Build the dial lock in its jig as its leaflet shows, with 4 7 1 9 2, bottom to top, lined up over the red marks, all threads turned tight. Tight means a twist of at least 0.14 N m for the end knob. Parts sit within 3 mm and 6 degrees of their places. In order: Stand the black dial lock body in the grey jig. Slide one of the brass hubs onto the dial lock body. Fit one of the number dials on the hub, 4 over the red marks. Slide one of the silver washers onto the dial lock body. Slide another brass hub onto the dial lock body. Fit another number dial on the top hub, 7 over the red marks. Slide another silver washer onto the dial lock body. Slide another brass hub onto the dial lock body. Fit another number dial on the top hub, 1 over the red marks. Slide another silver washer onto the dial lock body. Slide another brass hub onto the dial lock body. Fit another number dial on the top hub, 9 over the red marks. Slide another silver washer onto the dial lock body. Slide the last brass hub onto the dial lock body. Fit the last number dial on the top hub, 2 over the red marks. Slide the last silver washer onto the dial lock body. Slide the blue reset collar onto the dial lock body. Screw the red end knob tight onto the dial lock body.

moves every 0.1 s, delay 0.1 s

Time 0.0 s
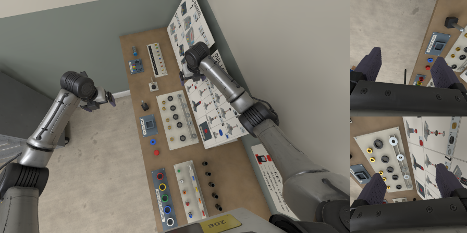C572 R522669354500600500597500526094e574630291 L420661316500600500597500526094e392620239

hold
B500500502
B499500508
B497500516
B495500525
B494500533
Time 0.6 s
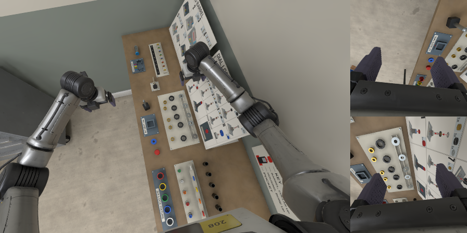C572 R519669353500600500596500527094e571630292 L418661314500600500596500527094e391620235

B493500541
B492500548
B490501555
B489502561
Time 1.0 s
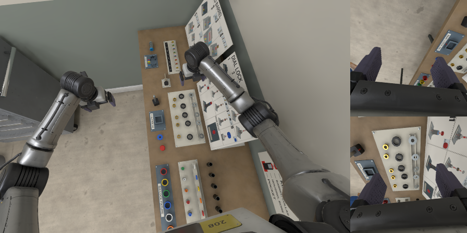C572 R516670358500600500596500529094e568631298 L415662318500600500596500529094e389621237

B487502567
B486503572
B485504577
B484505581
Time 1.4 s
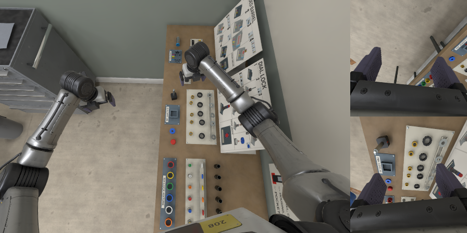C572 R515669351500600500595500530094e566630292 L415661309500600500595500530094e389620227

B484506584
B484508586
B484509587
B484509588
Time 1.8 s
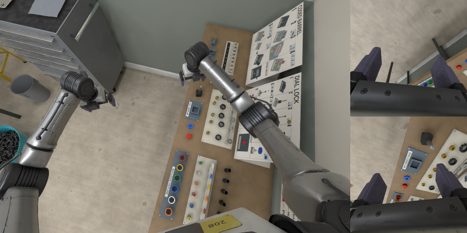C571 R509670352500600500595500532094e565631292 L410662307500600500595500532094e387621228

B485510588
B486512587
B487512585
B488512582
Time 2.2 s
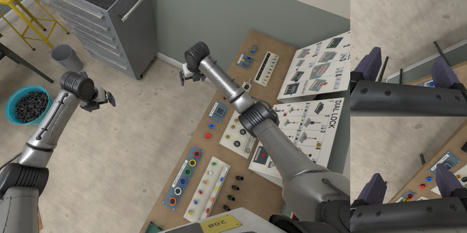C572 R510670351500600500595500530094e561631291 L409662309500600500595500530094e383621227

B490512579
B492512574
B493511570
B494510564
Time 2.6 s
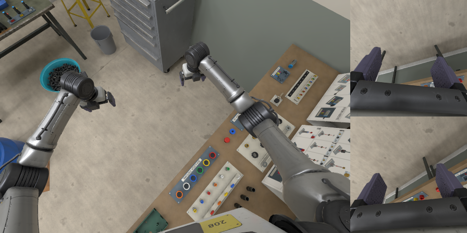C573 R512669350500600500595500531094e565630291 L413661307500600500595500531094e388620226

B495509558
B496508551
B497507544
B498506536
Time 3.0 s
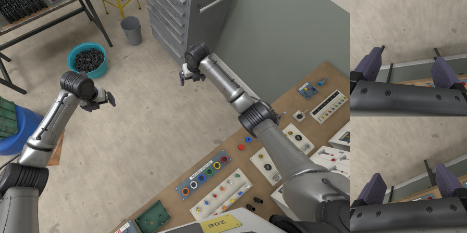C572 R516669352500600500596500529094e570630291 L416661311500600500596500529094e390620234

B498505528
B499504520
B499502512
hold
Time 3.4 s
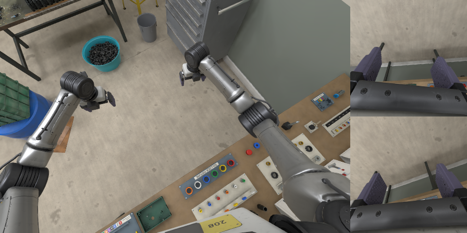C572 R517673352500600500597500525094e569634290 L415665315500600500597500525094e387625238

hold
hold
hold
hold
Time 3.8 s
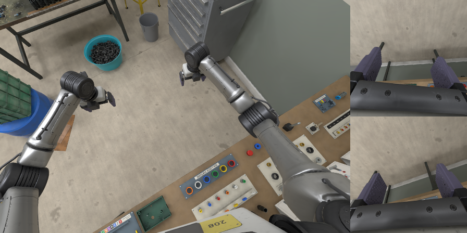C572 R519673353500600500597500524094e570634289 L417665316500600500597500524094e388624240

hold
hold
Re497503498
Re489509493
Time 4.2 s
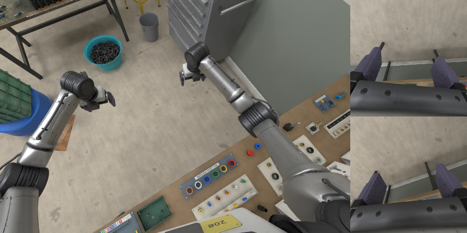C572 R519673353500600500597500524094e570635289 L417665316500600500597500524094e388625240

Re481513488
Re476514486
R500500500e475513486
Re474512487
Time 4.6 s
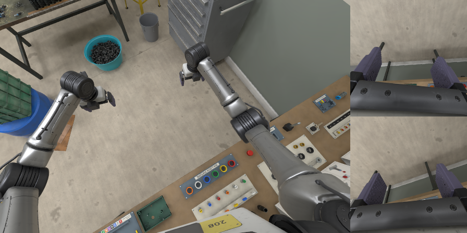C572 R519673353500600500597500524094e561640284 L417665316500600500597500524094e388625240

Re473510487
Re472507488
Re479504491
hold
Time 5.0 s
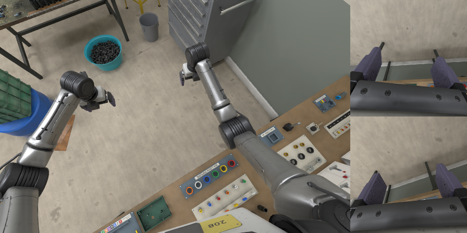C572 R519673352500600500597500524094e551643279 L417665316500600500597500524094e388624240

hold
hold
hold
R506500498500507500500
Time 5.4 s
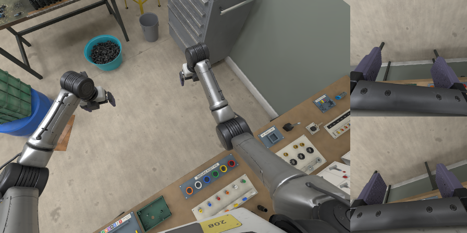C572 R519673352500600500597500524094e550643279 L417665316500600500597500524094e388624240

R515500495500515500500
R529501490500523500500
R540501486500528500500
R550501484500530500500
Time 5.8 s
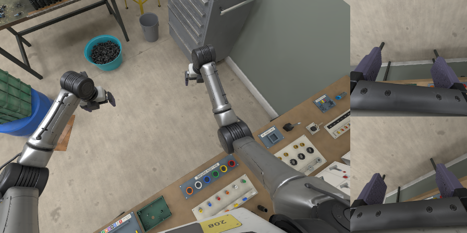C572 R530673349500600500600500495094e554648273 L417665316500600500597500524094e388624240

R554501483500530500500
R556502482500530500500
R556502482500530499466
R555502481499530499500
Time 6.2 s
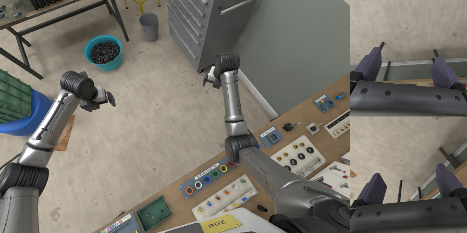C572 R552674341500600501589500453094e561653264 L417665316500600500597500524094e388624240

R555502482499530500500
R555502482500530500500e534506483
R555502482500530500500e545503483
R557502482500530499500e539502483
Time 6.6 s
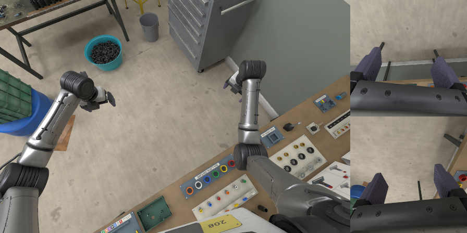C572 R575675334500600500561500421079e573656257 L417665316500600500597500524094e388624240

R555502482500530500500e524502485
R554503482500530500500e516502487
R555503482500530500500
R556503482500530500500
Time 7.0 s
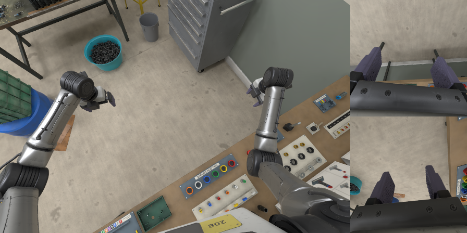C572 R598675326500600500521500402060e581657251 L417665316500600500597500524094e388624240

R555503482499530500500
R555504482499530500500
R555504482500530499500
R556505482500530499500
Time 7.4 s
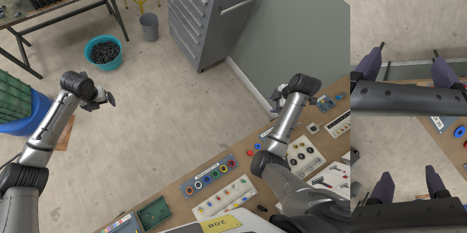C572 R621677318500600500478500402060e585656249 L417665316500600500597500524094e388624240

R556506482500530499500
R555507483500530500500
R553508483500530500500
R547510485500530499500
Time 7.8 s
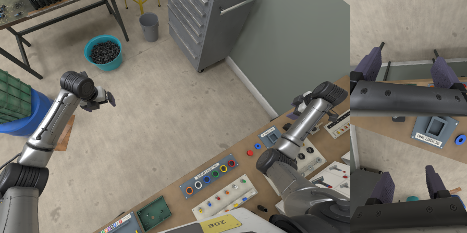C572 R643680311499600500439500421060e591654251 L417665316500600500597500524094e388624240

R538512488500529499500e512493506
R522513493500523499500
R510511497499515500500
R502507499499507500500
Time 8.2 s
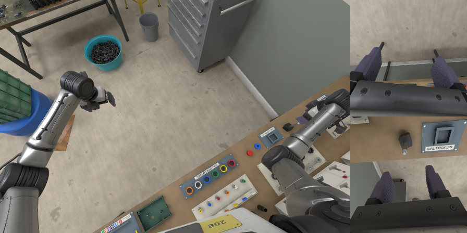C572 R654685307499600500416499445060e594652254 L417665316500600500597500524094e388625240

R501503500
hold
hold
R502504498
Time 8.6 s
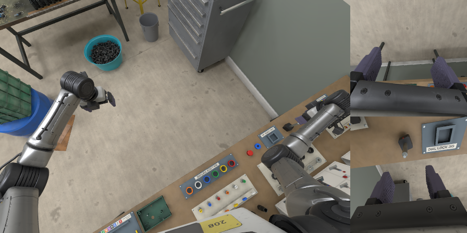C572 R655686307500600499415499447060e594652254 L417665316500600500597500524094e388624240

R504510495
R508516491
R510521490
R507527492
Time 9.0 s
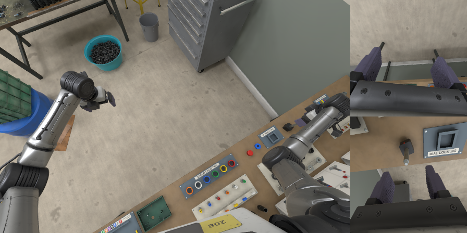C572 R657692304500600499416499447060e595652252 L417665316500600500597500524094e388624240

R503532497
R499535500
R500533500
R500525500
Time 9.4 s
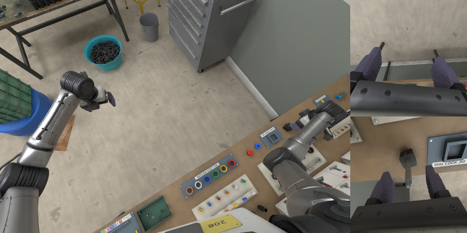C572 R658705303499600499416499446060e596652252 L417665316500600500597500524094e388624240

R500515500501500499460
R500506500501500499460
R499502500500500500460
R500500500
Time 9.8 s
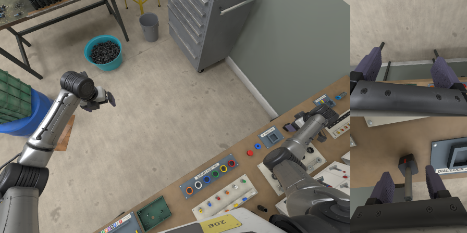C572 R658709303500600500416500447060e596652252 L417665316500600500597500524094e388624240

hold
R500500500500500500460
R500500500500500500460
R500500500500500500464
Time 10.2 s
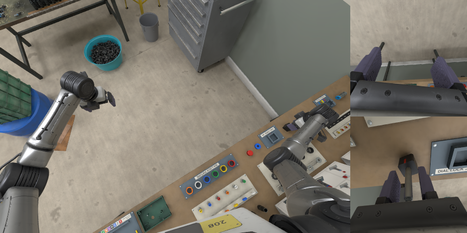C572 R658709303500600500416500447027e596652252 L417665316500600500597500524094e388624240

hold
hold
hold
hold
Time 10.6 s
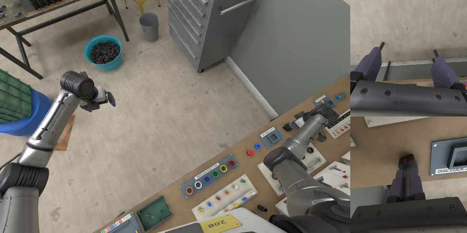C572 R658709303500600500416500447011e596652252 L417665316500600500597500524094e388624240

R500500500500499500500
R500499500500492500500
R499497500500482500500
R500494500500473500500
R499492499500467500500
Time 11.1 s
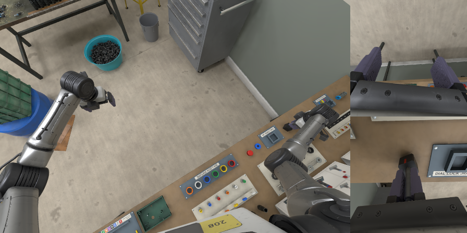C572 R658708303500600500434500425011e597652249 L417665316500600500597500524094e388624240

R498489498500464500500
R496487497500464500500
R493486495500464501500
R489485494500464501500e509502475
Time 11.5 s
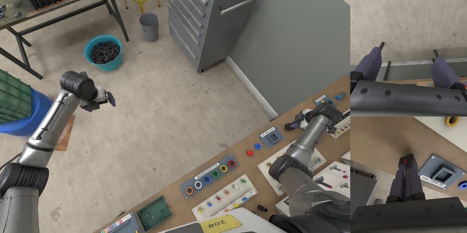C572 R656703302500600500474500403011e600653242 L417665316500600500597500524094e388624240

R485486491500464500500
R483488489500464500500
R481491488500464501500
R480493488500464501500
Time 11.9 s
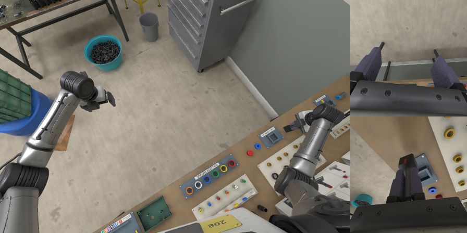C572 R649698298500600500525500403011e603653231 L417665316500600500597500524094e388624240

R480495487500464501500
R480498487500464500500
R481500488500464500500
R482501489500464500500
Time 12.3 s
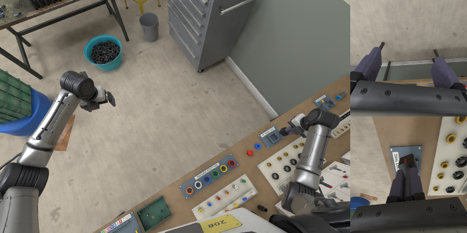C572 R641697293500600500570500429011e606652219 L417665316500600500597500524094e388624240

R484503490500464501500
R487505492500464501500
R490507494500464500500
R493508496500464500500
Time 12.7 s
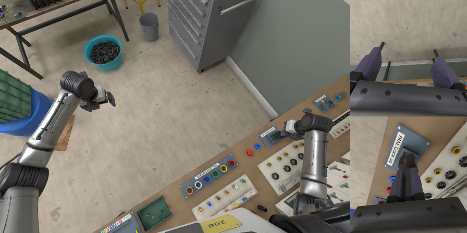C572 R635699289500600500596500473011e611649211 L417665316500600500597500524094e388624240

R497508497500463500500
R499507499500465500500
R500504500500473500500
R500502500500482500500
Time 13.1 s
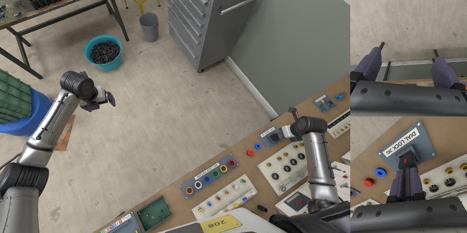C572 R634702289500600500597500523011e618643210 L417665316500600500597500524094e388624240

R500501500500490500500
hold
hold
hold
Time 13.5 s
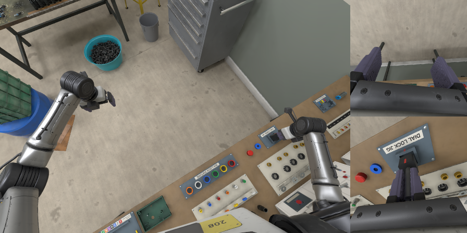C572 R634703289500600500596500529011e620642210 L417665316500600500597500524094e388624240

R499501501499500497500
R498502501498500493500
R497503502497499491500
R497503501498499491500
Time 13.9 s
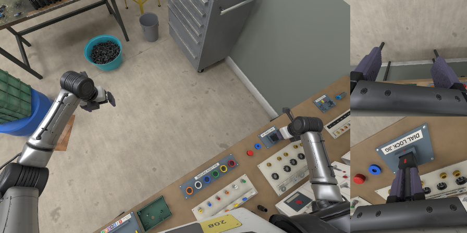C572 R633703289508600497595493529011e619643210 L417665316500600500597500524094e388624240

R499503501499500494500
R499503500
R498502501
R496501501500500501500
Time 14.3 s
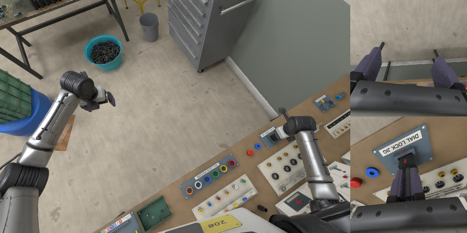C572 R633705289513599496595488530011e619643211 L417665316500600500597500524094e388624240

R499501501501500504500
R502503500502500507500
R503505499503500508500
R503506499503500507500
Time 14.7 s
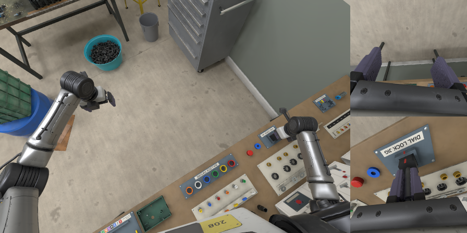C572 R633706289506600498595495530011e619643211 L417665316500600500597500524094e388624240

R503506500502500506500
R502505500500500504500
R501503500500500502500
hold
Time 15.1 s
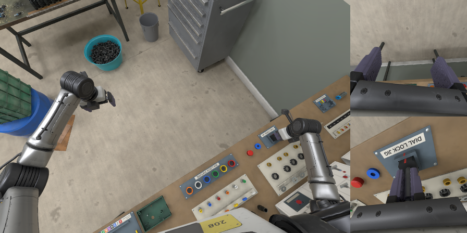C572 R634708289500600500596500530011e619643211 L417665316500600500597500524094e388624240

hold
hold
R500500500500500500515
hold
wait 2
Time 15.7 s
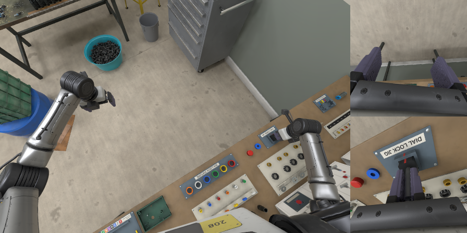C572 R634708289499600500596500530015e619643211 L417665316500600500597500524094e388624240

hold
hold
R500496500500503500500
R500490500500508500500
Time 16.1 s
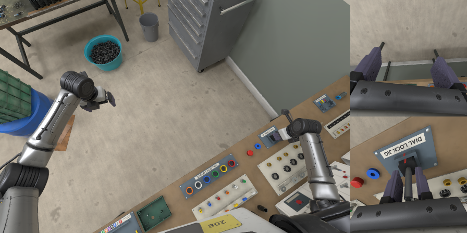C572 R634708289499600500596501528026e619643211 L417665316500600500597500524094e388624240

R501479500500513500506
R501466499500517500500
R504462494500520500500e497501491
R508469485500522500500
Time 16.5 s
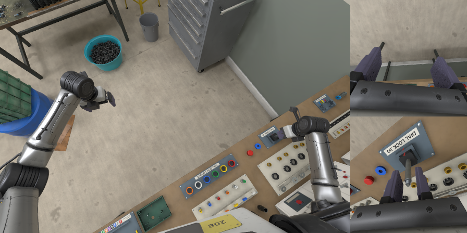C572 R635696288500600501600500506030e618643208 L417665316500600500597500524094e388624240

R514487474499522500500
R521506464499522500500
R523524461500522500500
R521537463500522500500
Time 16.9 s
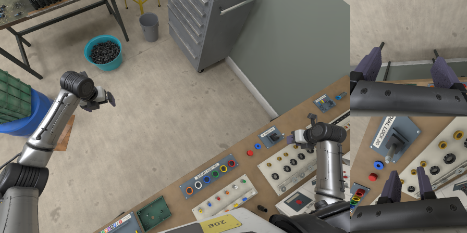C572 R642696275500600500597500474032e613644199 L417665316500600500597500524094e388624240

R516542471500521500500
R511541481500521500500
R506533490500519499500
R502524496500514499500
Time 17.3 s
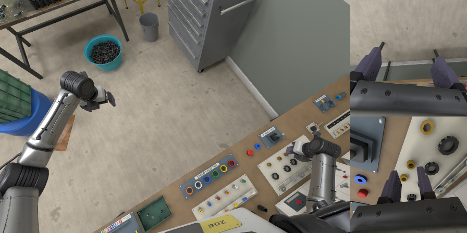C572 R647712266499600500585501447032e606649198 L417665316500600500597500524094e388624240

R500513500500508500500
hold
hold
R500500500
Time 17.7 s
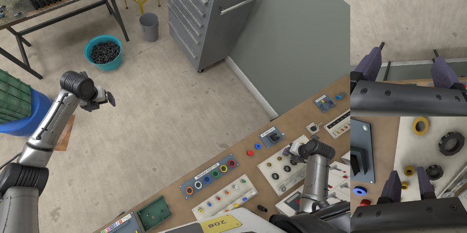C572 R647716266499600500581501441032e605650199 L417665316500600500597500524094e388624240

hold
R500502500
R501506499
R501509499
R501509500
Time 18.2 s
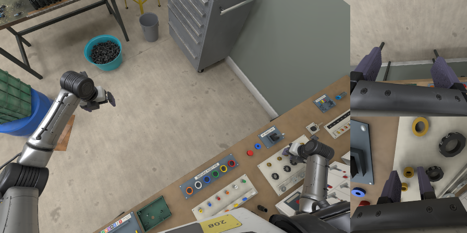C572 R647718266499600500581501441032e604650200 L417665316500600500597500524094e388624240

R500507501
R500503500
hold
R500500499500500499468
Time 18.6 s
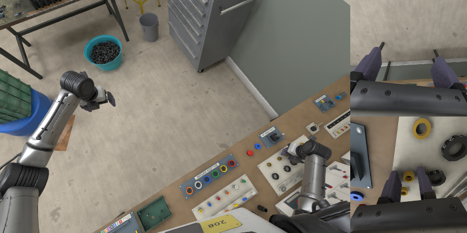C572 R647720266499600500581501441032e604650200 L417665316500600500597500524094e388624240

hold
R500500500500500500500
hold
hold
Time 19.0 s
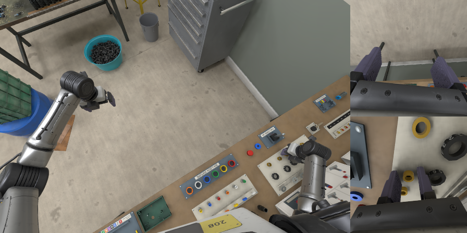C572 R648720266500600500581500441024e604650200 L417665316500600500597500524094e388624240

hold
hold
hold
R500499500
R500493500
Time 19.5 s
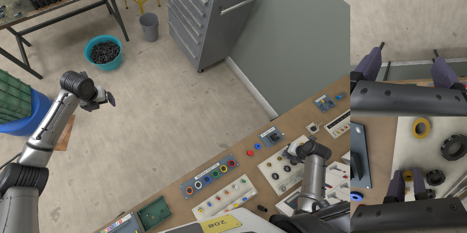C572 R648719266500600500581500441018e604650200 L417665316500600500597500524094e388624240

R500485501
R498471504
R495459510
R489453519
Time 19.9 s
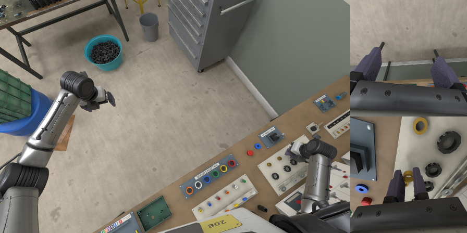C572 R647708267500600500581500441018e606649198 L417665316500600500597500524094e388624240

R484455527
R480461534
R478469538
R479480536e499506530
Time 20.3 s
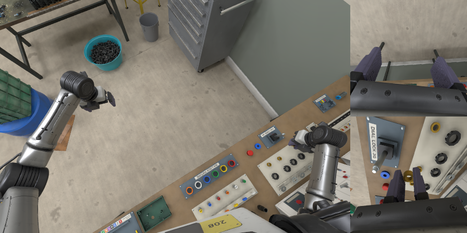C572 R639692280500600500581500441018e608649205 L417665316500600500597500524094e388624240

R483490530
R490501518
R496506508
R499506501
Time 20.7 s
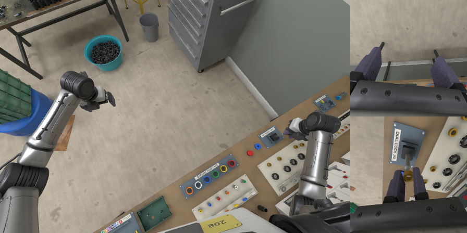C572 R635691289500600500581500441018e607651212 L417665316500600500597500524094e388625240

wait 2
R500500500
hold
R499504501
R499509501
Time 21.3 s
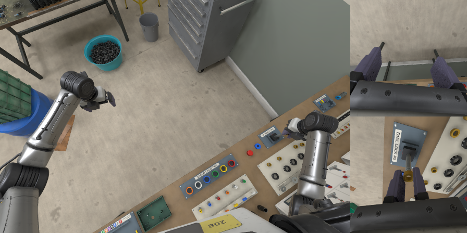C572 R634692289500600500581500441018e606651212 L417665316500600500597500524094e388624240

R499512500
R500514500
R500519500
R500524500
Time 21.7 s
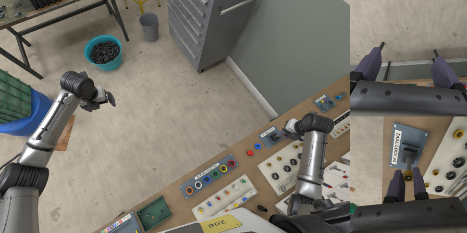C572 R634698289500600500581500442018e605652213 L417665316500600500597500524094e388624240

R500527500
R500526500
R500519500
R500512500500500500510
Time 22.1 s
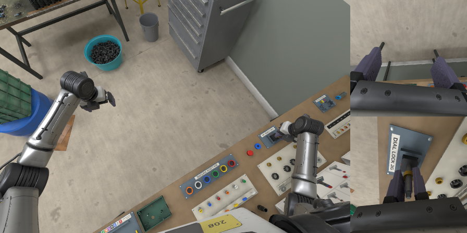C572 R634708289500600500581500441018e603653214 L417665316500600500597500524094e388624240

R500506500
R500502500
hold
hold
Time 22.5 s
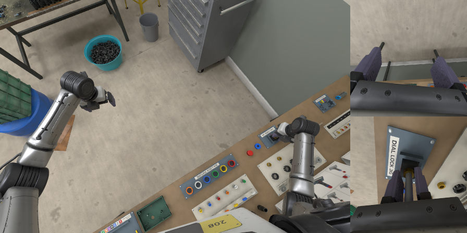C572 R634710289500600500581500441028e603653214 L417665316500600500597500524094e388624240

hold
R500494500500502500500
R500486500500504500516
R500474500500505500500
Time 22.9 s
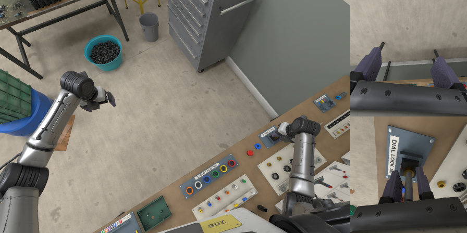C572 R634707289500600500579500439028e603653214 L417665316500600500597500524094e388624240

R500465499500506500500
R502462496500507500500
R503466490500507500500
R506477477500507500500
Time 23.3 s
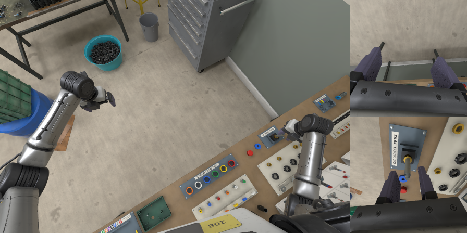C572 R635693287500600501574500432044e604653211 L417665316500600500597500524094e388624240

R509491463500507500500
R512505454499507500500
R513514451499507500500
R513521453500507500500
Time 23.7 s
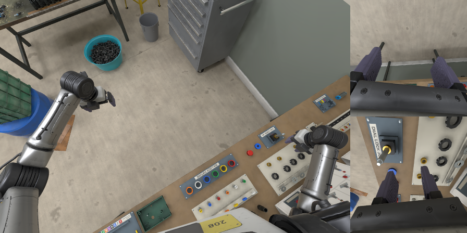C572 R640694268500600500565500424044e601651198 L417665316500600500597500524094e388624240

R512527454500507500500
R511532458500507500500
R510534463500507500500
R507533472500507500500
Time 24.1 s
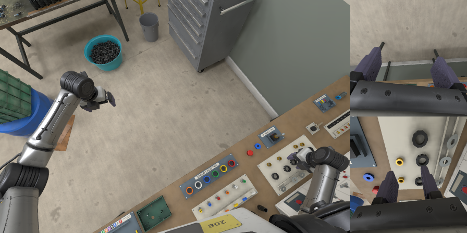C572 R644705253500600500558500419044e595650187 L417665316500600500597500524094e388624240

R505530481500507500500
R502523491500505500500
R501515497500503499500
R500507500
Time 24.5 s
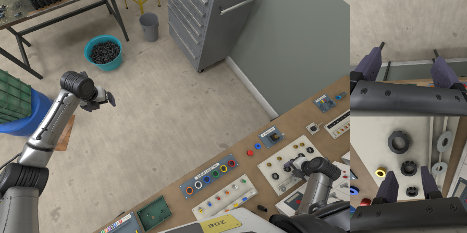C572 R645715247500600500552500415044e593651187 L417665316500600500597500524094e388624240

hold
hold
hold
R500504500500499500500
R500508499500498500500
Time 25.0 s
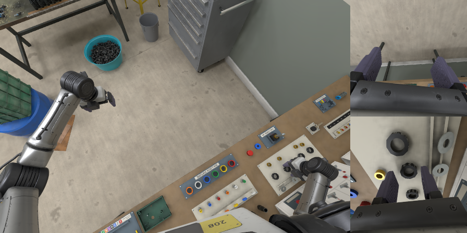C572 R645716247500600500552500415044e592651187 L417665316500600500597500524094e388624240

R500509500500498500500
R501508500
hold
hold
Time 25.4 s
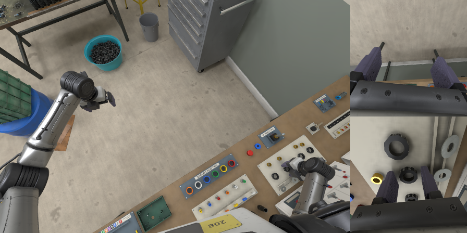C572 R645720247500600500554500416044e593652188 L417665316500600500597500524094e388624240

R500500500
R500500500500500500460
R500500500500500500460
R500500500500500500460
R500500500500500500460
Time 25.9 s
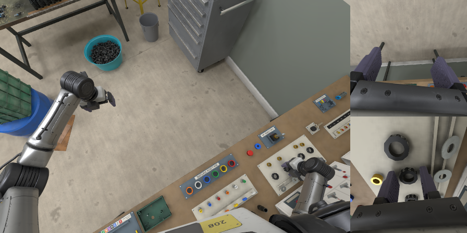C572 R645720247500600500554500416032e593652188 L417665316500600500597500524094e388624240

hold
hold
R500497500500498500500
R499490501500495500500
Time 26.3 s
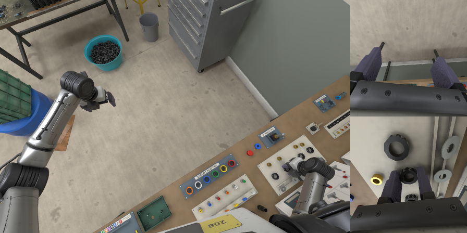C572 R645719247500600500555500416031e593652188 L417665316500600500597500524094e388624240

R498480506500491500500
R496469516500488500500
R494463527500487500500
R491462537500487501500
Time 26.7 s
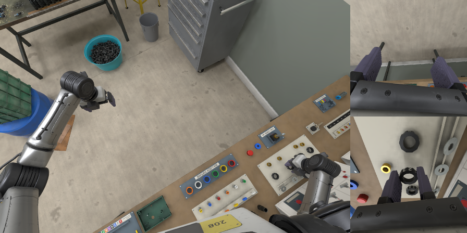C572 R643708253501600500567500426031e597649187 L417665316500600500597500524094e388624240

R489464544500486501500e517501523
R487467547500486500500
R487472548500486500500
R487476548499486500500
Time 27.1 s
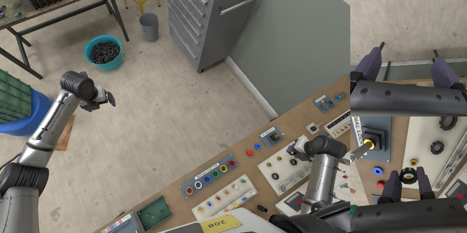C572 R638694272500600500580500440031e604650197 L417665316500600500597500524094e388624240

R489483545500486500500
R490491539500487500500
R493500526500489501500
R496506513500491501500
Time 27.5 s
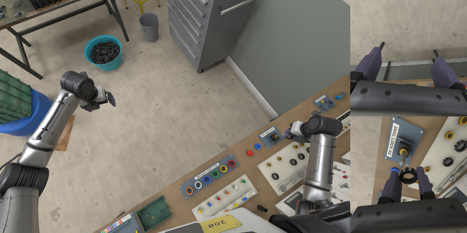C572 R635690288500600500590500456031e610649210 L417665316500600500597500524094e388625240

R499508504500494500500
hold
R500501500
hold
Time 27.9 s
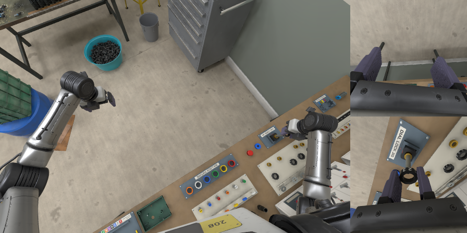C572 R634692289500600500592500461031e611649211 L417665316500600500597500524094e388624240

hold
R500506500496500502500
R500513501492500504500
R500523503490500505500
R500531503490500504500
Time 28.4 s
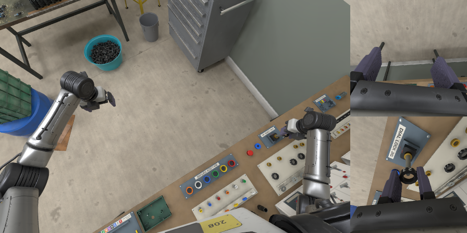C572 R634695289497600493592500461031e612649216 L417665316500600500597500524094e388624240

R500532502490500504500
R500526501490500504500
R501517501
R500511500
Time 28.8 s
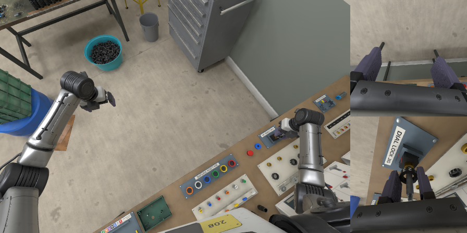C572 R635708290490597478592500461031e612649224 L417665316500600500597500524094e388624240

R500506499499500500500
hold
R500500500
R499500498502500499500
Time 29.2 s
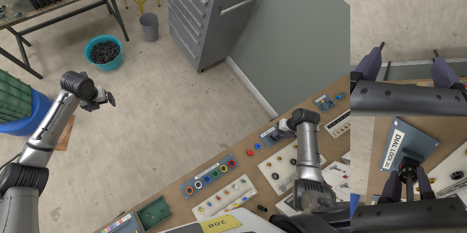C572 R634710290490597477592500461031e611649225 L417665316500600500597500524094e388624240

R498501497507500497500
R499501498513500495500
R500502498515500494500
R501501500514500494500
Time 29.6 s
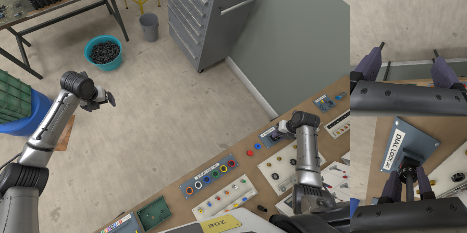C572 R634710289495599489592500461031e609651217 L417665316500600500597500524094e388624240

R500501501509500496500
R500500501
hold
hold
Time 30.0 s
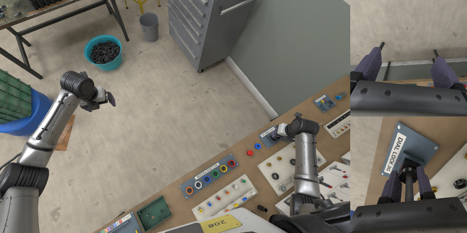C572 R634710289500600500592500461031e607651213 L417665316500600500597500524094e388624240

R500500500500500500510
R500500500500500500509
hold
hold
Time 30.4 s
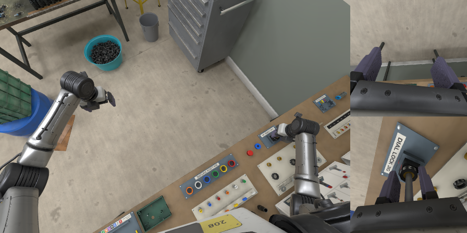C572 R634710289500600500592500461040e607651213 L417665316500600500597500524094e388624240

R500497500500502500500
R500492500500504500500
R500481500500506500515
R500470500500508500500
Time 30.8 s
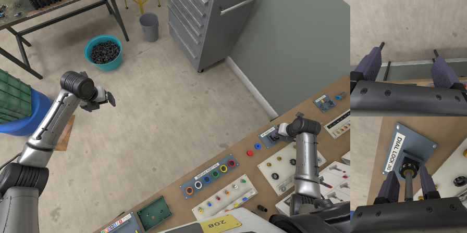C572 R634706289500600500590500456040e607651212 L417665316500600500597500524094e388624240

R501463498500510500500
R502464494500510500500
R505472483500510500500
R509482469500510500500
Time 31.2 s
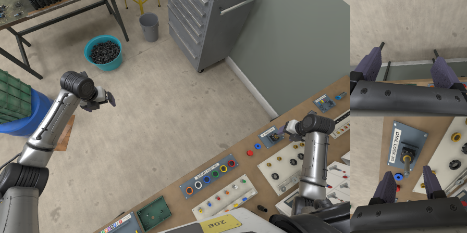C572 R635692286500600500583500444055e608650209 L417665316500600500597500524094e388624240

R512494456500510501500
R515504450499510501500
R515511449499511500500
R515515451500510500500
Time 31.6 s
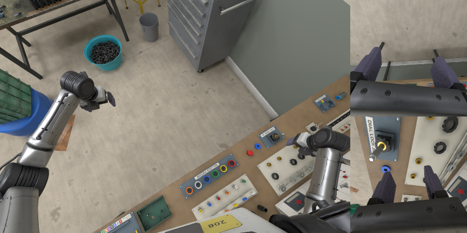C572 R641692267500600500574500432055e604649194 L417665316500600500597500524094e388624240

R515519452500510500500
R515522453500510500500
R514526455500510499500
R512529458500510500500
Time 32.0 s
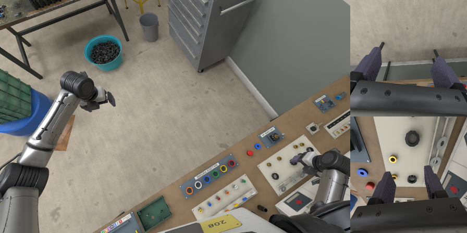C572 R647701248500600500563500422055e598647183 L417665316500600500597500524094e388624240

R510530464500510500500e485502491
R508530474500510500500
R504525485500509499500
R502518493500507499500
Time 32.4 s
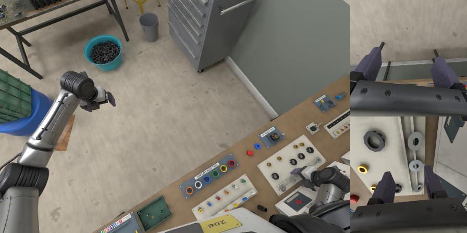C572 R650713236500600500552501414055e593648181 L417665316500600500597500524094e388624240

R501510498
R501504500500501500500
R500501501
hold
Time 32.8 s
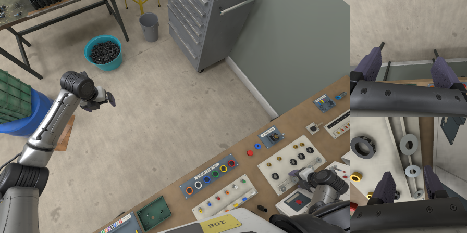C572 R650716235500600500549500413055e592649182 L417665316500600500597500524094e388625240

hold
R500504500
R501508499
R501510499
R500509499
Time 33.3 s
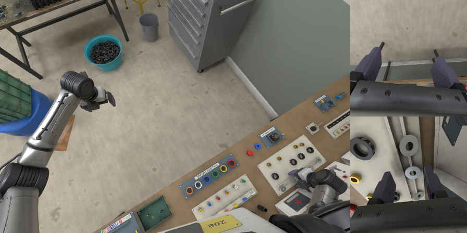C572 R650718235500600501549500413055e592649182 L417665316500600500597500524094e388624240

hold
R500502500
hold
R500500500499500500460
R500500500499500500460
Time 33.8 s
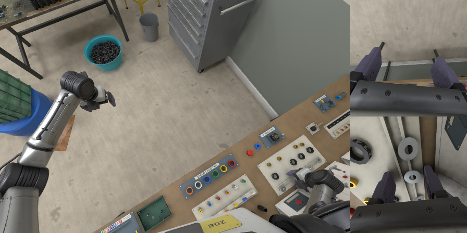C572 R650720235500600500549500413055e592650183 L417665316500600500597500524094e388624240

R500500500500500500460
R500500500500500500460
R500500500500500500460
R500500500500500500467
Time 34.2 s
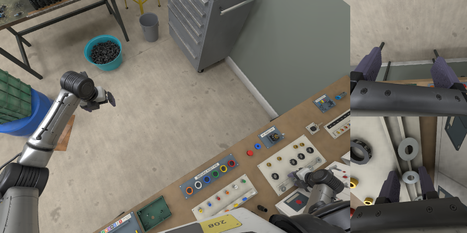C572 R650720235500600500549500413029e592650183 L417665316500600500597500524094e388624240

hold
hold
R500497500
R499491501
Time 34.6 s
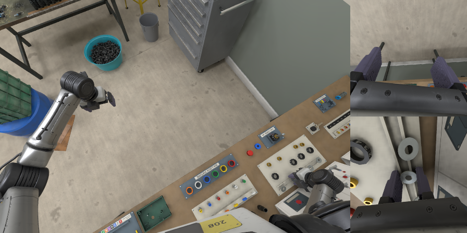C572 R650720235500600500549500413028e592649183 L417665316500600500597500524094e388624240

R498481508
R495472518
R491467530
R488467540
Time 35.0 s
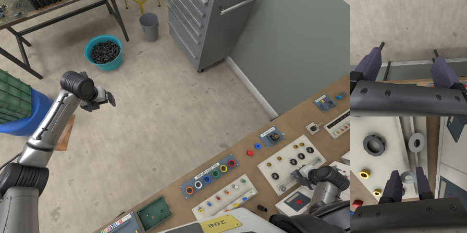C572 R648709242500600500549500413028e593649183 L417665316500600500597500524094e388624240

R486470545
R486472548
R485475549
R485478551
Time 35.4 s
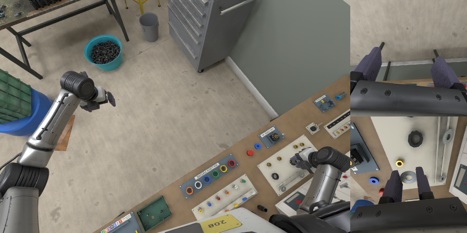C572 R643698261500600500549500413028e596652194 L417665316500600500597500524094e388624240

R484481551
R485483551
R486489546
R488496538
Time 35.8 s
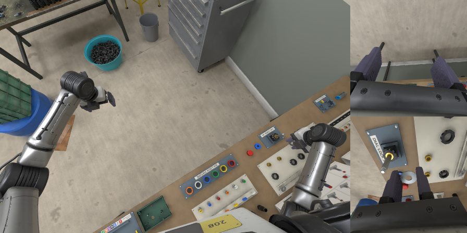C572 R636691282500600500549500413028e599655210 L417665316500600500597500524094e388624240

R492502526
R496507513
R499507504
hold
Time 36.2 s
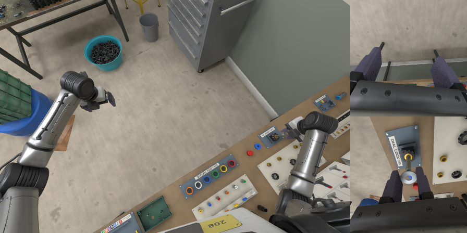C572 R634693289500600500549500413028e599656216 L417665316500600500597500524094e388625240

R500501500
R500500500
hold
R500503500
R500507500
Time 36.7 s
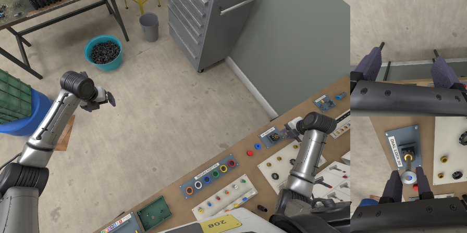C572 R634693289500600500549500413028e599656216 L417665316500600500597500524094e388624240

R500510500
R500513500
R500516500
R500519501
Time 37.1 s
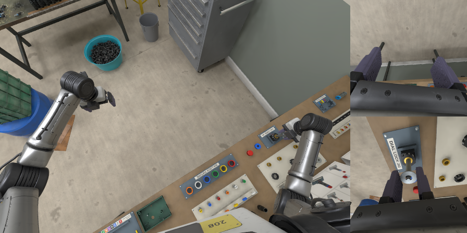C572 R634698289500600500549500413028e598656216 L417665316500600500597500524094e388624240

R500522500
R500524500
R499522500
R500516500
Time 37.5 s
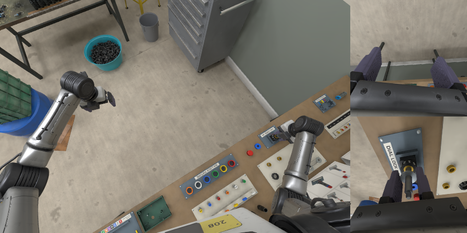C572 R634708289500600500549500413028e596657217 L417665316500600500597500524094e388624240

R500508500500500500510
R500503500
hold
hold
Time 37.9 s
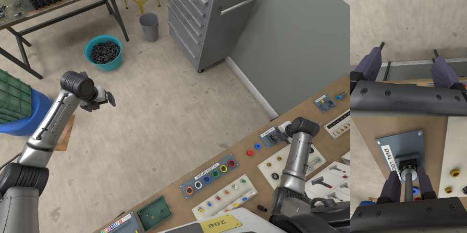C572 R634710289500600500549500413038e596657217 L417665316500600500597500524094e388624240

hold
hold
R501493500500501500500
R501484500500502500500
R501469499500502500500
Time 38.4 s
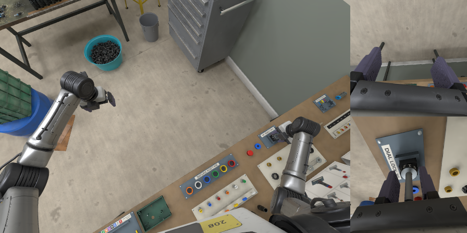C572 R634706289500600500547500412038e596657217 L417665316500600500597500524094e388624240

R500460496500502500493
R502463485500502500500
R503474473500503500500
R504493459500503500500
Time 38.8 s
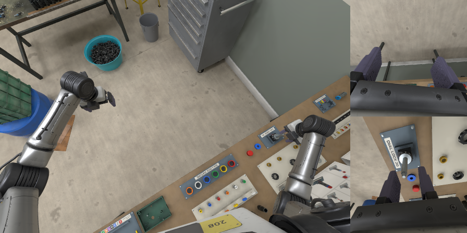C572 R635693283500600500545500411031e597656211 L417665316500600500597500524094e388625240

R505511451500503500500
R505530452500503501500
R505540459500503500500
R503543472500502500500
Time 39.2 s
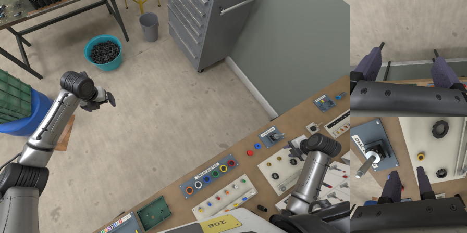C572 R637703265500600500541501409031e592655197 L417665316500600500597500524094e388624240

R502539483499502500500
R501529493500502500500
R500518498
R500509500500501500500
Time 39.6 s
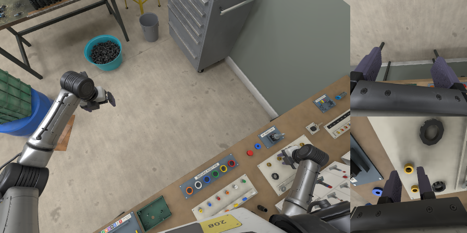C572 R637715260500600500539501408031e589656196 L417665316500600500597500524094e388624240

hold
hold
hold
R500505499
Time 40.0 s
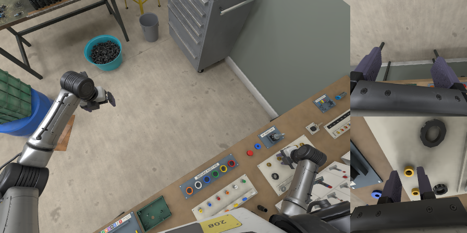C572 R638716260500600500538500408031e589656196 L417665316500600500597500524094e388625240

R500509499
R500511500
R500510500
R500506500
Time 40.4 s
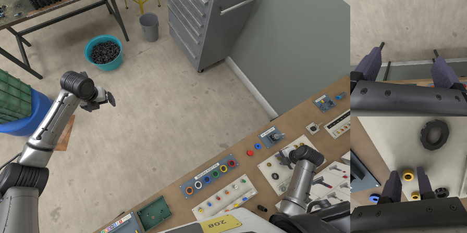C572 R638720260500600500538500408031e589656197 L417665316500600500597500524094e388624240

hold
hold
R500500500500500500468
hold
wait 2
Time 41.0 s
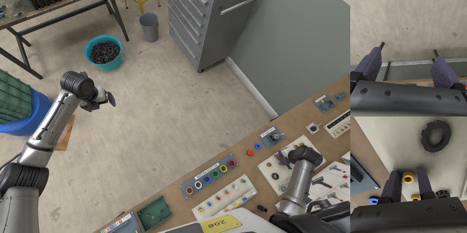C572 R638720260500600500538500408024e589656197 L417665316500600500597500524094e388624240

hold
hold
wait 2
R500496501
R500490501
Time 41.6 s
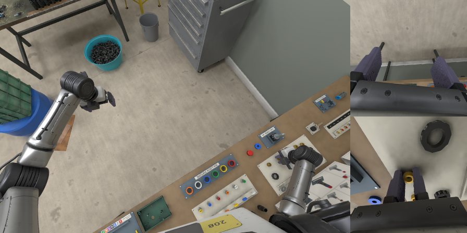C572 R638720260500600500538500408018e589656197 L417665316500600500597500524094e388624240

R500478503
R499464507
R498456518
R497455530
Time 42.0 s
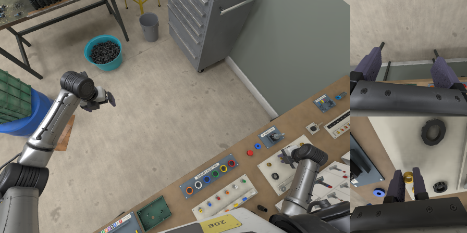C572 R637709262500600500538500408018e590655197 L417665316500600500597500524094e388624240

R496459540
R495465546
R494475545
R495484539
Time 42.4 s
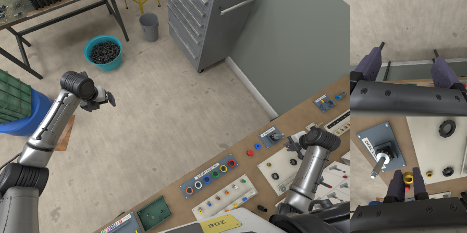C572 R635694279500600500538500408018e596656210 L417665316500600500597500524094e388624240

R496494527
R498503514
R499506505
R500504501
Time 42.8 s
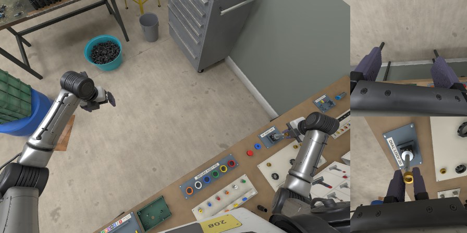C572 R634692288500600500538500408018e597657217 L417665316500600500597500524094e388625240

hold
hold
hold
R500504500
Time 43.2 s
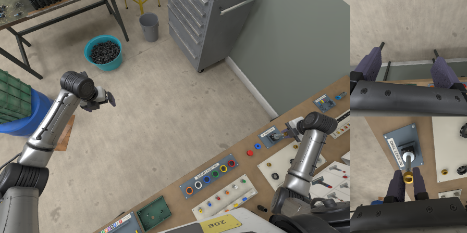C572 R634692289500600500538500408018e597657217 L417665316500600500597500524094e388625240

R500509501
R500512501
R500513501
R500517500
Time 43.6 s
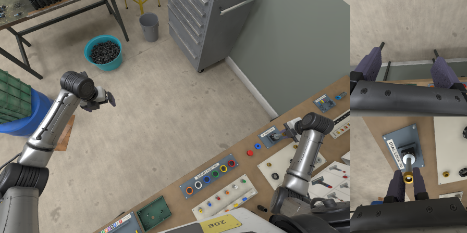C572 R634697289500600500538500408018e596657217 L417665316500600500597500524094e388624240

R500523500
R500526500
R500525500
R500519500
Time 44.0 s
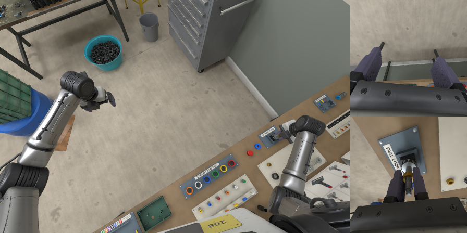C572 R634707289499600500538500408018e595657218 L417665316500600500597500524094e388624240

R500512500500500499510
R500506500
R500502500500500500500
hold
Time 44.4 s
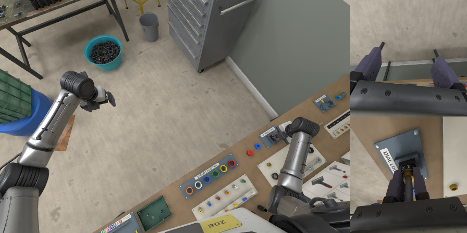C572 R634710289500600500538500408028e594658218 L417665316500600500597500524094e388624240

hold
hold
R500493500500501500500
R500484500500502500516
R500470500500503500500
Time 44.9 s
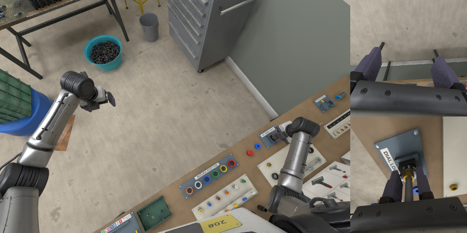C572 R634708289500600500538500407028e594658218 L417665316500600500597500524094e388624240

R501460499500504500500
R505459493500504500500
R510468485500505500500
R518485472500505500500
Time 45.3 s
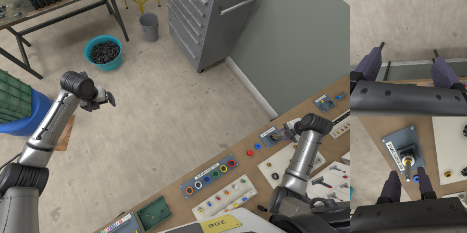C572 R636693287500600500533500405042e596657216 L417665316500600500597500524094e388625240

R525501461500504500500
R528515455500504500500
R528524455500504500500
R526532459500504500500
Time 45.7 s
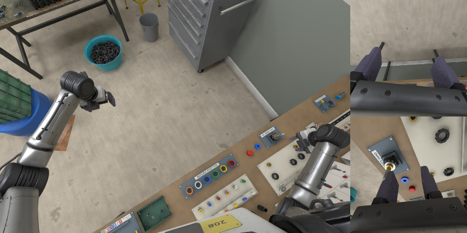C572 R645694272500600501526500404044e597655205 L417665316500600500597500524094e388624240

R524537463500504500500
R518538471500505500500
R512535480500505500500
R506527490
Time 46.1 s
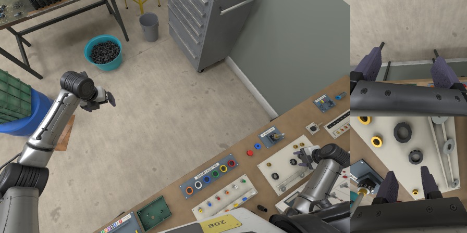C572 R654709257500600501520501402044e596654201 L417665316500600500597500524094e388624240

R502518496499502499500
R501508499
hold
hold
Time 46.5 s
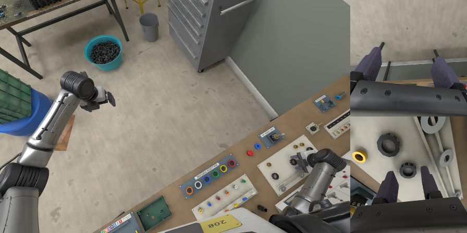C572 R655716256500600500518500402044e596655201 L417665316500600500597500524094e388624240

hold
R499505500
R499510500
R499512500
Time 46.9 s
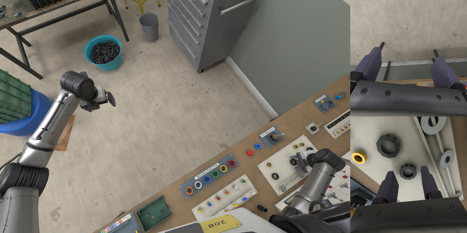C572 R655718255500600500518500402044e596655202 L417665316500600500597500524094e388625240

R500510501
hold
R501502500
hold
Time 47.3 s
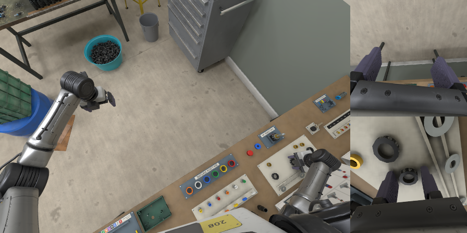C572 R655720256500600500518500402044e596655203 L417665316500600500597500524094e388624240

R500500499501500500460
R500500500501500500460
R500500500500500500460
R500500500500500500460
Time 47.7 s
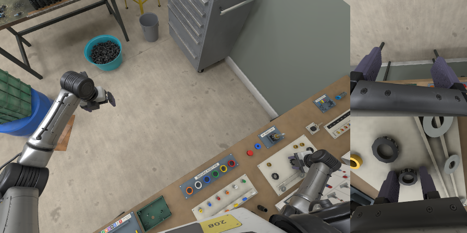C572 R655721256500600500518500402032e596655203 L417665316500600500597500524094e388624240

hold
hold
R500496500500499500500
R500490501500497500500
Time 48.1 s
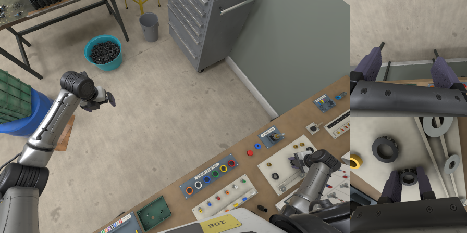C572 R655720256500600500518500402031e596655202 L417665316500600500597500524094e388624240

R497481505500495500500
R492471512500493501500
R487464521500492501500
R482462529499492500500
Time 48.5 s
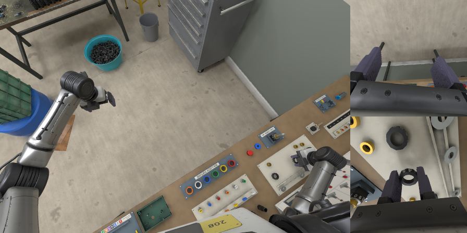C572 R652709260500600501527501404031e596654201 L417665316500600500597500524094e388624240

R478463535499492500500
R475467538500492500500
R475471540500491501500
R475475540500491501500
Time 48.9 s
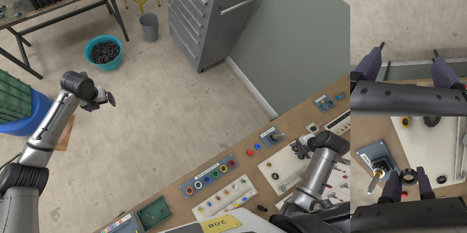C572 R643695275500600500538500408031e598655207 L417665316500600500597500524094e388624240

R477482537500492500500
R480491530500492500500
R486500520500493500500
R493507510500494501500
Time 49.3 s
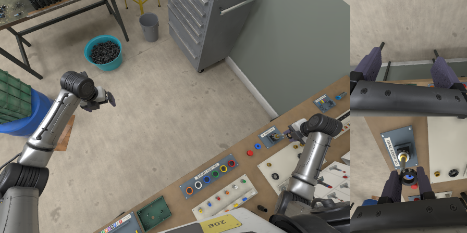C572 R634691288500600500549500413031e599656215 L417665316500600500597500524094e388625240

R498508503
hold
hold
R500500500
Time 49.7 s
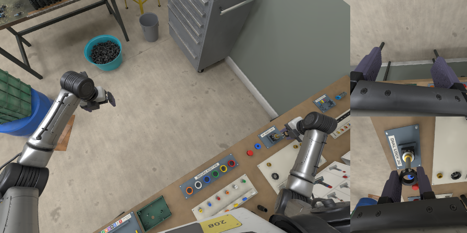C572 R634693289500600500551500414031e599656216 L417665316500600500597500524094e388624240

hold
R500503500499500502500
R500507501497500505500
R501515502495500508500
R501523502494500510500
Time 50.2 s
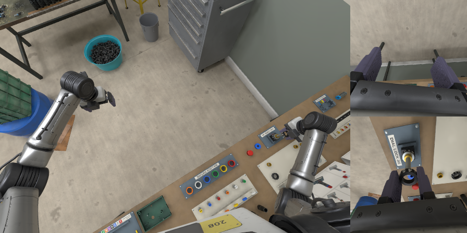C572 R634695289495600497551500414031e600655219 L417665316500600500597500524094e388624240

R501527501494500510500
R501525500495500509500
R501518500496500507500
R500511500
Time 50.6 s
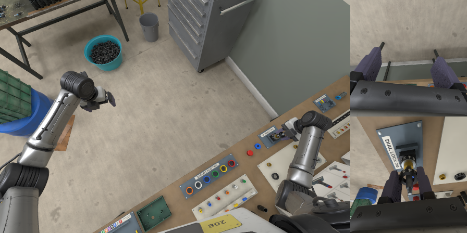C572 R635705289481598489551500414031e602654225 L417665316500600500597500524094e388624240

R500506500499500501500
hold
R499501500
R498500499
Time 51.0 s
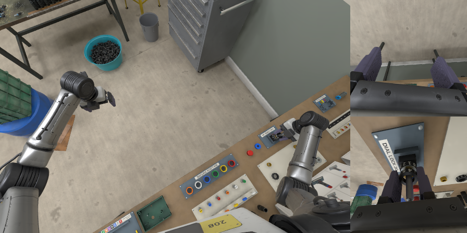C572 R635707289479597488551500414031e602654226 L417665316500600500597500524094e388624240

R497501498502500497500
R498502498506500491500
R499504499508500486500
R500507500509500486500
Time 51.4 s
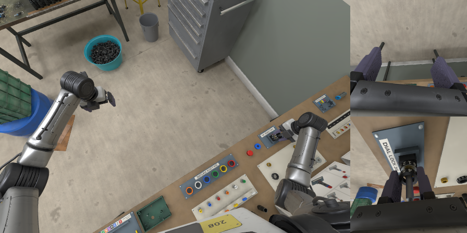C572 R634708289487599493551500414031e598656220 L417665316500600500597500524094e388624240

R500508501507500489500
R501504501
hold
hold
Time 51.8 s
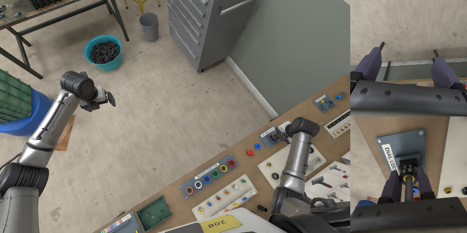C572 R634710289500600500551500414031e596657217 L417665316500600500597500524094e388624240

hold
R500500500500500500510
R500500500500500500509
hold
hold
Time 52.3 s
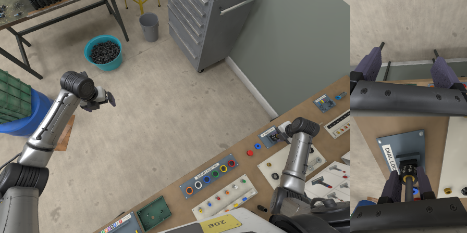C572 R634710289500600500551500414032e596657217 L417665316500600500597500524094e388624240

hold
hold
R500497500
R500491500
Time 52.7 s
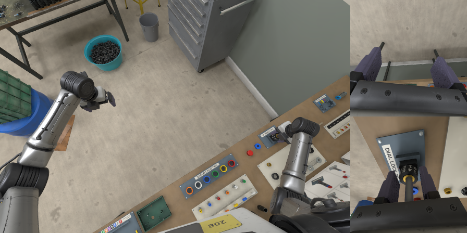C572 R634710289500600500551500414040e596657217 L417665316500600500597500524094e388624240

R500481500500500500509
R500469500
R502463498
R506464495
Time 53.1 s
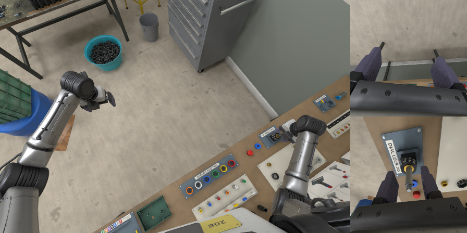C572 R634698289500600500551500414049e598656216 L417665316500600500597500524094e388624240

R514472487500501500500
R524482477
R533494468
R537504464
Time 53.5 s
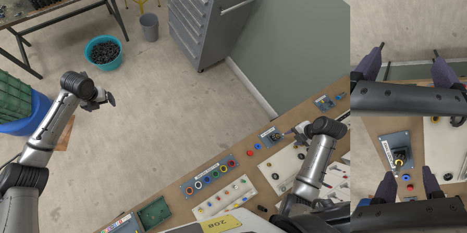C572 R645690278500600500550500413049e602653210 L417665316500600500597500524094e388625240

R538511463
R537515463
R537519464500501500500
R536522465
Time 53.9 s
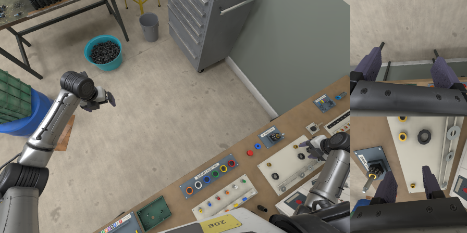C572 R658696265500600501550501413049e607650202 L417665316500600500597500524094e388624240

R535525467
R532528469
R527530474
R520530480
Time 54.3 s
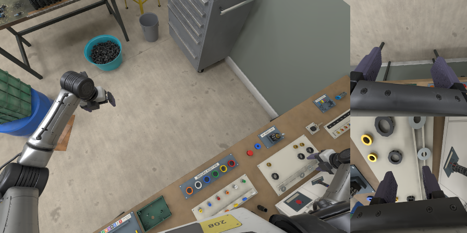C572 R672707252499600500549501413049e611647200 L417665316500600500597500524094e388624240

R512525489500501499500
R505519496
R501511499
R500505500
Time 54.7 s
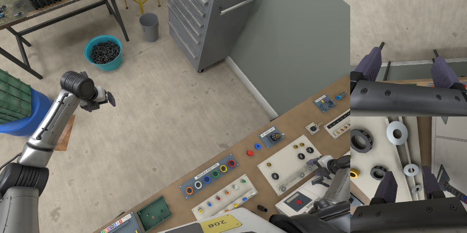C572 R675716249500600500549500413049e612647202 L417665316500600500597500524094e388624240

hold
hold
hold
R500504500
R500508501
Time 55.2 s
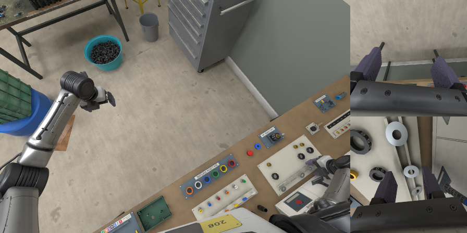C572 R675716249500600500549500413049e612647203 L417665316500600500597500524094e388624240

R499510501
R499509501
R500506500
hold
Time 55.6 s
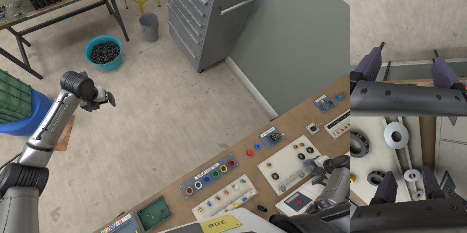C572 R675720249500600500549500413049e612647204 L417665316500600500597500524094e388625240

hold
R500499499500500500460
R500500499500500500460
R500500500500500500460
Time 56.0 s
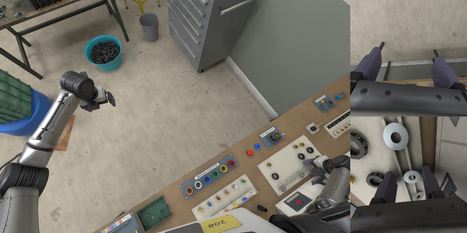C572 R675720249500600500549500413049e612647204 L417665316500600500597500524094e388624240

hold
R500500500500500500460
R500500500500500500462
hold
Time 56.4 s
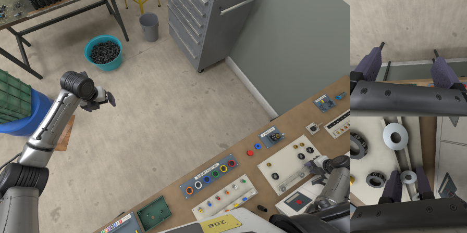C572 R675720249500600500549500413028e612647204 L417665316500600500597500524094e388624240

hold
R500499500
R499494501
R497486502
R491476509
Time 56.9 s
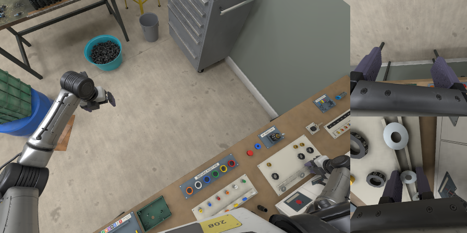C572 R675718250500600500549500413028e611647203 L417665316500600500597500524094e388624240

R482469517
R473467526
R467469531
R464472535
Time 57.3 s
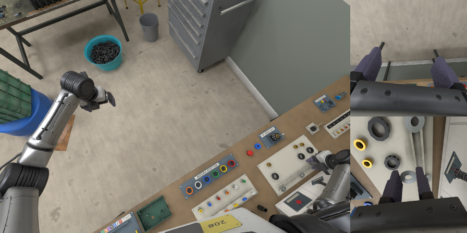C572 R666706257501600500549500413028e608649201 L417665316500600500597500524094e388624240

R463474536
R461477538
R461479538
R461483538
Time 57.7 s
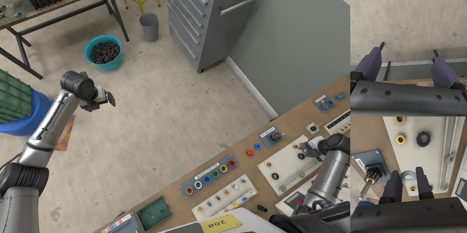C572 R651695272501600500549500413028e603652206 L417665316500600500597500524094e388624240

R463486536
R468492531
R475498524
R485505514
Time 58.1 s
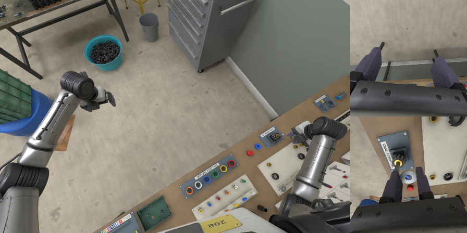C572 R637691286501600500549500413028e599655215 L417665316500600500597500524094e388625240

R493508506
R498507501
hold
hold
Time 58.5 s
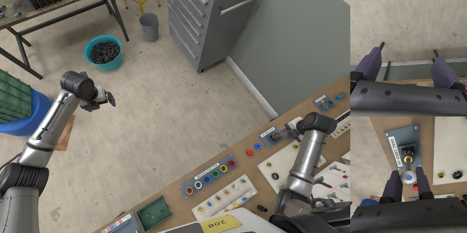C572 R634693289500600500549500413028e598656216 L417665316500600500597500524094e388624240

hold
R500506500
R499512500
R499515500
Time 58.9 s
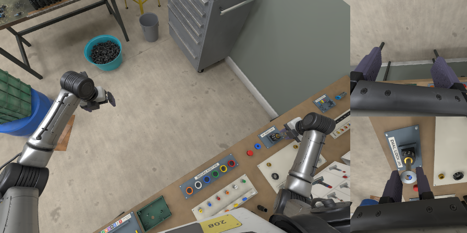C572 R634695289500600500549500413028e598656216 L417665316500600500597500524094e388625240

R500516500
R500521500
R500526500
R500523500
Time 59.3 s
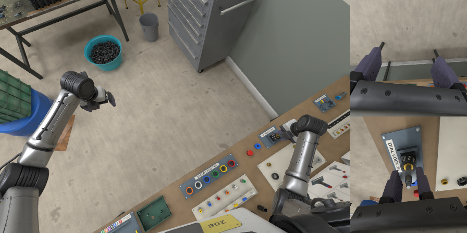C572 R634704289500600500549500413028e596657216 L417665316500600500597500524094e388624240

R500516500500500500510
R500508500
hold
hold
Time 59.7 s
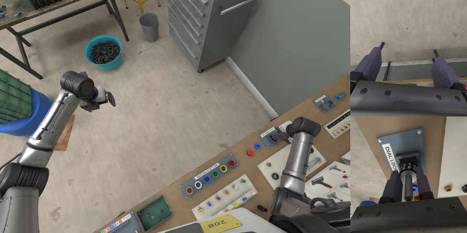C572 R634708289500600500549500413029e596657217 L417665316500600500597500524094e388624240

hold
hold
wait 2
R500494500500499500500
R500487500500497500500
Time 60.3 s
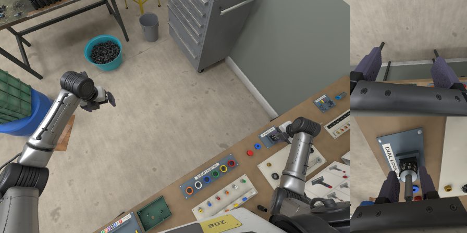C572 R634708289500600500549500413038e596657217 L417665316500600500597500524094e388624240

R501475500500496500500
R502466499500495500493
R508465497500495500500
R516472493500495500500
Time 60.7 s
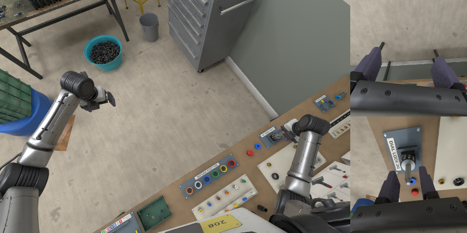C572 R635696288500600501555500416038e599655215 L417665316500600500597500524094e388624240

R529486488499495501500
R538500484499494500500
R542515482500494500500
R541525482500495500500
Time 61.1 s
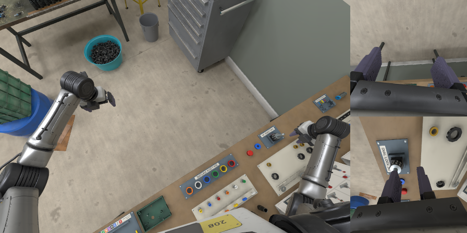C572 R649694282500600500561500421031e607651212 L417665316500600500597500524094e388625240

R537533483500495500500
R531537486500495500500
R521537490501495500500
R513533495501495499500
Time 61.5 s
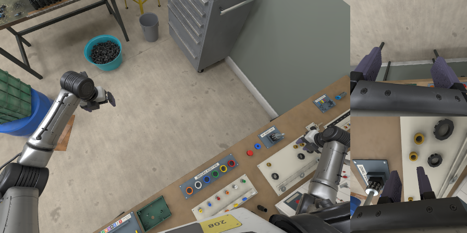C572 R662709276499600500567501426031e612648213 L417665316500600500597500524094e388624240

R506524498500496499500
R501515500500497499500
R500507500
hold
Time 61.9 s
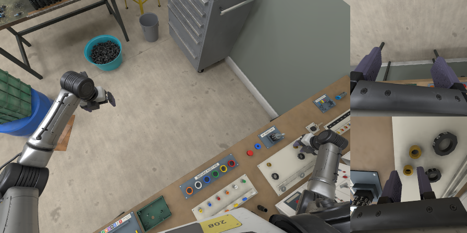C572 R663716276500600500570500429031e612648215 L417665316500600500597500524094e388625240

R500500500500500500500
hold
R500501500
R500505500
R500510501
R500512501
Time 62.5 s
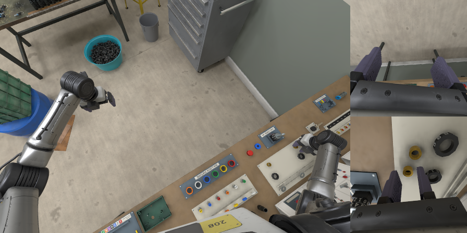C572 R663718276500600500570500429031e612648216 L417665316500600500597500524094e388624240

R500510500
R500506500
hold
hold
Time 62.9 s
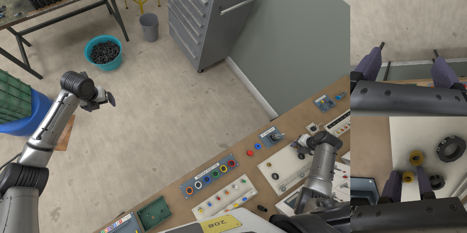C572 R663721276500600500570500429031e612649218 L417665316500600500597500524094e388624240

R500499500500500500468
hold
hold
hold
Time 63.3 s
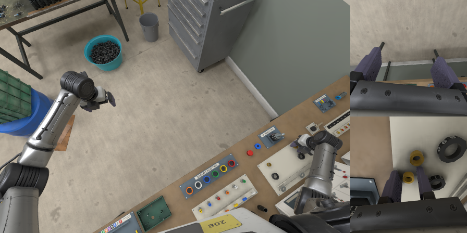C572 R663721276500600500570500429021e612649218 L417665316500600500597500524094e388624240

hold
hold
R500499500
R500495500
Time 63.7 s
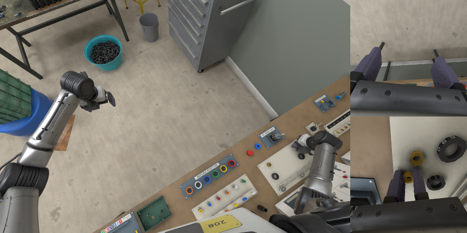C572 R663720276500600500570500429018e612649218 L417665316500600500597500524094e388624240

R499488500
R494477502
R488468505
R479463510
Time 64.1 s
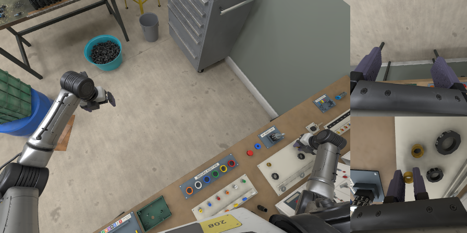C572 R661712277500600500570500429018e612649214 L417665316500600500597500524094e388624240

R472462512
R466463515e489507496
R463467516
R462472517
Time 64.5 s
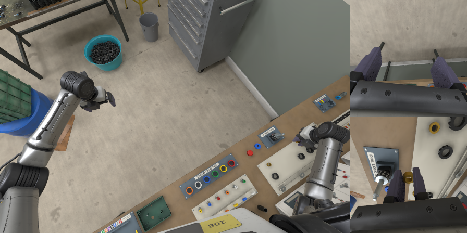C572 R648697283500600500570500429018e608651211 L417665316500600500597500524094e388625240

R464477516
R469486513
R477496510
R487504506
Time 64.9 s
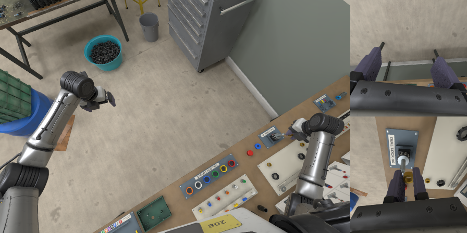C572 R636690288500600500570500429018e604653213 L417665316500600500597500524094e388624240

R494508503
hold
hold
R501500500
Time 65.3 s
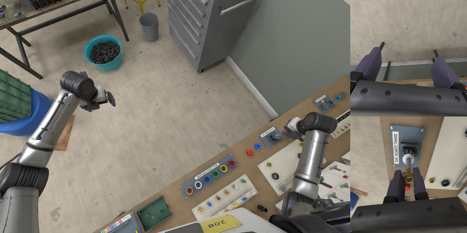C572 R634692289500600500570500429018e603654214 L417665316500600500597500524094e388624240

hold
R500501500
R500505500
R500511501
R500515501
R500516500
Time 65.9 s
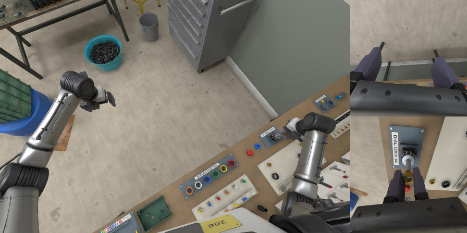C572 R634695289500600500570500429018e602654214 L417665316500600500597500524094e388624240

R500521500
R500525500
R500522500
R500515500500500500510
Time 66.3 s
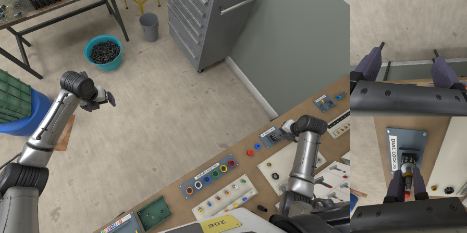C572 R634704289500600500570500429018e600655215 L417665316500600500597500524094e388624240

R500507500
hold
hold
R500500500
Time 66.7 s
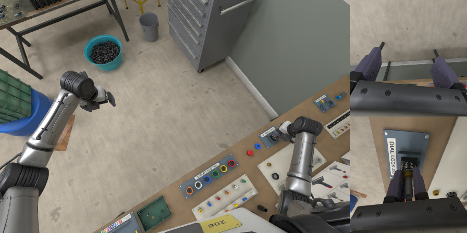C572 R634707289500600500570500429022e600655215 L417665316500600500597500524094e388624240

hold
hold
hold
R500494500500496500500
R500486500500491500516
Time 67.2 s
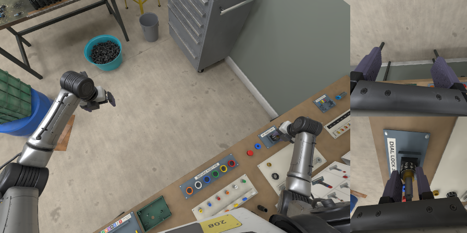C572 R634707289500600500570500429028e601655215 L417665316500600500597500524094e388624240

R501474500500487500500
R503467500500484500500
R511467496500483500500
R522474492500483500500
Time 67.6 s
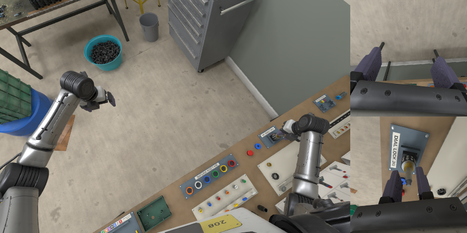C572 R635696289500600500583500444030e607651212 L417665316500600500597500524094e388624240

R535487486500483500500
R545498483500482500500
R550508481500482500500
R550514482500483500500
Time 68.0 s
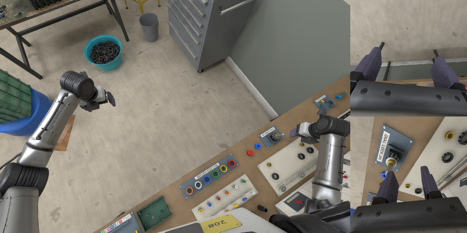C572 R650692283500600500594500467044e618643208 L417665316500600500597500524094e388624240

R548520482500483500500
R546524483500483500500
R544528484500483500500
R539531485500483500500
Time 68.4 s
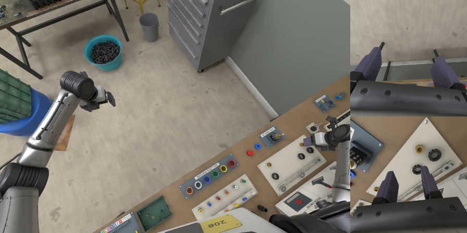C572 R670701276499600500600501491044e626637210 L417665316500600500597500524094e388624240

R531531488500483499500
R521530492500483499500
R511523496500486499500
R504516499500491499500
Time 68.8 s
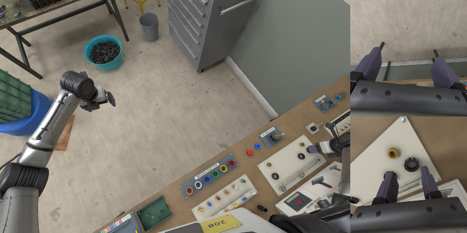C572 R681713271499600500599501515044e629635218 L417665316500600500597500524094e388624240

R500508500
R500503500500499500500
hold
hold
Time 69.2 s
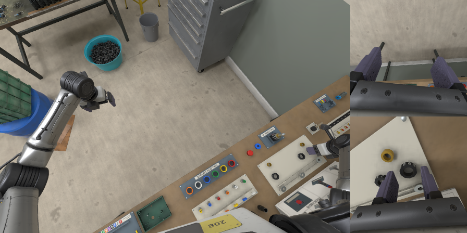C572 R682716271500600500598500520044e629635219 L417665316500600500597500524094e388624240

R499505501
R500510501
R500512501
R500510501
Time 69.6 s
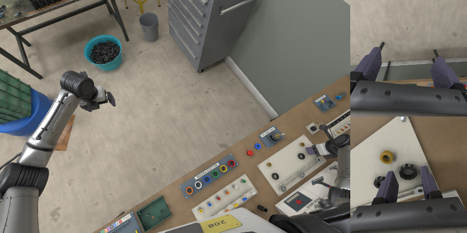C572 R682718271500600500598500520044e628636222 L417665316500600500597500524094e388624240

R500506500
hold
hold
R500500500500500500460
R500500500500500500460
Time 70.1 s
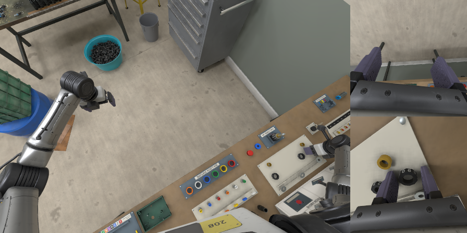C572 R682720271500600500598500520044e628636223 L417665316500600500597500524094e388624240

R500500500500500500460
R500500500500500500461
hold
hold
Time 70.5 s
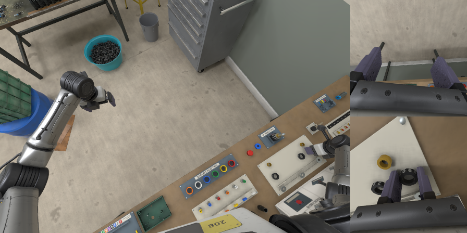C572 R682720271500600500598500520031e628636223 L417665316500600500597500524094e388624240

R500499500
R500494500500503500500
R498487501500506500500
R492477503500509500500
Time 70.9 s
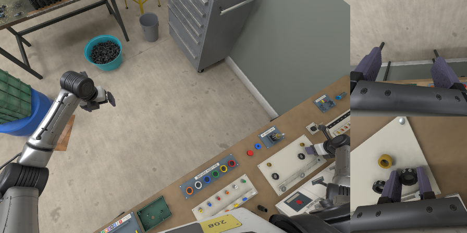C572 R682718271500600500599500516031e628636221 L417665316500600500597500524094e388624240

R484468506500511500500
R473465509500512500500
R464466513500512501500e489507478
R457470515500512501500e486510484
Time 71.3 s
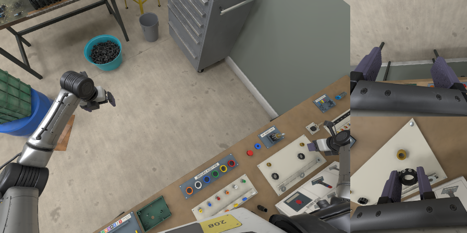C572 R672704275501600500600499500031e626637210 L417665316500600500597500524094e388624240

R454474517500512501500
R452478517500512501500
R451481518500512501500
R451485518500513500500
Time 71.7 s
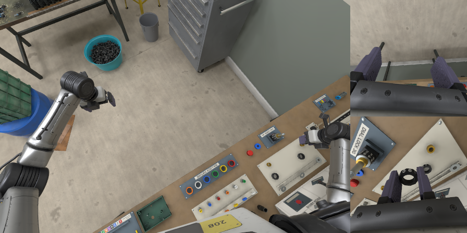C572 R653695282500600500599500483031e620642207 L417665316500600500597500524094e388625240

R453488518500513500500
R460493514500512501500
R470497511500511501500
R482503507500509500500
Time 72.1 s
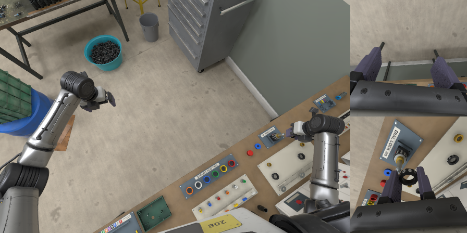C572 R636691288500600500594500466031e612648210 L417665316500600500597500524094e388625240

R492506504500506500500
R498505501
hold
hold
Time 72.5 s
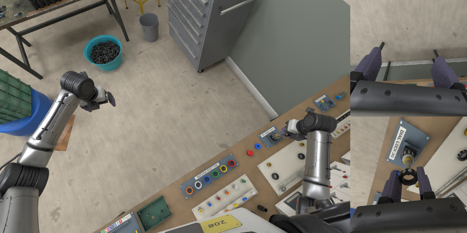C572 R634693289500600500592500461031e610649211 L417665316500600500597500524094e388624240

R500507500494500503500
R500515501488501505500
R501522503484501506500
R500525502485500506500
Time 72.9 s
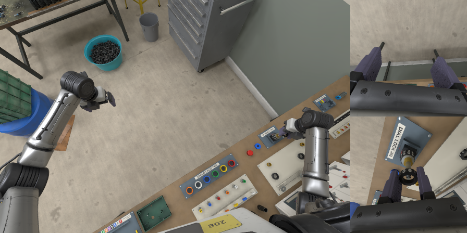C572 R634698289494599486592500460031e612649218 L417665316500600500597500524094e388624240

R500521501491500504500
R500513500
R500506500
R500502500500500500500
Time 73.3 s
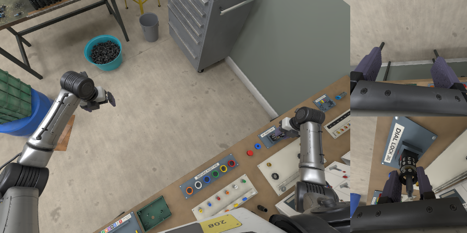C572 R634705289490597478592500460031e612649223 L417665316500600500597500524094e388625240

R500500499
R499500497501500500500
R499501497507500497500
R499502498513500494500
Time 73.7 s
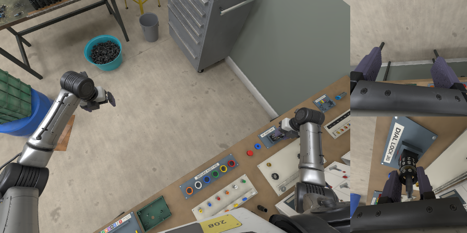C572 R634705289492598481592500460031e611649221 L417665316500600500597500524094e388625240

R500505499515500493500
R500508501514500494500
R500506501509500497500
hold
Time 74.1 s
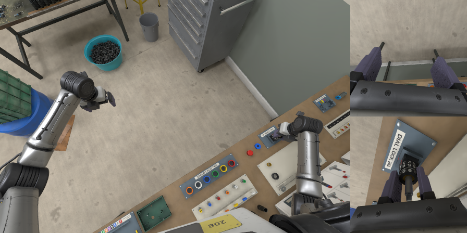C572 R634707289500600499592500460031e608651212 L417665316500600500597500524094e388624240

R501500501
hold
R500500500500500500510
R500500500500500500509
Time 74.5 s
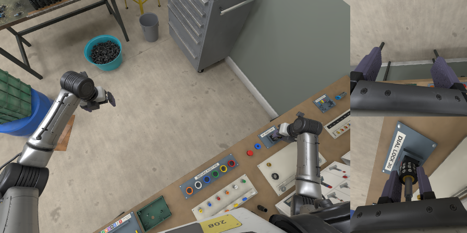C572 R634707289500600500592500460031e608651212 L417665316500600500597500524094e388625240

R500500500
hold
R500499500
R500494500500502500500
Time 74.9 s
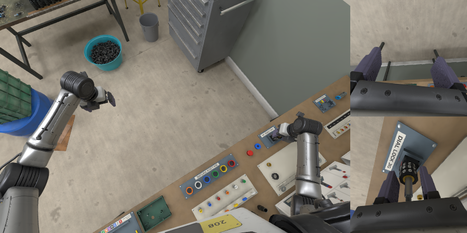C572 R634707289500600500592500460040e608651212 L417665316500600500597500524094e388625240

R500487500500505500500
R500476500500508500500
R502468499500509500500
R510468494500510500500
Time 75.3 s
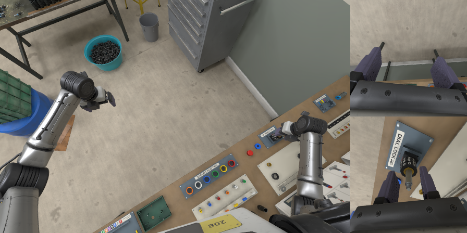C572 R634698289500600500587500452040e608651211 L417665316500600500597500524094e388624240

R521474489499510500500
R534485481499510500500
R543495477500510500500
R546504474500510500500
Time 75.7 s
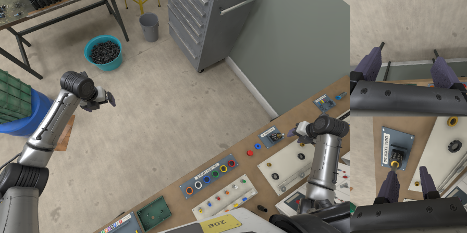C572 R647691282500600500580500439040e612648208 L417665316500600500597500524094e388625240

R547509473500510500500
R547513474500510500500
R547516474500510499500
R545519475500510499500
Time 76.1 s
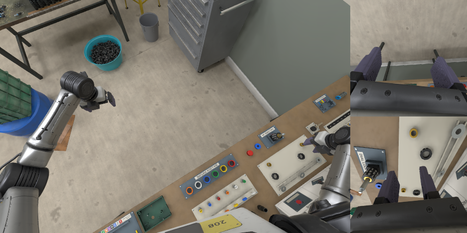C572 R666696271499600500570501429040e616644207 L417665316500600500597500524094e388625240

R543522476500510499500
R542526477500510500500
R539528479500510500500
R531528483500510499500
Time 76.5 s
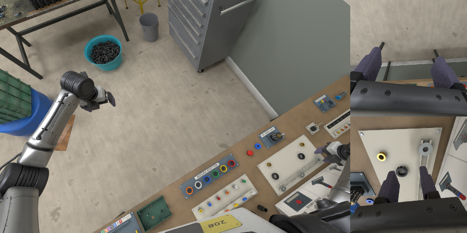C572 R685708260499600500557501418040e622641212 L417665316500600500597500524094e388624240

R521527489499510499500
R511522494499508499500
R504515498500505499500
R501508500
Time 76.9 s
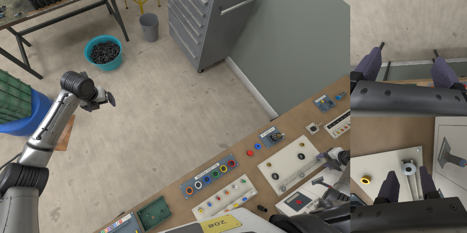C572 R689715258500600500549500413040e624640218 L417665316500600500597500524094e388625240

hold
hold
hold
R500504499
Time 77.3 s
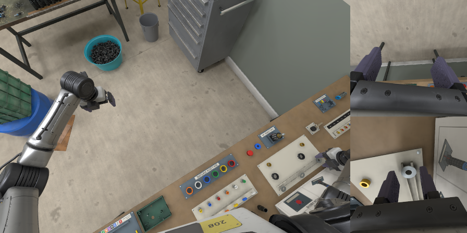C572 R689716258500600500549500413040e624640219 L417665316500600500597500524094e388625240

R500509500
R500510501
R500509501
R500505500
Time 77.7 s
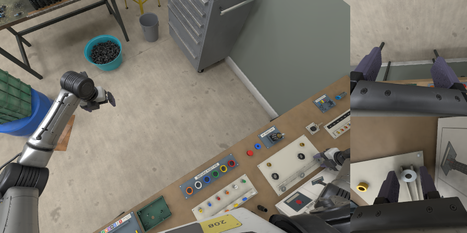C572 R689720258500600500549500413040e624639222 L417665316500600500597500524094e388625240

hold
hold
R500500500500500500460
hold
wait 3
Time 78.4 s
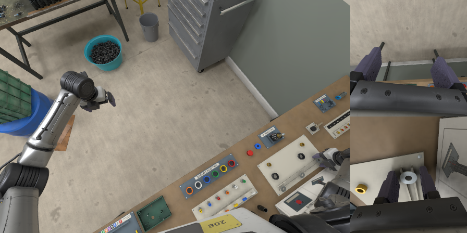C572 R689720258500600500549500413038e624639222 L417665316500600500597500524094e388625240

hold
hold
hold
R500499500
R499494500
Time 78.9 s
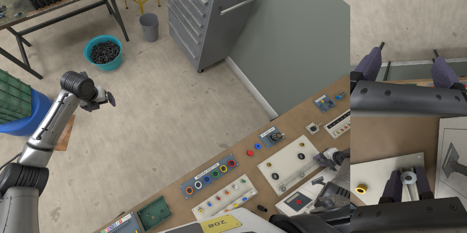C572 R689720258500600500549500413028e624639222 L417665316500600500597500524094e388625240

R497488501
R490479505
R480473511
R470470516
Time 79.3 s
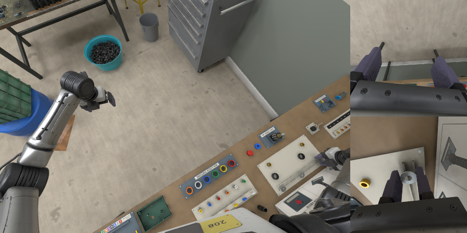C572 R687713260500600500549500413028e621642215 L417665316500600500597500524094e388625240

R463471520
R459474523e480514491
R457476524
R455479525
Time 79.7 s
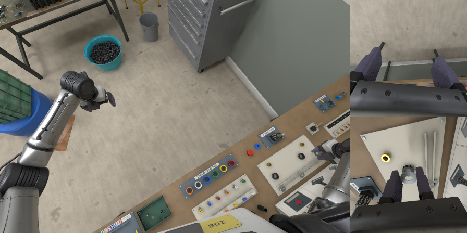C572 R672702268501600500549500413028e613647210 L417665316500600500597500524094e388625240

R455481525
R454483526
R455484525
R455487525
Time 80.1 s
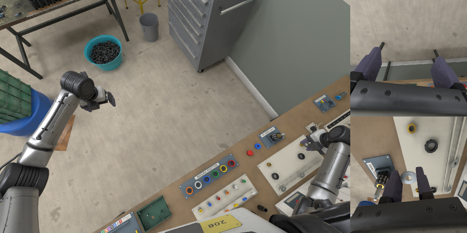C572 R653694278501600500549500413028e606651211 L417665316500600500597500524094e388624240

R457490524
R464495520
R473500515
R484506509
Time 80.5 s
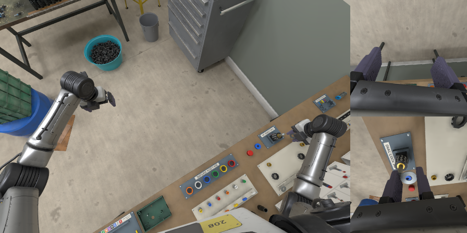C572 R637690287500600500549500413028e600655215 L417665316500600500597500524094e388624240

R493509504
hold
hold
hold
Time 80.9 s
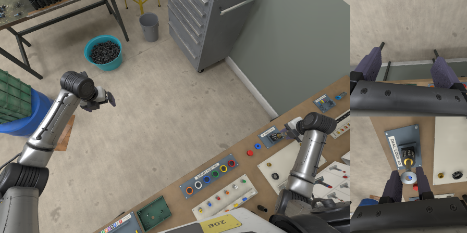C572 R634693289500600500549500413028e599655215 L417665316500600500597500524094e388624240

R500500500
R500501500
R500505500
R500510501
R500513501
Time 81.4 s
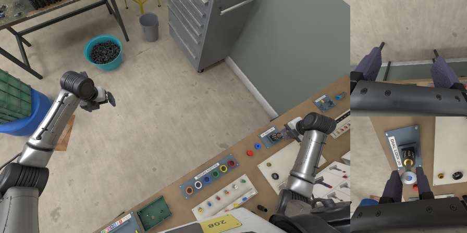C572 R634694289500600500549500413028e599656215 L417665316500600500597500524094e388624240

R500515500
R500518500
R500521500
R500518500
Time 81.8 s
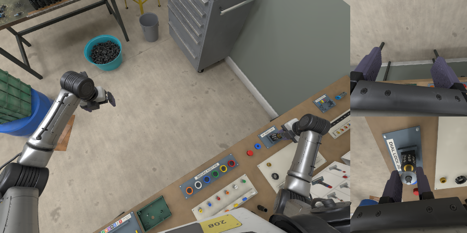C572 R634701289500600500549500413028e597656216 L417665316500600500597500524094e388625240

R500512500500500500510
R500505500500501500509
hold
R500500500500500500500
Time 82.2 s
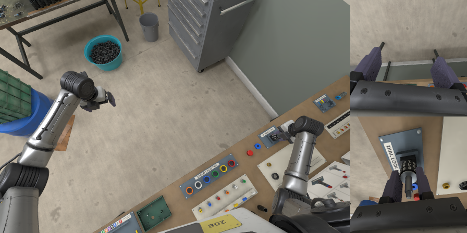C572 R634705289500600500549500413031e597656216 L417665316500600500597500524094e388624240

hold
hold
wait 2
R500494500
R500487500
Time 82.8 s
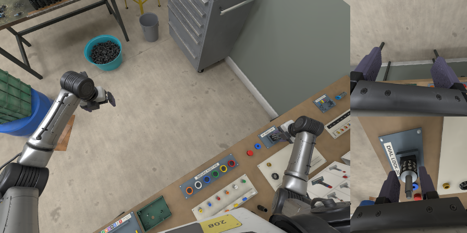C572 R634705289500600500549500413037e597656216 L417665316500600500597500524094e388624240

R500476498
R498469494500500500494
R494470482
R490479469
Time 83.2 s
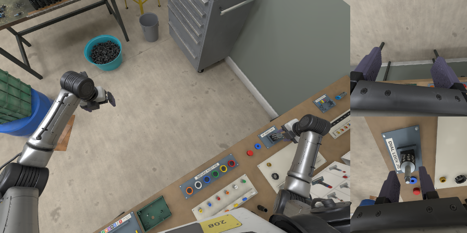C572 R634695287500600500549500413037e598656212 L417665316500600500597500524094e388625240

R486493458
R484505452
R484517452
R485525455
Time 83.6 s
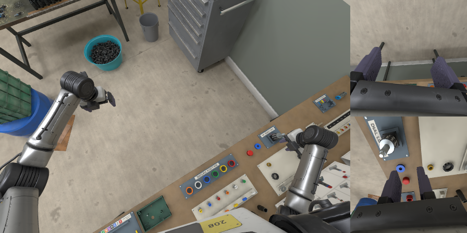C572 R628693270500600500549500413031e590655195 L417665316500600500597500524094e388624240

R487533461
R489537467
R493537477
R496533487
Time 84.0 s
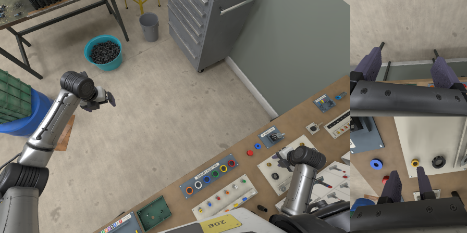C572 R623707255500600500549500413031e581653184 L417665316500600500597500524094e388624240

R498524495
R499515499
R500507500
hold
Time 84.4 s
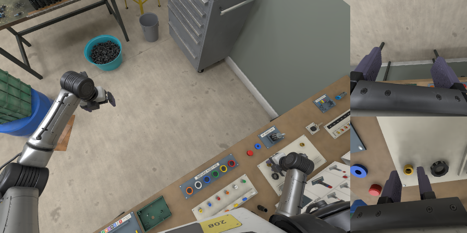C572 R622716253500600500549500413031e580654184 L417665316500600500597500524094e388625240

hold
R500500500
R500501500
R500505500
R500509499
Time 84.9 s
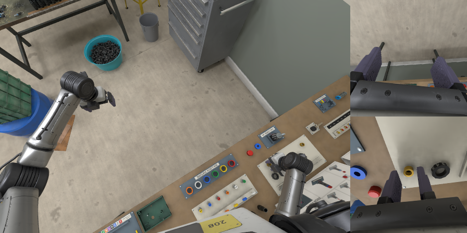C572 R622717253500600500549500413031e580654185 L417665316500600500597500524094e388624240

R500511499
R500511500
hold
R500502500
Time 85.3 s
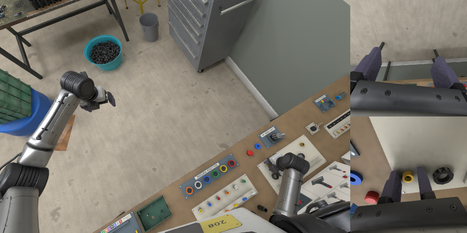C572 R622721253500600500549500413031e580654186 L417665316500600500597500524094e388624240

hold
R500500500500500500468
hold
R500500500
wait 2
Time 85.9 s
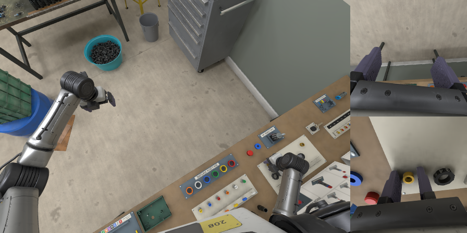C572 R622721253500600500549500413028e580654186 L417665316500600500597500524094e388624240

hold
hold
hold
R500497500
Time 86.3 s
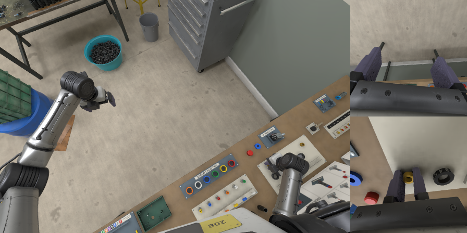C572 R622721253500600500549500413018e580654186 L417665316500600500597500524094e388624240

R500491501
R502481505
R505470513
R508463523
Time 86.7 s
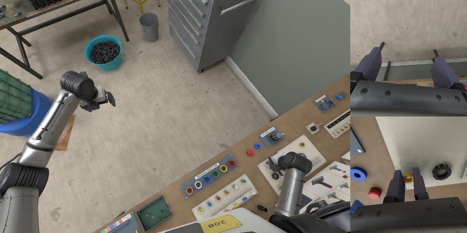C572 R623713255500600500549500413018e581654186 L417665316500600500597500524094e388624240

R511461532
R512463539
R514466542
R514470544
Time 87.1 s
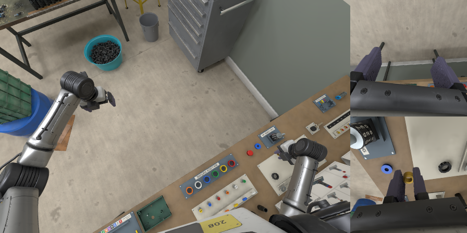C572 R628698269500600500549500413018e590656197 L417665316500600500597500524094e388624240

R515475544
R513482540
R511491533
R507500522
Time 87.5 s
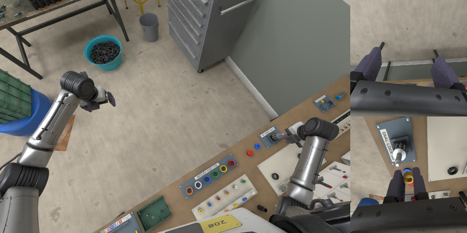C572 R633690286500600500549500413018e598656213 L417665316500600500597500524094e388625240

R504507511
R501508503
hold
hold
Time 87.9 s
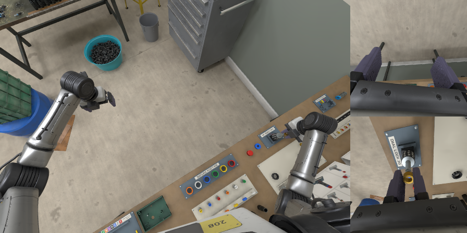C572 R634693289500600500549500413018e599656216 L417665316500600500597500524094e388624240

hold
R500505501
R499509501
R499512501
R500513500
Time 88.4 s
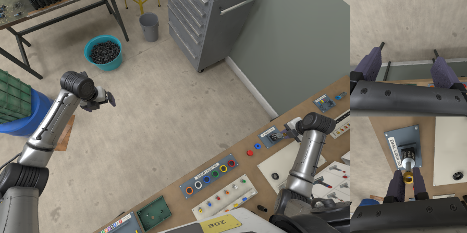C572 R634696289500600500549500413018e598656216 L417665316500600500597500524094e388624240

R500517500
R500520500
R500517500
R500512500500500500510
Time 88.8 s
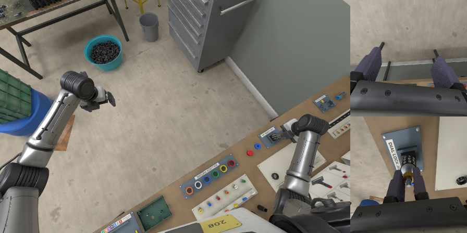C572 R634702289500600500549500413018e597656216 L417665316500600500597500524094e388624240

hold
R500502500
hold
hold
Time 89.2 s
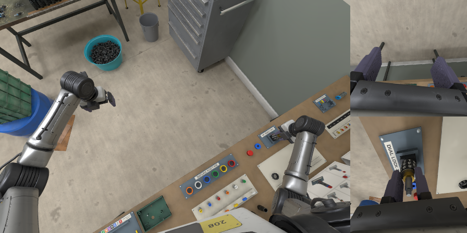C572 R634704289500600500549500413028e597656216 L417665316500600500597500524094e388624240

hold
R500493500500494500500
R500484499500487500516
R500474495500480500500
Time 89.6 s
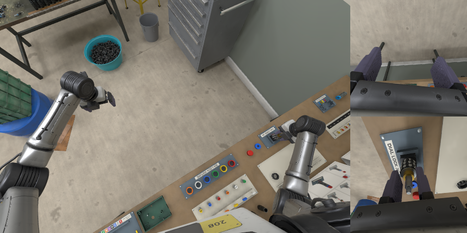C572 R634701289500600500556500417028e599656215 L417665316500600500597500524094e388624240

R499469488500476500500
R497474473500475500500
R494485457500475500500
R493499445500474500500
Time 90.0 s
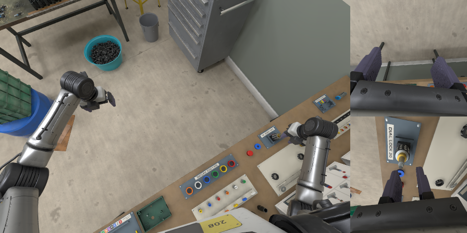C572 R633691279500600500581500441038e605651202 L417665316500600500597500524094e388625240

R493509442500474501500
R493517443499475501500
R493522445499475500500
R493529448500474500500
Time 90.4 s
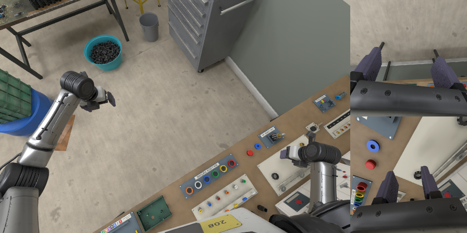C572 R630697256500600500597500475044e604642179 L417665316500600500597500524094e388624240

R494533452500474500500
R495535463500475500500
R496533474500476500500
R498526487500481500500
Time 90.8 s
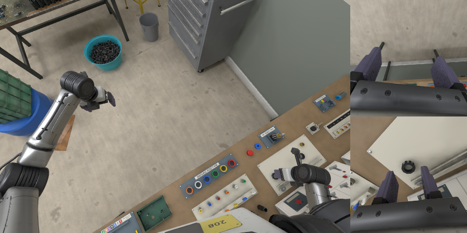C572 R627711240500600500599500511044e603634168 L417665316500600500597500524094e388624240

R500518495500487500500
R500509500500493500500
hold
hold
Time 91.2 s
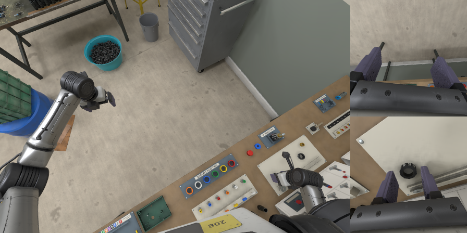C572 R627716238500600500597500523044e605633168 L417665316500600500597500524094e388624240

hold
R500505500
R500510500
R500512500
R500510500500500500460
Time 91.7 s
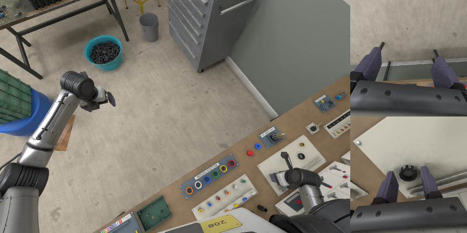C572 R627719238500600500597500523044e605635170 L417665316500600500597500524094e388624240

R500506500500500500460
R500502500500500500460
hold
hold
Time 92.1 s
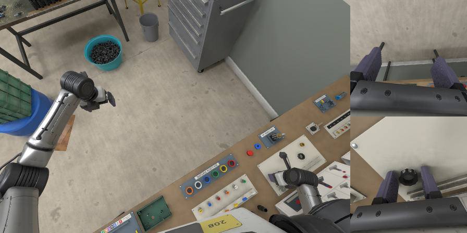C572 R627721238500600500597500523037e605635170 L417665316500600500597500524094e388624240

R500500500500500500462
hold
hold
R500499500500502500500
R500495500500508500500
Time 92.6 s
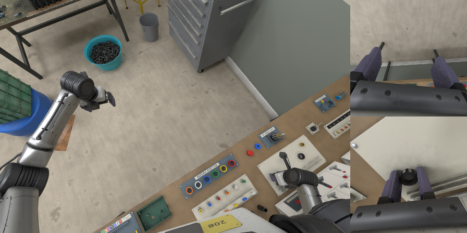C572 R627721238500600500597500523031e604635170 L417665316500600500597500524094e388624240

R501490501500516500500e487506497
R501481506500524500500
R501473512500530500500
R503468522500533500500
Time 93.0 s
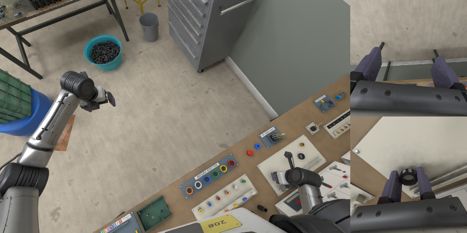C572 R628713240500600500600500491031e599638170 L417665316500600500597500524094e388624240

R504468531500533500500
R505470539500533500500
R505474542500533500500
R505478543500533500500
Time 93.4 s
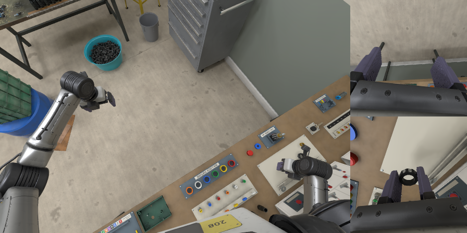C572 R629702253500600500587500451031e596647181 L417665316500600500597500524094e388624240

R506481544500533500500
R506483545500533500500
R506485546500532500500
R506488544500532500500
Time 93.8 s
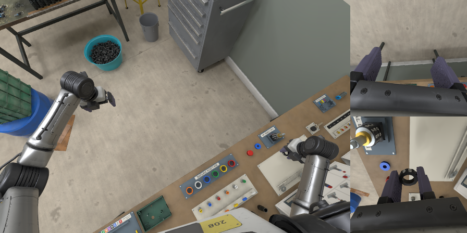C572 R632694271499600500556500417031e594655201 L417665316500600500597500524094e388624240

R505491541500533500500
R504495533500533500500
R503499525500531499500
R502503513500525499500
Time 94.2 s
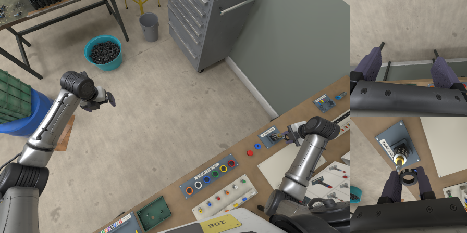C572 R634691286499600500512500401031e590659220 L417665316500600500597500524094e388624240

R500506505500517500500
R500505500500508500500
R500502500
hold
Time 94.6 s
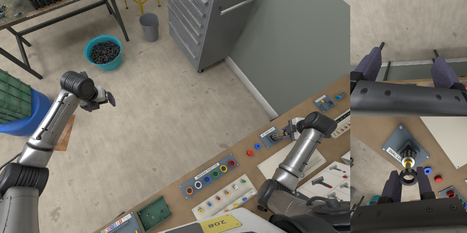C572 R634693288500600500491500400031e587660223 L417665316500600500597500524094e388624240

R500500501500500500500
R500501500500500501500
R500505500501500507500
R501510500501500513500
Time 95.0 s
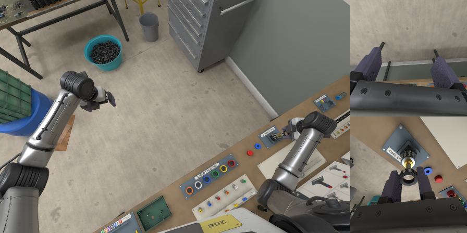C572 R634694289496600501491500400031e588660224 L417665316500600500597500524094e388624240

R501516501501500516500
R501519501501500516500
R500516500501500511500
R501510499
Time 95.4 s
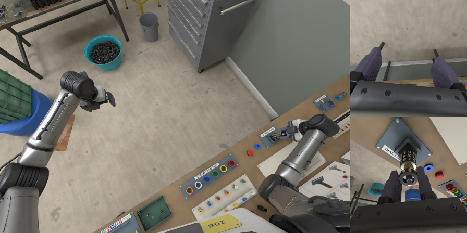C572 R635700289476597502491500400031e590659228 L417665316500600500597500524094e388624240

R500505499
hold
R498500500
R497500500500500498500
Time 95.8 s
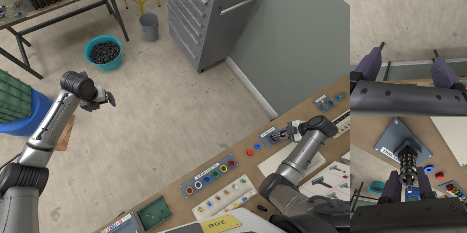C572 R634702289475597502491500400031e590659228 L417665316500600500597500524094e388624240

R497501500499500492500
R499502500499500486500
R500505500499500484500
R501508500499500485500
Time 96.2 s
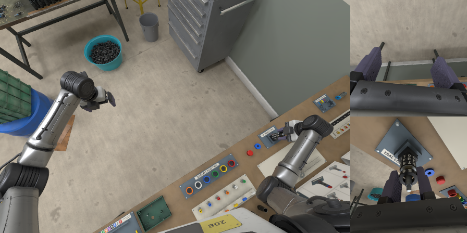C572 R634703289491600501491500400031e587660225 L417665316500600500597500524094e388624240

R501507500499500490500
hold
R500500501
hold
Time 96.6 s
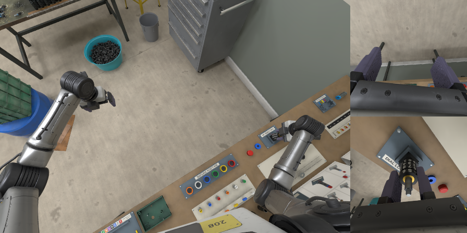C572 R634704289500600500491500400031e585660223 L417665316500600500597500524094e388624240

R500500500500500500510
R500500500500500500509
hold
hold
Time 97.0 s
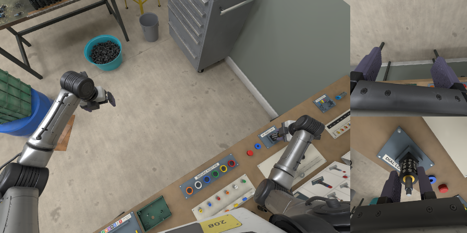C572 R634704289500600500491500400041e585660223 L417665316500600500597500524094e388624240

R500499500
R500494500500504501500
R500486499501508503500
R501477497501512504500
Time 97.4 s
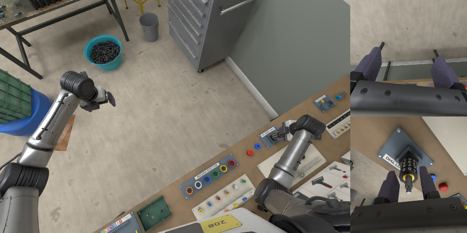C572 R634702289498600501485500401040e585661224 L417665316500600500597500524094e388624240

R504471492501515504500
R512473480501516504500
R519482467501516505500
R525493456501516505500
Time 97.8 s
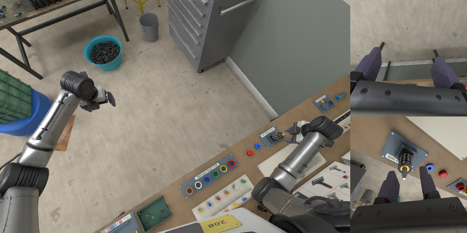C572 R638692281493600504464501407040e584661223 L417665316500600500597500524094e388625240

R527502452501516504500
R527509452502516504500
R527513454502516504500
R527517454502516504500
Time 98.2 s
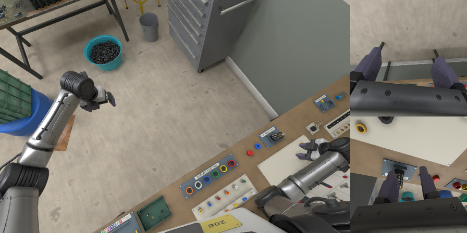C572 R649694262488599509444500417040e586660216 L417665316500600500597500524094e388624240

R526521456502516503500
R524526458503516503500
R522529462503516503500
R518531470503516502500
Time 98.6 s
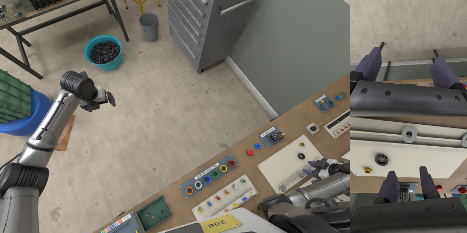C572 R659704244485598516426500432040e588659212 L417665316500600500597500524094e388624240

R513530480503516502500
R506524491502512502500
R502516497501508501500
R501507500501504500500
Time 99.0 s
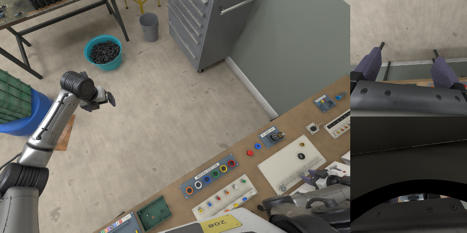C572 R663714239486597522416499446040e590659212 L417665316500600500597500524094e388624240

hold
hold
hold
hold
R499500500500502500500
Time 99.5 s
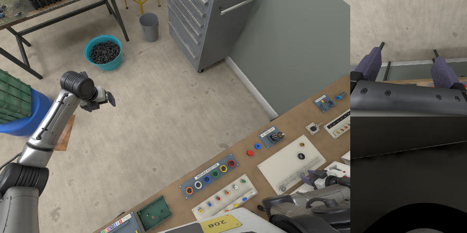C572 R663715239486596522415500448040e590659213 L417665316500600500597500524094e388624240

R498499500500504500500
hold
R499500500500502500500
hold
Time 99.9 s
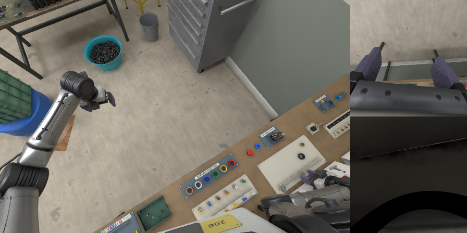C572 R662715239487596523413500451040e589659213 L417665316500600500597500524094e388624240

hold
R500504501
R499508502
R499510502
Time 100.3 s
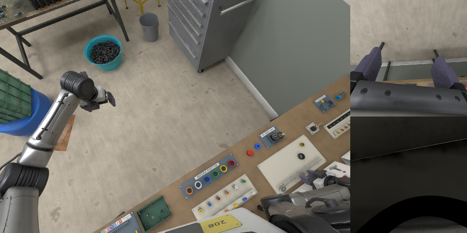C572 R662716239487596523413500451040e589659213 L417665316500600500597500524094e388624240

R499509502
R499508502
R499506501
hold
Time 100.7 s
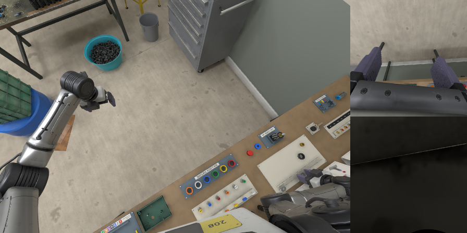C572 R662719240487596523413500451040e589659214 L417665316500600500597500524094e388624240

R500501500
R500501500499500500485
hold
hold
hold
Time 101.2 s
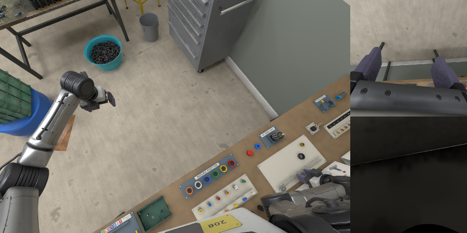C572 R662719240487597522413500451030e589659214 L417665316500600500597500524094e388625240

hold
hold
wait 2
R499494500499500499500
R497487503497500498500
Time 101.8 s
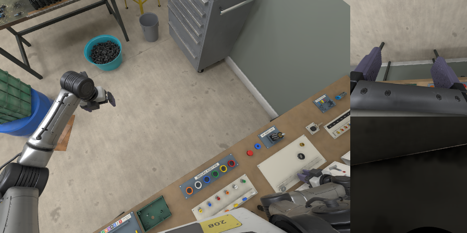C572 R662719240487597522413500451028e588659214 L417665316500600500597500524094e388624240

R493476513495500497500
R488470524494500497500
R481469534494500496500
R477471540494500496500
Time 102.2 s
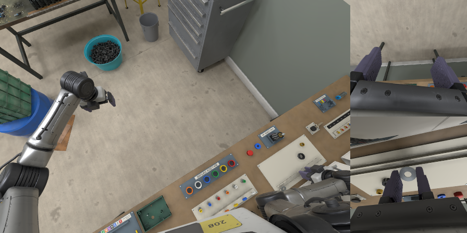C572 R658709246492598515413500451028e582661217 L417665316500600500597500524094e388624240

R474474545493500497500
R474476546493500497500
R474479547494500497500
R473482547494500497500
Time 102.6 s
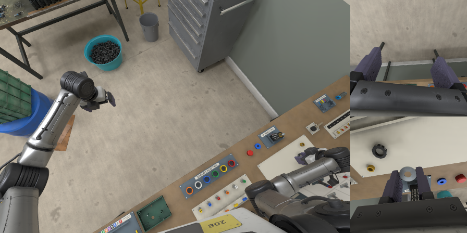C572 R648699264497600506413500451028e576662227 L417665316500600500597500524094e388624240

R474484547494500496500
R475485546493500496500e492498525
R478489539493500496500
R483494530494500497500
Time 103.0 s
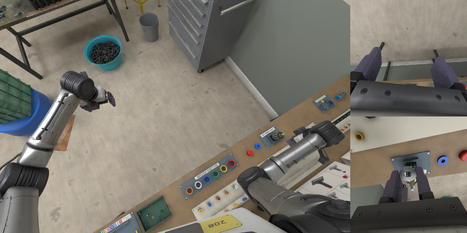C572 R637692283502600496413500451028e572662238 L417665316500600500597500524094e388625240

R489501518496499498500
R495506508497499498500
hold
hold
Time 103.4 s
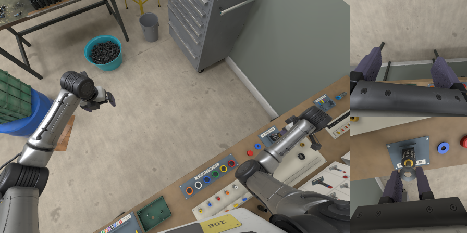C572 R633693290506599490413500451028e571661241 L417665316500600500597500524094e388624240

hold
R500507500
R500513500
R500516500
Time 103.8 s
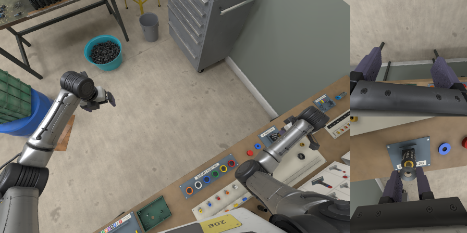C572 R633695290506599490413500451028e570661241 L417665316500600500597500524094e388624240

R500515500
R500514500
R500513500500501500510
R500508500
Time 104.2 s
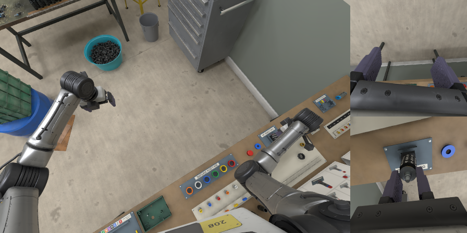C572 R633701290506599490413500451028e570661240 L417665316500600500597500524094e388624240

R500503500500500500500
hold
hold
hold
R500494500500498500500
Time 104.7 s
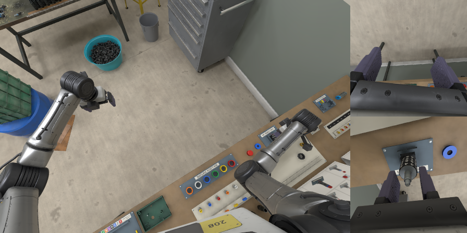C572 R633702290506599490413500451038e570661240 L417665316500600500597500524094e388624240

R501488500501496501500
R506479499502494501500
R513474497502492501493
R527477493502491501500
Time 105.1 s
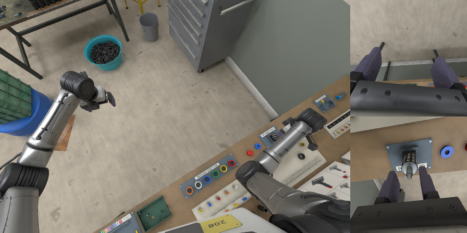C572 R636694290505600493417500444038e573661240 L417665316500600500597500524094e388624240

R540486489502492502500e536495494
R547499486501492502500
R549509485501492501500
R546518487502491501500
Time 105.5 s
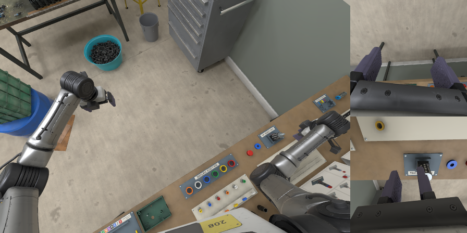C572 R656694284504600495425500434031e588658237 L417665316500600500597500524094e388624240

R544524488502491501500
R539532489502492501500
R533536490502492501500
R521536493502492502500
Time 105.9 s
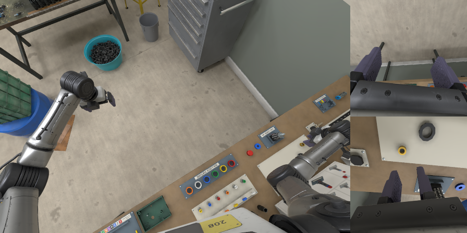C572 R671707279501600498434499425031e600654236 L417665316500600500597500524094e388624240

R512532496502492501500
R505524499502493501500
R501516500
R500507501500498500500
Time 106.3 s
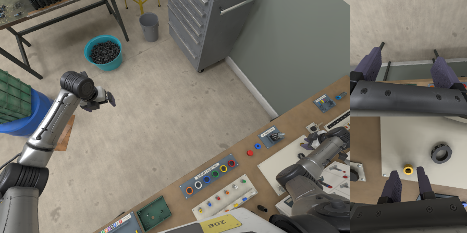C572 R673715278500600500440500420031e605651237 L417665316500600500597500524094e388624240

hold
hold
hold
R499506500
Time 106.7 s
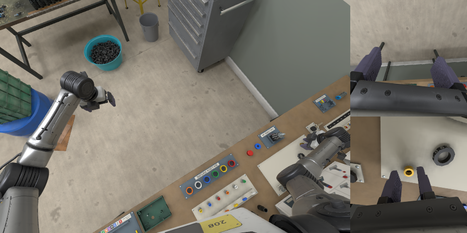C572 R673716279500600500440500420031e605651237 L417665316500600500597500524094e388624240

R499510500
R499512500
R500510500
R500506500
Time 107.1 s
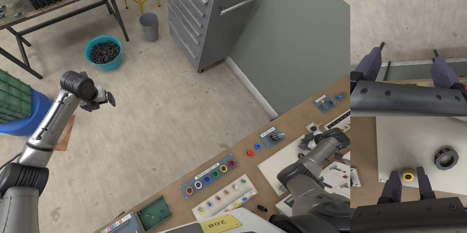C572 R673720279500600500440500420031e606651238 L417665316500600500597500524094e388624240

hold
hold
R500500500500500500468
hold
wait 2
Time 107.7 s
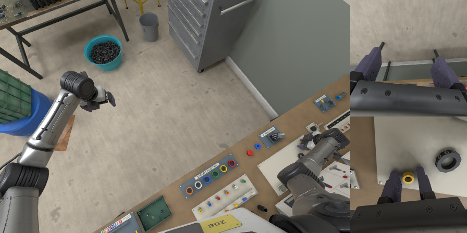C572 R673721279500600500440500420028e606651238 L417665316500600500597500524094e388624240

hold
hold
R500499500
R500493500
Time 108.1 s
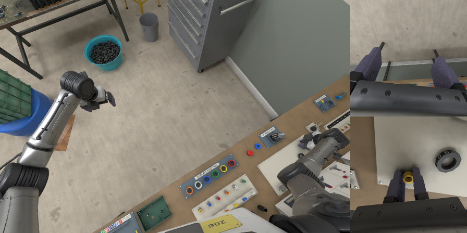C572 R673721279500600500440500420018e606651238 L417665316500600500597500524094e388624240

R499486500
R493474502
R484465504
R473461507
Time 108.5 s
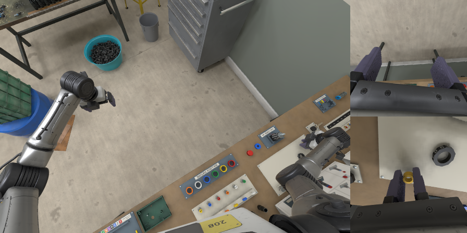C572 R671713279500600500440500420018e602653235 L417665316500600500597500524094e388624240

R463463509
R456467511
R453472512
R451477512
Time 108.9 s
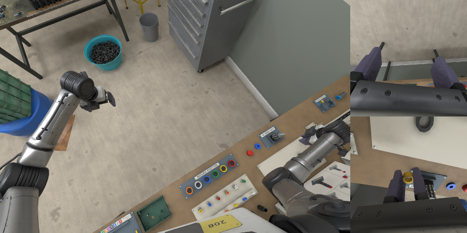C572 R656698283501600500440500420018e589659233 L417665316500600500597500524094e388624240

R452481512e470508498
R459488511
R468494508
R481501505
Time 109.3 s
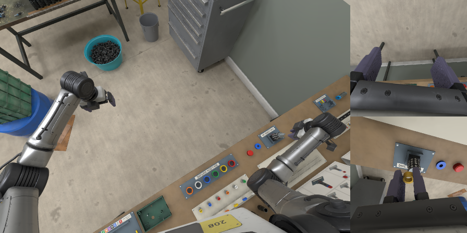C572 R636691288500600500440500420018e578661233 L417665316500600500597500524094e388624240

R491506503
R498506501
hold
hold
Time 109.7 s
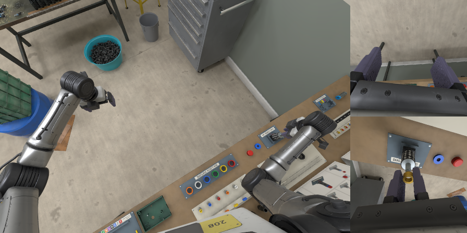C572 R634693289500600500440500420018e576662233 L417665316500600500597500524094e388624240

R500505500
R500511501
R500516501
R500516500
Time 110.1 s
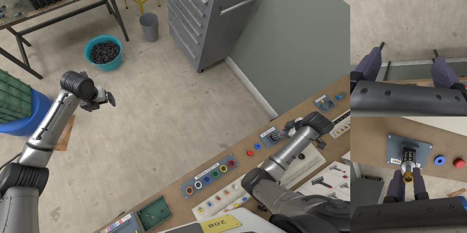C572 R634697289500600500440500420018e576662233 L417665316500600500597500524094e388624240

R500514500
R500513500501500500510
hold
R500503499
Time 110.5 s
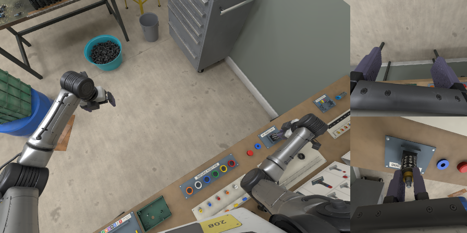C572 R634702289500600500440500420018e575662233 L417665316500600500597500524094e388624240

R500500500
hold
hold
hold
hold
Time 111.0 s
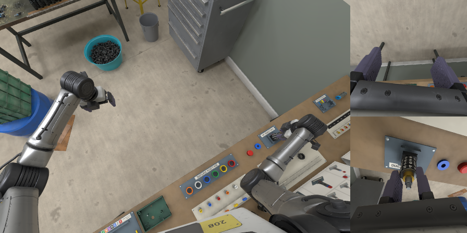C572 R634702289500600500440500420028e575662233 L417665316500600500597500524094e388624240

R500493500500497500500
R501485499500494500516
R508478494500491500500
R516476488500489500500
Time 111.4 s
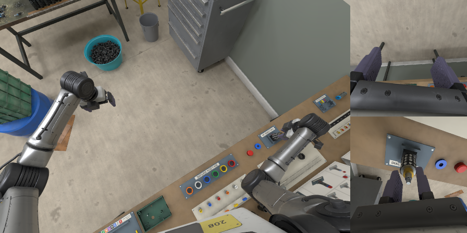C572 R635696288500600500447500415031e577662231 L417665316500600500597500524094e388624240

R530486478500488500500
R539500470500488500500
R544513466500488500500
R543521467500487500500
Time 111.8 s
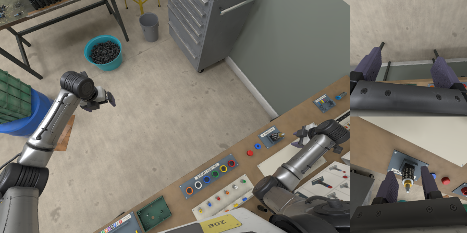C572 R649695277500600500462500408044e588660224 L417665316500600500597500524094e388624240

R541528469500487500500
R538533471500488500500
R530535477500488500500
R521533484500489499500
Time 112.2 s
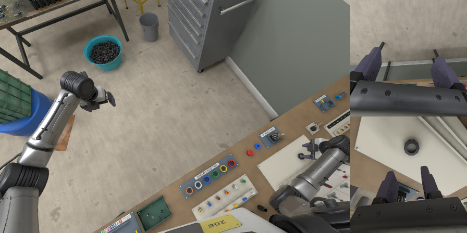C572 R665708265499600500479500402044e599656218 L417665316500600500597500524094e388624240

R511526492500491499500
R504518497500494499500
R500509500500497500500
R499503500500499500500
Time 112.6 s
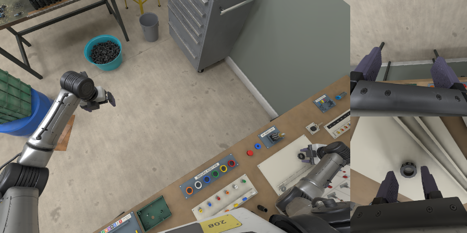C572 R668716263500600500489500401044e602654217 L417665316500600500597500524094e388624240

hold
R500500500
R500501500
R500505500
R500509500
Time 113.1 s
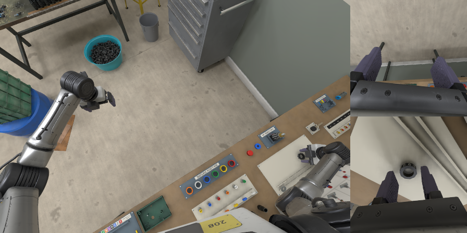C572 R668717263500600500489500401044e602654218 L417665316500600500597500524094e388624240

R499511500
R500510500
R500506500
hold
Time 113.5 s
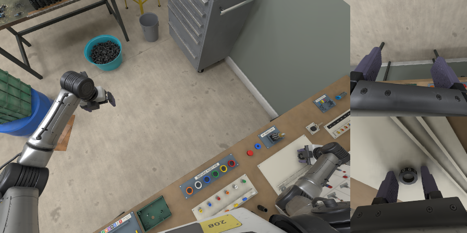C572 R668720263500600500489500401044e602654219 L417665316500600500597500524094e388624240

hold
R500500500500500500460
R500501500500500500460
R500500500500500500460
R500500500
R500500500500500500460
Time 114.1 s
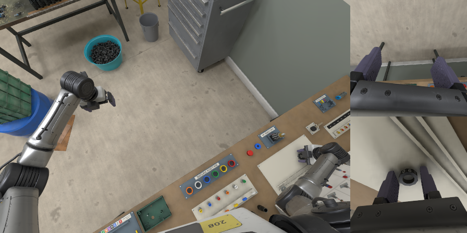C572 R667721263500600500489500401032e602654219 L417665316500600500597500524094e388624240

R500500499500500500467
hold
R500500500
R500499501500499500500
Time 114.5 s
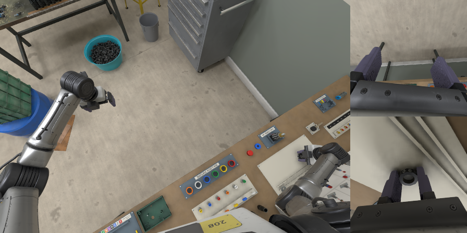C572 R667721263500600500489500401031e602654219 L417665316500600500597500524094e388624240

R499494501500496500500
R498486502500492500500
R491475506500489500500
R483466513500487500500
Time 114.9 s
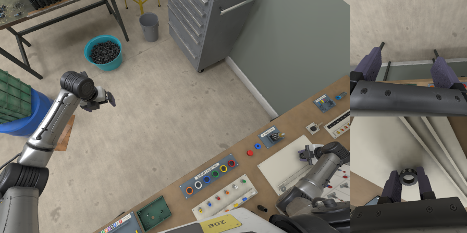C572 R666715264500600500498500400031e601654216 L417665316500600500597500524094e388624240

R474462520500485500500
R468463525500485501500
R463466528500485501500
R461470530500485501500
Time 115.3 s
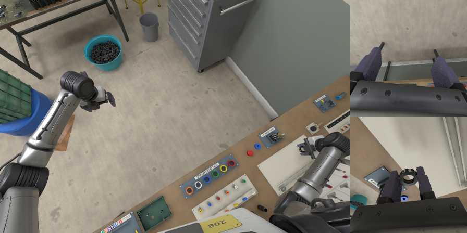C572 R654700273500600500519500402031e598656214 L417665316500600500597500524094e388624240

R460473531500485500500e496502505
R460478530500485501500
R466487526500485501500
R473496521500485501500
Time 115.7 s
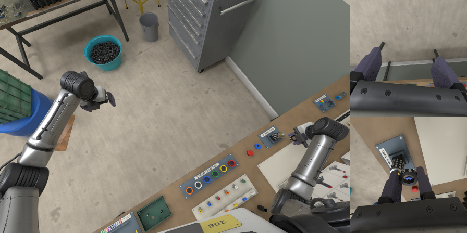C572 R638691285500600500540500408031e596657216 L417665316500600500597500524094e388624240

R484503512500488500500
R493507505500492500500
R498507501
hold
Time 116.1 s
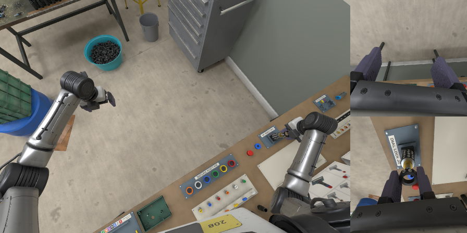C572 R634693288500600500551500414031e596657217 L417665316500600500597500524094e388624240

hold
hold
R501503501497500506500
R502507502493500512500
R502510503491500514500
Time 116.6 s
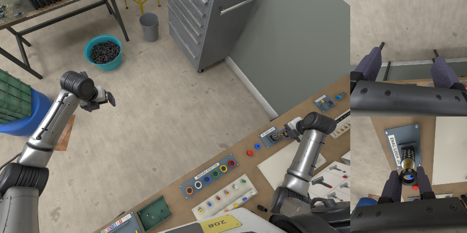C572 R634694289494600497551500414031e598656220 L417665316500600500597500524094e388624240

R501512501492500513500
R500511500495500509500
R500507500
hold
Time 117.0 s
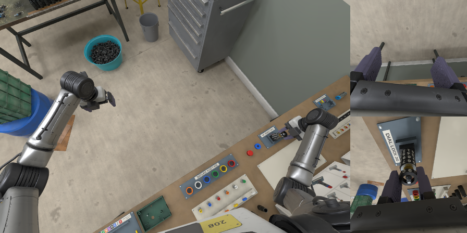C572 R635698289479597488551500414031e600655226 L417665316500600500597500524094e388625240

R500501500
R499501499
R498501498500500499500
R498501498504500493500
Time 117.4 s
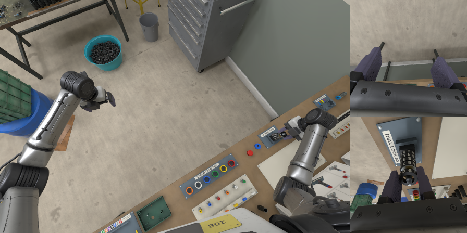C572 R634699289479597488551500414031e600655225 L417665316500600500597500524094e388624240

R499502499507500488500
R499505499509500486500
R500508501508500487500
R500506501505500492500
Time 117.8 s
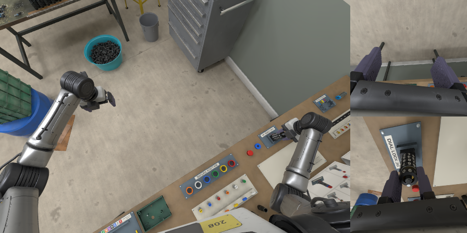C572 R634701289497600498551500414031e595657218 L417665316500600500597500524094e388624240

hold
hold
R500500500500500500510
R500500500500500500509
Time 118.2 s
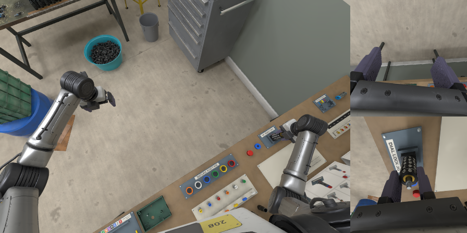C572 R634701289500600500551500414031e595657217 L417665316500600500597500524094e388624240

hold
hold
R500499500500501500500
R500495500499506501500
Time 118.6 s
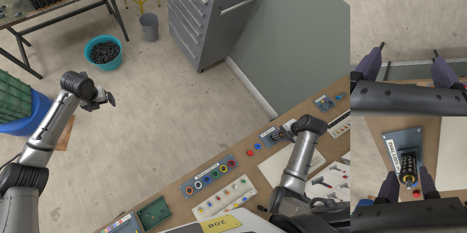C572 R634701289500600500551500414040e595657217 L417665316500600500597500524094e388624240

R500488498499511502500
R500479492499517503500
R500474481499521503500
R500476467499523504500
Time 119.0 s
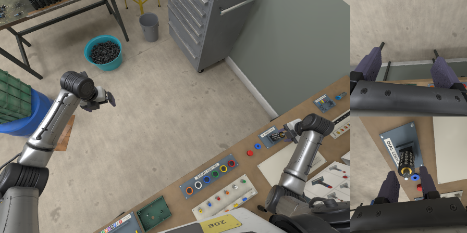C572 R634693285496600499531501405040e592658218 L417665316500600500597500524094e388624240

R500482454498523504500
R501489447499523504500
R501495446499523504500
R501502446500523504500
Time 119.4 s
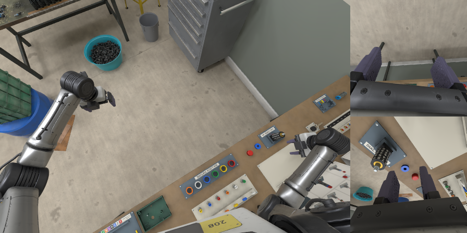C572 R634688266490600501498501400040e584660207 L417665316500600500597500524094e388624240

R501506446500523504500e480498468
R501510446500523504500e488492457
R501514447500522504500e494486449
R501519450501522504500e490486455
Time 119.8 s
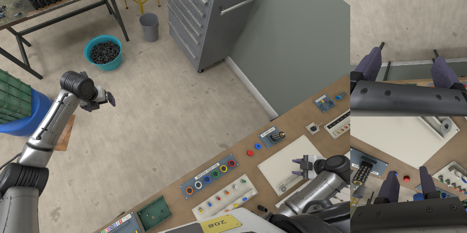C572 R634692244486599505466500406040e577657191 L417665316500600500597500524094e388624240

R501523453502523504500e482491471
R501530459503523504500
R500535466502523503500
R500536477502523503500
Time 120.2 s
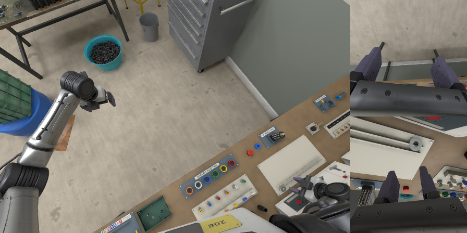C572 R635704226483598514437500422040e569655183 L417665316500600500597500524094e388624240

R500533487502522502500
R501524495502517502500
R500516499502512501500
R501507500
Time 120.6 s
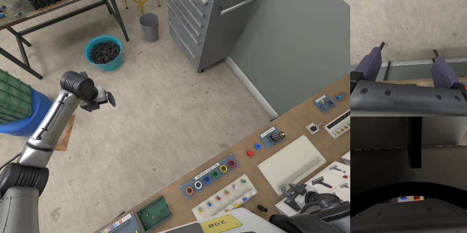C572 R635715223485596522419500442040e565657187 L417665316500600500597500524094e388624240

R500503500500502500500
R500500500
hold
hold
R499504501500505500500
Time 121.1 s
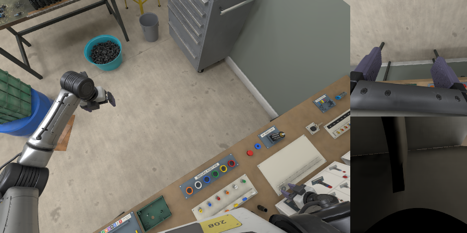C572 R635715223485597521418500442040e565657188 L417665316500600500597500524094e388625240

R499507502500510500500
R498510502500509500500
R498509502
R499508501
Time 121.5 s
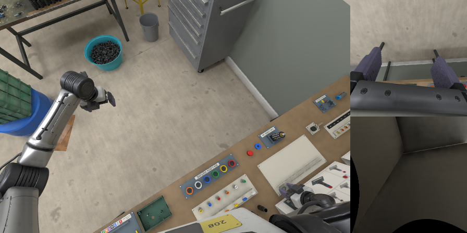C572 R634718223487596523413500451040e563658190 L417665316500600500597500524094e388624240

R499505501
R500503501
hold
R500501500500500500485
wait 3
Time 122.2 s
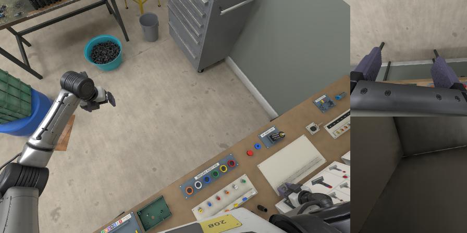C572 R634720224487596523413500451040e563658190 L417665316500600500597500524094e388624240

hold
hold
hold
hold
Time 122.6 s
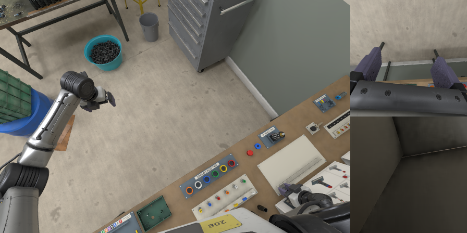C572 R634720224487597523413500451029e563658190 L417665316500600500597500524094e388624240

hold
R499495501498500499500
R499488504497500498500
R500478513495500497500
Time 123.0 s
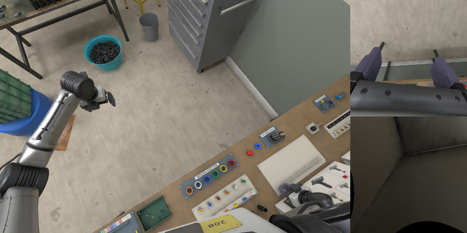C572 R634717224489597521413500451029e562658190 L417665316500600500597500524094e388624240

R500471524494500497500
R500469537494500497500
R500472545494500497500
R500475549494500497500
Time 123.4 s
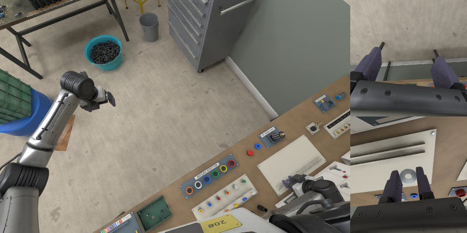C572 R634704240494599511413500451029e564660196 L417665316500600500597500524094e388624240

R500477550494500496500
R500479551494500496500
R499480552494500497500
R499482553494500497500
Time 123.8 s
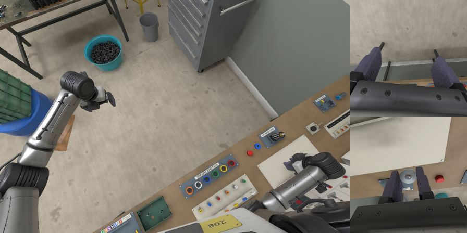C572 R634697259498600503413500451029e569663210 L417665316500600500597500524094e388624240

R500484552494500496500
R499487552494500496500
R499490550494500497500e516497538
R500495543494500497500
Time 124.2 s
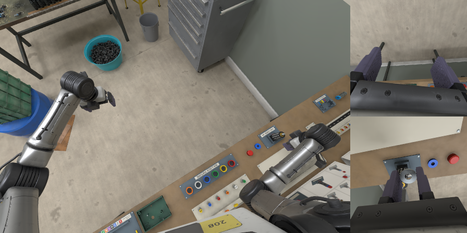C572 R634691280503600494413500451029e575662227 L417665316500600500597500524094e388624240

R501500533495500496500
R500505519496500497500
R499508508497499498500
R500506501
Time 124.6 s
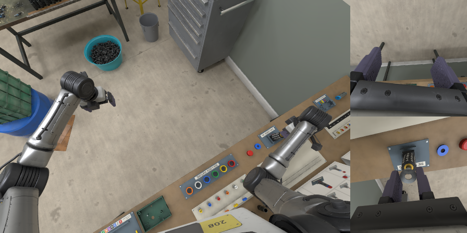C572 R634692289507599488413500451029e578661234 L417665316500600500597500524094e388625240

hold
hold
R500507500
R500514500
R500515500
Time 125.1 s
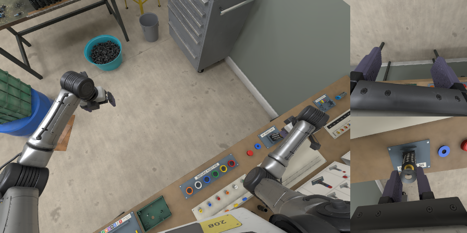C572 R634695289507599487413500450029e577661234 L417665316500600500597500524094e388625240

R500512500500501500510
R500507500500501500509
R500503500500500500500
hold
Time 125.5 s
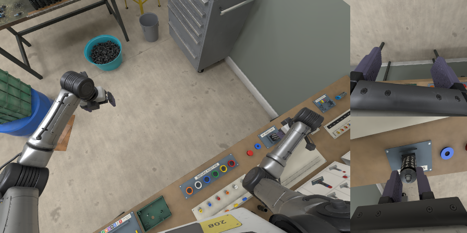C572 R634699289507599487413500451038e577661234 L417665316500600500597500524094e388625240

hold
hold
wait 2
R500495500501492501500
R498489499501482501506
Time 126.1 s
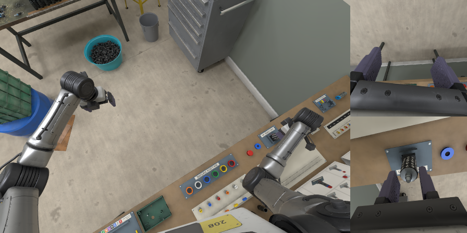C572 R634699289507599487413500450038e577661233 L417665316500600500597500524094e388625240

R494482496502473501500e511500478
R488479493502468502500e511500472
R478487487502466503500e505501465
R470500483502465504500
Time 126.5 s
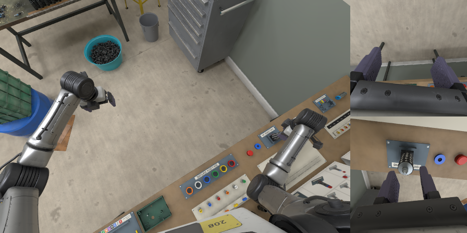C572 R630692287509599493439500421044e581662222 L417665316500600500597500524094e388625240

R465516480501464504500
R467528481501464504500
R473536484501465504500
R479540488500465504500
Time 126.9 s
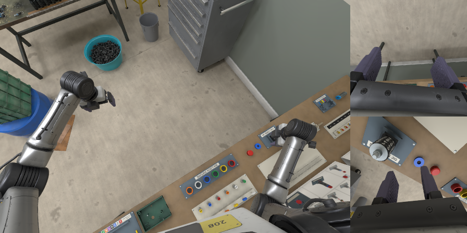C572 R616701279505600499492500400044e579660206 L417665316500600500597500524094e388624240

R487537492500465504500
R493531496500467504500
R497522498500474503500
R499514500500482502500
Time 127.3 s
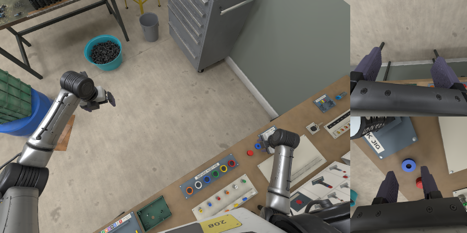C572 R612713277501600500533500406044e586658200 L417665316500600500597500524094e388624240

R500506500500491501500
R500502500
hold
hold
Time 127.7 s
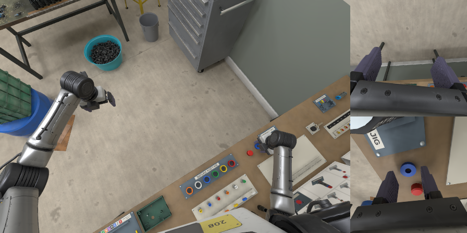C572 R612716277500600500544500410044e587657200 L417665316500600500597500524094e388624240

R500506500
R500512500
R499514500
R500512500
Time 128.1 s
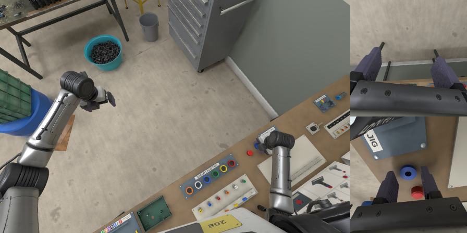C572 R612720277500600500544500410044e587658201 L417665316500600500597500524094e388624240

R500507500
R500503500
hold
R500500500500500500460
R500500500500500500460
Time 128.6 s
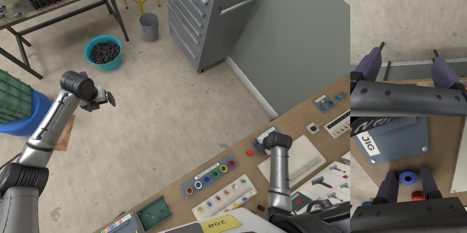C572 R612722277500600500544500410044e586658201 L417665316500600500597500524094e388624240

R500500500500500500460
R500500500500500500462
hold
hold
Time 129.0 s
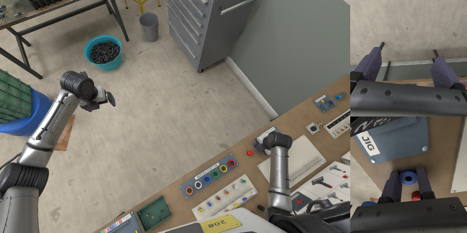C572 R612722277500600500544500410030e586658201 L417665316500600500597500524094e388624240

R500498500
R500493501
R501485501
R505471502e510496496
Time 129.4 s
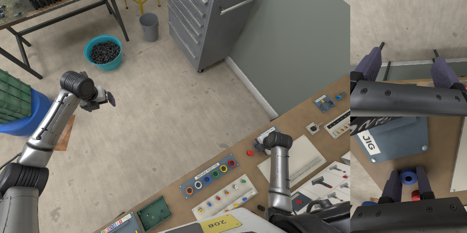C572 R612720277500600500544500410030e587658201 L417665316500600500597500524094e388624240

R509459504
R517452509
R524452513
R533458518
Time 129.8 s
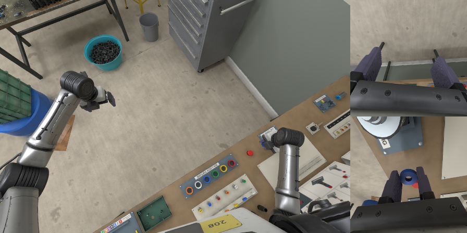C572 R616703279500600500544500410030e594655202 L417665316500600500597500524094e388624240

R537466520
R535478519
R529488516
R517500509
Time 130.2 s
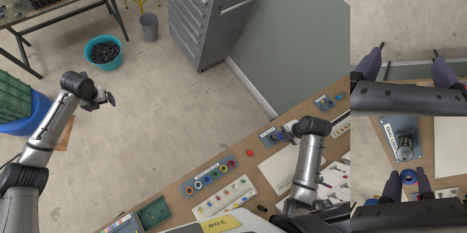C572 R631691287499600500544500410030e604653211 L417665316500600500597500524094e388624240

R508506504
hold
R500502500
hold
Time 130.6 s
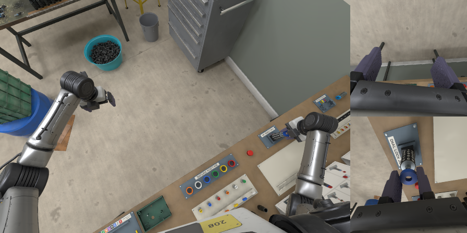C572 R634692289500600500544500410030e605652213 L417665316500600500597500524094e388624240

hold
R500505500
R500509501
R500512501
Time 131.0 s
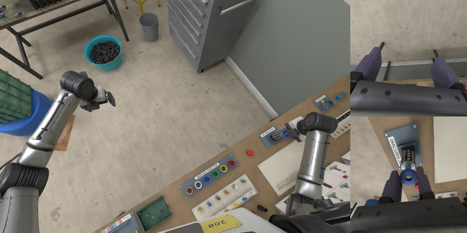C572 R634694289499600500544500410030e605652213 L417665316500600500597500524094e388624240

R500512500
R500511500
R499508500500500500510
hold
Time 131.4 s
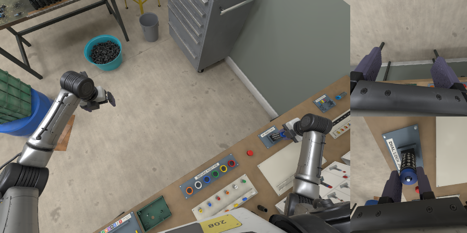C572 R634698289500600500544500410030e604653213 L417665316500600500597500524094e388624240

R500502500
hold
hold
hold
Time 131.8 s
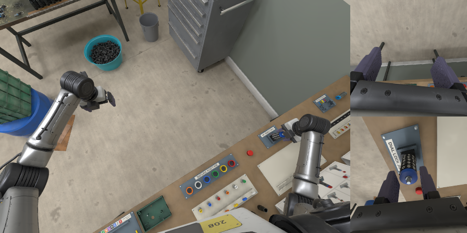C572 R634699289499600500544500410040e604653213 L417665316500600500597500524094e388624240

R500496500500491500500
R499492499500481500500
R495486497500472499500
R490484493500467500500
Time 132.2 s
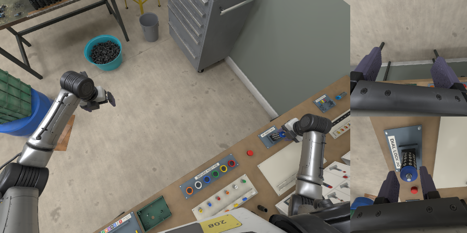C572 R633696288500600500563500423040e608650211 L417665316500600500597500524094e388624240

R480487488500463500500
R473494483500463500500
R467503480500463500500
R466509478500463501500
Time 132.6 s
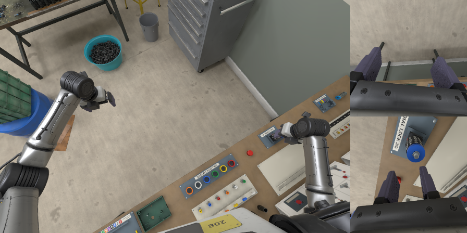C572 R623693282501600500594499465040e614645201 L417665316500600500597500524094e388624240

R466514479500463501500
R467518479500464501500
R469522481500463500500
R471524482500463500500
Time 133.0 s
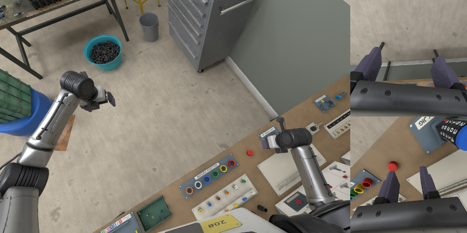C572 R609700274500600500598500518040e617640194 L417665316500600500597500524094e388624240

R475525484500463500500
R479526487500464501500
R486524491500464500500
R491520495500465500500
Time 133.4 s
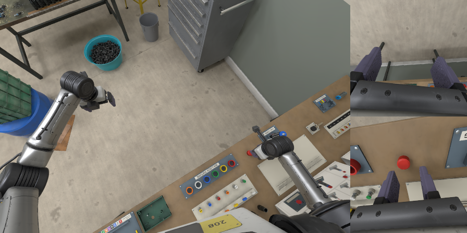C572 R600710268500600500576500565040e623636195 L417665316500600500597500524094e388624240

R496514498500472500500
R499509499500481501500
R500505500500491501500
R500501500500497500500
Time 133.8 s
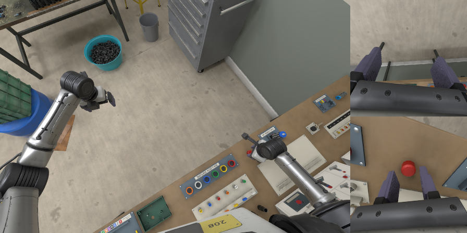C572 R599715268500600500553500584040e627633199 L417665316500600500597500524094e388624240

hold
hold
R500507501
R499514501
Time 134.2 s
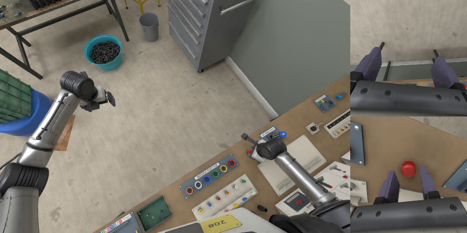C572 R599716268500600500553500585040e627634200 L417665316500600500597500524094e388624240

R499517501
R499515500500500500485
R500509500
hold
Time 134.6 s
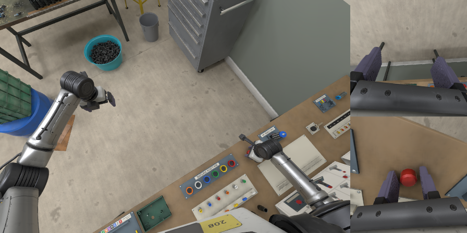C572 R599722268500600500553500585040e624636201 L417665316500600500597500524094e388624240

hold
hold
hold
R500499500500498500500
R501496500500491500500
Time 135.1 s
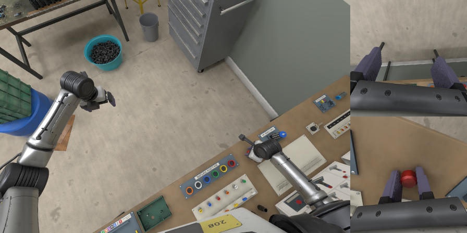C572 R599721268500600500553500585028e624636201 L417665316500600500597500524094e388624240

R501491501500483500500e512490507
R503483502500474500500e521481512
R506475504499467500500e529472518
R513468508500464500500
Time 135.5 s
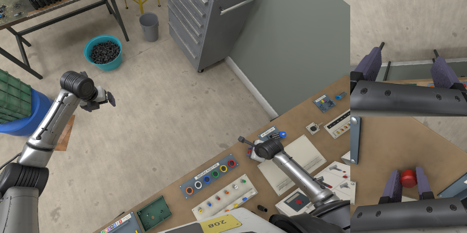C572 R600717269500600500527500596028e633629206 L417665316500600500597500524094e388624240

R519466511500464500500
R524467514500464500500
R528469517499464500500
R531473519499465501500e524448536
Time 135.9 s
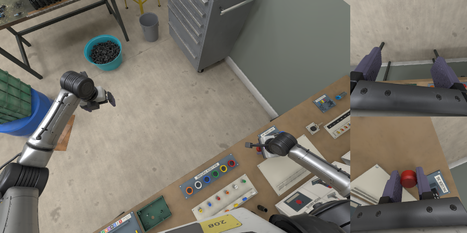C572 R608703273500600500475500597028e647608219 L417665316500600500597500524094e388624240

R533476520500465501500
R534479519500464500500
R535481520500464499500e508452537
R532486520500464500500e503473520
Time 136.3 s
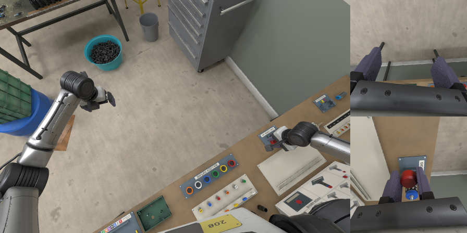C572 R622693281500600500431500573028e653587234 L417665316500600500597500524094e388624240

R528490517500464500500e501495498
R523495513500464500500e500509487
R517499509500465500500e499515486
R510503506500472500500e499510493
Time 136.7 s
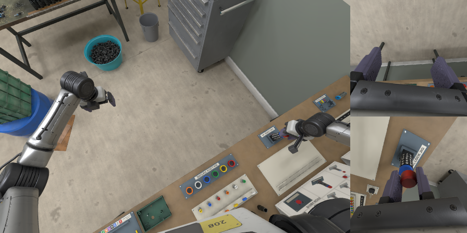C572 R633690288500600500405500530028e653588231 L417665316500600500597500524094e388625240

R504506502500481499500
R501505500500490499500
hold
hold
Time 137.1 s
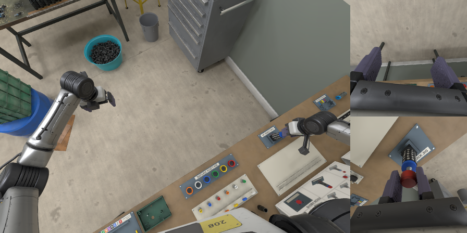C572 R634691289500600500400500506028e653589232 L417665316500600500597500524094e388624240

R500503500
R499507500
R499508499
R500508499
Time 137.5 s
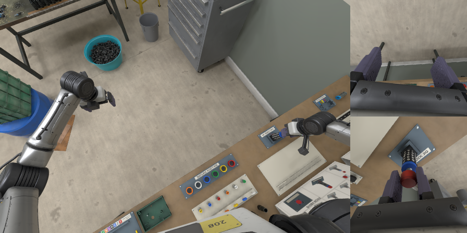C572 R634693289500600500400500506028e652591233 L417665316500600500597500524094e388624240

R500507499
R500505500501504500500
R500503500501524500500
R500502500500546500500
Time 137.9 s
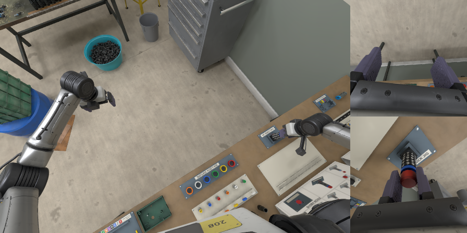C572 R634695288500600500401500511029e652594231 L417665316500600500597500524094e388624240

R499502500500559500500
R499502500500562500500e492527477
R499502500500562500500
R499502500500562500500
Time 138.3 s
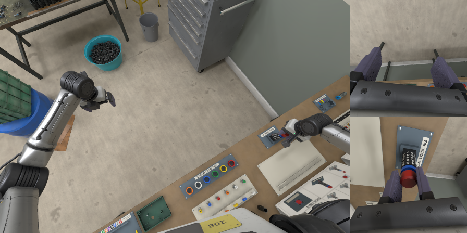C572 R634695289500600500440500580028e649604223 L417665316500600500597500524094e388624240

R499502500500562500500
R499502500500562500500e485531481
R499502500500562500500
R500502500500562500500
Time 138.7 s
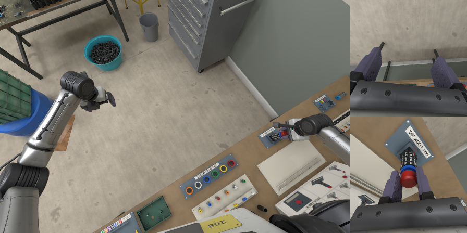C572 R634696289501600500522500598028e643615215 L417666316500600500597500524094e388625240

R500502500500562501500
R500502500500562501500
R499502500500562500500e474533489
R499502500500562500500
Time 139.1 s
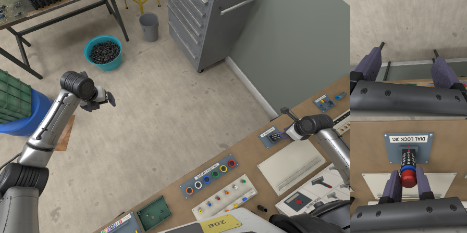C572 R634696289500600500589500546028e635627210 L417665316500600500597500524094e388624240

R500502500500562500500
R500502500500562500500
R500502500500563500500
R500502500500562500500
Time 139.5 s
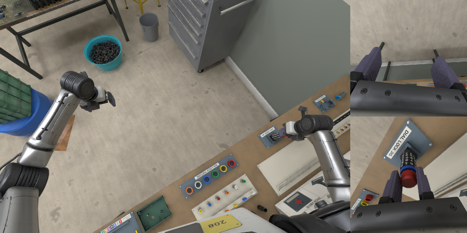C572 R634696289500600500587500451028e623640209 L417665316500600500597500524094e388624240

R500502500500562500500
R500502500500562500500
R500502500501562500500
R500502500501562500500
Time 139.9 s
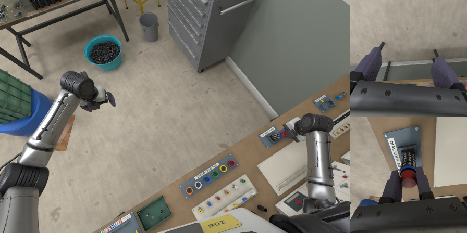C572 R634696289500600499529499404028e608650212 L417665316500600500597500524094e388624240

R500502500500562500500
R500502500500562500500
R500502500500562500500
R500502499500563499500
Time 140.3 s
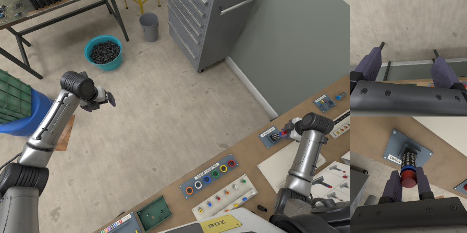C572 R635696289500600500446499416028e592658220 L417665316500600500597500524094e388624240

R499502500500563499500
R499502500500562499500e463508528
R499502500500562500500
R500502499500558500500
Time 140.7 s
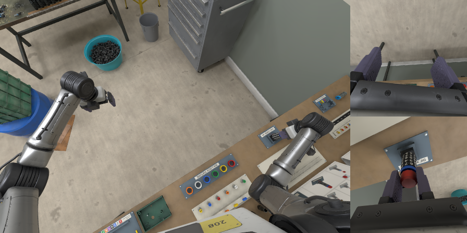C572 R634696289500600500401500488028e577662232 L417665316500600500597500524094e388625240

R499502499500538500500
hold
R500502499500503500500
hold
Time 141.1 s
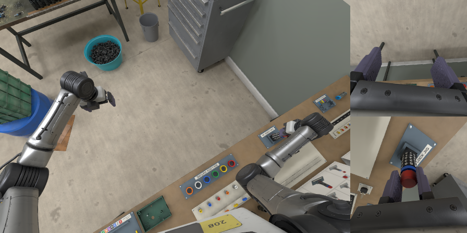C572 R634696288500600500405500531028e571662237 L417665316500600500597500524094e388624240

R500500500500500500500
hold
hold
hold
R500500500500500500510
R500500500500500500508
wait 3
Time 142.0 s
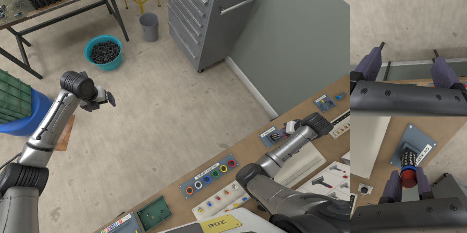C572 R634696289500600500405500532035e571662237 L417665316500600500597500524094e388624240

hold
R500500500500498500500
R500501500500481500500
R501501500500457500500
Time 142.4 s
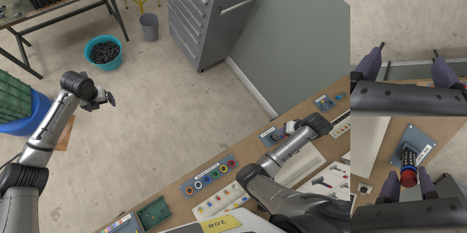C572 R634696289500600501403500522036e572662236 L417665316500600500597500524094e388624240

R502501499499442500500e534498467
R502500500500437500500
R501500500500437500500
R500500501501437500500
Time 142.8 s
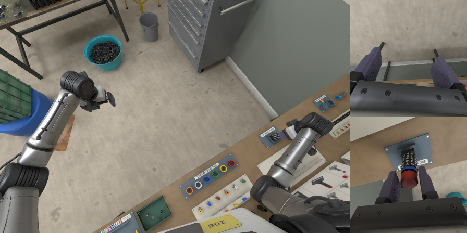C572 R634696289500600499426500432036e587660223 L417665316500600500597500524094e388624240

R500500501500437500500e541486474
R500499501500437501500
R500499501500437501500
R500499501501437501500
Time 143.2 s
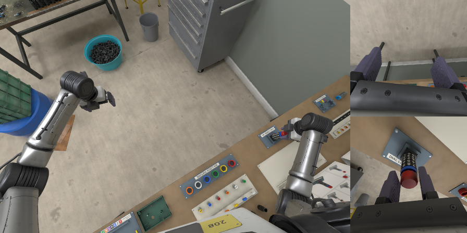C572 R634696289500600499496500400036e603654214 L417665316500600500597500524094e388624240

R499500501500437500500
R500499500500437500500
R500499501500437501500
R500499501500437501500
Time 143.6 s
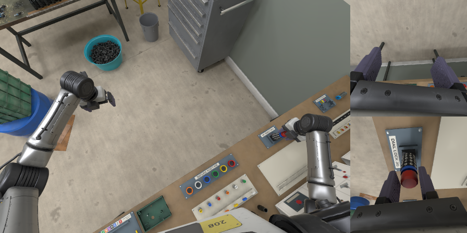C572 R634696289500600500576499435036e619643209 L417665316500600500597500524094e388624240

R499500500500438501500
R499500500500437500500
R499499499500437500500
R500499500501437501500
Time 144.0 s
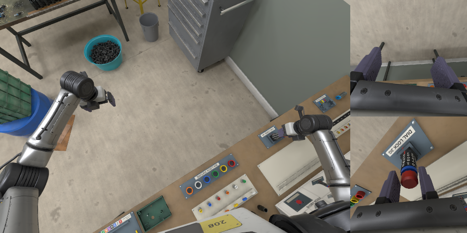C572 R634696289501600500598499519036e632630210 L417665316500600500597500524094e388624240

R500500499500438501500
R500500499500438500500
R500499499500437500500
R500499500500437500500
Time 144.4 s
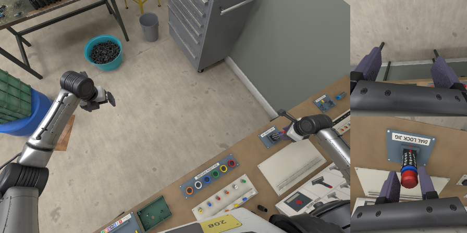C572 R634696289500600500547500588036e642617214 L417665316500600500597500524094e388624240

R500500500500437500500e516472516
R500500499500437500500
R501500499500437500500
R501499500500437500500e511472519
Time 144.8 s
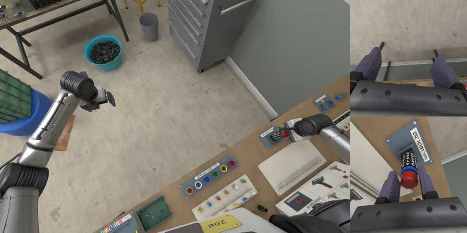C572 R634696288500600500460500592036e648605221 L417665316500600500597500524094e388624240

R501499500500437500500
R500500499500439500486
R501500500500458500500
R501500501500481501500
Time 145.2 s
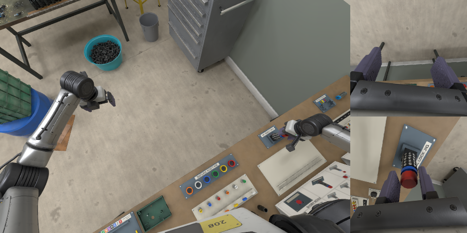C572 R634696288500600501406500535036e651595230 L417665316500600500597500524094e388624240

R500500500
hold
hold
R500500499499502500500
R500500500499521500500e498509491
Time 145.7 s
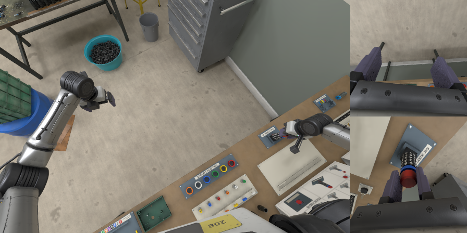C572 R634696288500600500405500532028e651595230 L417665316500600500597500524094e388624240

R499500500500544500500
R499500500500559500500e493525478
R499500500500562500500
R499500500500563500500
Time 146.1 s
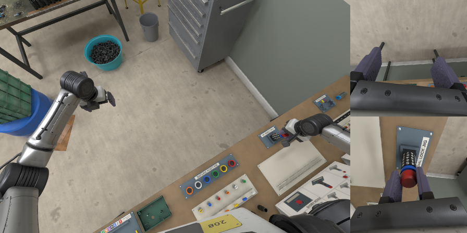C572 R634696289500600500442500581028e649604222 L417665316500600500597500524094e388625240

R499500500500563500500e486529480
R500500501500563500500
R500500501499563500500
R500500501500563500500
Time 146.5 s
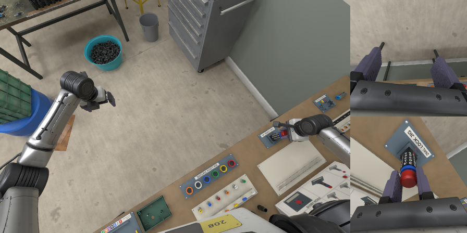C572 R634696289500600500527500596028e643616215 L417665316500600500597500524094e388624240

R500500501500563500500
R500500501500563500500e476533488
R500500501500563501500
R500500501500563500500
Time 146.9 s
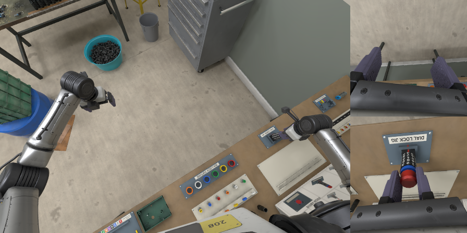C572 R634696289500600500592500538028e633629210 L417665316500600500597500524094e388625240

R500500501500563500500
R500500501500563500500
R500500500501563500500
R500500500501562500500
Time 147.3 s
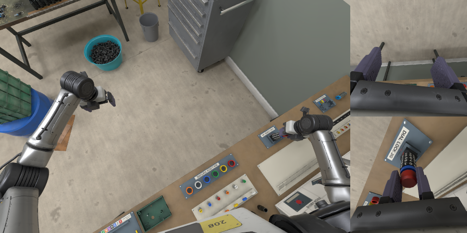C572 R634696289500600499587499451028e621641209 L417665316500600500597500524094e388624240

R501500501500563500500
R501500501500563500500
R500500500500563500500
R500500500501562500500
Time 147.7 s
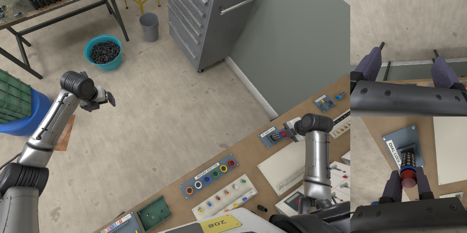C572 R634696289500600499517499401028e606652213 L417665316500600500597500524094e388624240

R500500500500563500500
R500500500500563500500
R500500500500563499500
R500500500500563499500
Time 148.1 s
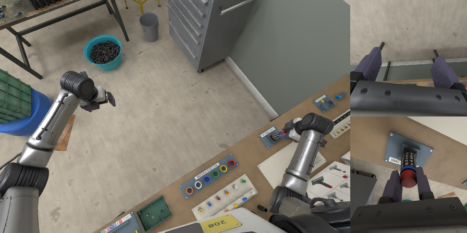C572 R634696289499600500433500426028e589660221 L417665316500600500597500524094e388624240

R500500500500563500500
R500500500500563500500e466505531
R500500499500561500500
R500500499499542500500
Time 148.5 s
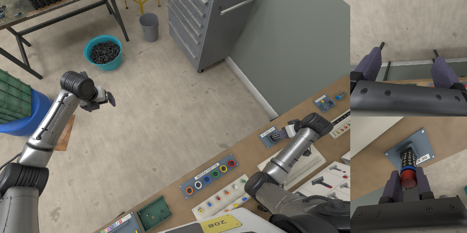C572 R634696289500600500400500506028e574662234 L417665316500600500597500524094e388625240

R500500500499519500500
hold
hold
R500500499500499500510
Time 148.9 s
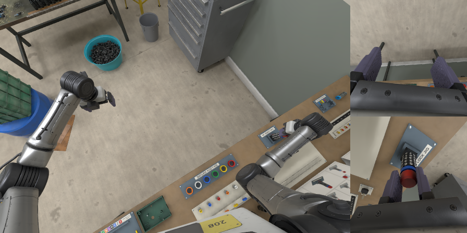C572 R634696288500600500406500533028e571662237 L417665316500600500597500524094e388624240

R500500499500499500508
hold
R500500500
hold
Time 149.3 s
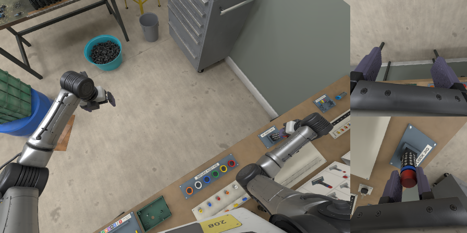C572 R634696288500600500405500532032e571662237 L417665316500600500597500524094e388624240

hold
R500500500500499500500
R501500500500480500500
R501499500500456500500e525500474
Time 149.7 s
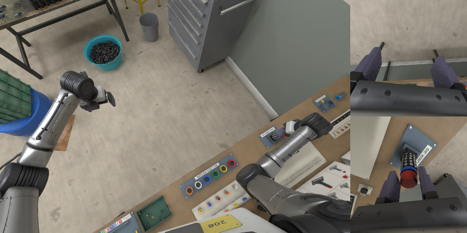C572 R634696289500600500403500522036e573662236 L417665316500600500597500524094e388624240

R502499500500441500500
R501500500500438500500
R500500501501437500500e538491469
R500500501501437500500
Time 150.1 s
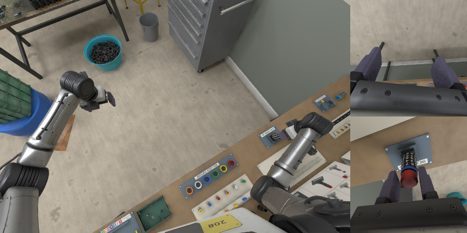C572 R634696289500600500419500441036e587660223 L417665316500600500597500524094e388624240

R501500500500437500500
R500500501500437501500
R500500501500437501500
R500499501500437501500
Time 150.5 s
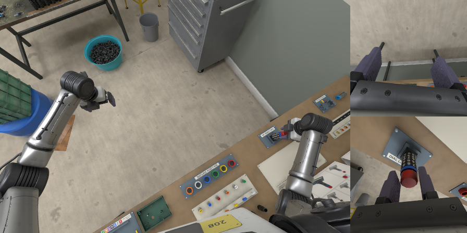C572 R634696289500600500507500400036e603653214 L417665316500600500597500524094e388624240

R500499501500437500500
R500499501501437500500
R500500500500437501500
R499500500500438501500
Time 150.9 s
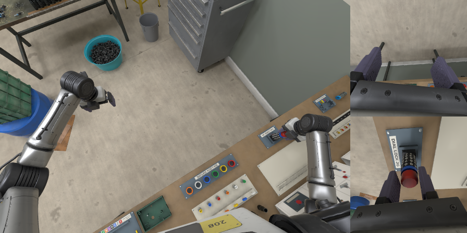C572 R634696289500600500576500435036e619643209 L417665316500600500597500524094e388625240

R499500500500438500500
R499500500501437500500
R500499500500437500500
R500499500500437501500
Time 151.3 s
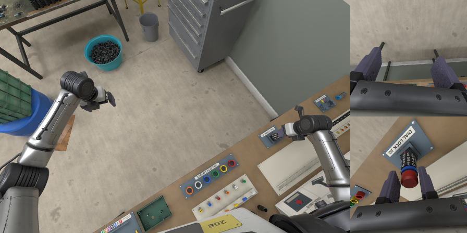C572 R634696289501600500598499519036e632630210 L417665316500600500597500524094e388624240

R500499500500437500500
R500500499500437500500
R500500499500437500500
R500500499500437500500
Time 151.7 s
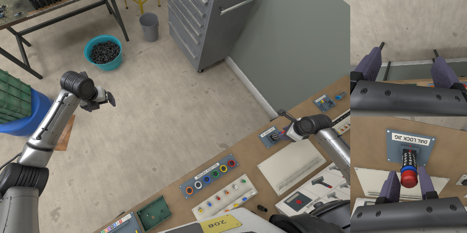C572 R634696289500600500546500589036e642617214 L417665316500600500597500524094e388624240

R500500499500438500500
R500500499500437500500e514473517
R501499500500437500500
R501499500500437500500
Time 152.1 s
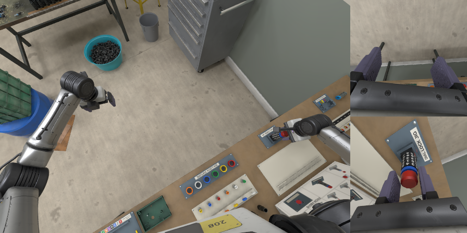C572 R634696288500600500460500592036e648605222 L417665316500600500597500524094e388625240

R501500500500437500500e508475521
R501500500499439500486
R500500500499458500500
R500499500500481500500
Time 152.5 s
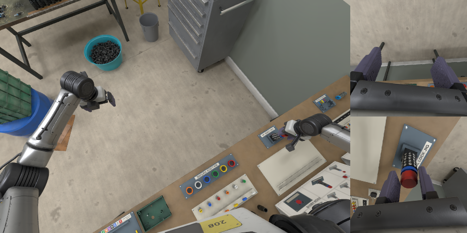C572 R634696289500600500406501535036e651596230 L417665316500600500597500524094e388624240

hold
hold
hold
R500500500500502500500
R500500500500520500500
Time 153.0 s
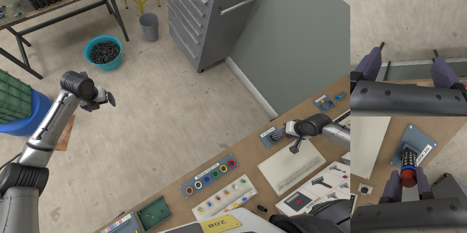C572 R634696288500600500405500532028e651595230 L417665316500600500597500524094e388625240

R499501500500544500500e496518483
R499501500500558501500
R499501500500561501500
R499501500500561500500e489528479
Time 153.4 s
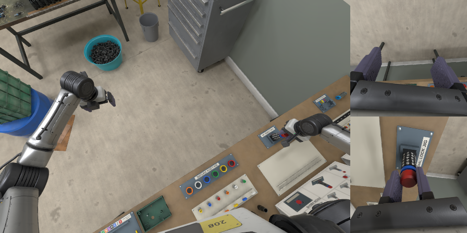C572 R634696288500600500441500581028e649603223 L417665316500600500597500524094e388624240

R499501500500562500500
R499501500500562500500
R499500501500562500500
R499501501500562500500
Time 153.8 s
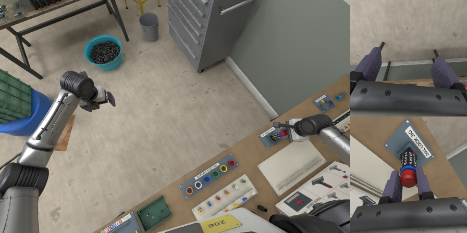C572 R634696289500600500525500597028e644615215 L417665316500600500597500524094e388624240

R500501501500561500500e479532486
R500501501500561501500
R500501501500562500500
R500501501500562500500
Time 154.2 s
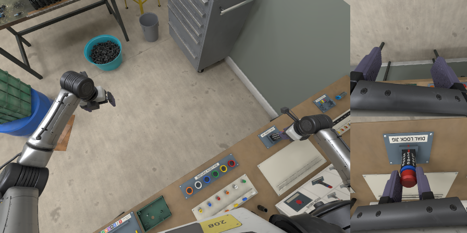C572 R634696289500600500590500543028e635627210 L417665316500600500597500524094e388624240

R500500501500562500500
R500500501500561500500
R500500501500561500500
R501501501501562500500
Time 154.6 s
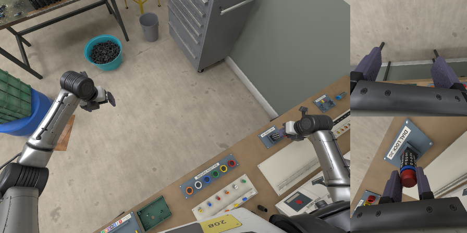C572 R634696289500600499591500458028e623639209 L417665316500600500597500524094e388624240

R501501500501562500500
R501500500500561500500
R500500500500561500500
R500500500500562500500
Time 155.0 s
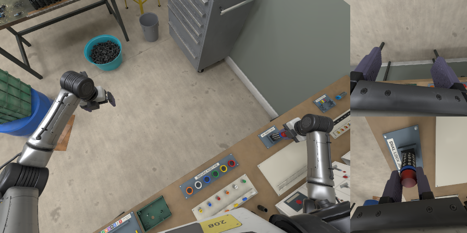C572 R634696289500600500525500403028e608650212 L417665316500600500597500524094e388624240

R500500500500562500500
R500500500500561500500
R500500500500561500500
R500500500500561500500
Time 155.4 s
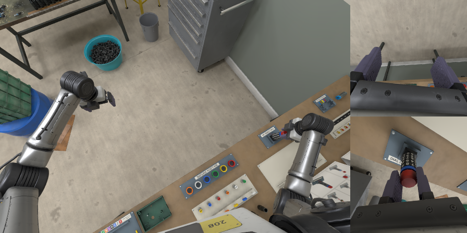C572 R634696289500600500442500419028e592659219 L417665316500600500597500524094e388624240

R500500500499561500500
R500500499499550500500
R500500499499537500500
R500500499500528500500
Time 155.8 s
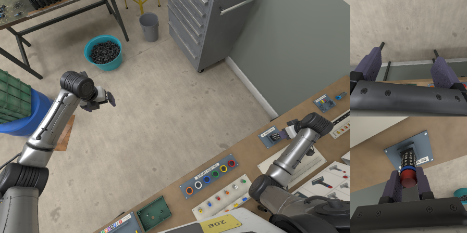C572 R634696289500600500402500483028e579662230 L417665316500600500597500524094e388624240

R500500500500526500500e488500512
R500500500500526500500
R500500499500525500500
R500500500500518500500
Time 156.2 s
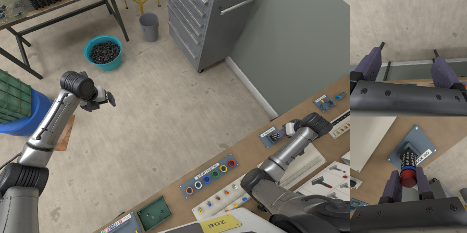C572 R634696288500600500402500519029e573662235 L417665316500600500597500524094e388624240

R500500500500509500504
hold
hold
hold
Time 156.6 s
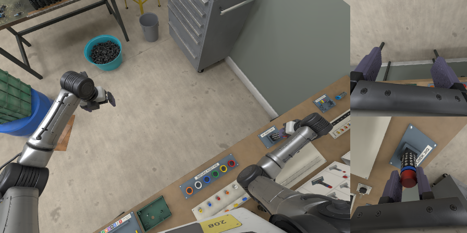C572 R634696288500600500405500530029e572662236 L417665316500600500597500524094e388625240

hold
hold
hold
R500500500500501500511
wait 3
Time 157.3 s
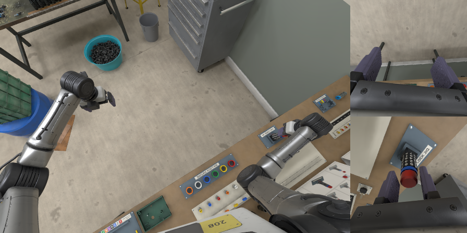C572 R634696288500600500405500531040e572662236 L417665316500600500597500524094e388624240

R500498500500500500540
R500493500500500500540
R500484501500500500540
R501472502500500500536
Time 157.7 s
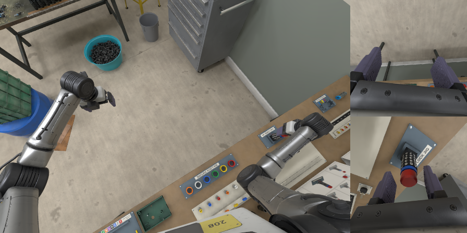C572 R634694288500600500405500531062e572662237 L417665316500600500597500524094e388624240

R502465505
R503469509e512497511
R504475512e509496517
R506477514e492491538
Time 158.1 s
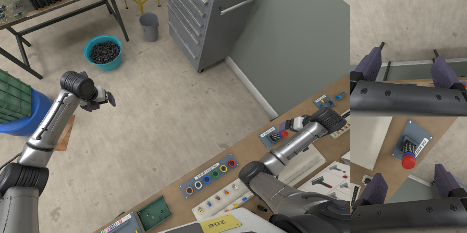C572 R635682291500600500405500531093e576660242 L417665316500600500597500524094e388625240

R505477516e477484559
R503477519e477479562
R503480517e487480549
R504484512e495485531
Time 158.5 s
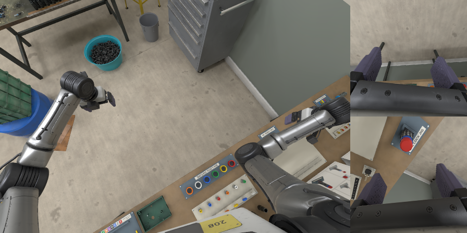C572 R637672298499600501405499531093e569653264 L417665316500600500597500524094e388625240

R503491507e498491517
R501496503e499496508
hold
hold
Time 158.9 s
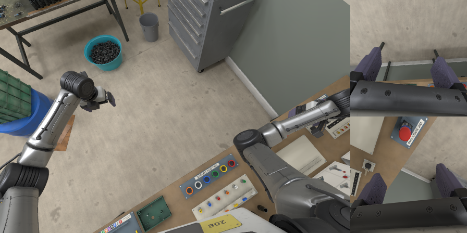C572 R638669300500600500405500531093e568651269 L417665316500600500597500524094e388625240

hold
hold
hold
hold
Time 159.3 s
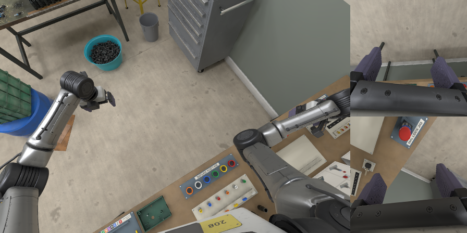C572 R638669300500600500405500531093e568651269 L417665316500600500597500524094e388624240

hold
hold
hold
hold
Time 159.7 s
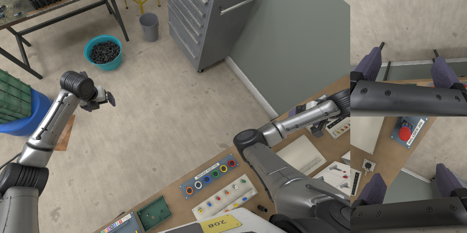C572 R638669300500600500405500531093e568651269 L417665316500600500597500524094e388624240

done
